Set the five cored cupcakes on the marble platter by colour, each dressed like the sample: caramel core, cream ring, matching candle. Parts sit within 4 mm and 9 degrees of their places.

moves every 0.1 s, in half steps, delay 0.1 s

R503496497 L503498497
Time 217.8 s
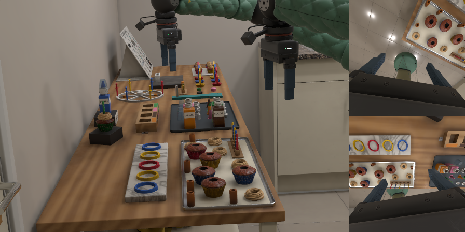C515 R494578691500600500478500598110e587541776 L560576570500600500479500598110e630540466

R509508489500502500500 L513498491
R518526472500506500500 L529498478
R527544453500512500500 L548496464
R536560436500514500500 L567496451
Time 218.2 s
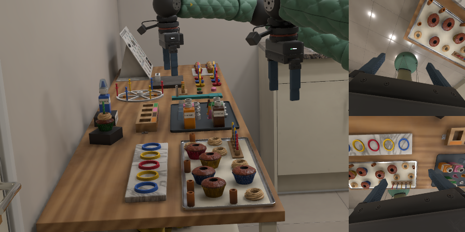C515 R497584685500600500483500599110e585543775 L566576566500600500478500598110e635542462

R539570428500516500500e473508476 L576498443e565518453
R541576426500518500500e471508472 L579498441
R541572429500516500500e469510469 L570496449
R539576428500516500462e464512465 L561496457
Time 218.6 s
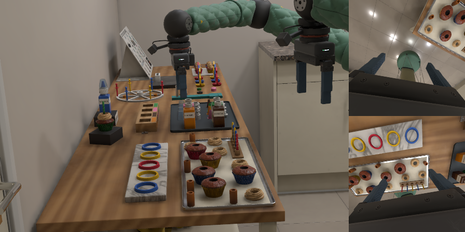C515 R505600670500600500495500600110e581545771 L581576554500600500479500598110e651546452

R538574429499516501500e463514463 L544498468
R539574428499518501500e462512459 L531500477
R541574429500518500500e461510455 L519498488
R541572429500516500500
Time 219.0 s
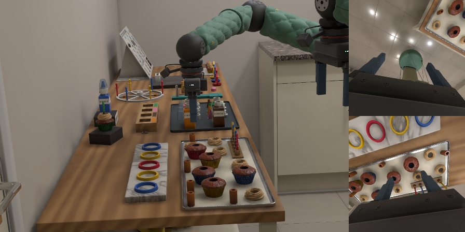C515 R513617654500600501509499600072e575546764 L588576549500600500478500598110e658548448

R536566436499514499500
R533558445499514499500
R526544457499510501500
R521530470499508501500e477506467
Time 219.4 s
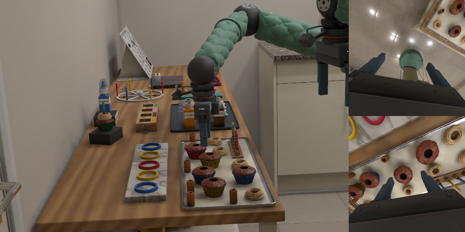C515 R520630642500600500518500598072e568549756 L588577549500600500478500598110e658548448

R512516483
hold
hold
hold
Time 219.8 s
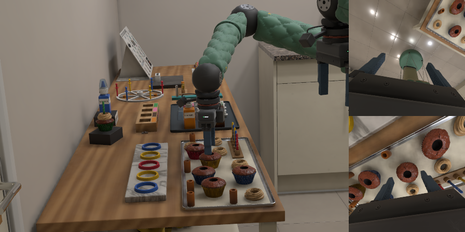C515 R521633640500600500520500598072e567548754 L588577549500600500478500598110e658548448

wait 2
R503494503 L504494502
hold
L503496503
hold
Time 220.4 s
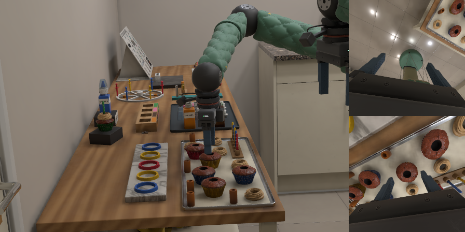C515 R521632640500600500520500598072e568548755 L588576549500600500478500598110e658548448

hold
R501512501
R500528503
R500542503
R501544501500500500497
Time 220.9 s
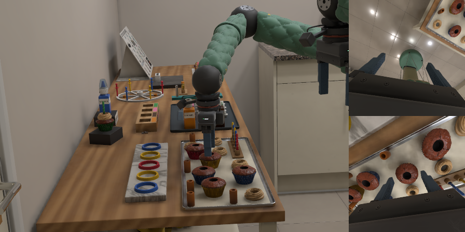C515 R521637640500600500520500598072e566551754 L588576549500600500478500598110e658548448

R504534502
R504520502500500500497
R501508501e492502488
R501500501500500500497e493498487
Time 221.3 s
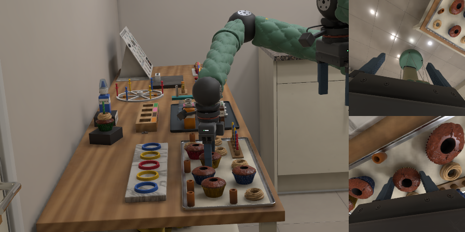C515 R521644640500600500520500598066e565553754 L588576549500600500478500598110e658548448

Re493504490
R501496501500500500497
hold
R501498501
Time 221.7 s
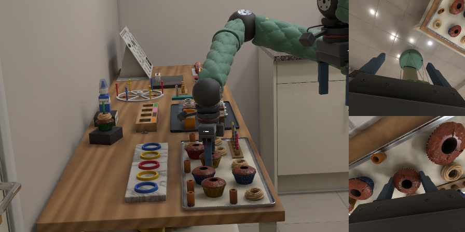C515 R521644640500600500520500598063e565553754 L588576549500600500478500598110e658548448

hold
R503496500500500500497
R503492500
R501488501
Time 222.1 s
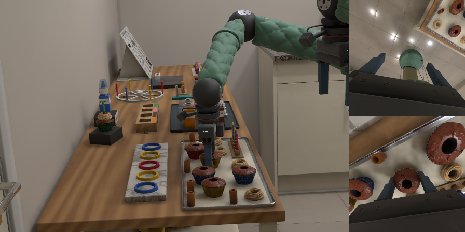C515 R521643640500600500520500598060e565553753 L588576549500600500478500598110e658548448

R501474501
R497460503500500500497
R477452513
R451452527
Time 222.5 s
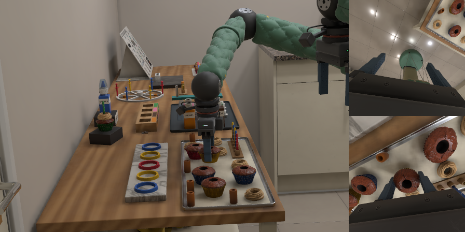C515 R519637641500600500520500598058e567551755 L588576549500600500478500598110e658548448

R428462537e499496496
R416476542500500500497
R409490546
R409500546
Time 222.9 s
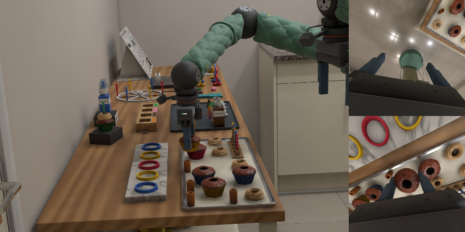C515 R501631649501600500520499598057e567551755 L588576549500600500478500598110e658548448

R411508545e482520481
R412514544500500503500e480520475
R422512540500500503497e478522474
R435512533501500501496e480522475
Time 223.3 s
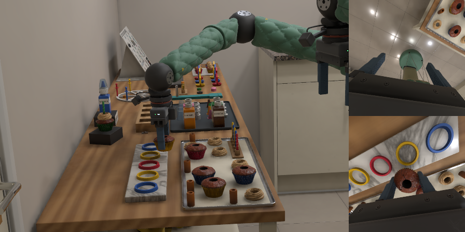C515 R483634658501600500520500598056e564555753 L588576549500600500478500598110e658548448

R454508524501500501508
R468504516
R486500508499500501508
hold
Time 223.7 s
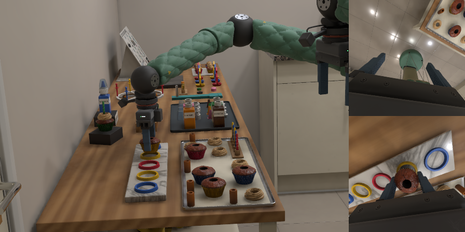C515 R475636662500600500520500598054e563557751 L588576549500600500478500598110e658548448

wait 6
R503496500
hold
hold
R503506500
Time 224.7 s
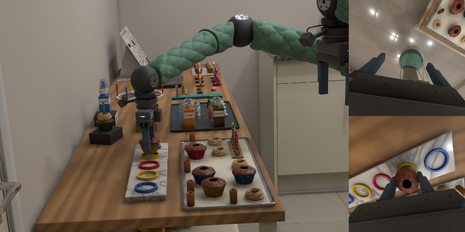C515 R475636662500600500520500598054e563557751 L588576549500600500478500598110e658548448

R503514503501500501500
R503518503
R503514500500500500518
R503508500
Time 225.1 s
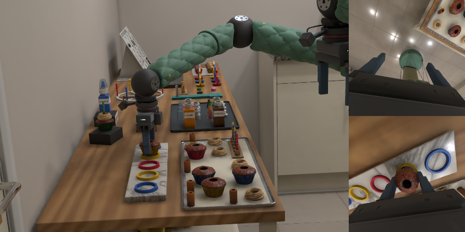C515 R475639662500600500520500598054e562559751 L588576549500600500478500598110e658548448

hold
hold
R503494500
R501484501
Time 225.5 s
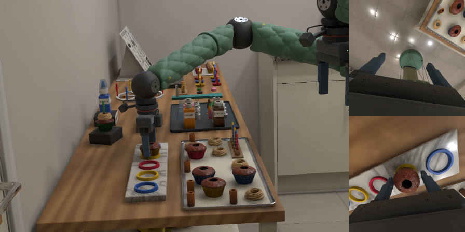C515 R475640662500600500520500598072e562559751 L588576549500600500478500598110e658548448

R501470501
R503454500
R506446500e498480486
R525458501
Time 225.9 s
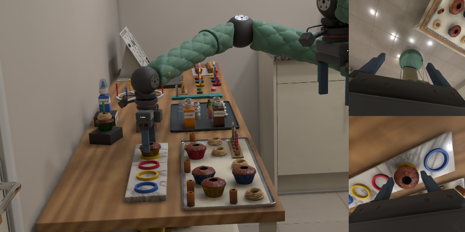C515 R475634662500600500520500598072e564555752 L588576549500600500478500598110e658548448

R551476502
R575496504
R589506502
R598510502e521504535
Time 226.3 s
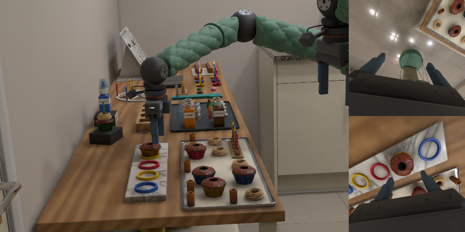C515 R487630663500600500520500598072e569554760 L588576549500600500478500598110e658548448

R596510501e521500532
R583510502e518502525
R568508502e512506519
R550504500e505506509
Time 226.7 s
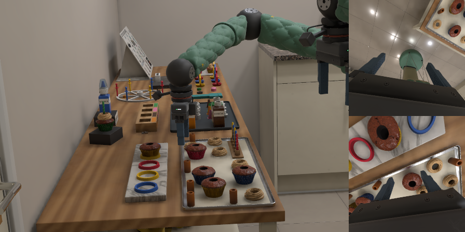C515 R506633663499600500520500598072e575553768 L589576549500600500478500598110e658548448

R534502501
R518500499
hold
hold
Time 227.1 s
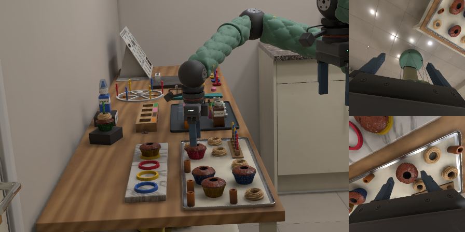C515 R512634663500600500520500598072e576553769 L588576549500600500478500598110e658548448

hold
R501510501500502500500
R501526504
R501538504
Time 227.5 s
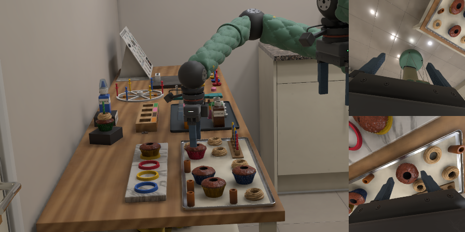C515 R512636663500600500521500598072e576555769 L588576549500600500478500598110e658548448

R501540501500500500497
R503530500
R503518500
R503506500500500500497
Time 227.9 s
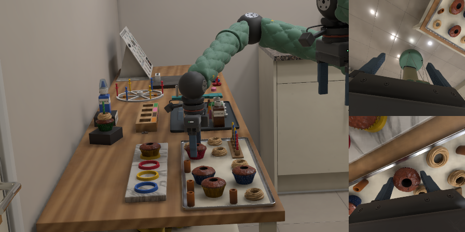C515 R512644663500600500521500598069e575558769 L588576549500600500478500598110e658548448

hold
R501496499500500500497
hold
R501498501500500500497
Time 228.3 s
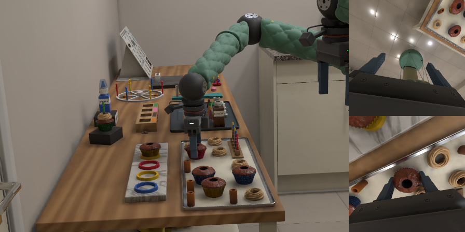C515 R512644663500600500521500598063e574558769 L588576549500600500478500598110e658548448

R501498501
Re492496488
R503496500500500500497
R503494500
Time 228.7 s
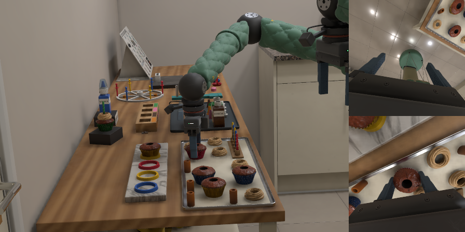C515 R512644663500600500521500598060e574557769 L588576549500600500478500598110e658548448

R503488500
R501474499500500500497
R497462497
R475462485500508500500
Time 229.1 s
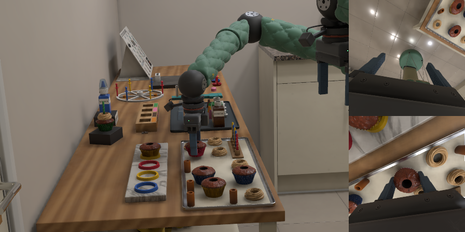C515 R511639663500600500521500598058e575556769 L588576549500600500478500598110e658548448

R452470469500518500500
R430480454500524500497e450488426
R414488446501528501500e444490410
R407492441500530503500e441496402
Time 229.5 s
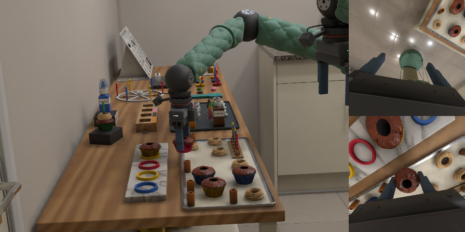C515 R497635654501600501537499593056e567553756 L588576549500600500478500598110e658548448

R411494443499530501500
R421496450499526501497
R434502458501522501500
R452504471501516501500
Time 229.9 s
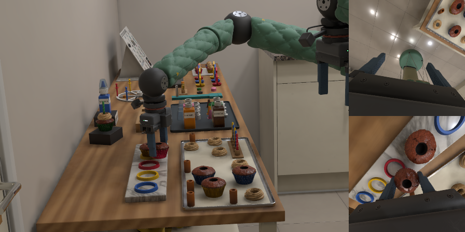C515 R479635643501600501554499584055e558554739 L588576549500600500479500598110e658548448

R470500482499512501500
R486498494
R497496500500502503497
R501496501500500503496 L503496503
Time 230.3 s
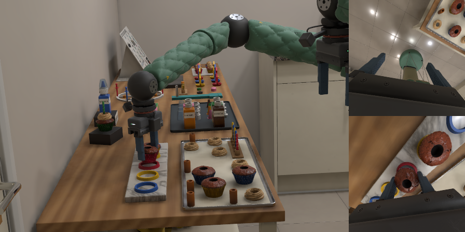C515 R475636640500600500559500581054e556555735 L588576549500600500478500598110e658548448

R501498501500500500508
hold
R501498501500500500508
hold
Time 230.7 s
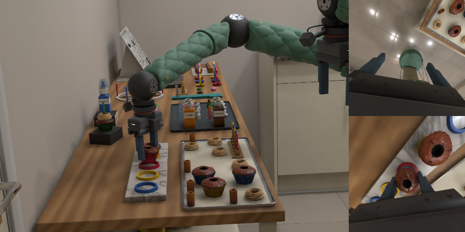C515 R475636640500600500559500581053e556555735 L588576549500600500478500598110e658548448

hold
R503496503
R501496504
R501496504
R503496503
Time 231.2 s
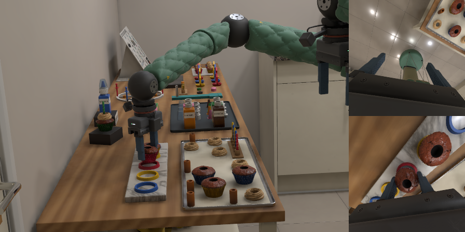C515 R475636641500600500559500581052e556555735 L588576549500600500478500598110e658548448

hold
hold
R501506501e491506481
R503514500
R503518500
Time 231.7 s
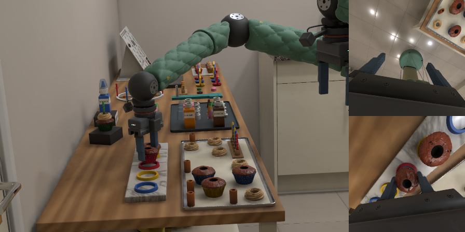C515 R475638640500600500559500581052e556554735 L588576549500600500478500598110e658548448

R501518501500500500520
R501510501
hold
hold
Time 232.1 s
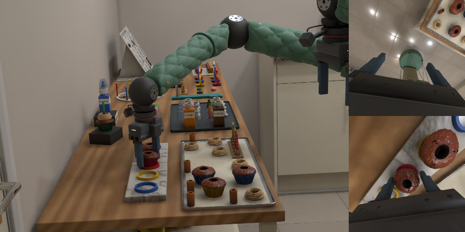C515 R475640640500600500559499581072e555556735 L588576549500600500478500598110e658548448

R501494501
R501482501
R501468501
R501454501
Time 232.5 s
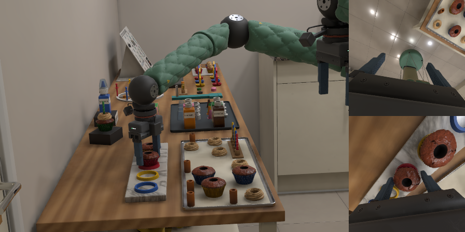C515 R475637640500600500559500581072e556554735 L588576549500600500478500598110e658548448

R506448500
R523458487
R545478469
R563494453e495490480
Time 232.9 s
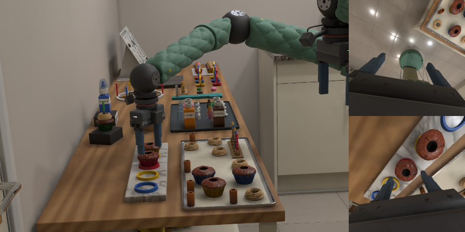C515 R479630637500600500559500581072e557551735 L589576549500600500478500598110e658548448

R574502445e494490476
R584506438e492494474
R581508441e491498473
R581506441e488498467
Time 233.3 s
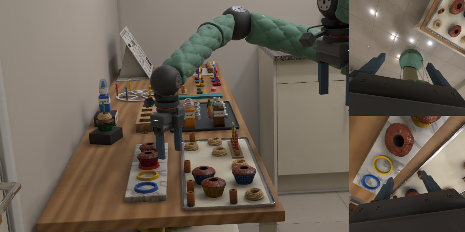C515 R496631624500600501559500581072e557547732 L589576549500600500478500598110e658548448

R581506441e488498467
R570506449e488500467
R560506458e490500468
R542502472
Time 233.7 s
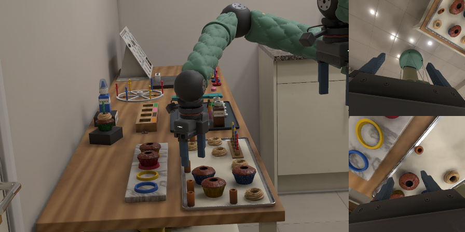C515 R511633613500600501559500581072e556545727 L588576549500600500478500598110e658548448

R528500483
R514500492
hold
hold
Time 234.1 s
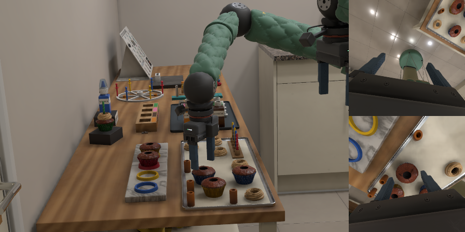C515 R514634610500600500559500581072e556544725 L588576549500600500478500598110e658548448

hold
R503496503
R503498503
R503510503499498501500
R501524504
R501536504
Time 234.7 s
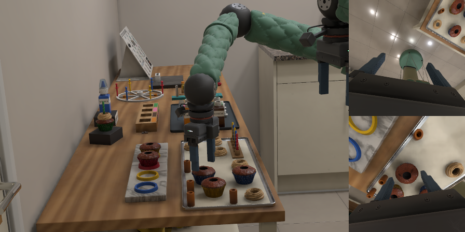C515 R515636610500600500558500582072e555546726 L589576549500600500478500598110e658548448

R501540501500500500497
R501530501
R501518501
R501506501500500500497
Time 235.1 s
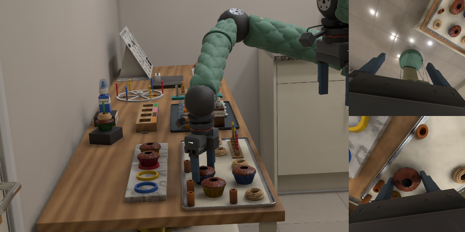C515 R514643610500600500558500582069e554550725 L588576549500600500478500598110e658548448

hold
R503498503500500500497
Re496504490
R500496503499500501497
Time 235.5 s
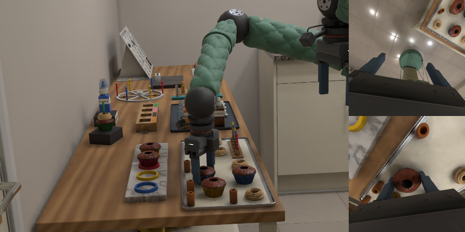C515 R515644610500600500558500582064e554549724 L588576549500600500478500598110e658548448

hold
hold
R503496503499500499497
R503494503
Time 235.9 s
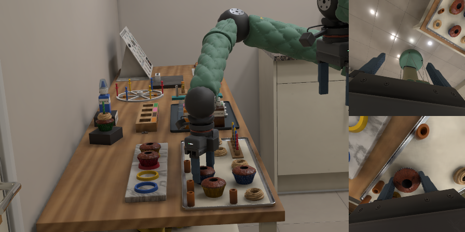C515 R515644610500600500558500582061e554549725 L588576549500600500478500598110e658548448

R501488501500500500500
R501474501500500500497
R497462500
R473462492
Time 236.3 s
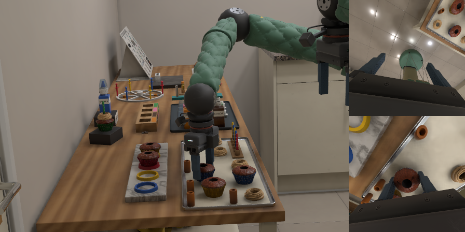C515 R514639610500600500558500582058e555548725 L588576549500600500478500598110e658548448

R445470482e486504458
R422482475500500500497e480512440
R406490470e476522430
R402492468
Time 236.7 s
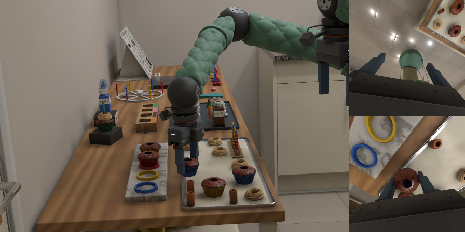C515 R498635605501600500558500581057e552549716 L588576549500600500478500598110e658548448

R403492470
R415498473500500503497
R429502476
R448502483
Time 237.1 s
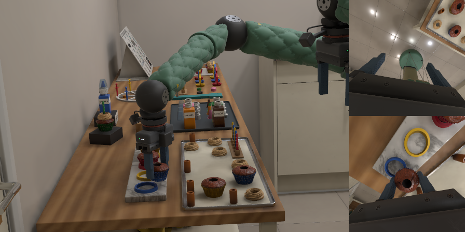C515 R479635598500600500558500581055e548554703 L588576549500600500479500598110e658548448

R466500490
R483498497
hold
R503496503500500500497
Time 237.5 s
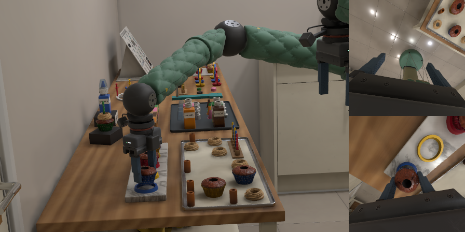C515 R474636596500600500558500582055e547556699 L588576549500600500479500598110e658548448

R503498503500500500496
R501498501500500500508
hold
R501496501500500500508
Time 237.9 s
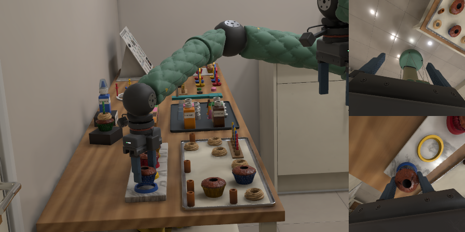C515 R474636596500600500558500582054e547556699 L588576549500600500478500598110e658548448

hold
R503496503
hold
R503498503
R501506501e496512481
R501514501
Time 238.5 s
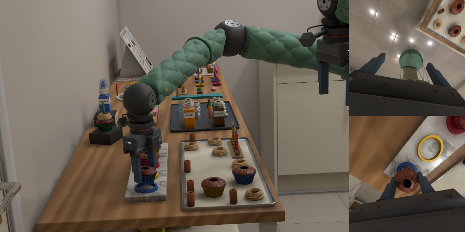C515 R474637596500600500558500582053e547556698 L588576549500600500478500598110e658548448

R503516503
R503516503500500500519
R501508504
hold
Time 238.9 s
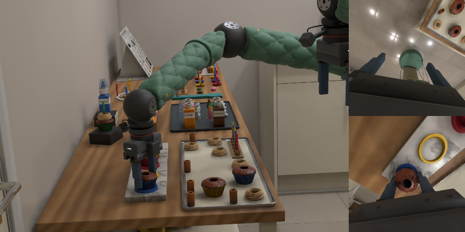C515 R474640596500600500558500582072e547558698 L588576549500600500478500598110e658548448

R501496501
R501494501
R501484501
R501470501
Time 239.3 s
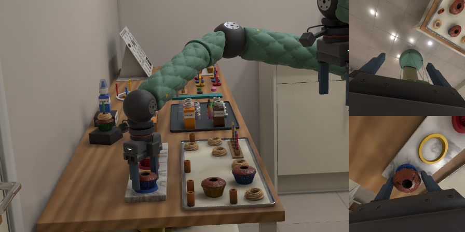C515 R474639596500600500558500582072e547557698 L588576549500600500478500598110e658548448

R503454503
R507446502
R526458498
R548478493
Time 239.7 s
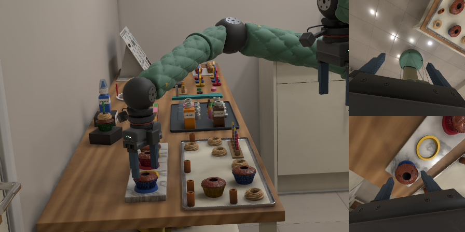C515 R477630596500600500558500582072e548553700 L589576549500600500478500598110e658548448

R570494490e505488509
R585502486e504486504
R595506485
R598508485
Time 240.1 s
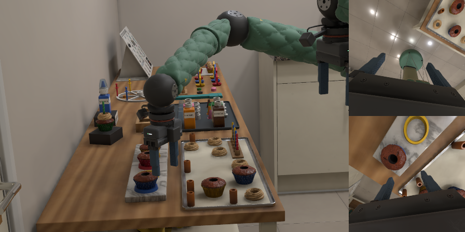C515 R494631593500600500558500582072e550548704 L589576549500600500478500598110e658548448

R594508484
R590506485e502494496
R578506487e502494493
R567504490e499500493
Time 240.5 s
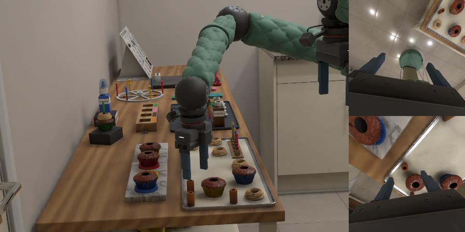C515 R513633589500600500558500582072e551544706 L588576549500600500478500598110e658548448

R547502495e497504491
R533500497
R517500498
R506496500
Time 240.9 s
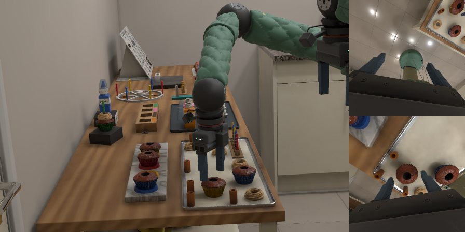C515 R520634588500600500558500582072e552543706 L588576549500600500478500598110e658548448

hold
hold
R501510501499502501500
R501526501
R501538501
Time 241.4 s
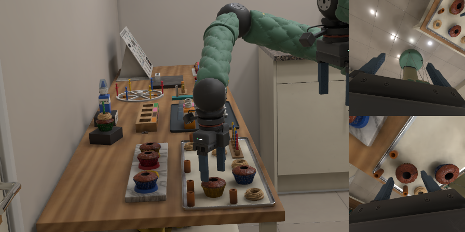C515 R520635588500600500559500581072e551544706 L589576549500600500478500598110e658548448

R501540501500500500497
R500532503
R500518503
R503506503500500500497
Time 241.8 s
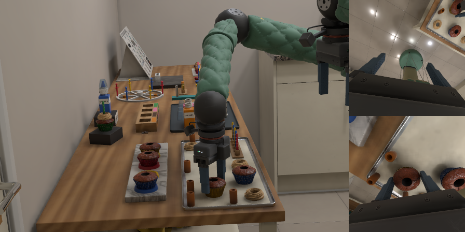C515 R520643588500600500559500581069e550548705 L588576549500600500478500598110e658548448

hold
R503498503500500500497
hold
hold
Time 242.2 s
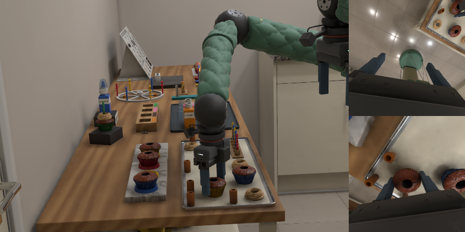C515 R520644588500600500558500581065e550548705 L589576549500600500478500598110e658548448

hold
R501498501500500500497
hold
R501494501
R501488501
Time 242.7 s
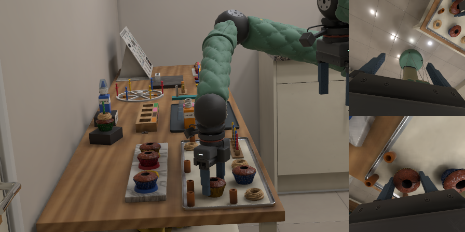C515 R520644588500600500558500581062e550548705 L588576549500600500478500598110e658548448

R501474501500500500497
R498460504e503488497
R484446515e504486504
R465440527e505490514
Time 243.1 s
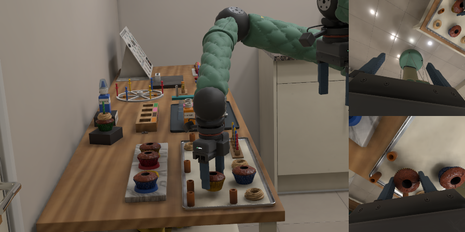C515 R518636589500600500559500581060e551545706 L588576549500600500479500598110e658547448

R443456542500500500497e502504520
R427474554e499516520
R417480561e498520521
R420482558e497518514
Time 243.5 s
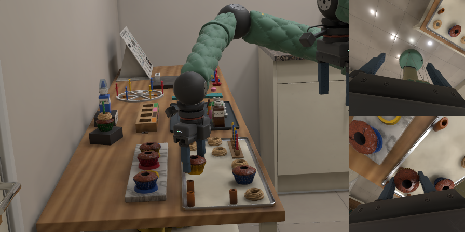C515 R503630599500600500558500581058e552545713 L588576549500600500478500598110e658548448

R420482558
R420484558499500501497
R422494557
R422504557
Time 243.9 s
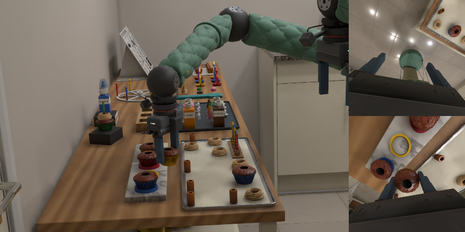C515 R486627611500600499558500581057e552548718 L589576549500600500478500598110e658548448

R438522544
R458536531e486532483
R478536518
R488522511501500501497
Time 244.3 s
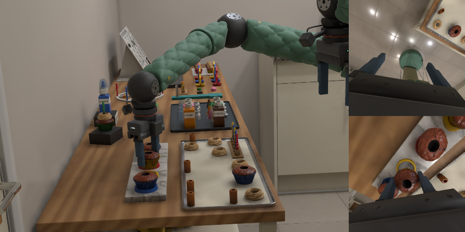C515 R475634618500600499558500581056e551553718 L588576549500600500478500598110e658548448

R498510507500500500496
R501502504500500500508
hold
R501498501500500500508
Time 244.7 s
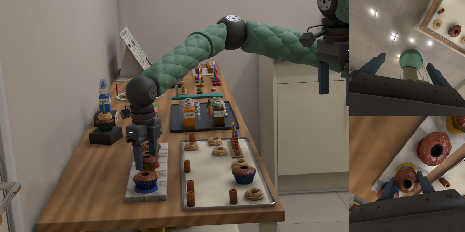C515 R474636619500600500558500581055e551554718 L588576549500600500478500598110e658548448

hold
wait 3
R503506503
R503516503
R501520501
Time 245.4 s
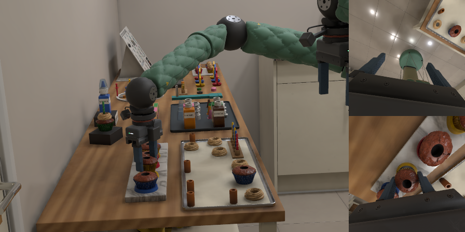C515 R475638619500600500558500581054e550555718 L589576549500600500478500598110e658548448

R501516501499500501518
hold
R503498503500500500500
hold
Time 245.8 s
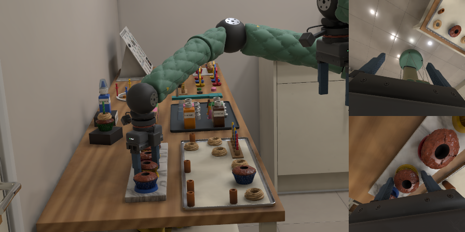C515 R475640618500600500558500581072e550556718 L588576549500600500478500598110e658548448

R501496501
R501484501
R501470501
R501454501
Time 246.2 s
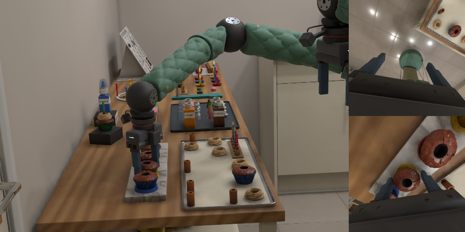C515 R475638618500600500558500581072e550555718 L588576549500600500478500598110e658548448

R507446502
R533458497e504484499
R561476492e507482507
R590490488e508484514
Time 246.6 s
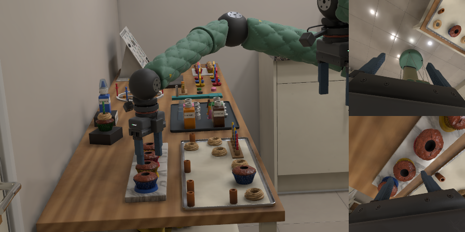C515 R481629617500600500558500581072e553549720 L588576549500600500478500598110e658548448

R605502487e508490517
R609506486e507492513
R614508481e505494512
R614506481e504494507
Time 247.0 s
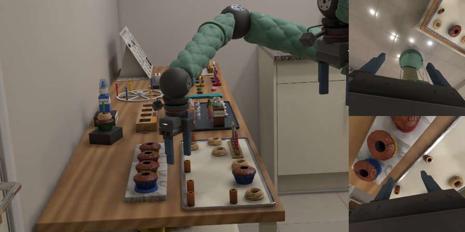C515 R504631614499600500558501581072e556545726 L589576549500600500478500598110e658548448

R615504483e504490502
R612506483e503492497
R608506484e500494494
R601504485e499496490
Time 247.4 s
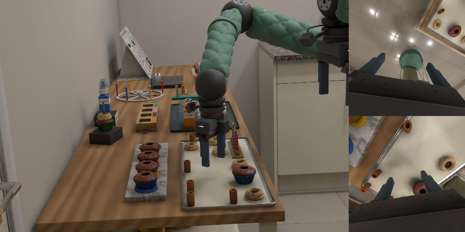C515 R528633610499600500558501581072e558541728 L589576549500600500478500598110e658548448

R584502487e498496489
R563502491
R540500496
R521500499
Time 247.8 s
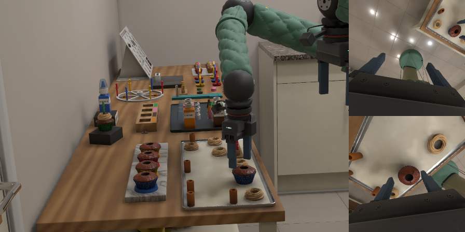C515 R542633607500600500558500581072e558539727 L588576549500600500478500598110e658548448

hold
hold
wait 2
R501510501
R501526501
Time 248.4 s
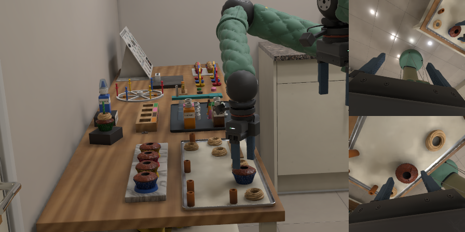C515 R543634607500600500558500581072e558540727 L588576549500600500478500598110e658548448

R501538501
R503540503500500500497
R503530503e489518485
R501516501
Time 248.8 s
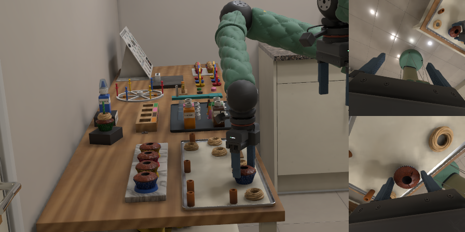C515 R543642607500600500558500581069e556544725 L588576549500600500478500598110e658548448

R501506501500500500497
hold
R503498503500500500497
hold
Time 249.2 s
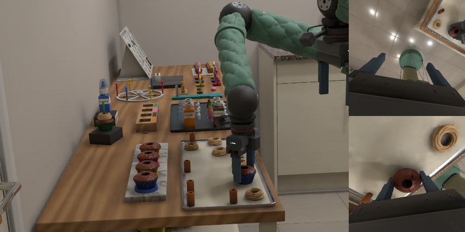C515 R543644607500600500558500581065e556544725 L589576549500600500478500598110e658548448

hold
R501498501499500501497
hold
R501498501500500500500
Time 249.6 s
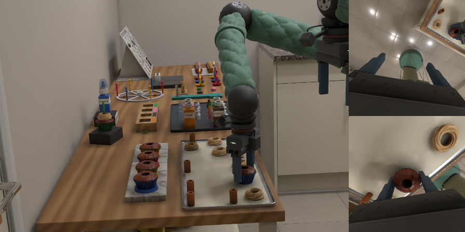C515 R543644607500600500558500581063e556544725 L588576549500600500478500598110e658548448

R501494501
R501488501500500500497
R500474503
R498462507
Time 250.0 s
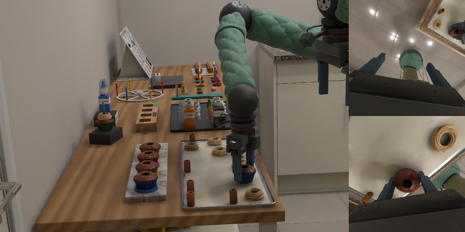C515 R543641607500600500558500581061e556543725 L588576549500600500478500598110e658548448

R479458528
R458462552500500500497e514500542
R441470574e519506556
R430478584e519516562
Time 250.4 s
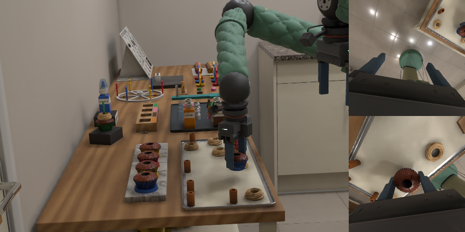C515 R535634616500600500558500581059e560541735 L589576549500600500479500598110e658548448

R426484588e518522560
R426484588500500500497e518520554
R429484588e518518549
R426484588e517518544
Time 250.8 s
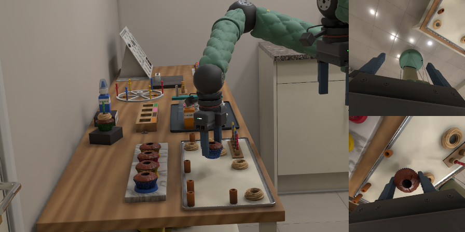C515 R518631635501600500558500581057e566545749 L588576549500600500478500598110e658548448

R428484587e513522537
R428484587e512518530
R428484587501500501497e510516526
R426484588501500501496e508520523
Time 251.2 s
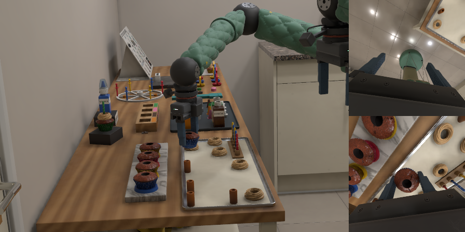C515 R502628654500600500558500581056e570548758 L588576549500600500478500598110e658548448

R429490585500500500508e505520517
R429492585e502518511
R426494588501500501508e498518507
R429500585e494520503
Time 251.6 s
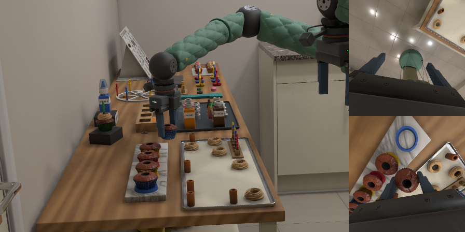C515 R486627672501600500558500581055e572551763 L588576549500600500478500598110e658548448

R442518570e489524497
R457536551e485530492
R476538527e483526488
R490530512e486520488
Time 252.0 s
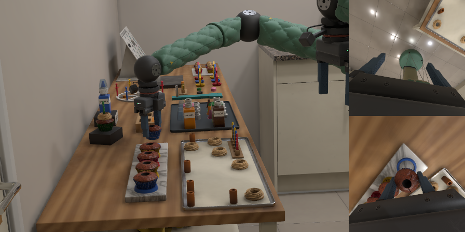C515 R476634684500600500558500581054e572555764 L588576549500600500478500598110e658548448

R498514504e488512487
R501502501
hold
hold
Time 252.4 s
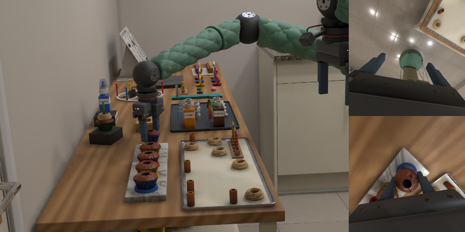C515 R475636685500600500558500581054e572556765 L588576549500600500478500598110e658548448

hold
hold
R503496497
R502496496
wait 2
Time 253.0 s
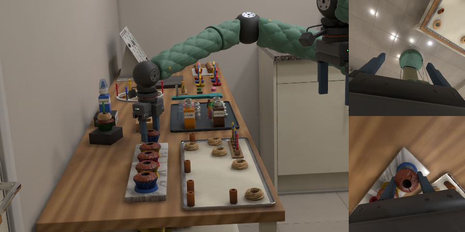C515 R475636684500600500558500581054e571556764 L588576549500600500478500598110e658548448

hold
R503506500
R503514500
R503518500
R503514500499500501518
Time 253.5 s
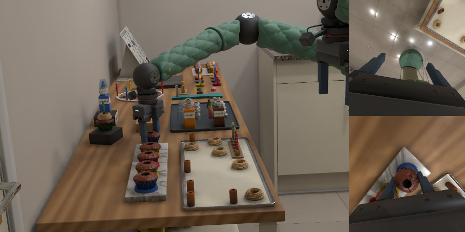C515 R475638684500600500558500581054e571558764 L588576549500600500478500598110e658548448

R503508500
hold
hold
R503494500
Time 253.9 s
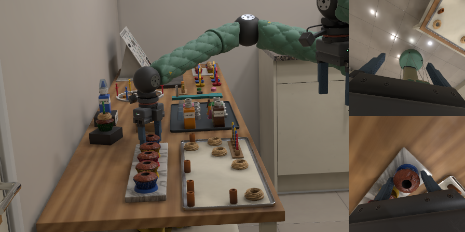C515 R475640684500600499558501581072e571558765 L588576549500600500478500598110e658548448

R503484500
R503468500
R503452500
R504444496e493482484
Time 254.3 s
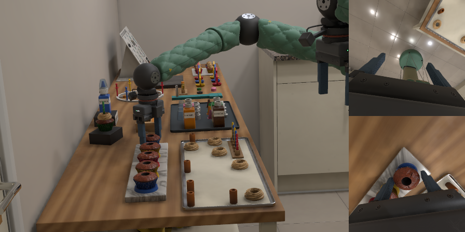C515 R475635684500600499558501581072e572557765 L588576549500600500478500598110e658548448

R514456474e488480476
R527474447
R540490422
R549498408
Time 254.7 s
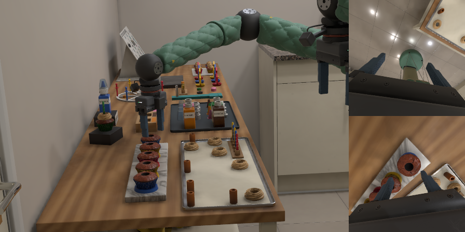C515 R480629674499600500558501581072e571553762 L588576549500600500478500598110e658548448

R552502400e469490449
R552504403e468488445
R552502403e468490442
R552504403e468492439
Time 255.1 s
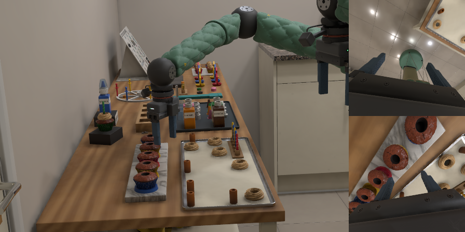C515 R491630653499600500558500581072e566549753 L588576549500600500478500598110e658548448

R550502404
R550502404
R552504403
R549502406e469494425
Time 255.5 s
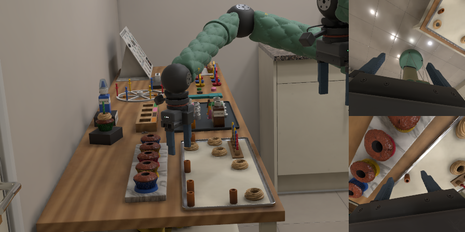C515 R501632632499600500558500581072e561547741 L588576549500600500478500598110e658548448

R550502404e470492421
R552502403e470496418
R550504404e472500420
R550504407e473502416
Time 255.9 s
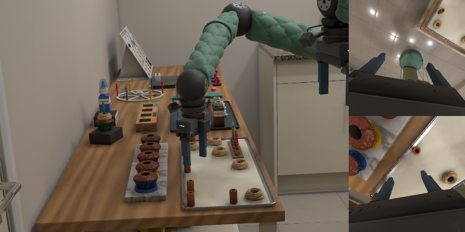C515 R512633611499600500558500581072e556544726 L588576549500600500478500598110e658548448

R552504406e475502411
R550502407e478504411
R552502403e479506407
R550504407e482508407
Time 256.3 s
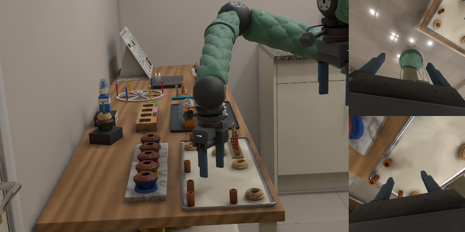C515 R522634590499600500558500581072e552542708 L588576549500600500478500598110e658548448

R544502418e486508417
R536498433e488510429
R526498451e492510445
R520500468
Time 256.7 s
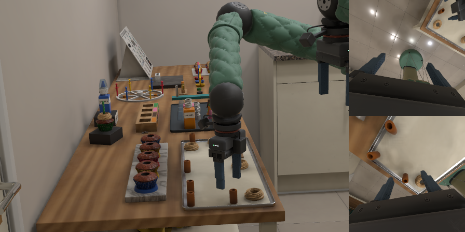C515 R530635575500600500558500581072e551541694 L588576549500600500479500598110e658547448

R509498486
hold
hold
R503498503
hold
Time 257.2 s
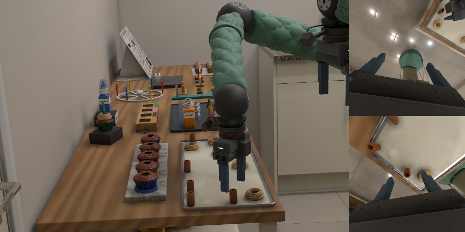C515 R531635573500600500558501581072e551542693 L588576549500600500478500598110e658547448

hold
R501498504
hold
R501496504
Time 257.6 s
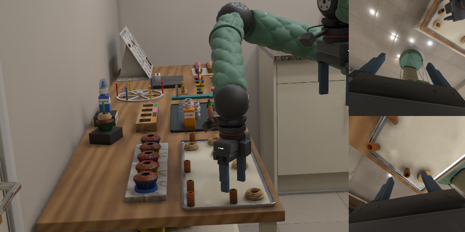C515 R531635573500600500558501581072e551542693 L588576549500600500478500598110e658547448

hold
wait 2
R501502501500500500460
R500508503501500499460
R500516503500500500460
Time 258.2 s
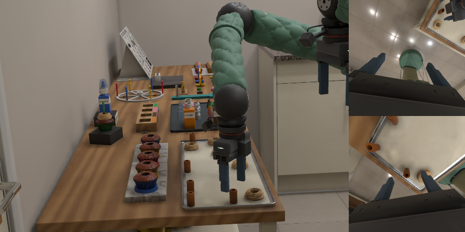C515 R531636573500600500558500581060e551542693 L589576549500600500478500598110e658547448

R501524501500500500480
R503524503
R501516501500500500486
R501504501
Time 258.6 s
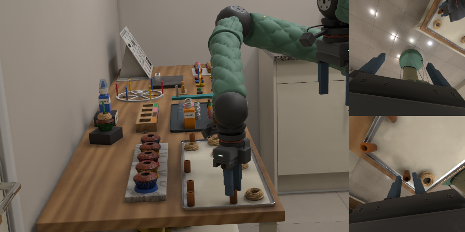C515 R531641573500600500558500581020e550545692 L588576549500600500478500598110e658547448

hold
hold
R501498501
R501494501
R503488503
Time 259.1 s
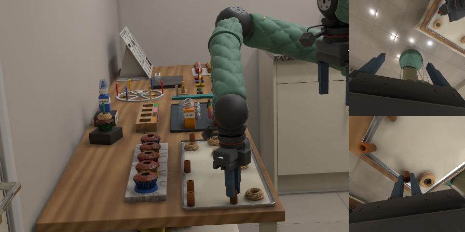C515 R531641573500600500558500581018e550545692 L588576549500600500478500598110e658548448

R503474503
R497462506
R476458512500504500500
R451462524500506500500e500500508
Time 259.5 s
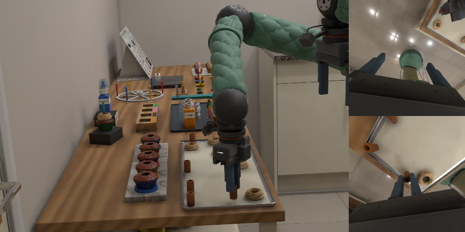C515 R530636573500600500558500581018e551543694 L589576549500600500478500598110e658547448

R427466533500508500500e498506513
R414470539500508500500e497512511
R408472542500510500500e495518510
R408470542499510501500e494518505
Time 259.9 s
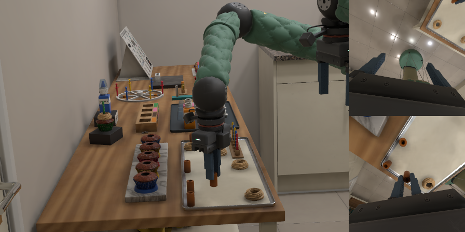C515 R514629580500600500563500578018e551543698 L588576549500600500478500598110e658547448

R409472541499510501500e493518498
R409474541500510500500e492520491
R408484542500510500500e490526490
R409494541501510501500
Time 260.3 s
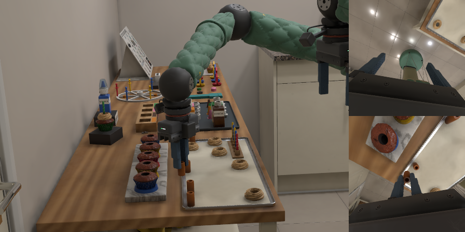C515 R494624588501600500569500573018e550545700 L589576549500600500478500598110e658547448

R421502535501508501500
R435502530499508501500
R454500524
R470498517500504503500
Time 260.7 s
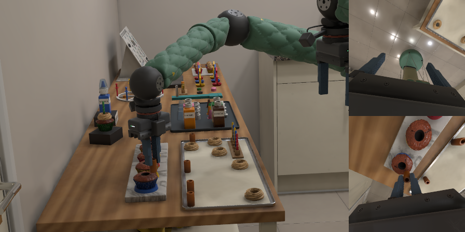C515 R477625595501600500573500568018e549549699 L588576549500600500478500598110e658547448

R487496507501502501500
R497496503
hold
hold
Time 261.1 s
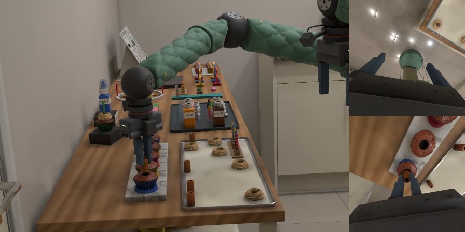C515 R474625596500600500574500567018e549549698 L589576549500600500478500598110e658548448

R503506503
R500514503
R500520503
R501522501
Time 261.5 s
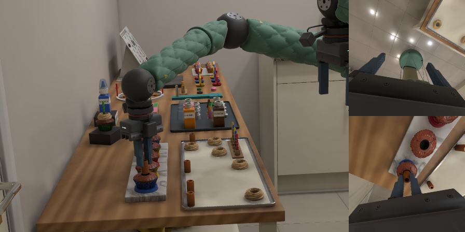C515 R474627596500600500574500567018e548551698 L588576549500600500478500598110e658547448

R504520502
R504514502499500501512
R503506503
hold
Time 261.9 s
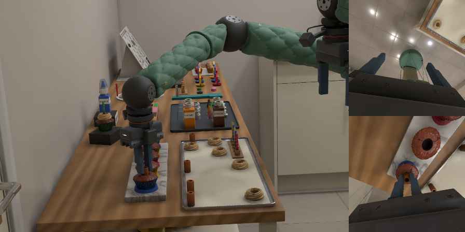C515 R474632596500600500574500567018e548553699 L588576549500600500478500598110e658547448

hold
R501492501
R501472501e499494479
R506456500e501488480
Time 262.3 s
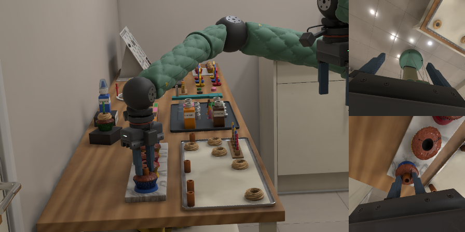C515 R474631596500600500574500567030e548551698 L588576549500600500478500598110e658548448

R522464488500502500500
R539488472500504500500
R557508455500506500500
R573522443500506500500
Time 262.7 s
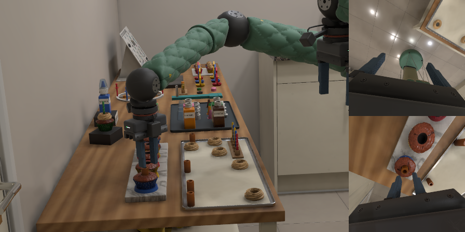C515 R480626592500600500575500566030e549548697 L589576549500600500478500598110e658547448

R577526439500506500500
R577526442500508500500e496506455
R567522451500508500500e497504456
R558518457499506499500e497506459
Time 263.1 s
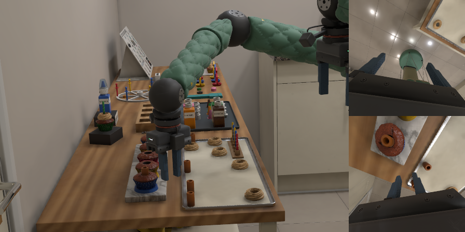C515 R496632579499600500579500562030e549546690 L588576549500600500478500598110e658547448

R542512469499504499500e495514469
R528506483
R513504493
hold
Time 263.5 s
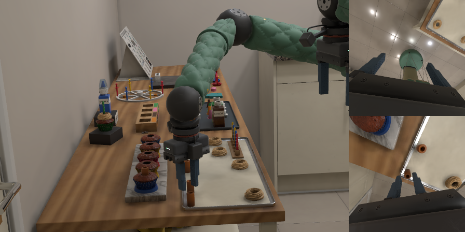C515 R504635573500600500580500560030e549546687 L588576549500600500479500598110e658547448

R503496503
hold
R501498501
R501514501
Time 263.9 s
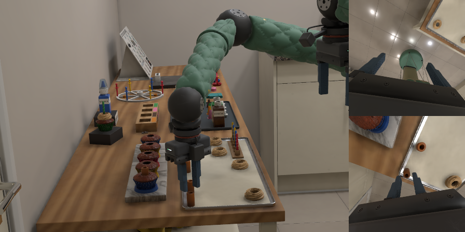C515 R504635573500600500580500560030e549547687 L588576549500600500478500598110e658547448

R503528503
R503528503
R500516503500502500486
R500506503
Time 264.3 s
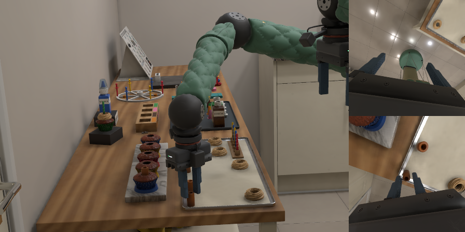C515 R504641572500600500580500560030e548550687 L588576549500600500478500598110e658547448

R501498501
hold
R503494503
R501492504
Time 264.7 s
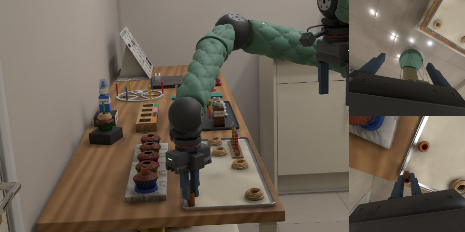C515 R504641572500600500581500559018e548550687 L589576549500600500478500598110e658547448

R500486503
R501474501
R500464506
R486458529
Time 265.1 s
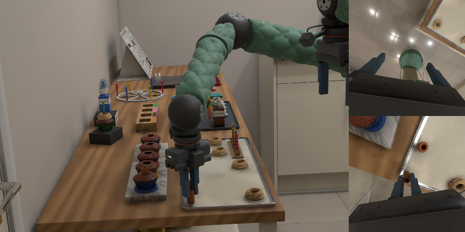C515 R504638573500600500581500559018e549548687 L588576549500600500478500598110e658547448

R470456553500502500500e503492527
R455460575500506500500e503496538
R449466586500506500500e503502547
R444468593500506500500e502506550
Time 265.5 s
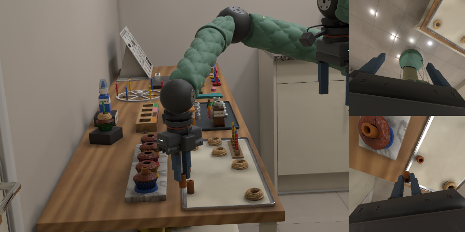C515 R496630585500600500582500557018e550544698 L589576549500600500479500598110e658547448

R446468591500506500500e503508544
R446476591500506500500e503510541
R446482591500506500500
R449492583501506501500
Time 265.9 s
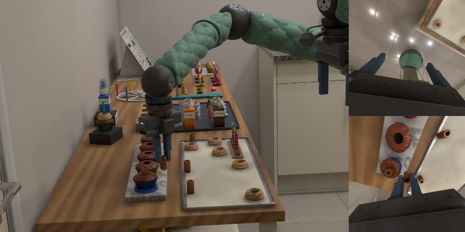C515 R484625604500600500585500553018e552544711 L588576549500600500478500598110e658548448

R458500569
R471502551500502500500
R482502533500502500500
R492500518
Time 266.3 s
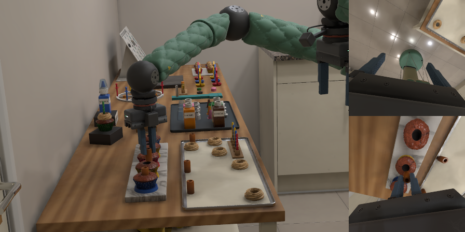C515 R476625617500600500586500551018e553546716 L588576549500600500478500598110e658548448

hold
hold
hold
R500504503
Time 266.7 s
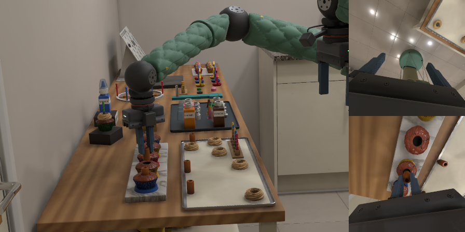C515 R475625618500600500586500551018e553546717 L589576549500600500478500598110e658548448

R498514504
R500522503
R501524501
R503520503
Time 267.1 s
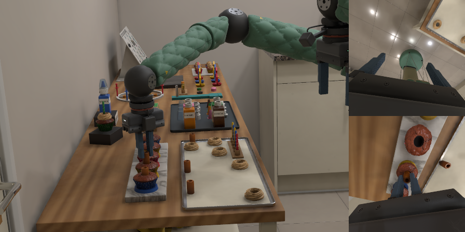C515 R474630618500600500586500551018e552549717 L588576549500600500478500598110e658548448

R503512503499500501512
R503504503
hold
hold
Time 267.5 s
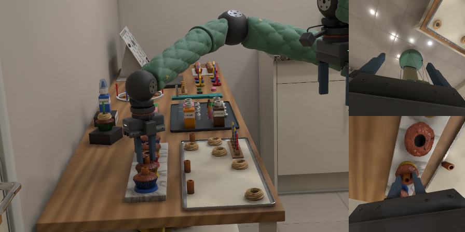C515 R475632618499600500586501551030e552550717 L589576549500600500478500598110e658548448

R501494501
R501476501e496496481
R504458499
R522464485
R542484469
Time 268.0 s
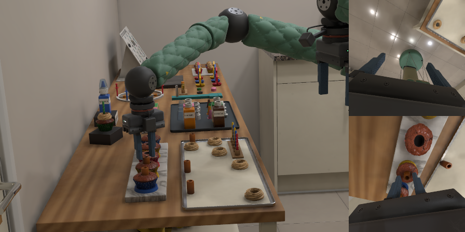C515 R475626618499600500586501551030e553546717 L588576549500600500478500598110e658548448

R560508453
R571522442
R580528434e490504457
R576526435e490502454
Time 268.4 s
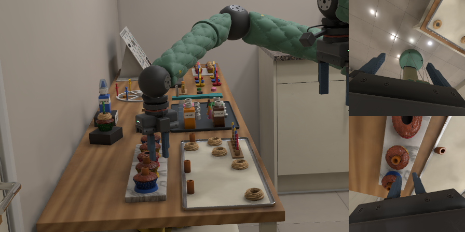C515 R488629606499600500586501551030e552545712 L588576549500600500478500598110e658548448

R569520444e490506457
R557516455e490510463
R542512469e490514468
R528508480e491512473
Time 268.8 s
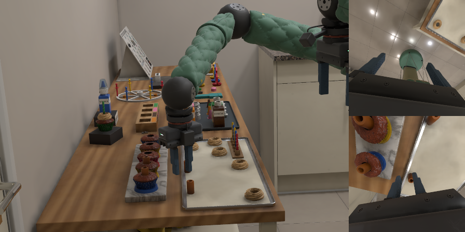C515 R502634595499600500586501551030e552544707 L589576549500600500479500598110e658547448

R516504491
hold
hold
R500512503
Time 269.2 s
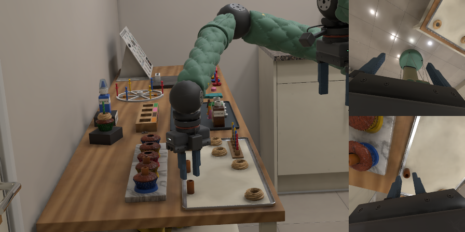C515 R505635593499600500586501551030e552543706 L588576549500600500478500598110e658547448

R501528501
R501530501
R501520501500500500486
hold
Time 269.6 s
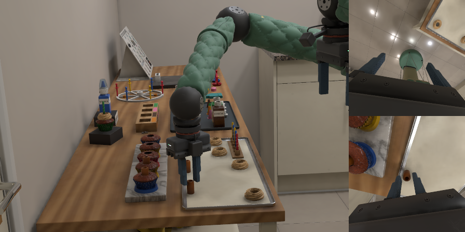C515 R504641592500600500586500551030e550547705 L588576549500600500478500598110e658548448

hold
hold
R501494501
R501492501
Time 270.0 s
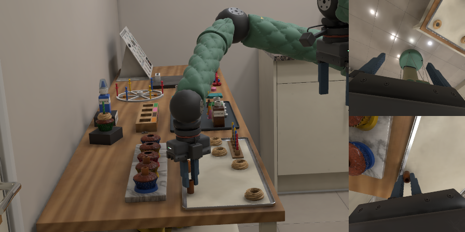C515 R505641592500600500586500551018e550547705 L589576549500600500478500598110e658547448

R501486501
R500474503
R498464507
R486458529
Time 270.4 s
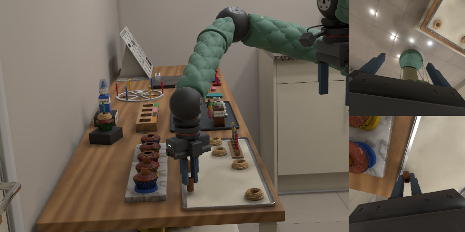C515 R504638592499600500586501551018e551545706 L588576549500600500478500598110e658547448

R471458557e505498528
R455462580e507500540
R446464591e508506547
R444468596e508512550
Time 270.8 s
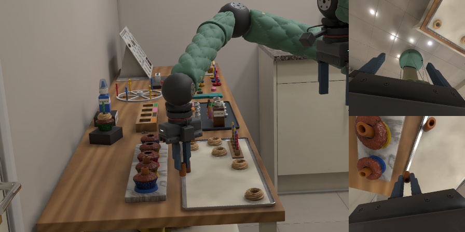C515 R497630605499600500586501551018e554543717 L588576549500600500479500598110e658548448

R446470594e507512543
R443474597e506514538
R446482591e503520533
R449492586500502500500e500522527
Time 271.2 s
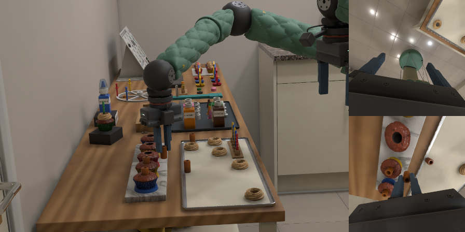C515 R484624625500600500586500551018e557544729 L589576549500600500478500598110e658548448

R459502574e498522518
R468502557500500500500
R480502537
R491500519
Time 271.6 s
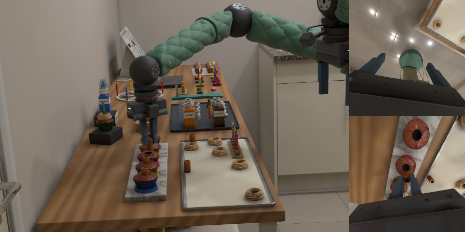C515 R475625639500600500586500550018e558546734 L588576549500600500478500598110e658548448

R500498506
hold
hold
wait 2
R501506501
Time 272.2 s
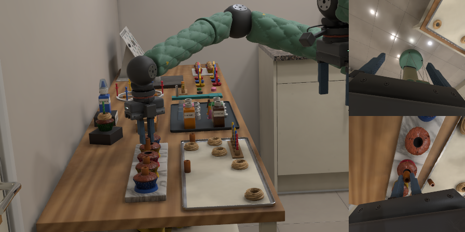C515 R475625640500600500586500550018e558546734 L588576549500600500478500598110e658548448

R503514500
R503522500
R501524501
R503520503
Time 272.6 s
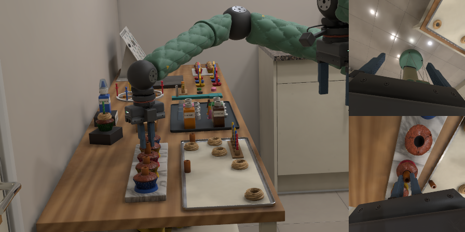C515 R475630640500600500586500550018e557549734 L588576549500600500478500598110e658548448

R503512503500500500512
R501506501
R501500501
hold
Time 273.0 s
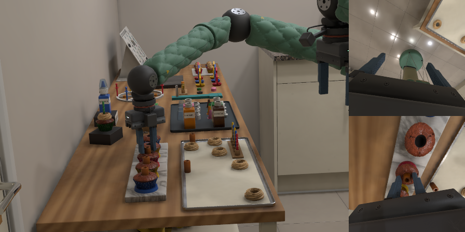C515 R475632640500600500586500550030e557550734 L588576549500600500478500598110e658548448

R501492501
R501474501
R508458500
R530464494e503484494
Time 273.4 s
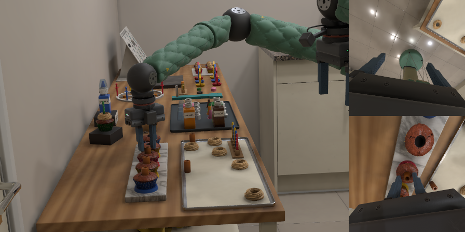C515 R475628640500600500586500550030e558548735 L588576549500600500478500598110e658548448

R556484486
R580512480
R593532476
R591536478e501504504
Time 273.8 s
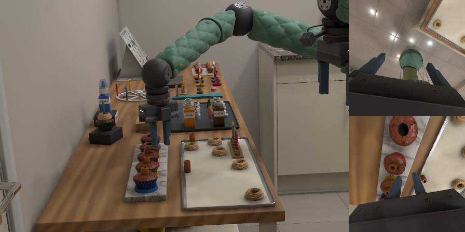C515 R490629636500600500586500551030e560545739 L589576549500600500478500598110e658548448

R577530480
R557522485
R540514490
R521506497
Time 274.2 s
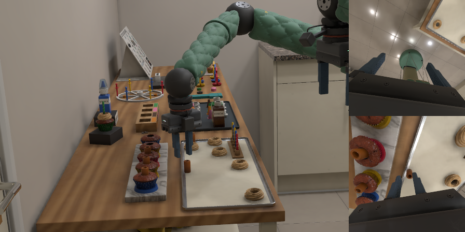C515 R503635632500600500586500550030e561545740 L588576549500600500478500598110e658548448

hold
hold
hold
R500514503
R500528503
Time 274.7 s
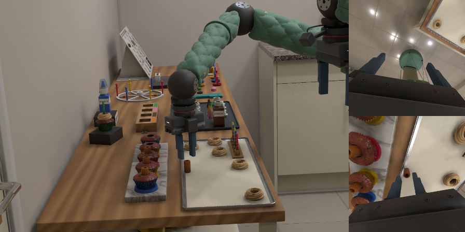C515 R504635632500600500586500550030e561546740 L588576549500600500478500598110e658548448

R501530501
R501520501500500500486
hold
hold
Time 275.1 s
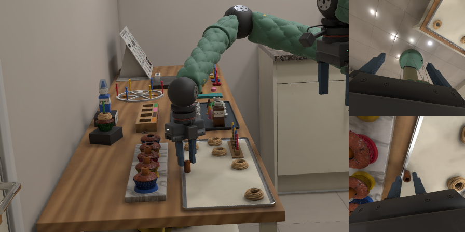C515 R503641632500600500586500550028e560548740 L588576549500600500478500598110e658548448

hold
R501496501
R501492501
R501486501
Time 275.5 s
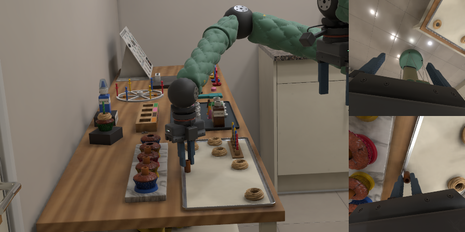C515 R503641632500600500586500550018e560548740 L589576549500600500478500598110e658548448

R501474501e499492493
R500464506e500488492
R482456522
R462454544
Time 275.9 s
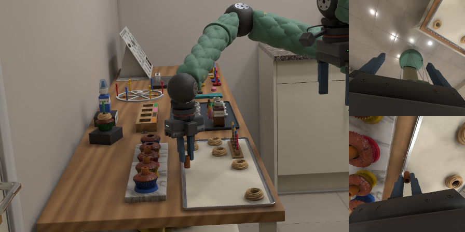C515 R503636633500600500586500550018e562545741 L588576549500600500478500598110e658548448

R444454563
R437458573e505506517
R434464575e502506511
R432468574e501512510
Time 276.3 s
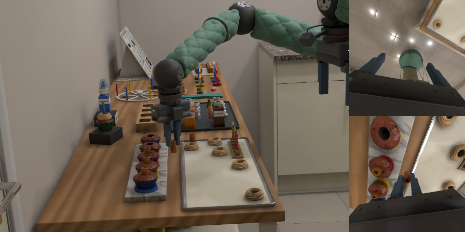C515 R490627646501600500586500550018e565545747 L588576549500600500478500598110e658548448

R440484567e496520504
R447496558e492520497
R462502544e490516493
R476502530
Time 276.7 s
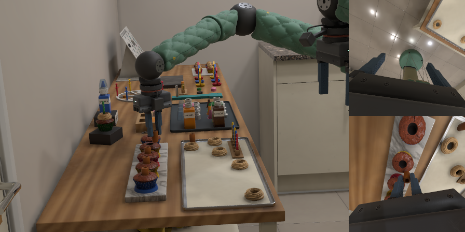C515 R477624660501600500586500550018e565547750 L588576549500600500478500598110e658548448

R491500514
hold
hold
hold
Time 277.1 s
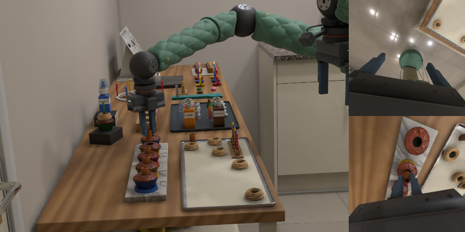C515 R475625662500600500586500550018e565548750 L588576549500600500478500598110e658548448

hold
hold
R501498499
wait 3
R503504503
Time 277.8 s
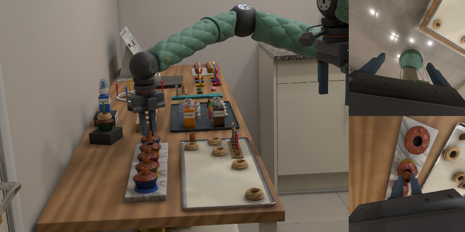C515 R475625662500600500586500550018e565548750 L588576549500600500478500598110e658548448

R503512503
R501520501
R501522501
R503518500
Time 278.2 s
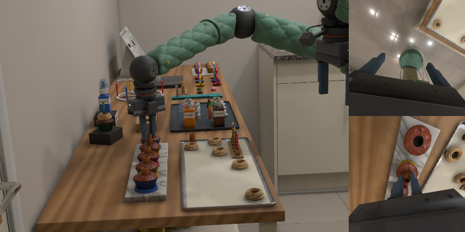C515 R475629662500600500586500550018e564550750 L588576549500600500478500598110e658548448

R503512500500500500511
R503506500
hold
hold
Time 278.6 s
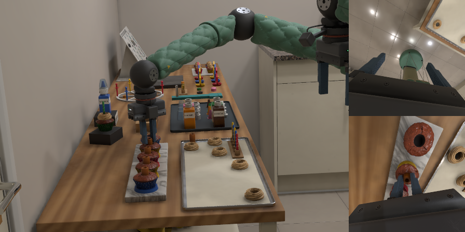C515 R475632662500600500586500550029e564551750 L588576549500600500478500598110e658548448

R501492501
R501474501
R506456503
R521464519e508488509
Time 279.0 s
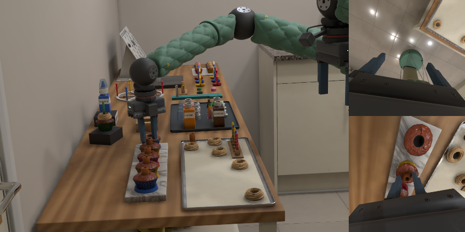C515 R475627662501600500586499550029e565549750 L588576549500600500478500598110e658548448

R538482538
R557502559
R568516570
R572520578500500500500e548516573
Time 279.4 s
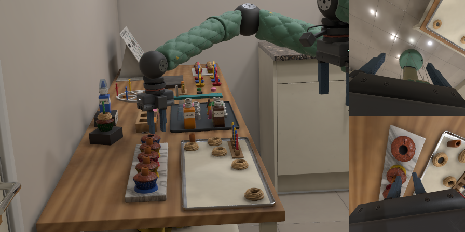C515 R486627674500600500586500550029e573549764 L589576549500600500479500598110e658548448

R572520575
R575520575
R571520570
R564518563e546546561
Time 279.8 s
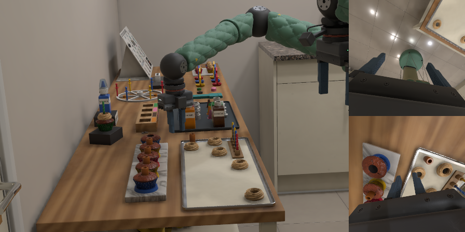C515 R501632690500600500586500551029e587554781 L588576549500600500478500598110e658548448

R552514553e538546549
R540510540e527536535
R525504524e515514516
R514500512
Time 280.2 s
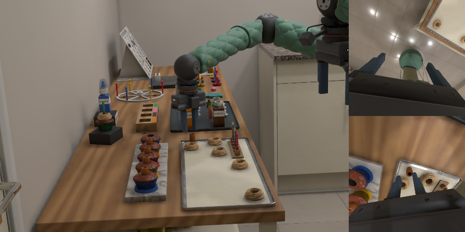C515 R509635699500600500586500550029e595561791 L588576549500600500478500598110e658548448

R507498502
hold
hold
R501512499
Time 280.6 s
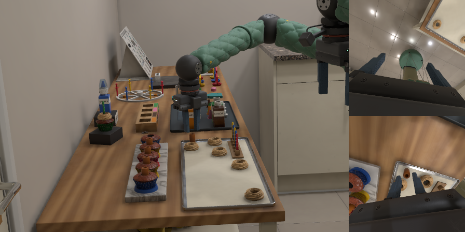C515 R510635699500600500586500550029e596562791 L588576549500600500478500598110e658548448

R501526499
R501528499
R503520497499500501486
hold
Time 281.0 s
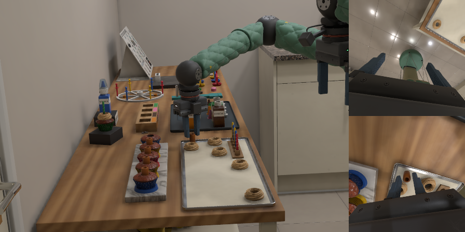C515 R510641699500600500586500550029e595564791 L588576549500600500478500598110e658548448

hold
R503494500
hold
R501492499
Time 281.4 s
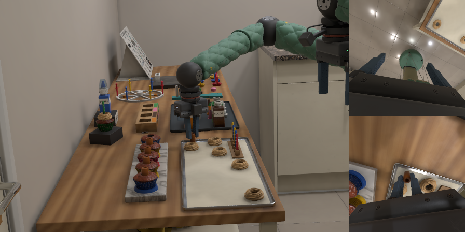C515 R510641699500600499586501551018e595564791 L588576549500600500478500598110e658548448

R501486499
R501474499
R497462497
R478454488
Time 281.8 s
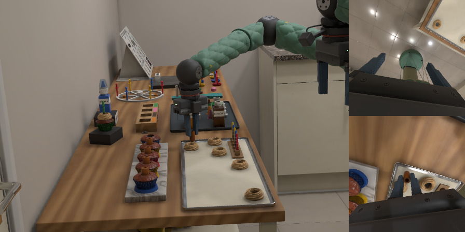C515 R510637699500600499586501550018e595563791 L588576549500600500478500598110e658548448

R454452477e456468456
R432454468
R419458463
R415464462
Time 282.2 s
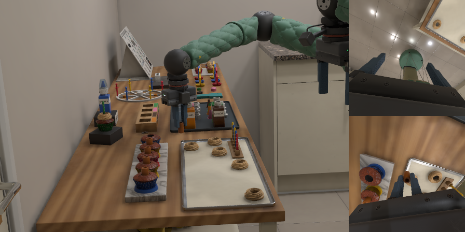C515 R496628693500600500586500551018e586557782 L588576549500600500478500598110e658548448

R416466463501500501500e435476421
R426482468
R437494471
R454504480
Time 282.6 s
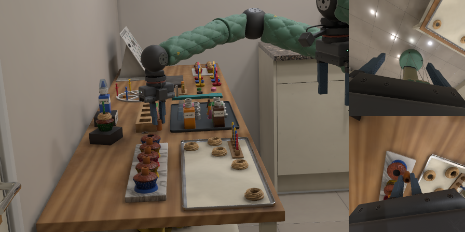C515 R479624686500600500586500550018e575553768 L588576549500600500479500598110e658548448

R472502488
R489498494
R497496497
hold
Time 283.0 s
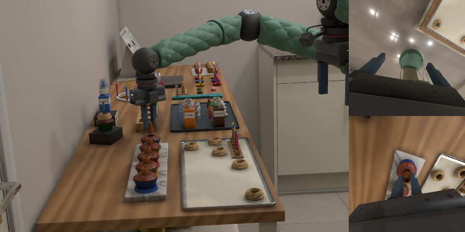C515 R475625684500600500586500550018e573554765 L588576549500600500478500598110e658548448

hold
R503504500
R501512501
R501520501
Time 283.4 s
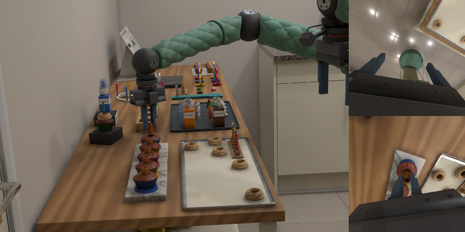C515 R475627684500600500586500551018e572555765 L588576549500600500478500598110e658548448

R501524499
R503522500
R503512500500500500511
R503504500
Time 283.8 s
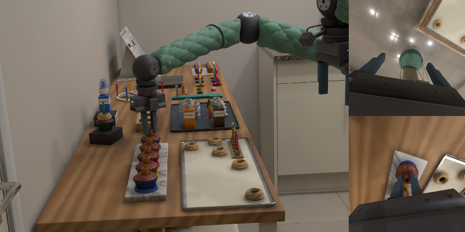C515 R475632684500600500586500550018e572557765 L588576549500600500478500598110e658548448

hold
hold
R501492499e491494484
R501474499
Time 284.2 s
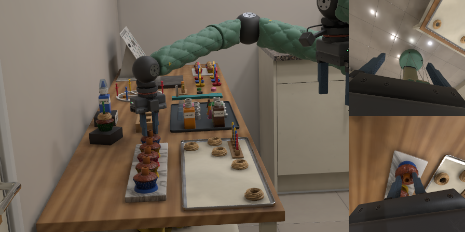C515 R475632684500600500586500550029e572556765 L588576549500600500478500598110e658548448

R508456500
R534462507
R560480512
R586502519
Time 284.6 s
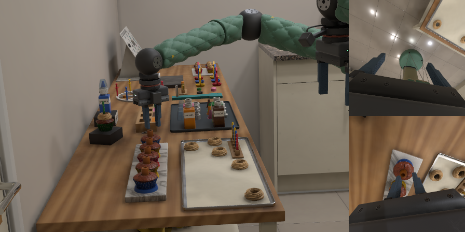C515 R481625685499600500586500550029e576554770 L588576549500600500479500598110e658548448

R604518521499500499531e542512554
R611526522e546516555
R610530521e545520551
R605532519
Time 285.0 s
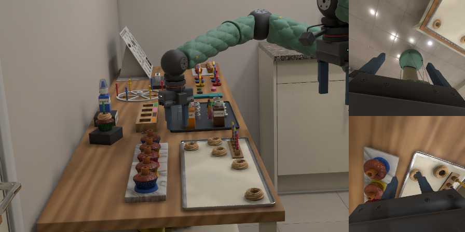C515 R503631690499600500586501551060e588557783 L589576549500600500478500598110e658548448

R605530519
R598528518
R586524516e536520532
R562518511
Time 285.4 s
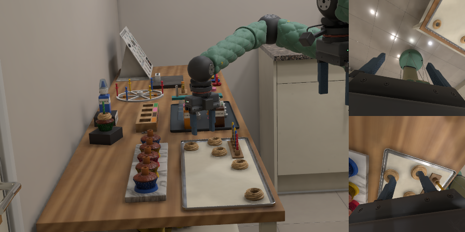C515 R524637694500600499586501551060e599563795 L588576549500600500478500598110e658548448

R539508507
R521504502
hold
hold
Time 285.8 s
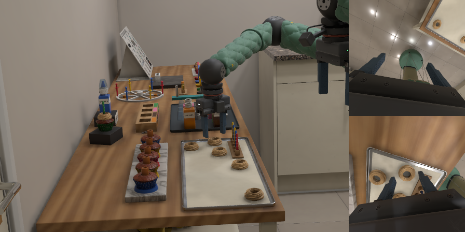C515 R529639695500600499586500551060e602565797 L588576549500600500478500598110e658548448

hold
hold
hold
R501494499
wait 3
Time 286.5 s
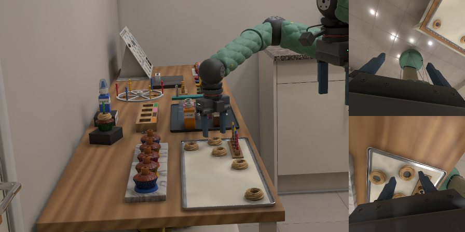C515 R529639695500600499586500550060e602565797 L588576549500600500478500598110e658548448

R503514497501500501500
R503530497
R501530499
R501520499500500500485
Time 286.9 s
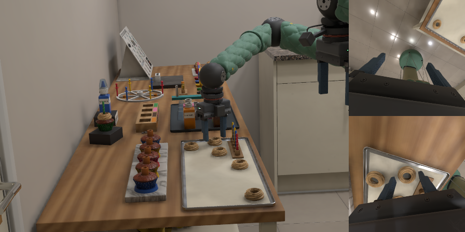C515 R529644695500600500586500551060e601566797 L588576549500600500478500598110e658548448

hold
hold
hold
hold
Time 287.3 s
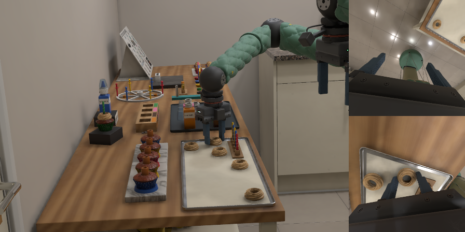C515 R529645695500600500586500551048e601567796 L588576549500600500478500598110e658548448

R503492500
R503486500
R501474499
R497462497500498500500
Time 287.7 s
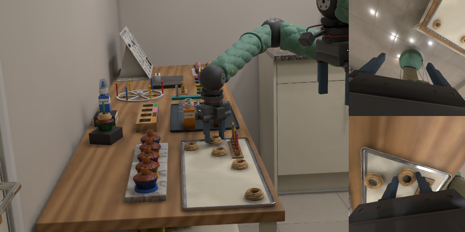C515 R529643695500600500586500551047e601566797 L588576549500600500478500598110e658548448

R472454493500492500500e477474478
R442450488500484500500e459464462
R419448480500476500500
R403450478501472501500
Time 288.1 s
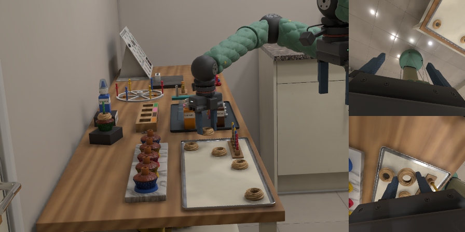C515 R517633693500600500580500560047e596560791 L588576549500600500478500598110e658548448

R400452478501472501500e436472437
R399452479500472500500e436470431
R399460479500470500500e435476427
R400472478501470501500e435488427
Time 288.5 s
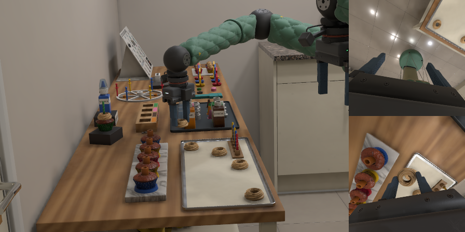C515 R495624688501600500565500576047e584554778 L588576549500600500479500598110e658548448

R407486480500474503500e437498430
R416498483500478503500e443502433
R438504489501482501500
R462502492501488501500
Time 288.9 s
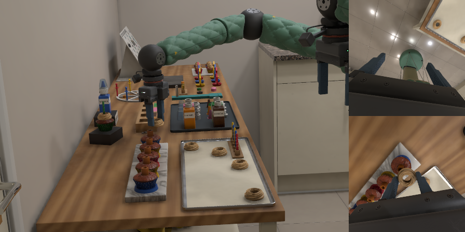C515 R477623684500600500551500586047e574554766 L588576549500600500478500598110e658548448

R485500498
R497496500499498501500
hold
hold
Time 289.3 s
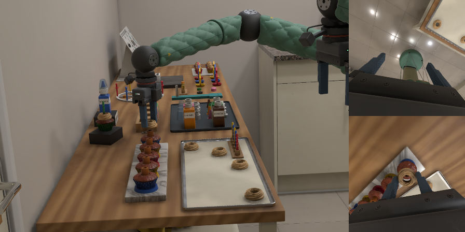C515 R475623684500600500549500587047e573554765 L589576549500600500478500598110e658548448

hold
hold
hold
R501498501
hold
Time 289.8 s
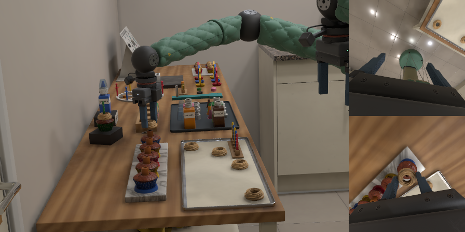C515 R475624684500600500549500587047e573554765 L588576549500600500478500598110e658548448

R503496500
hold
hold
R503508500
R503518500
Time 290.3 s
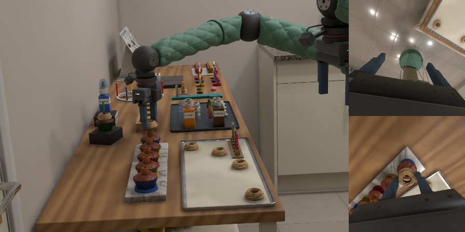C515 R475624684500600500549500587047e573555765 L588576549500600500478500598110e658548448

R503526500
R503528500
R503522500
R501512499500500500513
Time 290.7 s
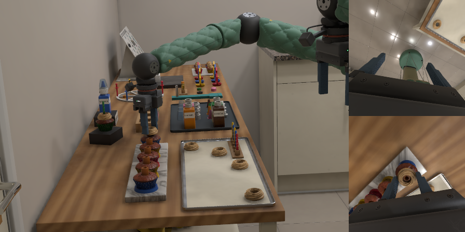C515 R475631684500600500549500587047e572557765 L588576549500600500478500598110e658548448

hold
R503498500
R503498500
hold
hold
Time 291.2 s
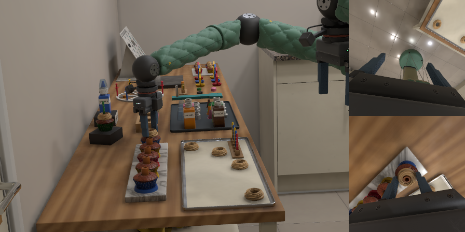C515 R475631684500600500549500587047e572558765 L588576549500600500478500598110e658548448

hold
hold
R503492500
R503474500
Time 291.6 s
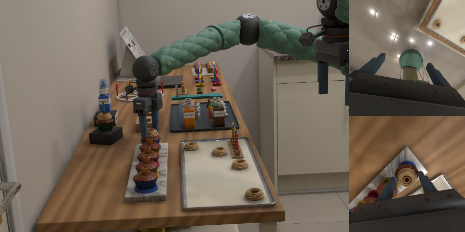C515 R475631684500600500549500587060e572558765 L588576549500600500478500598110e658548448

R507456499
R527460500501494501500e506484500
R550480500501488501500e514492515
R572506501500482500500e522506529
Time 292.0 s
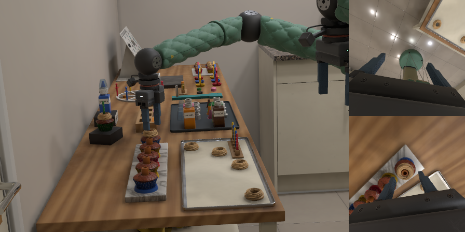C515 R480625684499600501545500589060e575555769 L588576549500600500479500598110e658548448

R585526503499478499500e524514535
R589540505500476500500
R583542502500476500500
R574540500499480499500
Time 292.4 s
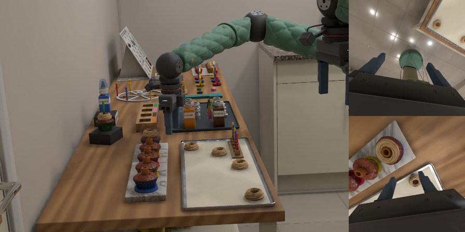C515 R498633685499600500530500596060e582558778 L588576549500600500478500598110e658548448

R562532499499484499500
R544520500500490500500
R530512500501492499500
R516504499
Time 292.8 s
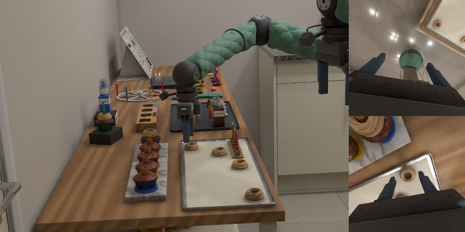C515 R508639685500600500521500598060e586562783 L588576549500600500478500598110e658548448

hold
hold
hold
R503514500e490504493
R501530499499500501500e488506490
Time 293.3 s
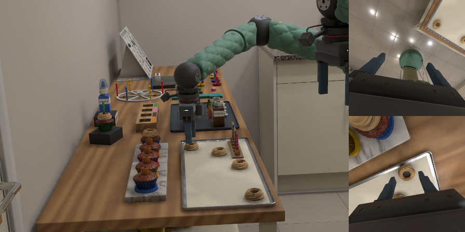C515 R508639685500600500520500598060e586562783 L588576549500600500478500598110e658548448

R501530499
R503520500500500500485
R503508500
hold
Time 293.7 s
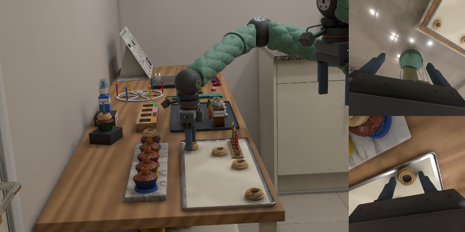C515 R508645685500600500520500598060e585563783 L588576549500600500478500598110e658548448

hold
R501494499
R501490499
R501484499
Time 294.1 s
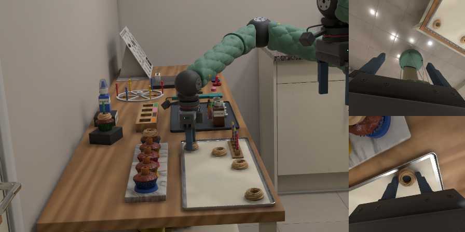C515 R508645685500600500520500598047e585563783 L588576549500600500478500598110e658548448

R503474500
R499464499
R479452484500504500500
R456442467500508500500
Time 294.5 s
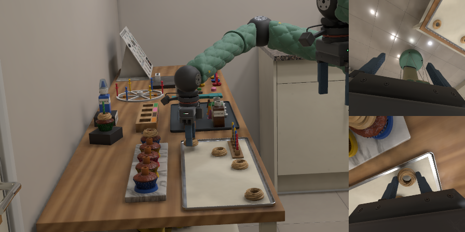C515 R508640685500600500520500598047e585561782 L588576549500600500478500598110e658548448

R434438452500512500500e445462429
R426440446501514501500
R424444445501514501500
R424450445500514500500
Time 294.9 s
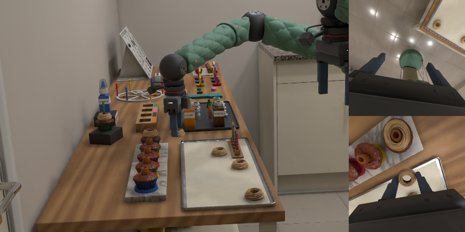C515 R493627675500600500529500596047e575554768 L588576549500600500478500598110e658548448

R428470449500514500500
R437492455500512503500e449498422
R453504467500510503500e460502436
R468502478
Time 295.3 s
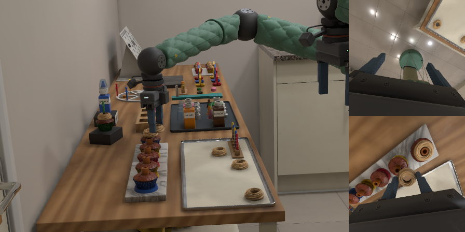C515 R478623664500600500538500592047e566552754 L588576549500600500479500598110e658548448

R486498491
R499496499500502500500
hold
hold
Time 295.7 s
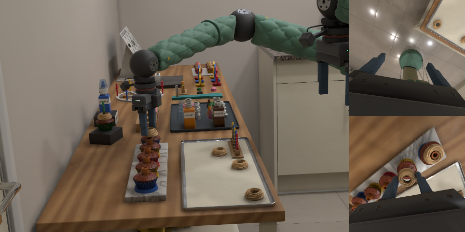C515 R475623662500600500540500591047e565552751 L589576549500600500478500598110e658548448

hold
hold
R501498501
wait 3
R501506501
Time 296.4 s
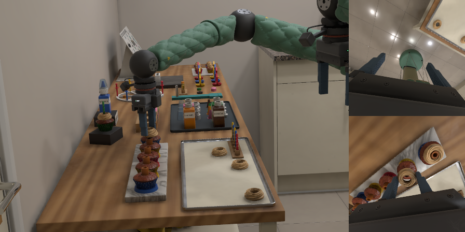C515 R475624662500600500540500591047e565552752 L588576549500600500478500598110e658548448

R503518503
R503526503
R501528501
R503522500
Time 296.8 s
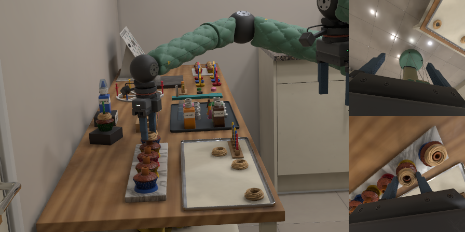C515 R475629662500600500540500591047e564555752 L588576549500600500478500598110e658548448

R503514500499500501513
R503504500
hold
hold
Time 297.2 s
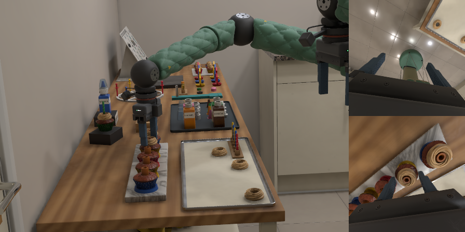C515 R475631662500600499540501591060e564556752 L588576549500600500478500598110e658548448

R501494501
R501476501
R507458502e496484487
R532462503
R562480505
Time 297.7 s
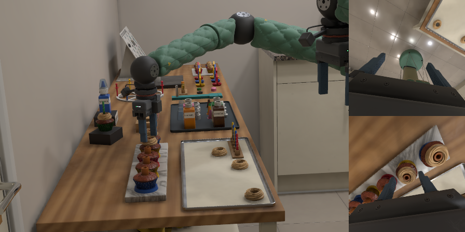C515 R476626662499600499540501591060e566552754 L588576549500600500479500598110e658548448

R587504509
R603520511e527508543
R613530513e529510546
R613530510e530510544
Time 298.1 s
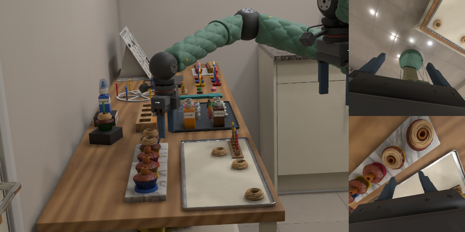C515 R495628664499600500540501591060e574553766 L589576549500600500478500598110e658548448

R611530511
R610532510
R596526509
R585522509e516512520
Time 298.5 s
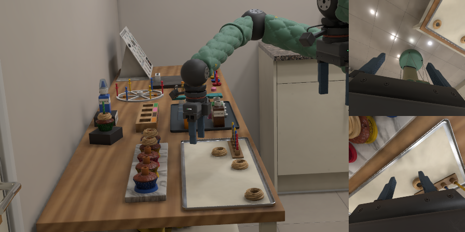C515 R518635667499600500540501592060e581556776 L589576549500600500478500598110e658548448

R565516505
R544510503
R523504501501498499500
hold
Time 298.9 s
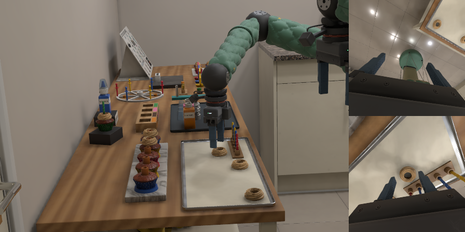C515 R530639668499600499540501592060e584557780 L588576549500600500478500598110e658548448

hold
hold
R501514499
R501530499500502500500
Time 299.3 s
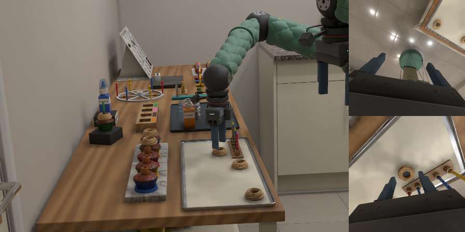C515 R530639668499600500540500592060e584558779 L588576549500600500478500598110e658548448

R500530500
R500520500499500499485
hold
R503498500
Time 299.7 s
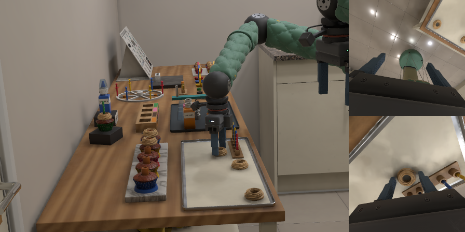C515 R530645668500600500540500592050e583560779 L588576549500600500478500598110e658548448

hold
hold
R501492499
R501486499
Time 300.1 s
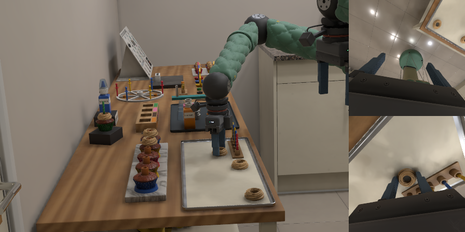C515 R530645668500600500540500592048e583560779 L588576549500600500478500598110e658548448

R503474500e497488494
R499464499e496482490
R476456486
R450454476
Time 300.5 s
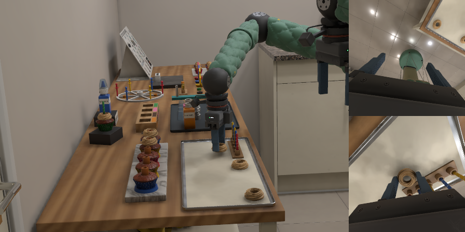C515 R530640667500600499540500592048e583557778 L588576549500600500478500598110e658548448

R429456465
R419460460e451478433
R412458456e449478427
R412458456e449482425
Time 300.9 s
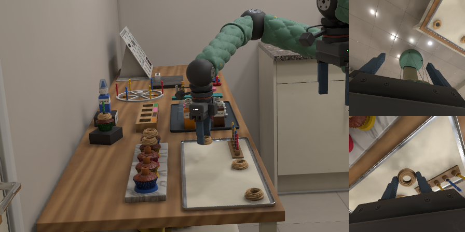C515 R513631659501600500540500592048e574552766 L588576549500600500478500598110e658548448

R415460459e452488425
R414462457e451494420
R411474457e449500416
R411490457e449506413
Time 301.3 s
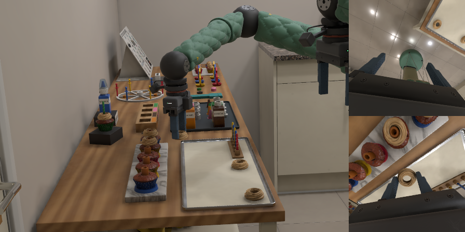C515 R494623650501600500540500592048e565549751 L588576549500600500478500598110e658548448

R418500462
R432502468
R453500478500500503500
R469500488
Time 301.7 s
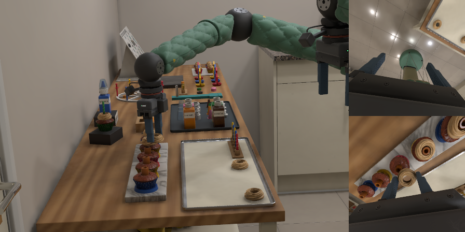C515 R477623642501600500540500592048e558551738 L588576549500600500479500598110e658548448

R487498495
hold
hold
hold
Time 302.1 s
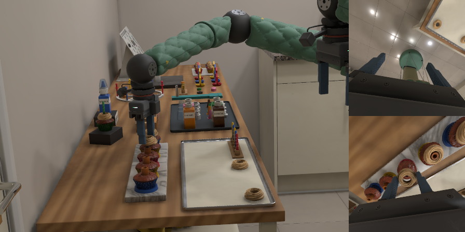C515 R475623640500600500540500592048e557551736 L589576549500600500478500598110e658548448

R501508501
R501520501
R500526503
R500526503
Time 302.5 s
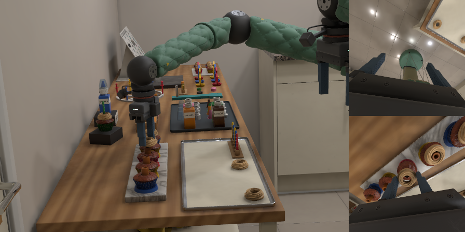C515 R475626640500600500540500592048e557553736 L588576549500600500478500598110e658548448

R501522501e489514483
R503514500500500500512
R503504500
hold
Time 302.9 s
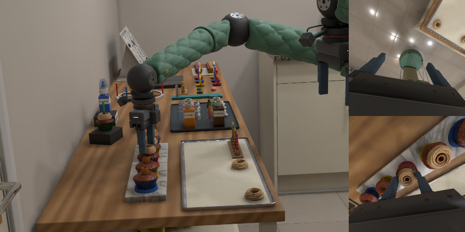C515 R474631640500600500540500592048e556554736 L588576549500600500478500598110e658548448

hold
R503494503
R503474503
R507456502
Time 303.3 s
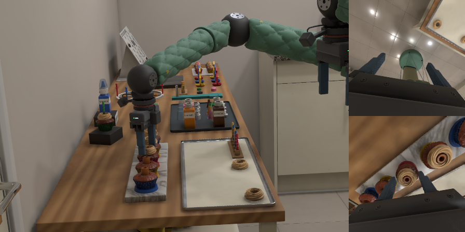C515 R475631640500600500540500592060e557553736 L588576549500600500478500598110e658548448

R531464498
R560486496
R586506496e513496526
R605518495e514498530
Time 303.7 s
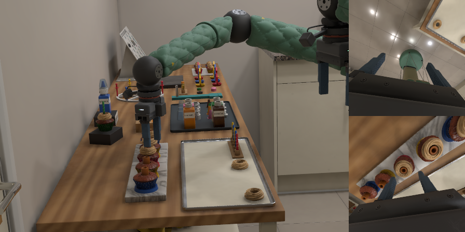C515 R483625640500600500540500592060e560550741 L589576549500600500478500598110e658548448

R613522496e514500530
R615522494e512502524
R615524494e510504523
R612524494e508506517
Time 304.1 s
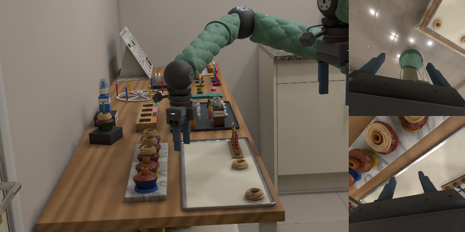C515 R507631638499600500540500592060e564549750 L589576549500600500478500598110e658548448

R613524493e508506517
R611522493e505506512
R604520494e503506509
R588518495e500504503
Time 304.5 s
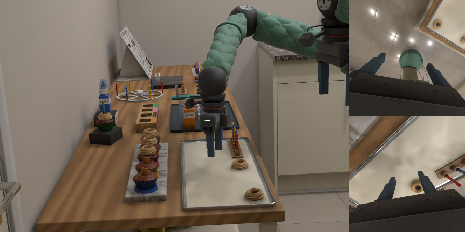C515 R530636637499600500540500592060e567549754 L588576549500600500478500598110e658548448

R565514497
R543508499
R523502501
R508498500
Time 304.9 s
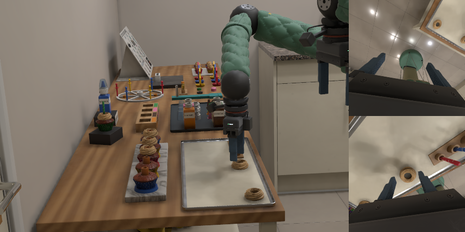C515 R543639636500600500540500592060e568549755 L588576549500600500478500598110e658548448

hold
hold
R501516501
R500530500
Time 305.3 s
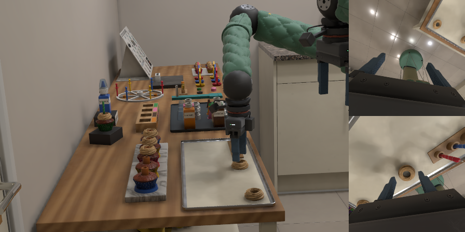C515 R543640636500600500540500592060e567549755 L589576549500600500478500598110e658548448

R500532500
R501520501500500500486
hold
R501498501
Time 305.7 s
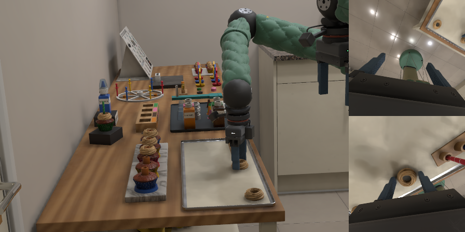C515 R543645636500600500540500592050e566552754 L588576549500600500478500598110e658548448

hold
hold
R501492501
R501486501500500500497
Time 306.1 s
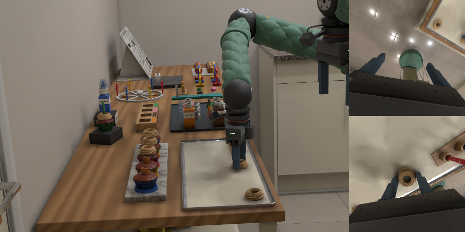C515 R543645636500600500540500592048e566552754 L588576549500600500478500598110e658548448

R501476501
R497466500e500486494
R476458495500502500500e498482486
R450456487500504500500e490486474
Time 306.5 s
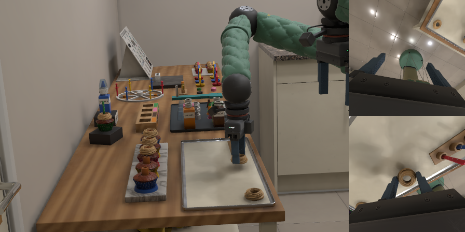C515 R540639635500600500541500591048e567548754 L589576549500600500478500598110e658548448

R428462482500506500500e481496465
R412464478500508503500e477496458
R409466478499508501500e476498454
R406464478500510500500e475498450
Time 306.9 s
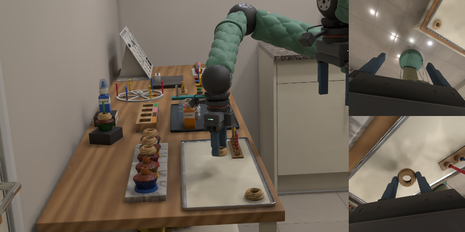C515 R523631631500600500545500589048e564546747 L588576549500600500478500598110e658548448

R407464480500510500500e474500445
R409464478500508503500e472502444
R409468478500508503500e471506440
R406472478501508501500e470510435
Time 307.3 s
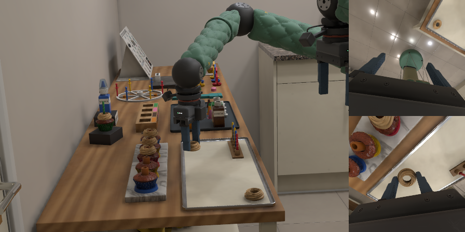C515 R502624625500600500551500586048e559545736 L588576549500600500478500598110e658548448

R406486478500508500500e469516431
R407496477499508501500e467522427
R420504482500508503500e471526434
R431502485500506503500e474526440
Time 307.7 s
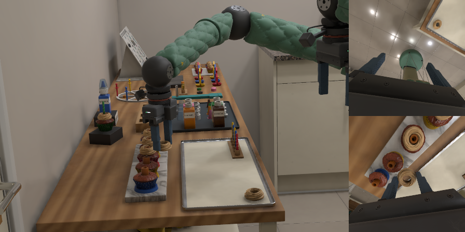C515 R482623620500600500556499583048e554548724 L588576549500600500478500598110e658548448

R451500491499504501500e479520451
R470500495
R486498499
hold
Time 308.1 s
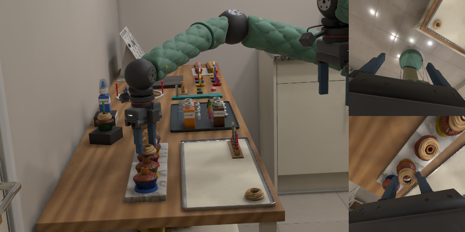C515 R475624618500600500558500582048e552549718 L588576549500600500479500598110e658547448

hold
hold
R501510501501502501500
R501522501
R503528503500500500500
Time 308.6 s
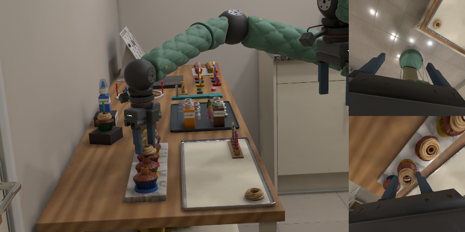C515 R474625618500600500558500581048e552550718 L589576549500600500478500598110e658547448

R503526503
R503520503
R501512501500500500512
R501504501
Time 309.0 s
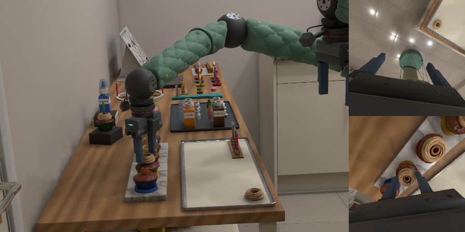C515 R475631618500600500558500581048e551553718 L588576549500600500478500598110e658547448

hold
hold
R503494503
R503476503
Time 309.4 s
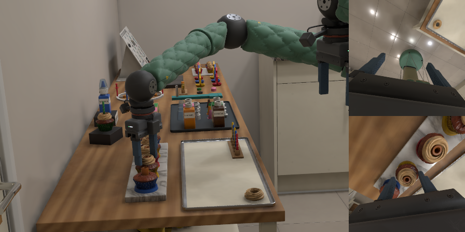C515 R475631618500600500558500581060e551553718 L588576549500600500478500598110e658547448

R506458500
R527464488
R553482472
R578502460e499492484
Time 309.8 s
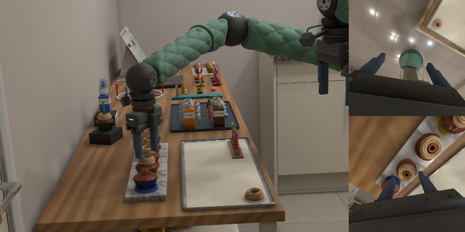C515 R478626616500600500558500581060e552549719 L589576549500600500478500598110e658547448

R592514452e499490482
R598518450
R601518447
R601518447
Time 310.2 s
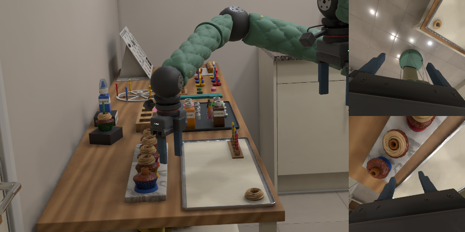C515 R498629605499600501558500581060e553546717 L589576549500600500478500598110e658548448

R597518448
R601520447e493496460
R601520447
R600516448
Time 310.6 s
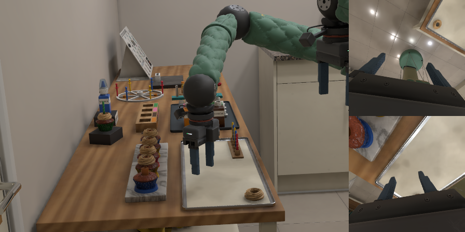C515 R519634594499600501558500581060e552544710 L588576549500600500478500598110e658548448

R595516450
R587516455
R578514460e493502452
R556508472e494502462
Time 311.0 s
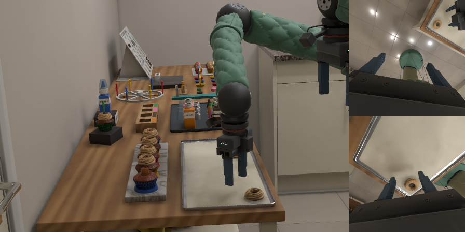C515 R539638583500600501558500581060e551542702 L588576549500600500478500598110e658548448

R539504480e494508473
R519502494e495510483
hold
hold
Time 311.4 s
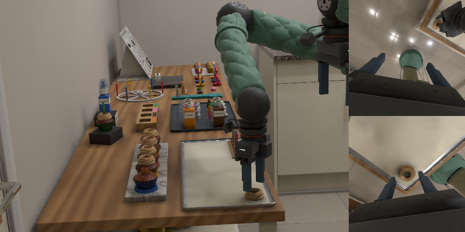C515 R546639579500600500558500581060e551542699 L588576549500600500478500598110e658547448

hold
R501512501
R501528501
R500530503
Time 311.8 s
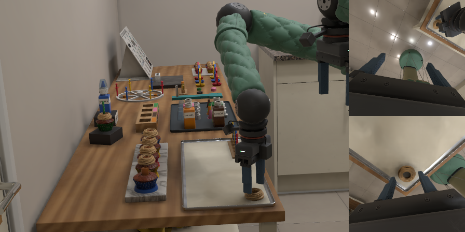C515 R546642579500600500558500581060e551544698 L589576549500600500478500598110e658547448

R500520503500500500486
hold
hold
hold
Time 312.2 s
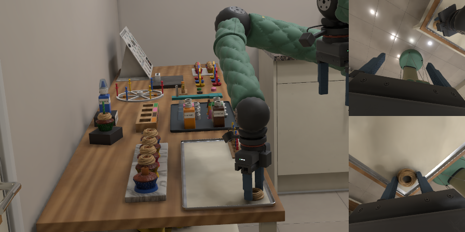C515 R545645579500600501558499581049e550545698 L588576549500600500478500598110e658547448

hold
R501492501
R501486501499500501497
R501474501
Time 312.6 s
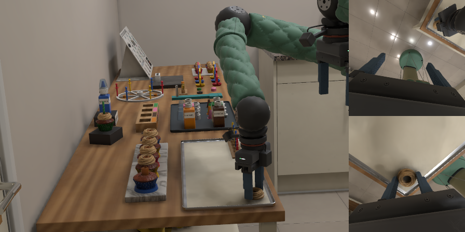C515 R545644579500600500558500581048e550545698 L588576549500600500478500598110e658547448

R497464503
R474460510
R447458516e501500510
R424460521e500504511
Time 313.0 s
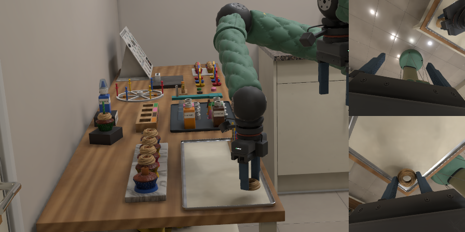C515 R540637581499600500558500581048e551542701 L589576549500600500478500598110e658547448

R410462524e498508510
R404466526e496516507
R406464525500500500500e494516503
R404464526e494516497
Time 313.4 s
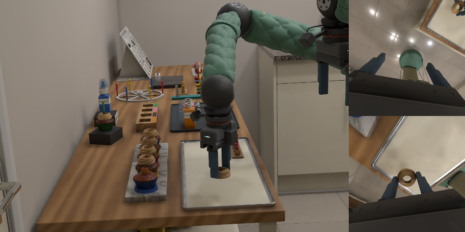C515 R519629586500600500558500581048e552543705 L588576549500600500478500598110e658547448

R404464526e493516493
R404468526e491520484
R401472526e489522480
R403488528e487530474
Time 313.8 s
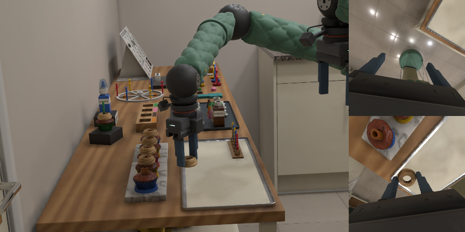C515 R498623591500600500558500581048e551545704 L589576549500600500478500598110e658547448

R403498528e486534470
R416502524e486534467
R429502520e487530466
R450500514
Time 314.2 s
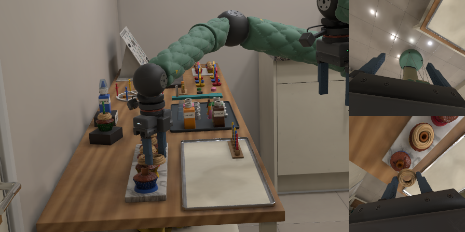C515 R479624595500600500558500581048e549549700 L588576549500600500478500598110e658548448

R467498509
R487496507
hold
hold
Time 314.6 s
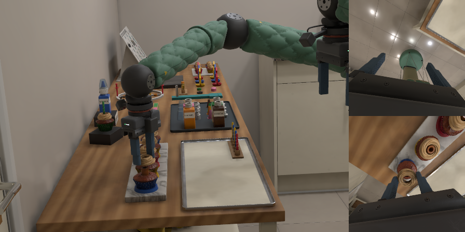C515 R474623596500600500558500581048e549550699 L589576549500600500478500598110e658547448

R501498501
R501500501
R501508501
R501518501
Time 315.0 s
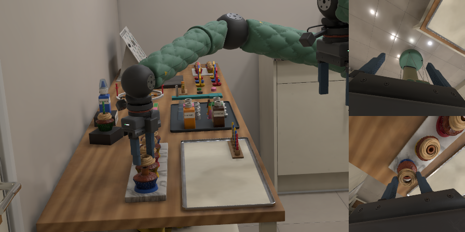C515 R474624596500600500558500581048e548551699 L588576549500600500478500598110e658548448

R501526501
R501528501
R501522501
R503512503500500500512
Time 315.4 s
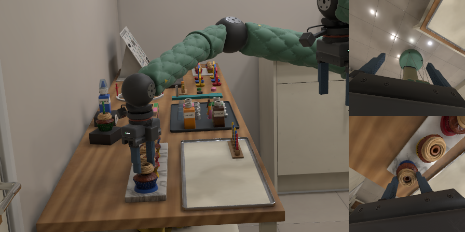C515 R474631596500600500558500581048e547554699 L588576549500600500478500598110e658548448

R503504503
hold
hold
R501492501
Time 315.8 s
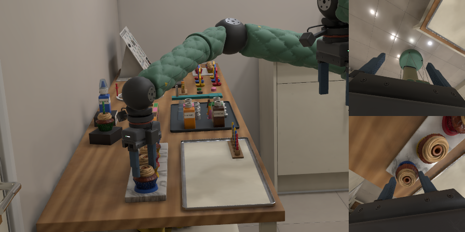C515 R474632596500600500558500581060e547554699 L589576549500600500478500598110e658547448

R501474501
R505456506
R526458525
R549470547500502500500e511482547
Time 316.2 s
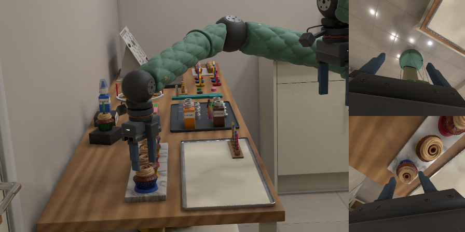C515 R476625598500600500558500581060e549551702 L588576549500600500479500598110e658547448

R568484565e517482571
R579492574499504499500e520488583
R585496579499504499500e524492590
R586496578500504500500e527494587
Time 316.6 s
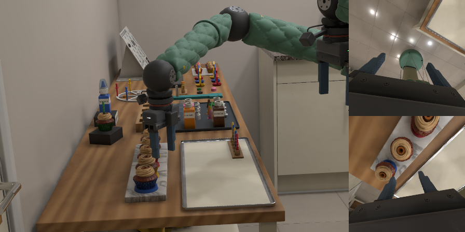C515 R492623613500600500560500580060e554545722 L589576549500600500478500598110e658547448

R586498578500504500500e529496585
R586498578501504499500e534498586
R588496580500504497500e535502582
R585496579500504497461e538504582
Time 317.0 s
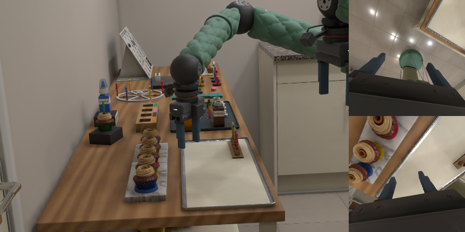C515 R510623629499600500562500578060e563543742 L589576549500600500478500598110e658548448

R586498581e542506584
R586500581500504500500e545510581
R588502580e548514581
R585502577501504499500e548518578
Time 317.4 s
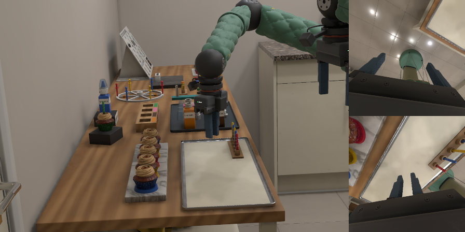C515 R528623646499600500564501576021e574544762 L589576549500600500478500598110e658548448

R577504571e544518565
R566504559500504497500e539518554
R548502543
R532498528
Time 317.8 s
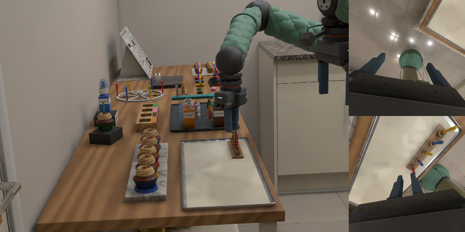C515 R542624659500600499566500575021e584547776 L589576549500600500478500598110e658548448

R516498515
hold
hold
R501498499
hold
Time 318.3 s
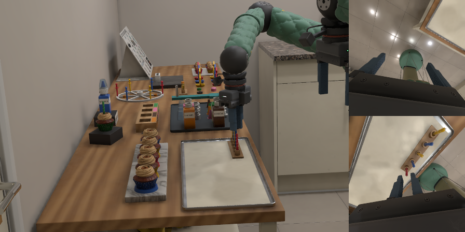C515 R544625660500600500566500575021e586548778 L588576549500600500478500598110e658548448

hold
R503514500
R503534497
R501548499
R503550500e482514487
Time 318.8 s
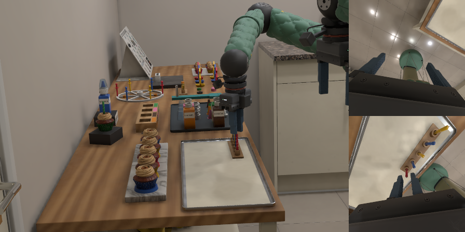C515 R544629660500600500566500575021e584551777 L588576549500600500478500598110e658548448

R503542500
R503522500500500503486
hold
R503498500500500500500
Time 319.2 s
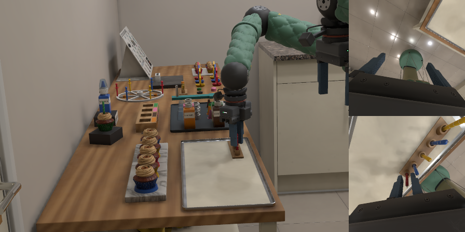C515 R544637660500600500566500575009e583552777 L588576549500600500478500598110e658548448

hold
hold
R503494500500500500497
R503484500
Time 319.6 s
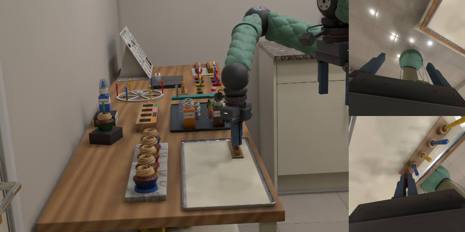C515 R544637660500600500566500575006e583552777 L588576549500600500478500598110e658548448

R501458501
R497436500500500500508
R473438492e492478483
R447456484e477476464
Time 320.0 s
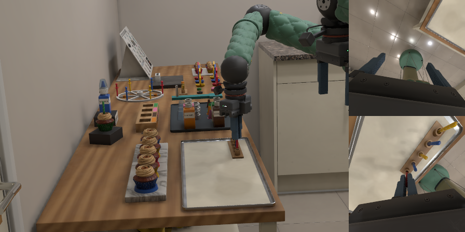C515 R543628660500600500566500575006e584549777 L588576549500600500478500598110e658548448

R424472477e465482453
R410476474e458488446
R403478472e454492442
R406480475e455494440
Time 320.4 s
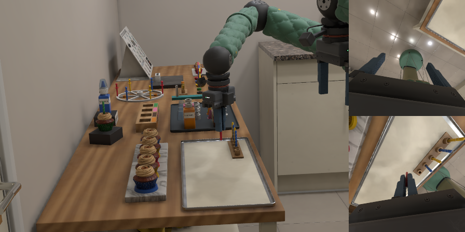C515 R526622655501600500566499575007e577545767 L588576549500600500478500598110e658548448

R408478474e457496439
R406478473e456498435
R405482474e456502432
R405484474e454508430
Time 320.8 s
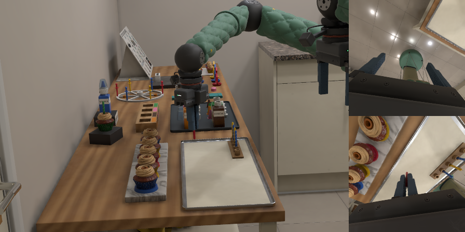C515 R505618649501600500566499575007e569544755 L588576549500600500478500598110e658548448

R405492474e454512428
R406498475e453514423
R417504479e459516429
R433502481
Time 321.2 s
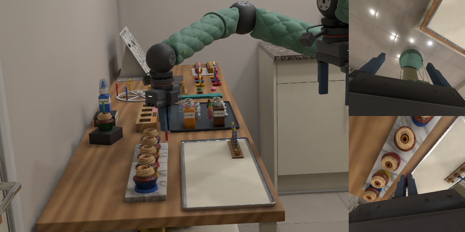C515 R484617643501600500566499575007e561545741 L588576549500600500478500598110e658548448

R452502487
R469500493
R486498499
hold
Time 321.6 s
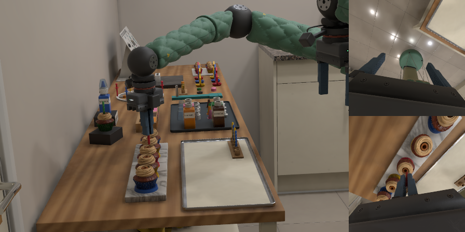C515 R475618640500600500566500575007e558547735 L588576549500600500479500598110e658548448

hold
hold
R501506501
R500514500
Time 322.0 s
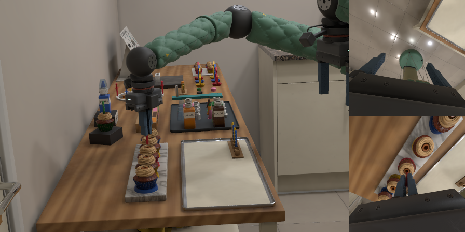C515 R475618640500600500566500575007e558547736 L589576549500600500478500598110e658548448

R500524500
R501532501
R503528503
R503520503500500500515
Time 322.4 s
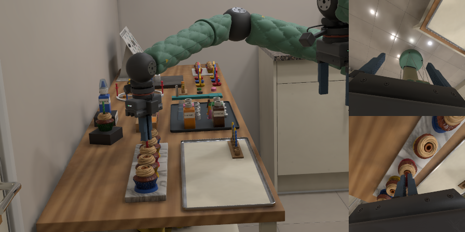C515 R474625640500600500566500575007e557550735 L588576549500600500478500598110e658548448

hold
hold
hold
R501494501
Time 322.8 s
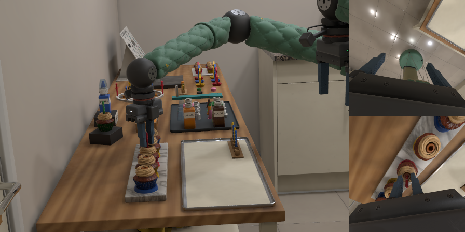C515 R474626640500600500566500575022e557551735 L588576549500600500478500598110e658548448

R501478501
R501458501e499488484
R503436503e502478485
R507428504e503478489
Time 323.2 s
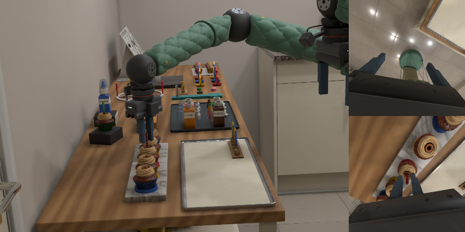C515 R474621640500600500566500575022e558547735 L588576549500600500478500598110e658548448

R526446514
R553480527
R578502542
R593512550e534504569
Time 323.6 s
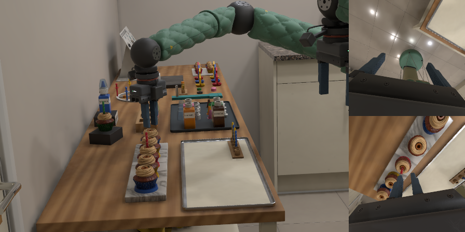C515 R482612644500600500566500575022e564544745 L588576549500600500479500598110e658548448

R599516553e537504569
R600516552500500500500e538510571
R600516552e541514571
R600518552e541520568
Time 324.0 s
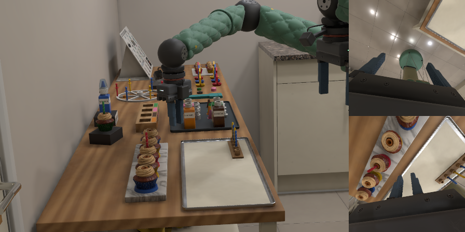C515 R503616655499600500566501575022e574545762 L589576549500600500478500598110e658548448

R599518550e542520562
R599518550e544522562
R600516552e547524563
R596516550e547526560
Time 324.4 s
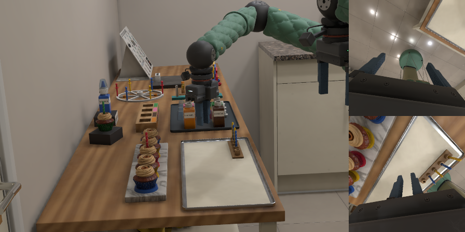C515 R524621666499600500566501575022e586549778 L588576549500600500478500598110e658548448

R588514544e543528553
R576514538e538528544
R556508527e526518528
R536504518e515510516
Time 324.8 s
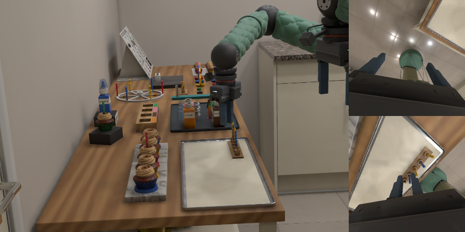C515 R541624675499600500566501575022e596554789 L588576549500600500478500598110e658548448

R518500508
hold
hold
hold
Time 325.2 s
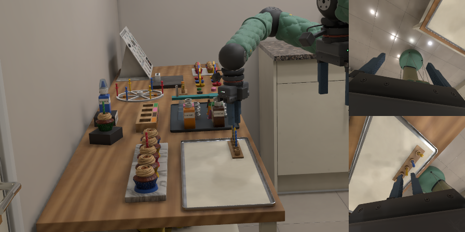C515 R544625677500600500566500575022e597555791 L588576549500600500478500598110e658548448

hold
hold
R503496497
hold
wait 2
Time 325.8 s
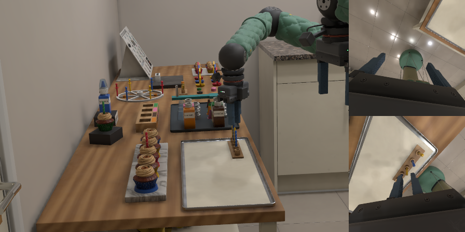C515 R544624677500600500566500575022e597555791 L588576549500600500478500598110e658548448

R501514499
R501534499
R503548500
R503552500
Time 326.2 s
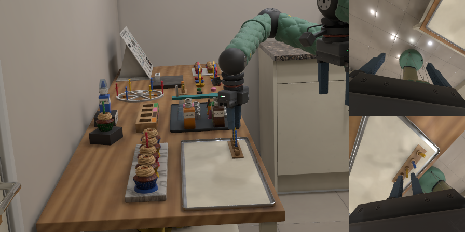C515 R544631676500600500566500575022e596557790 L588576549500600500478500598110e658548448

R501540501e486508491
R503524500500502500486
hold
R503500500500500500500
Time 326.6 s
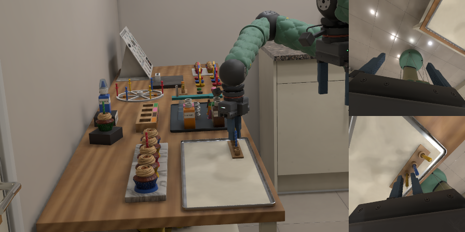C515 R544637677500600500567500574007e595559790 L588576549500600500478500598110e658548448

R501496499
R501496499500500500497
R501492499
R501484501
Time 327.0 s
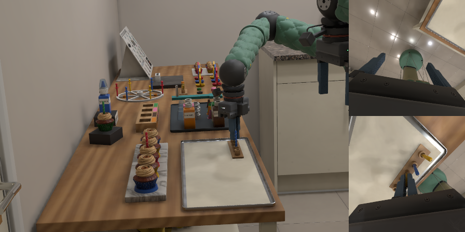C515 R544637676500600500567500575006e595559790 L588576549500600500478500598110e658548448

R503458500500500500508
R499436499
R475438493e488474481
R448458488e471472466
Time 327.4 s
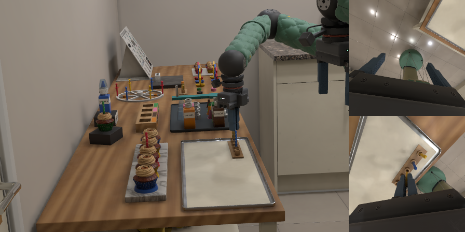C515 R542627676500600500567500575006e596555789 L589576549500600500478500598110e658548448

R424470483e456474453
R410476480e451478450
R405478480e450480446
R406478481e448484442
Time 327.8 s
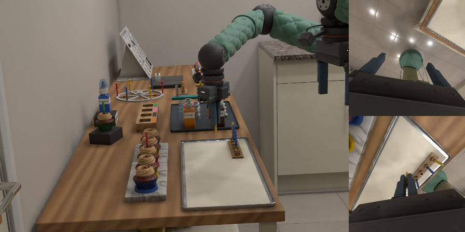C515 R523622672501600500567499575007e587550780 L588576549500600500478500598110e658548448

R407478480e448488442
R405478480e448490439
R405480480e449492436
R405484480e449496433
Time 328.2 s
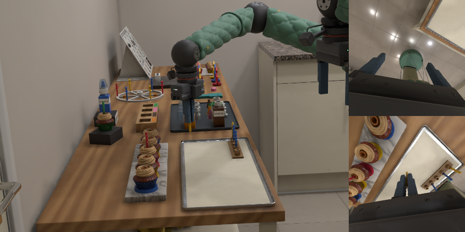C515 R503618668501600500567499575007e578547769 L588576549500600500478500598110e658548448

R405490480e447502432
R410500483e449510433
R420504484e454510436
R435504486e461510443
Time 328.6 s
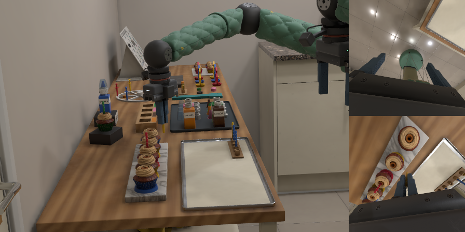C515 R483618664501600500567499575007e569548756 L588576549500600500478500598110e658548448

R454500491e468510454
R470498495e477510467
hold
R497498500
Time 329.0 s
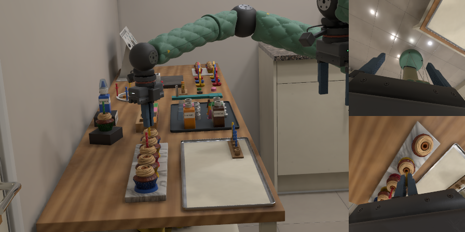C515 R475618662500600500567500575007e565548751 L588576549500600500479500598110e658548448

hold
hold
R503504500
R504512502
R504524502
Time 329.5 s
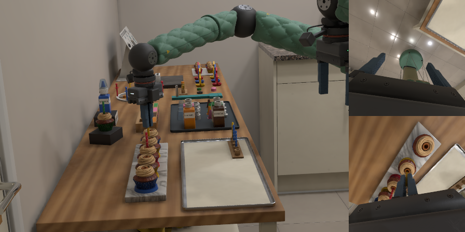C515 R475619662500600500567500575007e565549751 L588576549500600500478500598110e658548448

R501532501
R501528501
R501518501499500501515
hold
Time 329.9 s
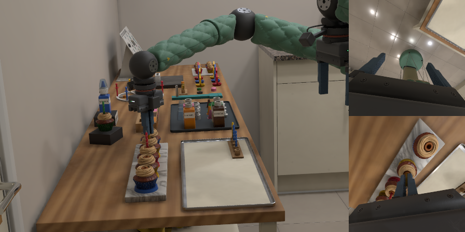C515 R475626662500600500567500575007e564552751 L588576549500600500478500598110e658548448

R503500500
hold
R503494500
R501478501
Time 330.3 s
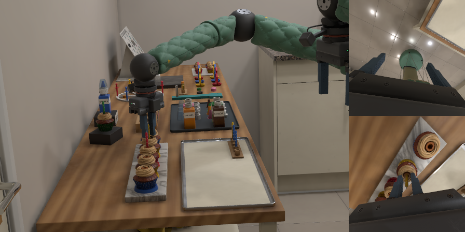C515 R475626662500600500567500575022e564552752 L588576549500600500478500598110e658548448

R501458501e495486483
R503436500
R508426500
R527446508
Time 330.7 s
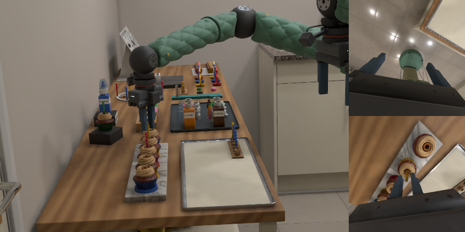C515 R475617662500600499567501575022e566547752 L588576549500600500478500598110e658548448

R552476517
R575502528e527502543
R592512532e534502551
R598516532
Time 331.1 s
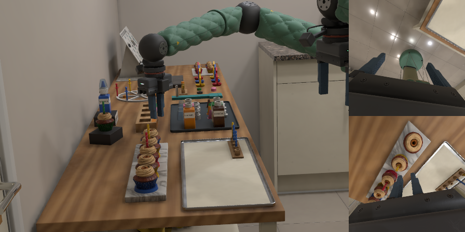C515 R487613666499600500567501575022e574546763 L588576549500600500478500598110e658548448

R601516532
R601518532501500499500
R601518532e541516552
R599518530e542516551
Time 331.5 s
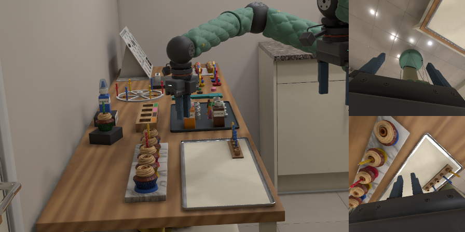C515 R508617673499600500567501575022e584549777 L588576549500600500478500598110e658548448

R601518532e543518550
R601518532
R597516530
R587514526
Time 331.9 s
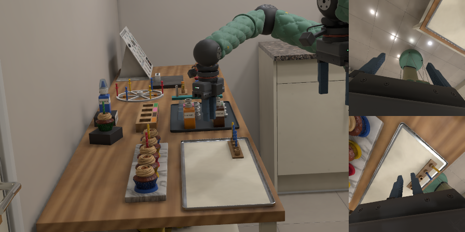C515 R530621680499600500567500575022e596555790 L589576549500600500478500598110e658548448

R571510521e531520531
R553508516e522508518
R535504508e510510510
R518500505e500504500
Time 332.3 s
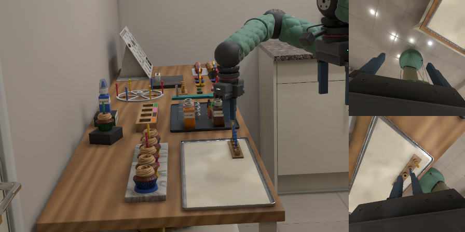C515 R543624684499600500567500575022e603559796 L588576549500600500478500598110e658548448

Re496500498
hold
hold
R503514497
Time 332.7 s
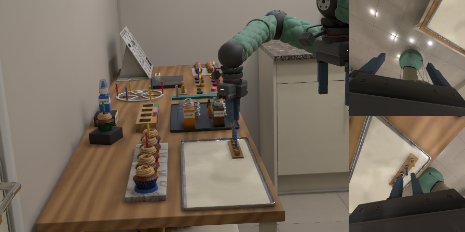C515 R544624685500600500567500575022e603559796 L588576549500600500478500598110e658548448

R503532497
R501548499
R500552500e485510492
R503540500
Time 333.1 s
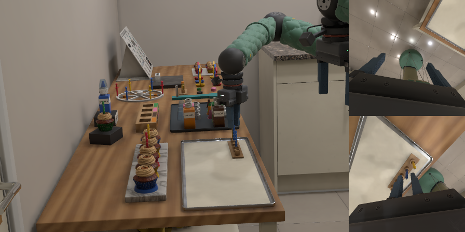C515 R544633685500600500567500575022e602562796 L588576549500600500478500598110e658548448

R504524499500500500486
hold
R501498499
hold
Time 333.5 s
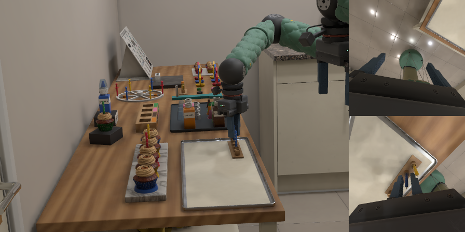C515 R545638685500600500567500575007e601562796 L588576549500600500478500598110e658548448

R501494499500500500497
R501492499
R503484500
R503458500499500501508
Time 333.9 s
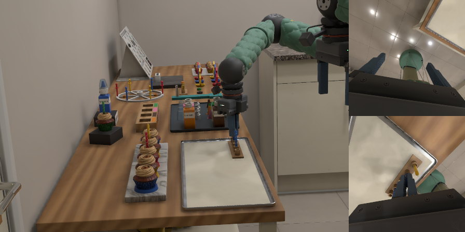C515 R544637685500600500567500575006e602562796 L588576549500600500478500598110e658548448

R497436500
R469438499e485470481
R438454498
R411466495
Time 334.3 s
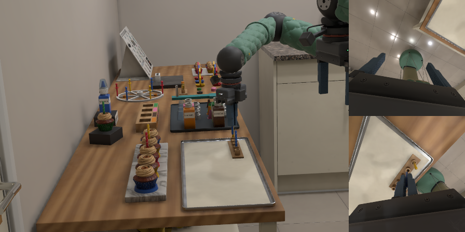C515 R540626685500600499566501575006e600557794 L589576549500600500478500598110e658548448

R397476498
R392476499501500501500e447474449
R395474499e448474447
R395472499e447478443
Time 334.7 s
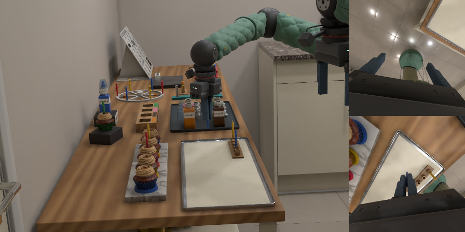C515 R517621684501600500567500575007e591553785 L588576549500600500478500598110e658548448

R392476499e443484438
R392486499e441490437
R391494497e439498434
R404502499e444502437
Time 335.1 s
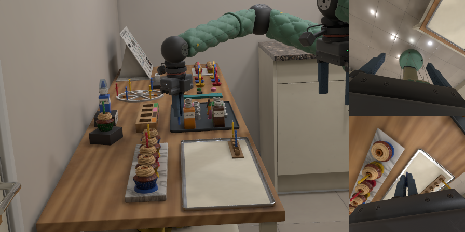C515 R494617684501600500567500575007e581550773 L588576549500600500478500598110e658548448

R418502500e451504442
R441500501e461504452
R463498499
R483498499
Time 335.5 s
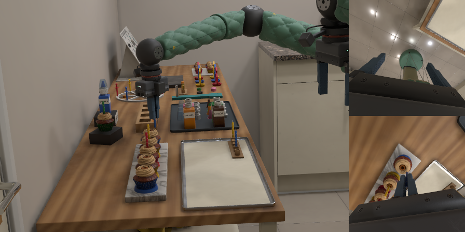C515 R477618684500600500567500575007e574550765 L588576549500600500479500598110e658548448

hold
hold
hold
R506498503
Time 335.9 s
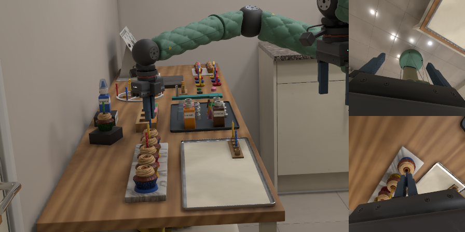C515 R476618684500600500567500575007e574550765 L588576549500600500478500598110e658548448

R508498506
hold
hold
hold
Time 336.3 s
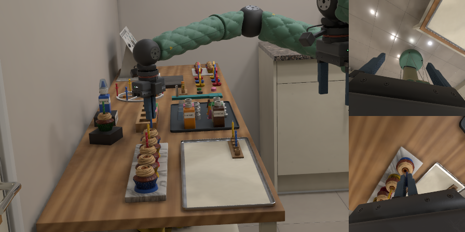C515 R476618685500600500567500575007e574550766 L588576549500600500478500598110e658548448

R497496497
R493496496
R495496494
R500496497
R503496500500498500500
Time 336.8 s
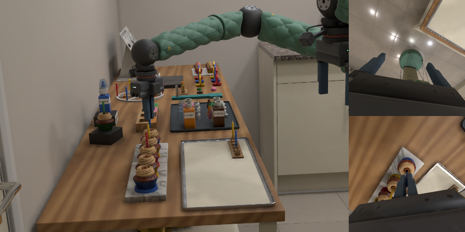C515 R475618684500600500567500575007e573550764 L588576549500600500478500598110e658548448

hold
R503496500500500500500
hold
R500502500
R500512500
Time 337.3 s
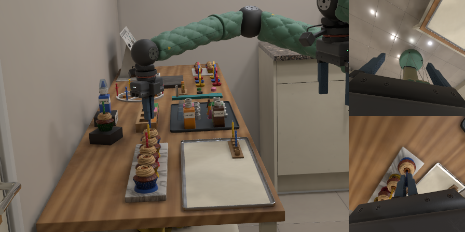C515 R475618684500600500566500575007e573551764 L588576549500600500478500598110e658548448

R501524501
R503532500
R503528500
R503518500500500500515
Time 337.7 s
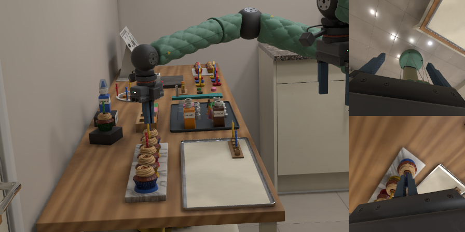C515 R475624684500600500566500575007e572553765 L588576549500600500478500598110e658548448

R503506500
hold
hold
R501492499
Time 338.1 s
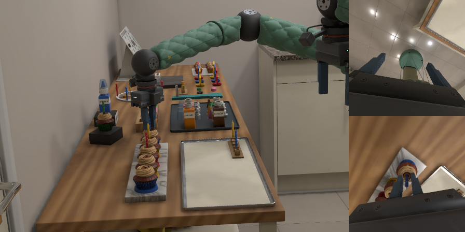C515 R475626684500600500566500575022e572554765 L588576549500600500478500598110e658548448

R501478499
R503458500e493484484
R503436500
R507424499
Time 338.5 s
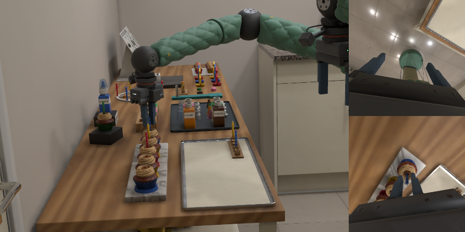C515 R475621684500600500566500575022e573550764 L588576549500600500478500598110e658548448

R527446502
R551478507
R576500511e527502535
R593510512e535506544
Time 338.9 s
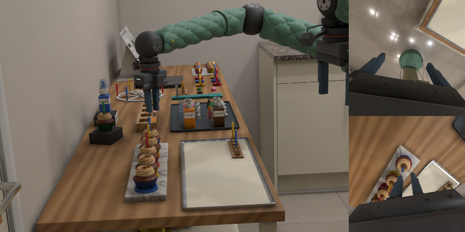C515 R482612685500600500566500575022e579549771 L588576549500600500478500598110e658548448

R601516512e538512547
R603518514
R601518512
R600518511
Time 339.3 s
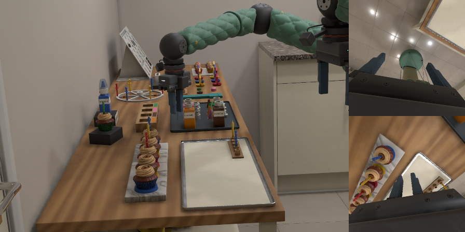C515 R503616688499600500566500575022e590552783 L589576549500600500478500598110e658548448

R600518511e538520541
R600516511e540514537
R600514511
R597516511
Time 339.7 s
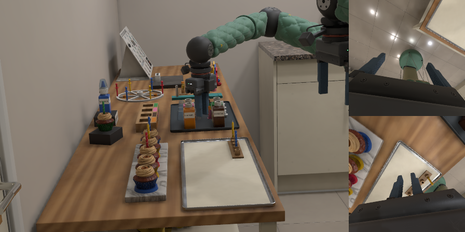C515 R525620691499600500566500575022e601557794 L588576549500600500478500598110e658548448

R586514510
R572512510
R552506506e517508512
R535502503
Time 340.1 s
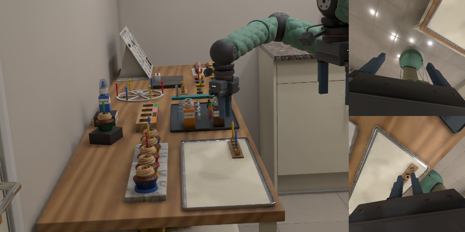C515 R541624693500600500566500575022e609562801 L588576549500600500478500598110e658548448

R518500499
hold
hold
hold
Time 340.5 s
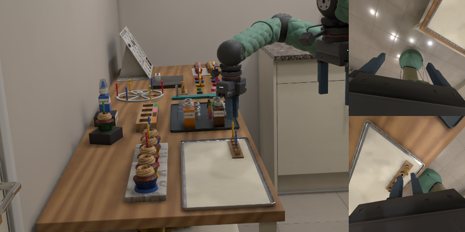C515 R544624693500600500566500575022e610563801 L588576549500600500478500598110e658548448

R503514500
R504532502
R503548500
R501550499
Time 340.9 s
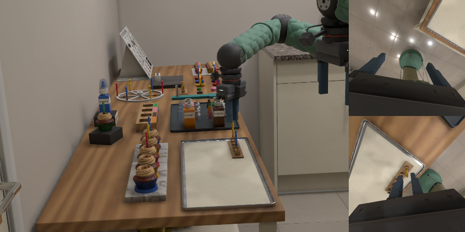C515 R545629693500600500566500575022e609565801 L588576549500600500478500598110e658548448

R501542499
R503524500500502500486
hold
hold
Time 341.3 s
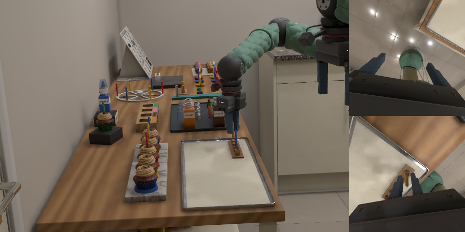C515 R544638693501600500567500574012e608567801 L588576549500600500478500598110e658548448

R501494499500500500497
hold
R501492499e492490494
R503484497501500501508e492488494
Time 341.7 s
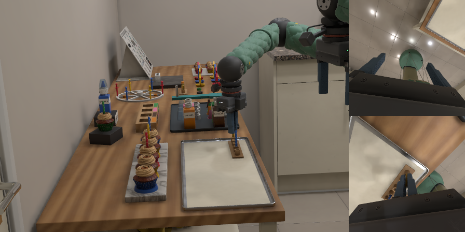C515 R544637693501600500567500574006e608567801 L588576549500600500478500598110e658548448

R504458499e496486496
R499436496e493476490
R481440477
R459460453
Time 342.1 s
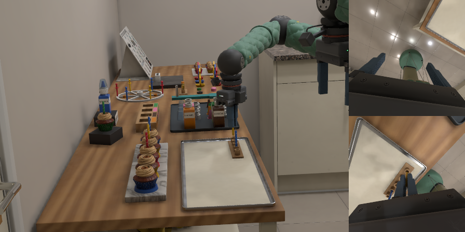C515 R544628693500600500567500574006e607562800 L588576549500600500478500598110e658548448

R440474433
R432480424e415450421
R429482421e417454416
R431482420e421462415
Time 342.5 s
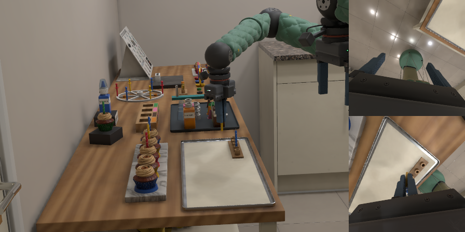C515 R530623678501600501567499574007e591552785 L588576549500600500478500598110e658548448

R428482420e423470411
R429482421e427476410
R429482421e430480407
R428482420e433484404
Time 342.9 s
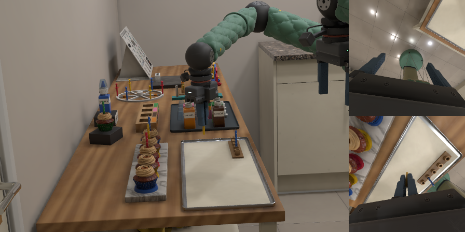C515 R514620661501600501567499574007e577546766 L588576549500600500479500598110e658548448

R426482421e437488403
R428484422e440496403
R429490424e443500400
R429496424e444506396
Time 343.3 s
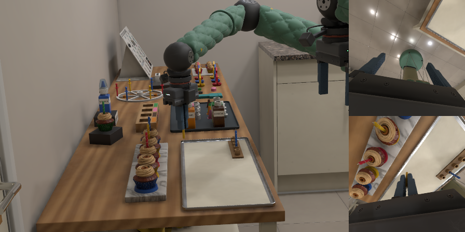C515 R498617644501600501567499574007e565543747 L588576549500600500478500598110e658548448

R426500421e446514392
R429502424e450520393
R436502434e458520402
R445500444e465520412
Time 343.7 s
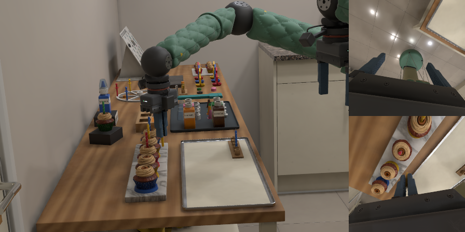C515 R482618626501600501567499574007e556544726 L588576549500600500478500598110e658548448

R462500462499500501500e474520434
R475498476
R489496491
hold
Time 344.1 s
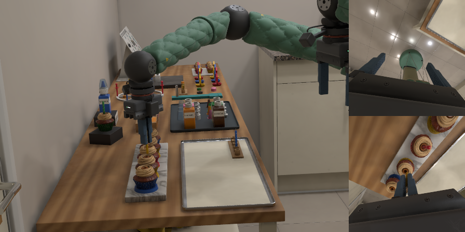C515 R475618618500600500567499574007e553546717 L588576549500600500479500598110e658547448

hold
hold
R501498501
hold
R501498504
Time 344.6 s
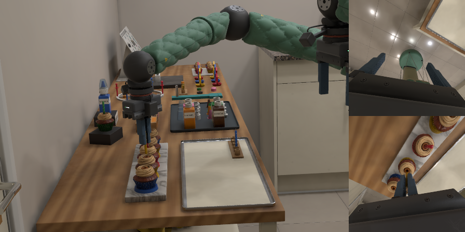C515 R474618618500600500567500574007e553546717 L589576549500600500478500598110e658548448

hold
R501498504
hold
hold
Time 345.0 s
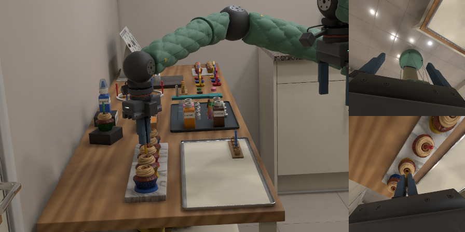C515 R474618618500600500567500574007e553546717 L588576549500600500478500598110e658548448

R503504503
R503514503
R503526503
R501532501
R500526503
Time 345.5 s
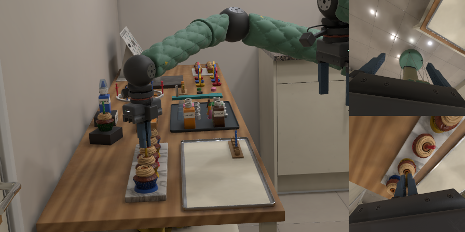C515 R475623618500600500567500574007e552549718 L588576549500600500478500598110e658548448

R501518501499500501515
R503506503
R503500503
hold
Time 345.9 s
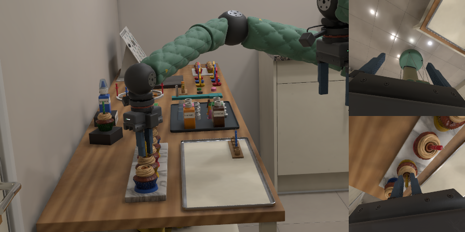C515 R474626618500600500567500574022e552550718 L588576549500600500478500598110e658548448

R501494501
R501478501
R501458501
R503436503e502480482
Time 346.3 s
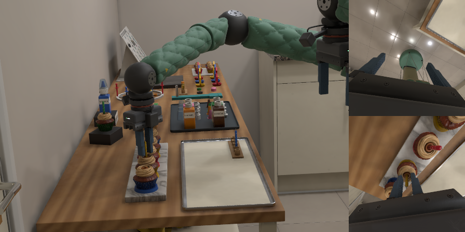C515 R474624618500600500567500574022e552548718 L588576549500600500478500598110e658548448

R505428506
R525446518
R545474534
R567498552
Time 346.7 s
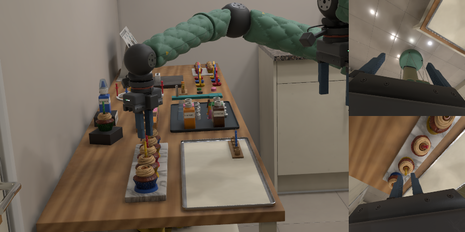C515 R478612620500600500567500574022e556543723 L589576548500600500479500598110e658548448

R580510559e523500569
R587514564e527500573
R588514563e529504572
R588514563e531508572
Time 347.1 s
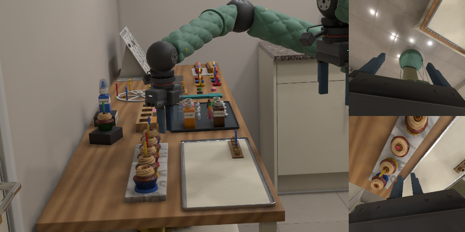C515 R494615633499600500567501574022e563541742 L588576549500600500478500598110e658548448

R587516561e531512569
R585514563e533516568
R585514563e536518568
R588516563501498499500e539516565
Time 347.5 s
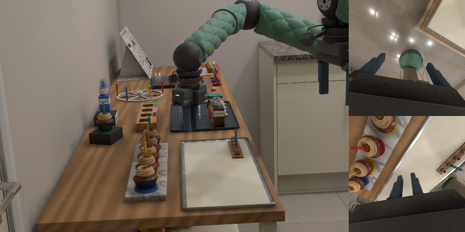C515 R513618646499600500567501574022e573543759 L588576549500600500478500598110e658548448

R588514563e542518565
R587512561e543522564
R586514560e544522562
R574512554
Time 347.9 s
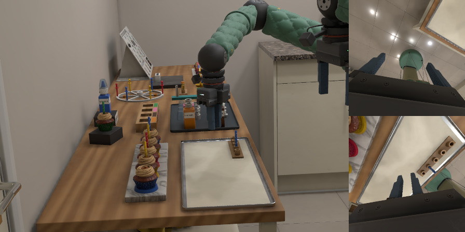C515 R531622659499600500566500575022e584547775 L588576549500600500478500598110e658548448

R563510545
R546506531
R530504521
R515500510
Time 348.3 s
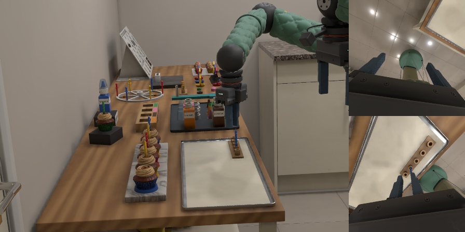C515 R543624668499600500566500575022e591551784 L588576549500600500478500598110e658548448

hold
hold
R504498499
R503500500
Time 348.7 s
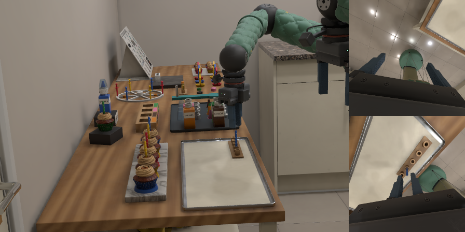C515 R544624669500600500566500575022e591551785 L588576549500600500478500598110e658548448

R503514500
R503532500e488506492
R503546500e485510490
R501552499e482516489
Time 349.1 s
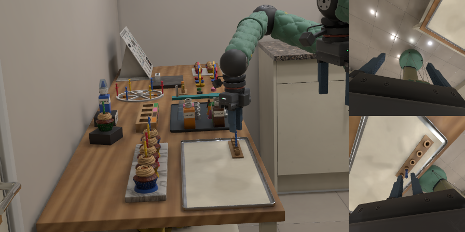C515 R544631669500600500566500575022e590553784 L588576549500600500478500598110e658548448

R503542500e483516491
R503522500500502500486
R503508500
hold
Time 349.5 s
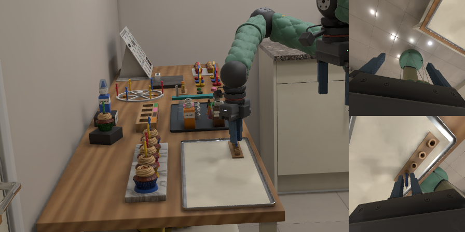C515 R545638669500600500567500574007e589555784 L588576549500600500478500598110e658548448

R501496499499500501497
hold
R501492501
R501482501500500500508
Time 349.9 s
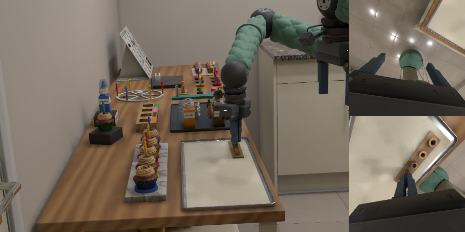C515 R544637669500600500567500574006e589555784 L588576549500600500478500598110e658548448

R503458500
R499438496
R481440477e481468471
R461460455e457464445
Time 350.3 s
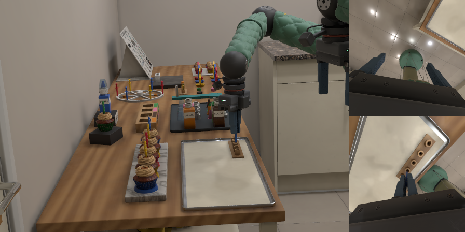C515 R543627667500600499567501574006e589551783 L589576549500600500478500598110e658548448

R440474436e439466423
R432482427e434474414
R429482424e434480411
R428480422e434484406
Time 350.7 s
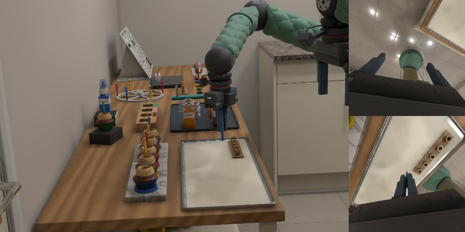C515 R528623652501600500567500574007e577545767 L588576549500600500478500598110e658548448

R429482424e438488407
R429484427e444492407
R426482424e445496403
R425482422e447502402
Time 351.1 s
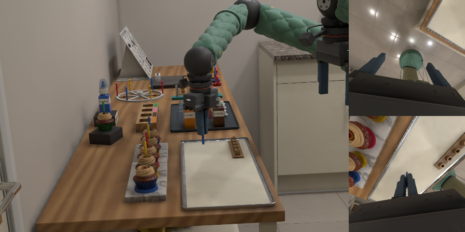C515 R512620635501600500567500574007e566541748 L589576549500600500478500598110e658548448

R428482425e451502401
R429484427e454506401
R429490427e456514397
R426496427e457522395
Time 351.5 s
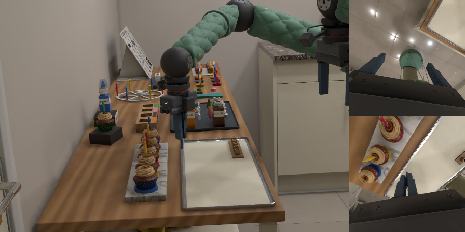C515 R496617618501600500567499574007e558541728 L588576549500600500478500598110e658548448

R426502427e460526392
R428502428e463528390
R437502435e470530397
R447500449
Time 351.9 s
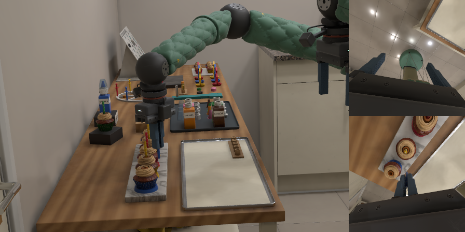C515 R481618602501600500567500574007e551545707 L588576549500600500479500598110e658548448

R462500465
R477498478
R490496490
hold
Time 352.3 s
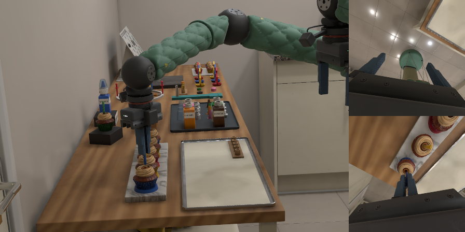C515 R475618596500600500567500574007e550547699 L588576549500600500479500598110e658547448

R500498503
hold
hold
R501504504
R501512504
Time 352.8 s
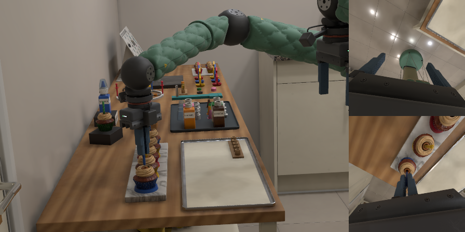C515 R474618596500600500567500574007e549548699 L588576549500600500478500598110e658548448

R501526504
R501532501
R501528501
R503516503500500500515
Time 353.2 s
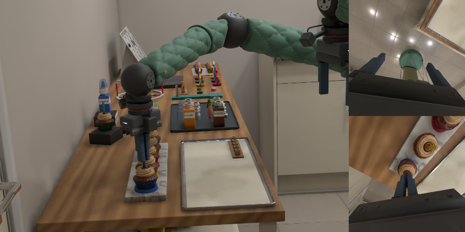C515 R474625596500600500567500574007e548551699 L588576549500600500478500598110e658548448

R503506503
R503500503
hold
R501494501
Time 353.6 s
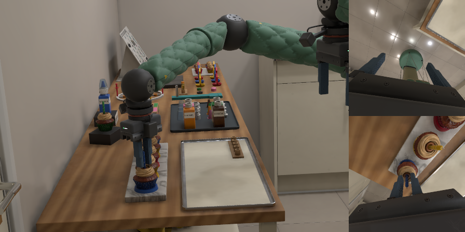C515 R474626596500600500567500574022e548551699 L589576549500600500478500598110e658548448

R501478501
R503458503
R503436503e504482480
R506422503e506474480
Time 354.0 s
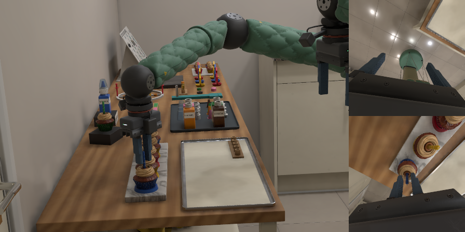C515 R474621596500600500567500574022e549548699 L588576549500600500478500598110e658548448

R527412505e510468496
R551410510500500500540e514462512
R565414514500500500540e516462520
R570418514500500500540e519462523
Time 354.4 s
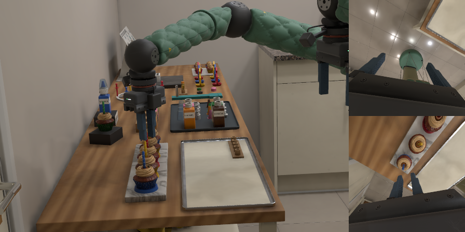C515 R481603597500600500567500574023e554537704 L588576549500600500478500598110e658547448

R572442512500500500540e515472522
R568464511499500499540e511484520
R552488509500500497536e504498513
R535498508e498504504
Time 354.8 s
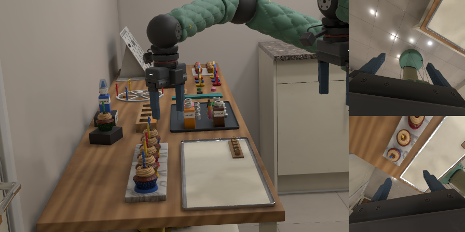C515 R496592599500600500567501574105e558531711 L589576549500600500478500598110e658548448

R521500505
hold
hold
hold
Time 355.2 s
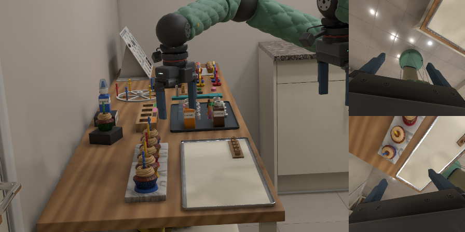C515 R499593600500600500567500574110e558530713 L588576549500600500478500598110e658547448

hold
hold
hold
hold
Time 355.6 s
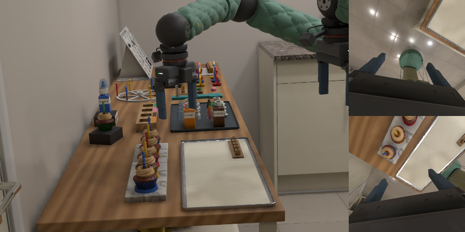C515 R499593600500600500567500574110e558530713 L588576549500600500478500598110e658547448

hold
hold
hold
hold
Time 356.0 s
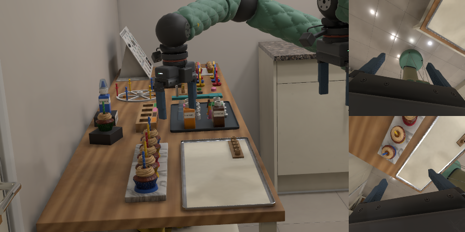C515 R499593600500600500567500574110e558530713 L588576549500600500478500598110e658547448

done
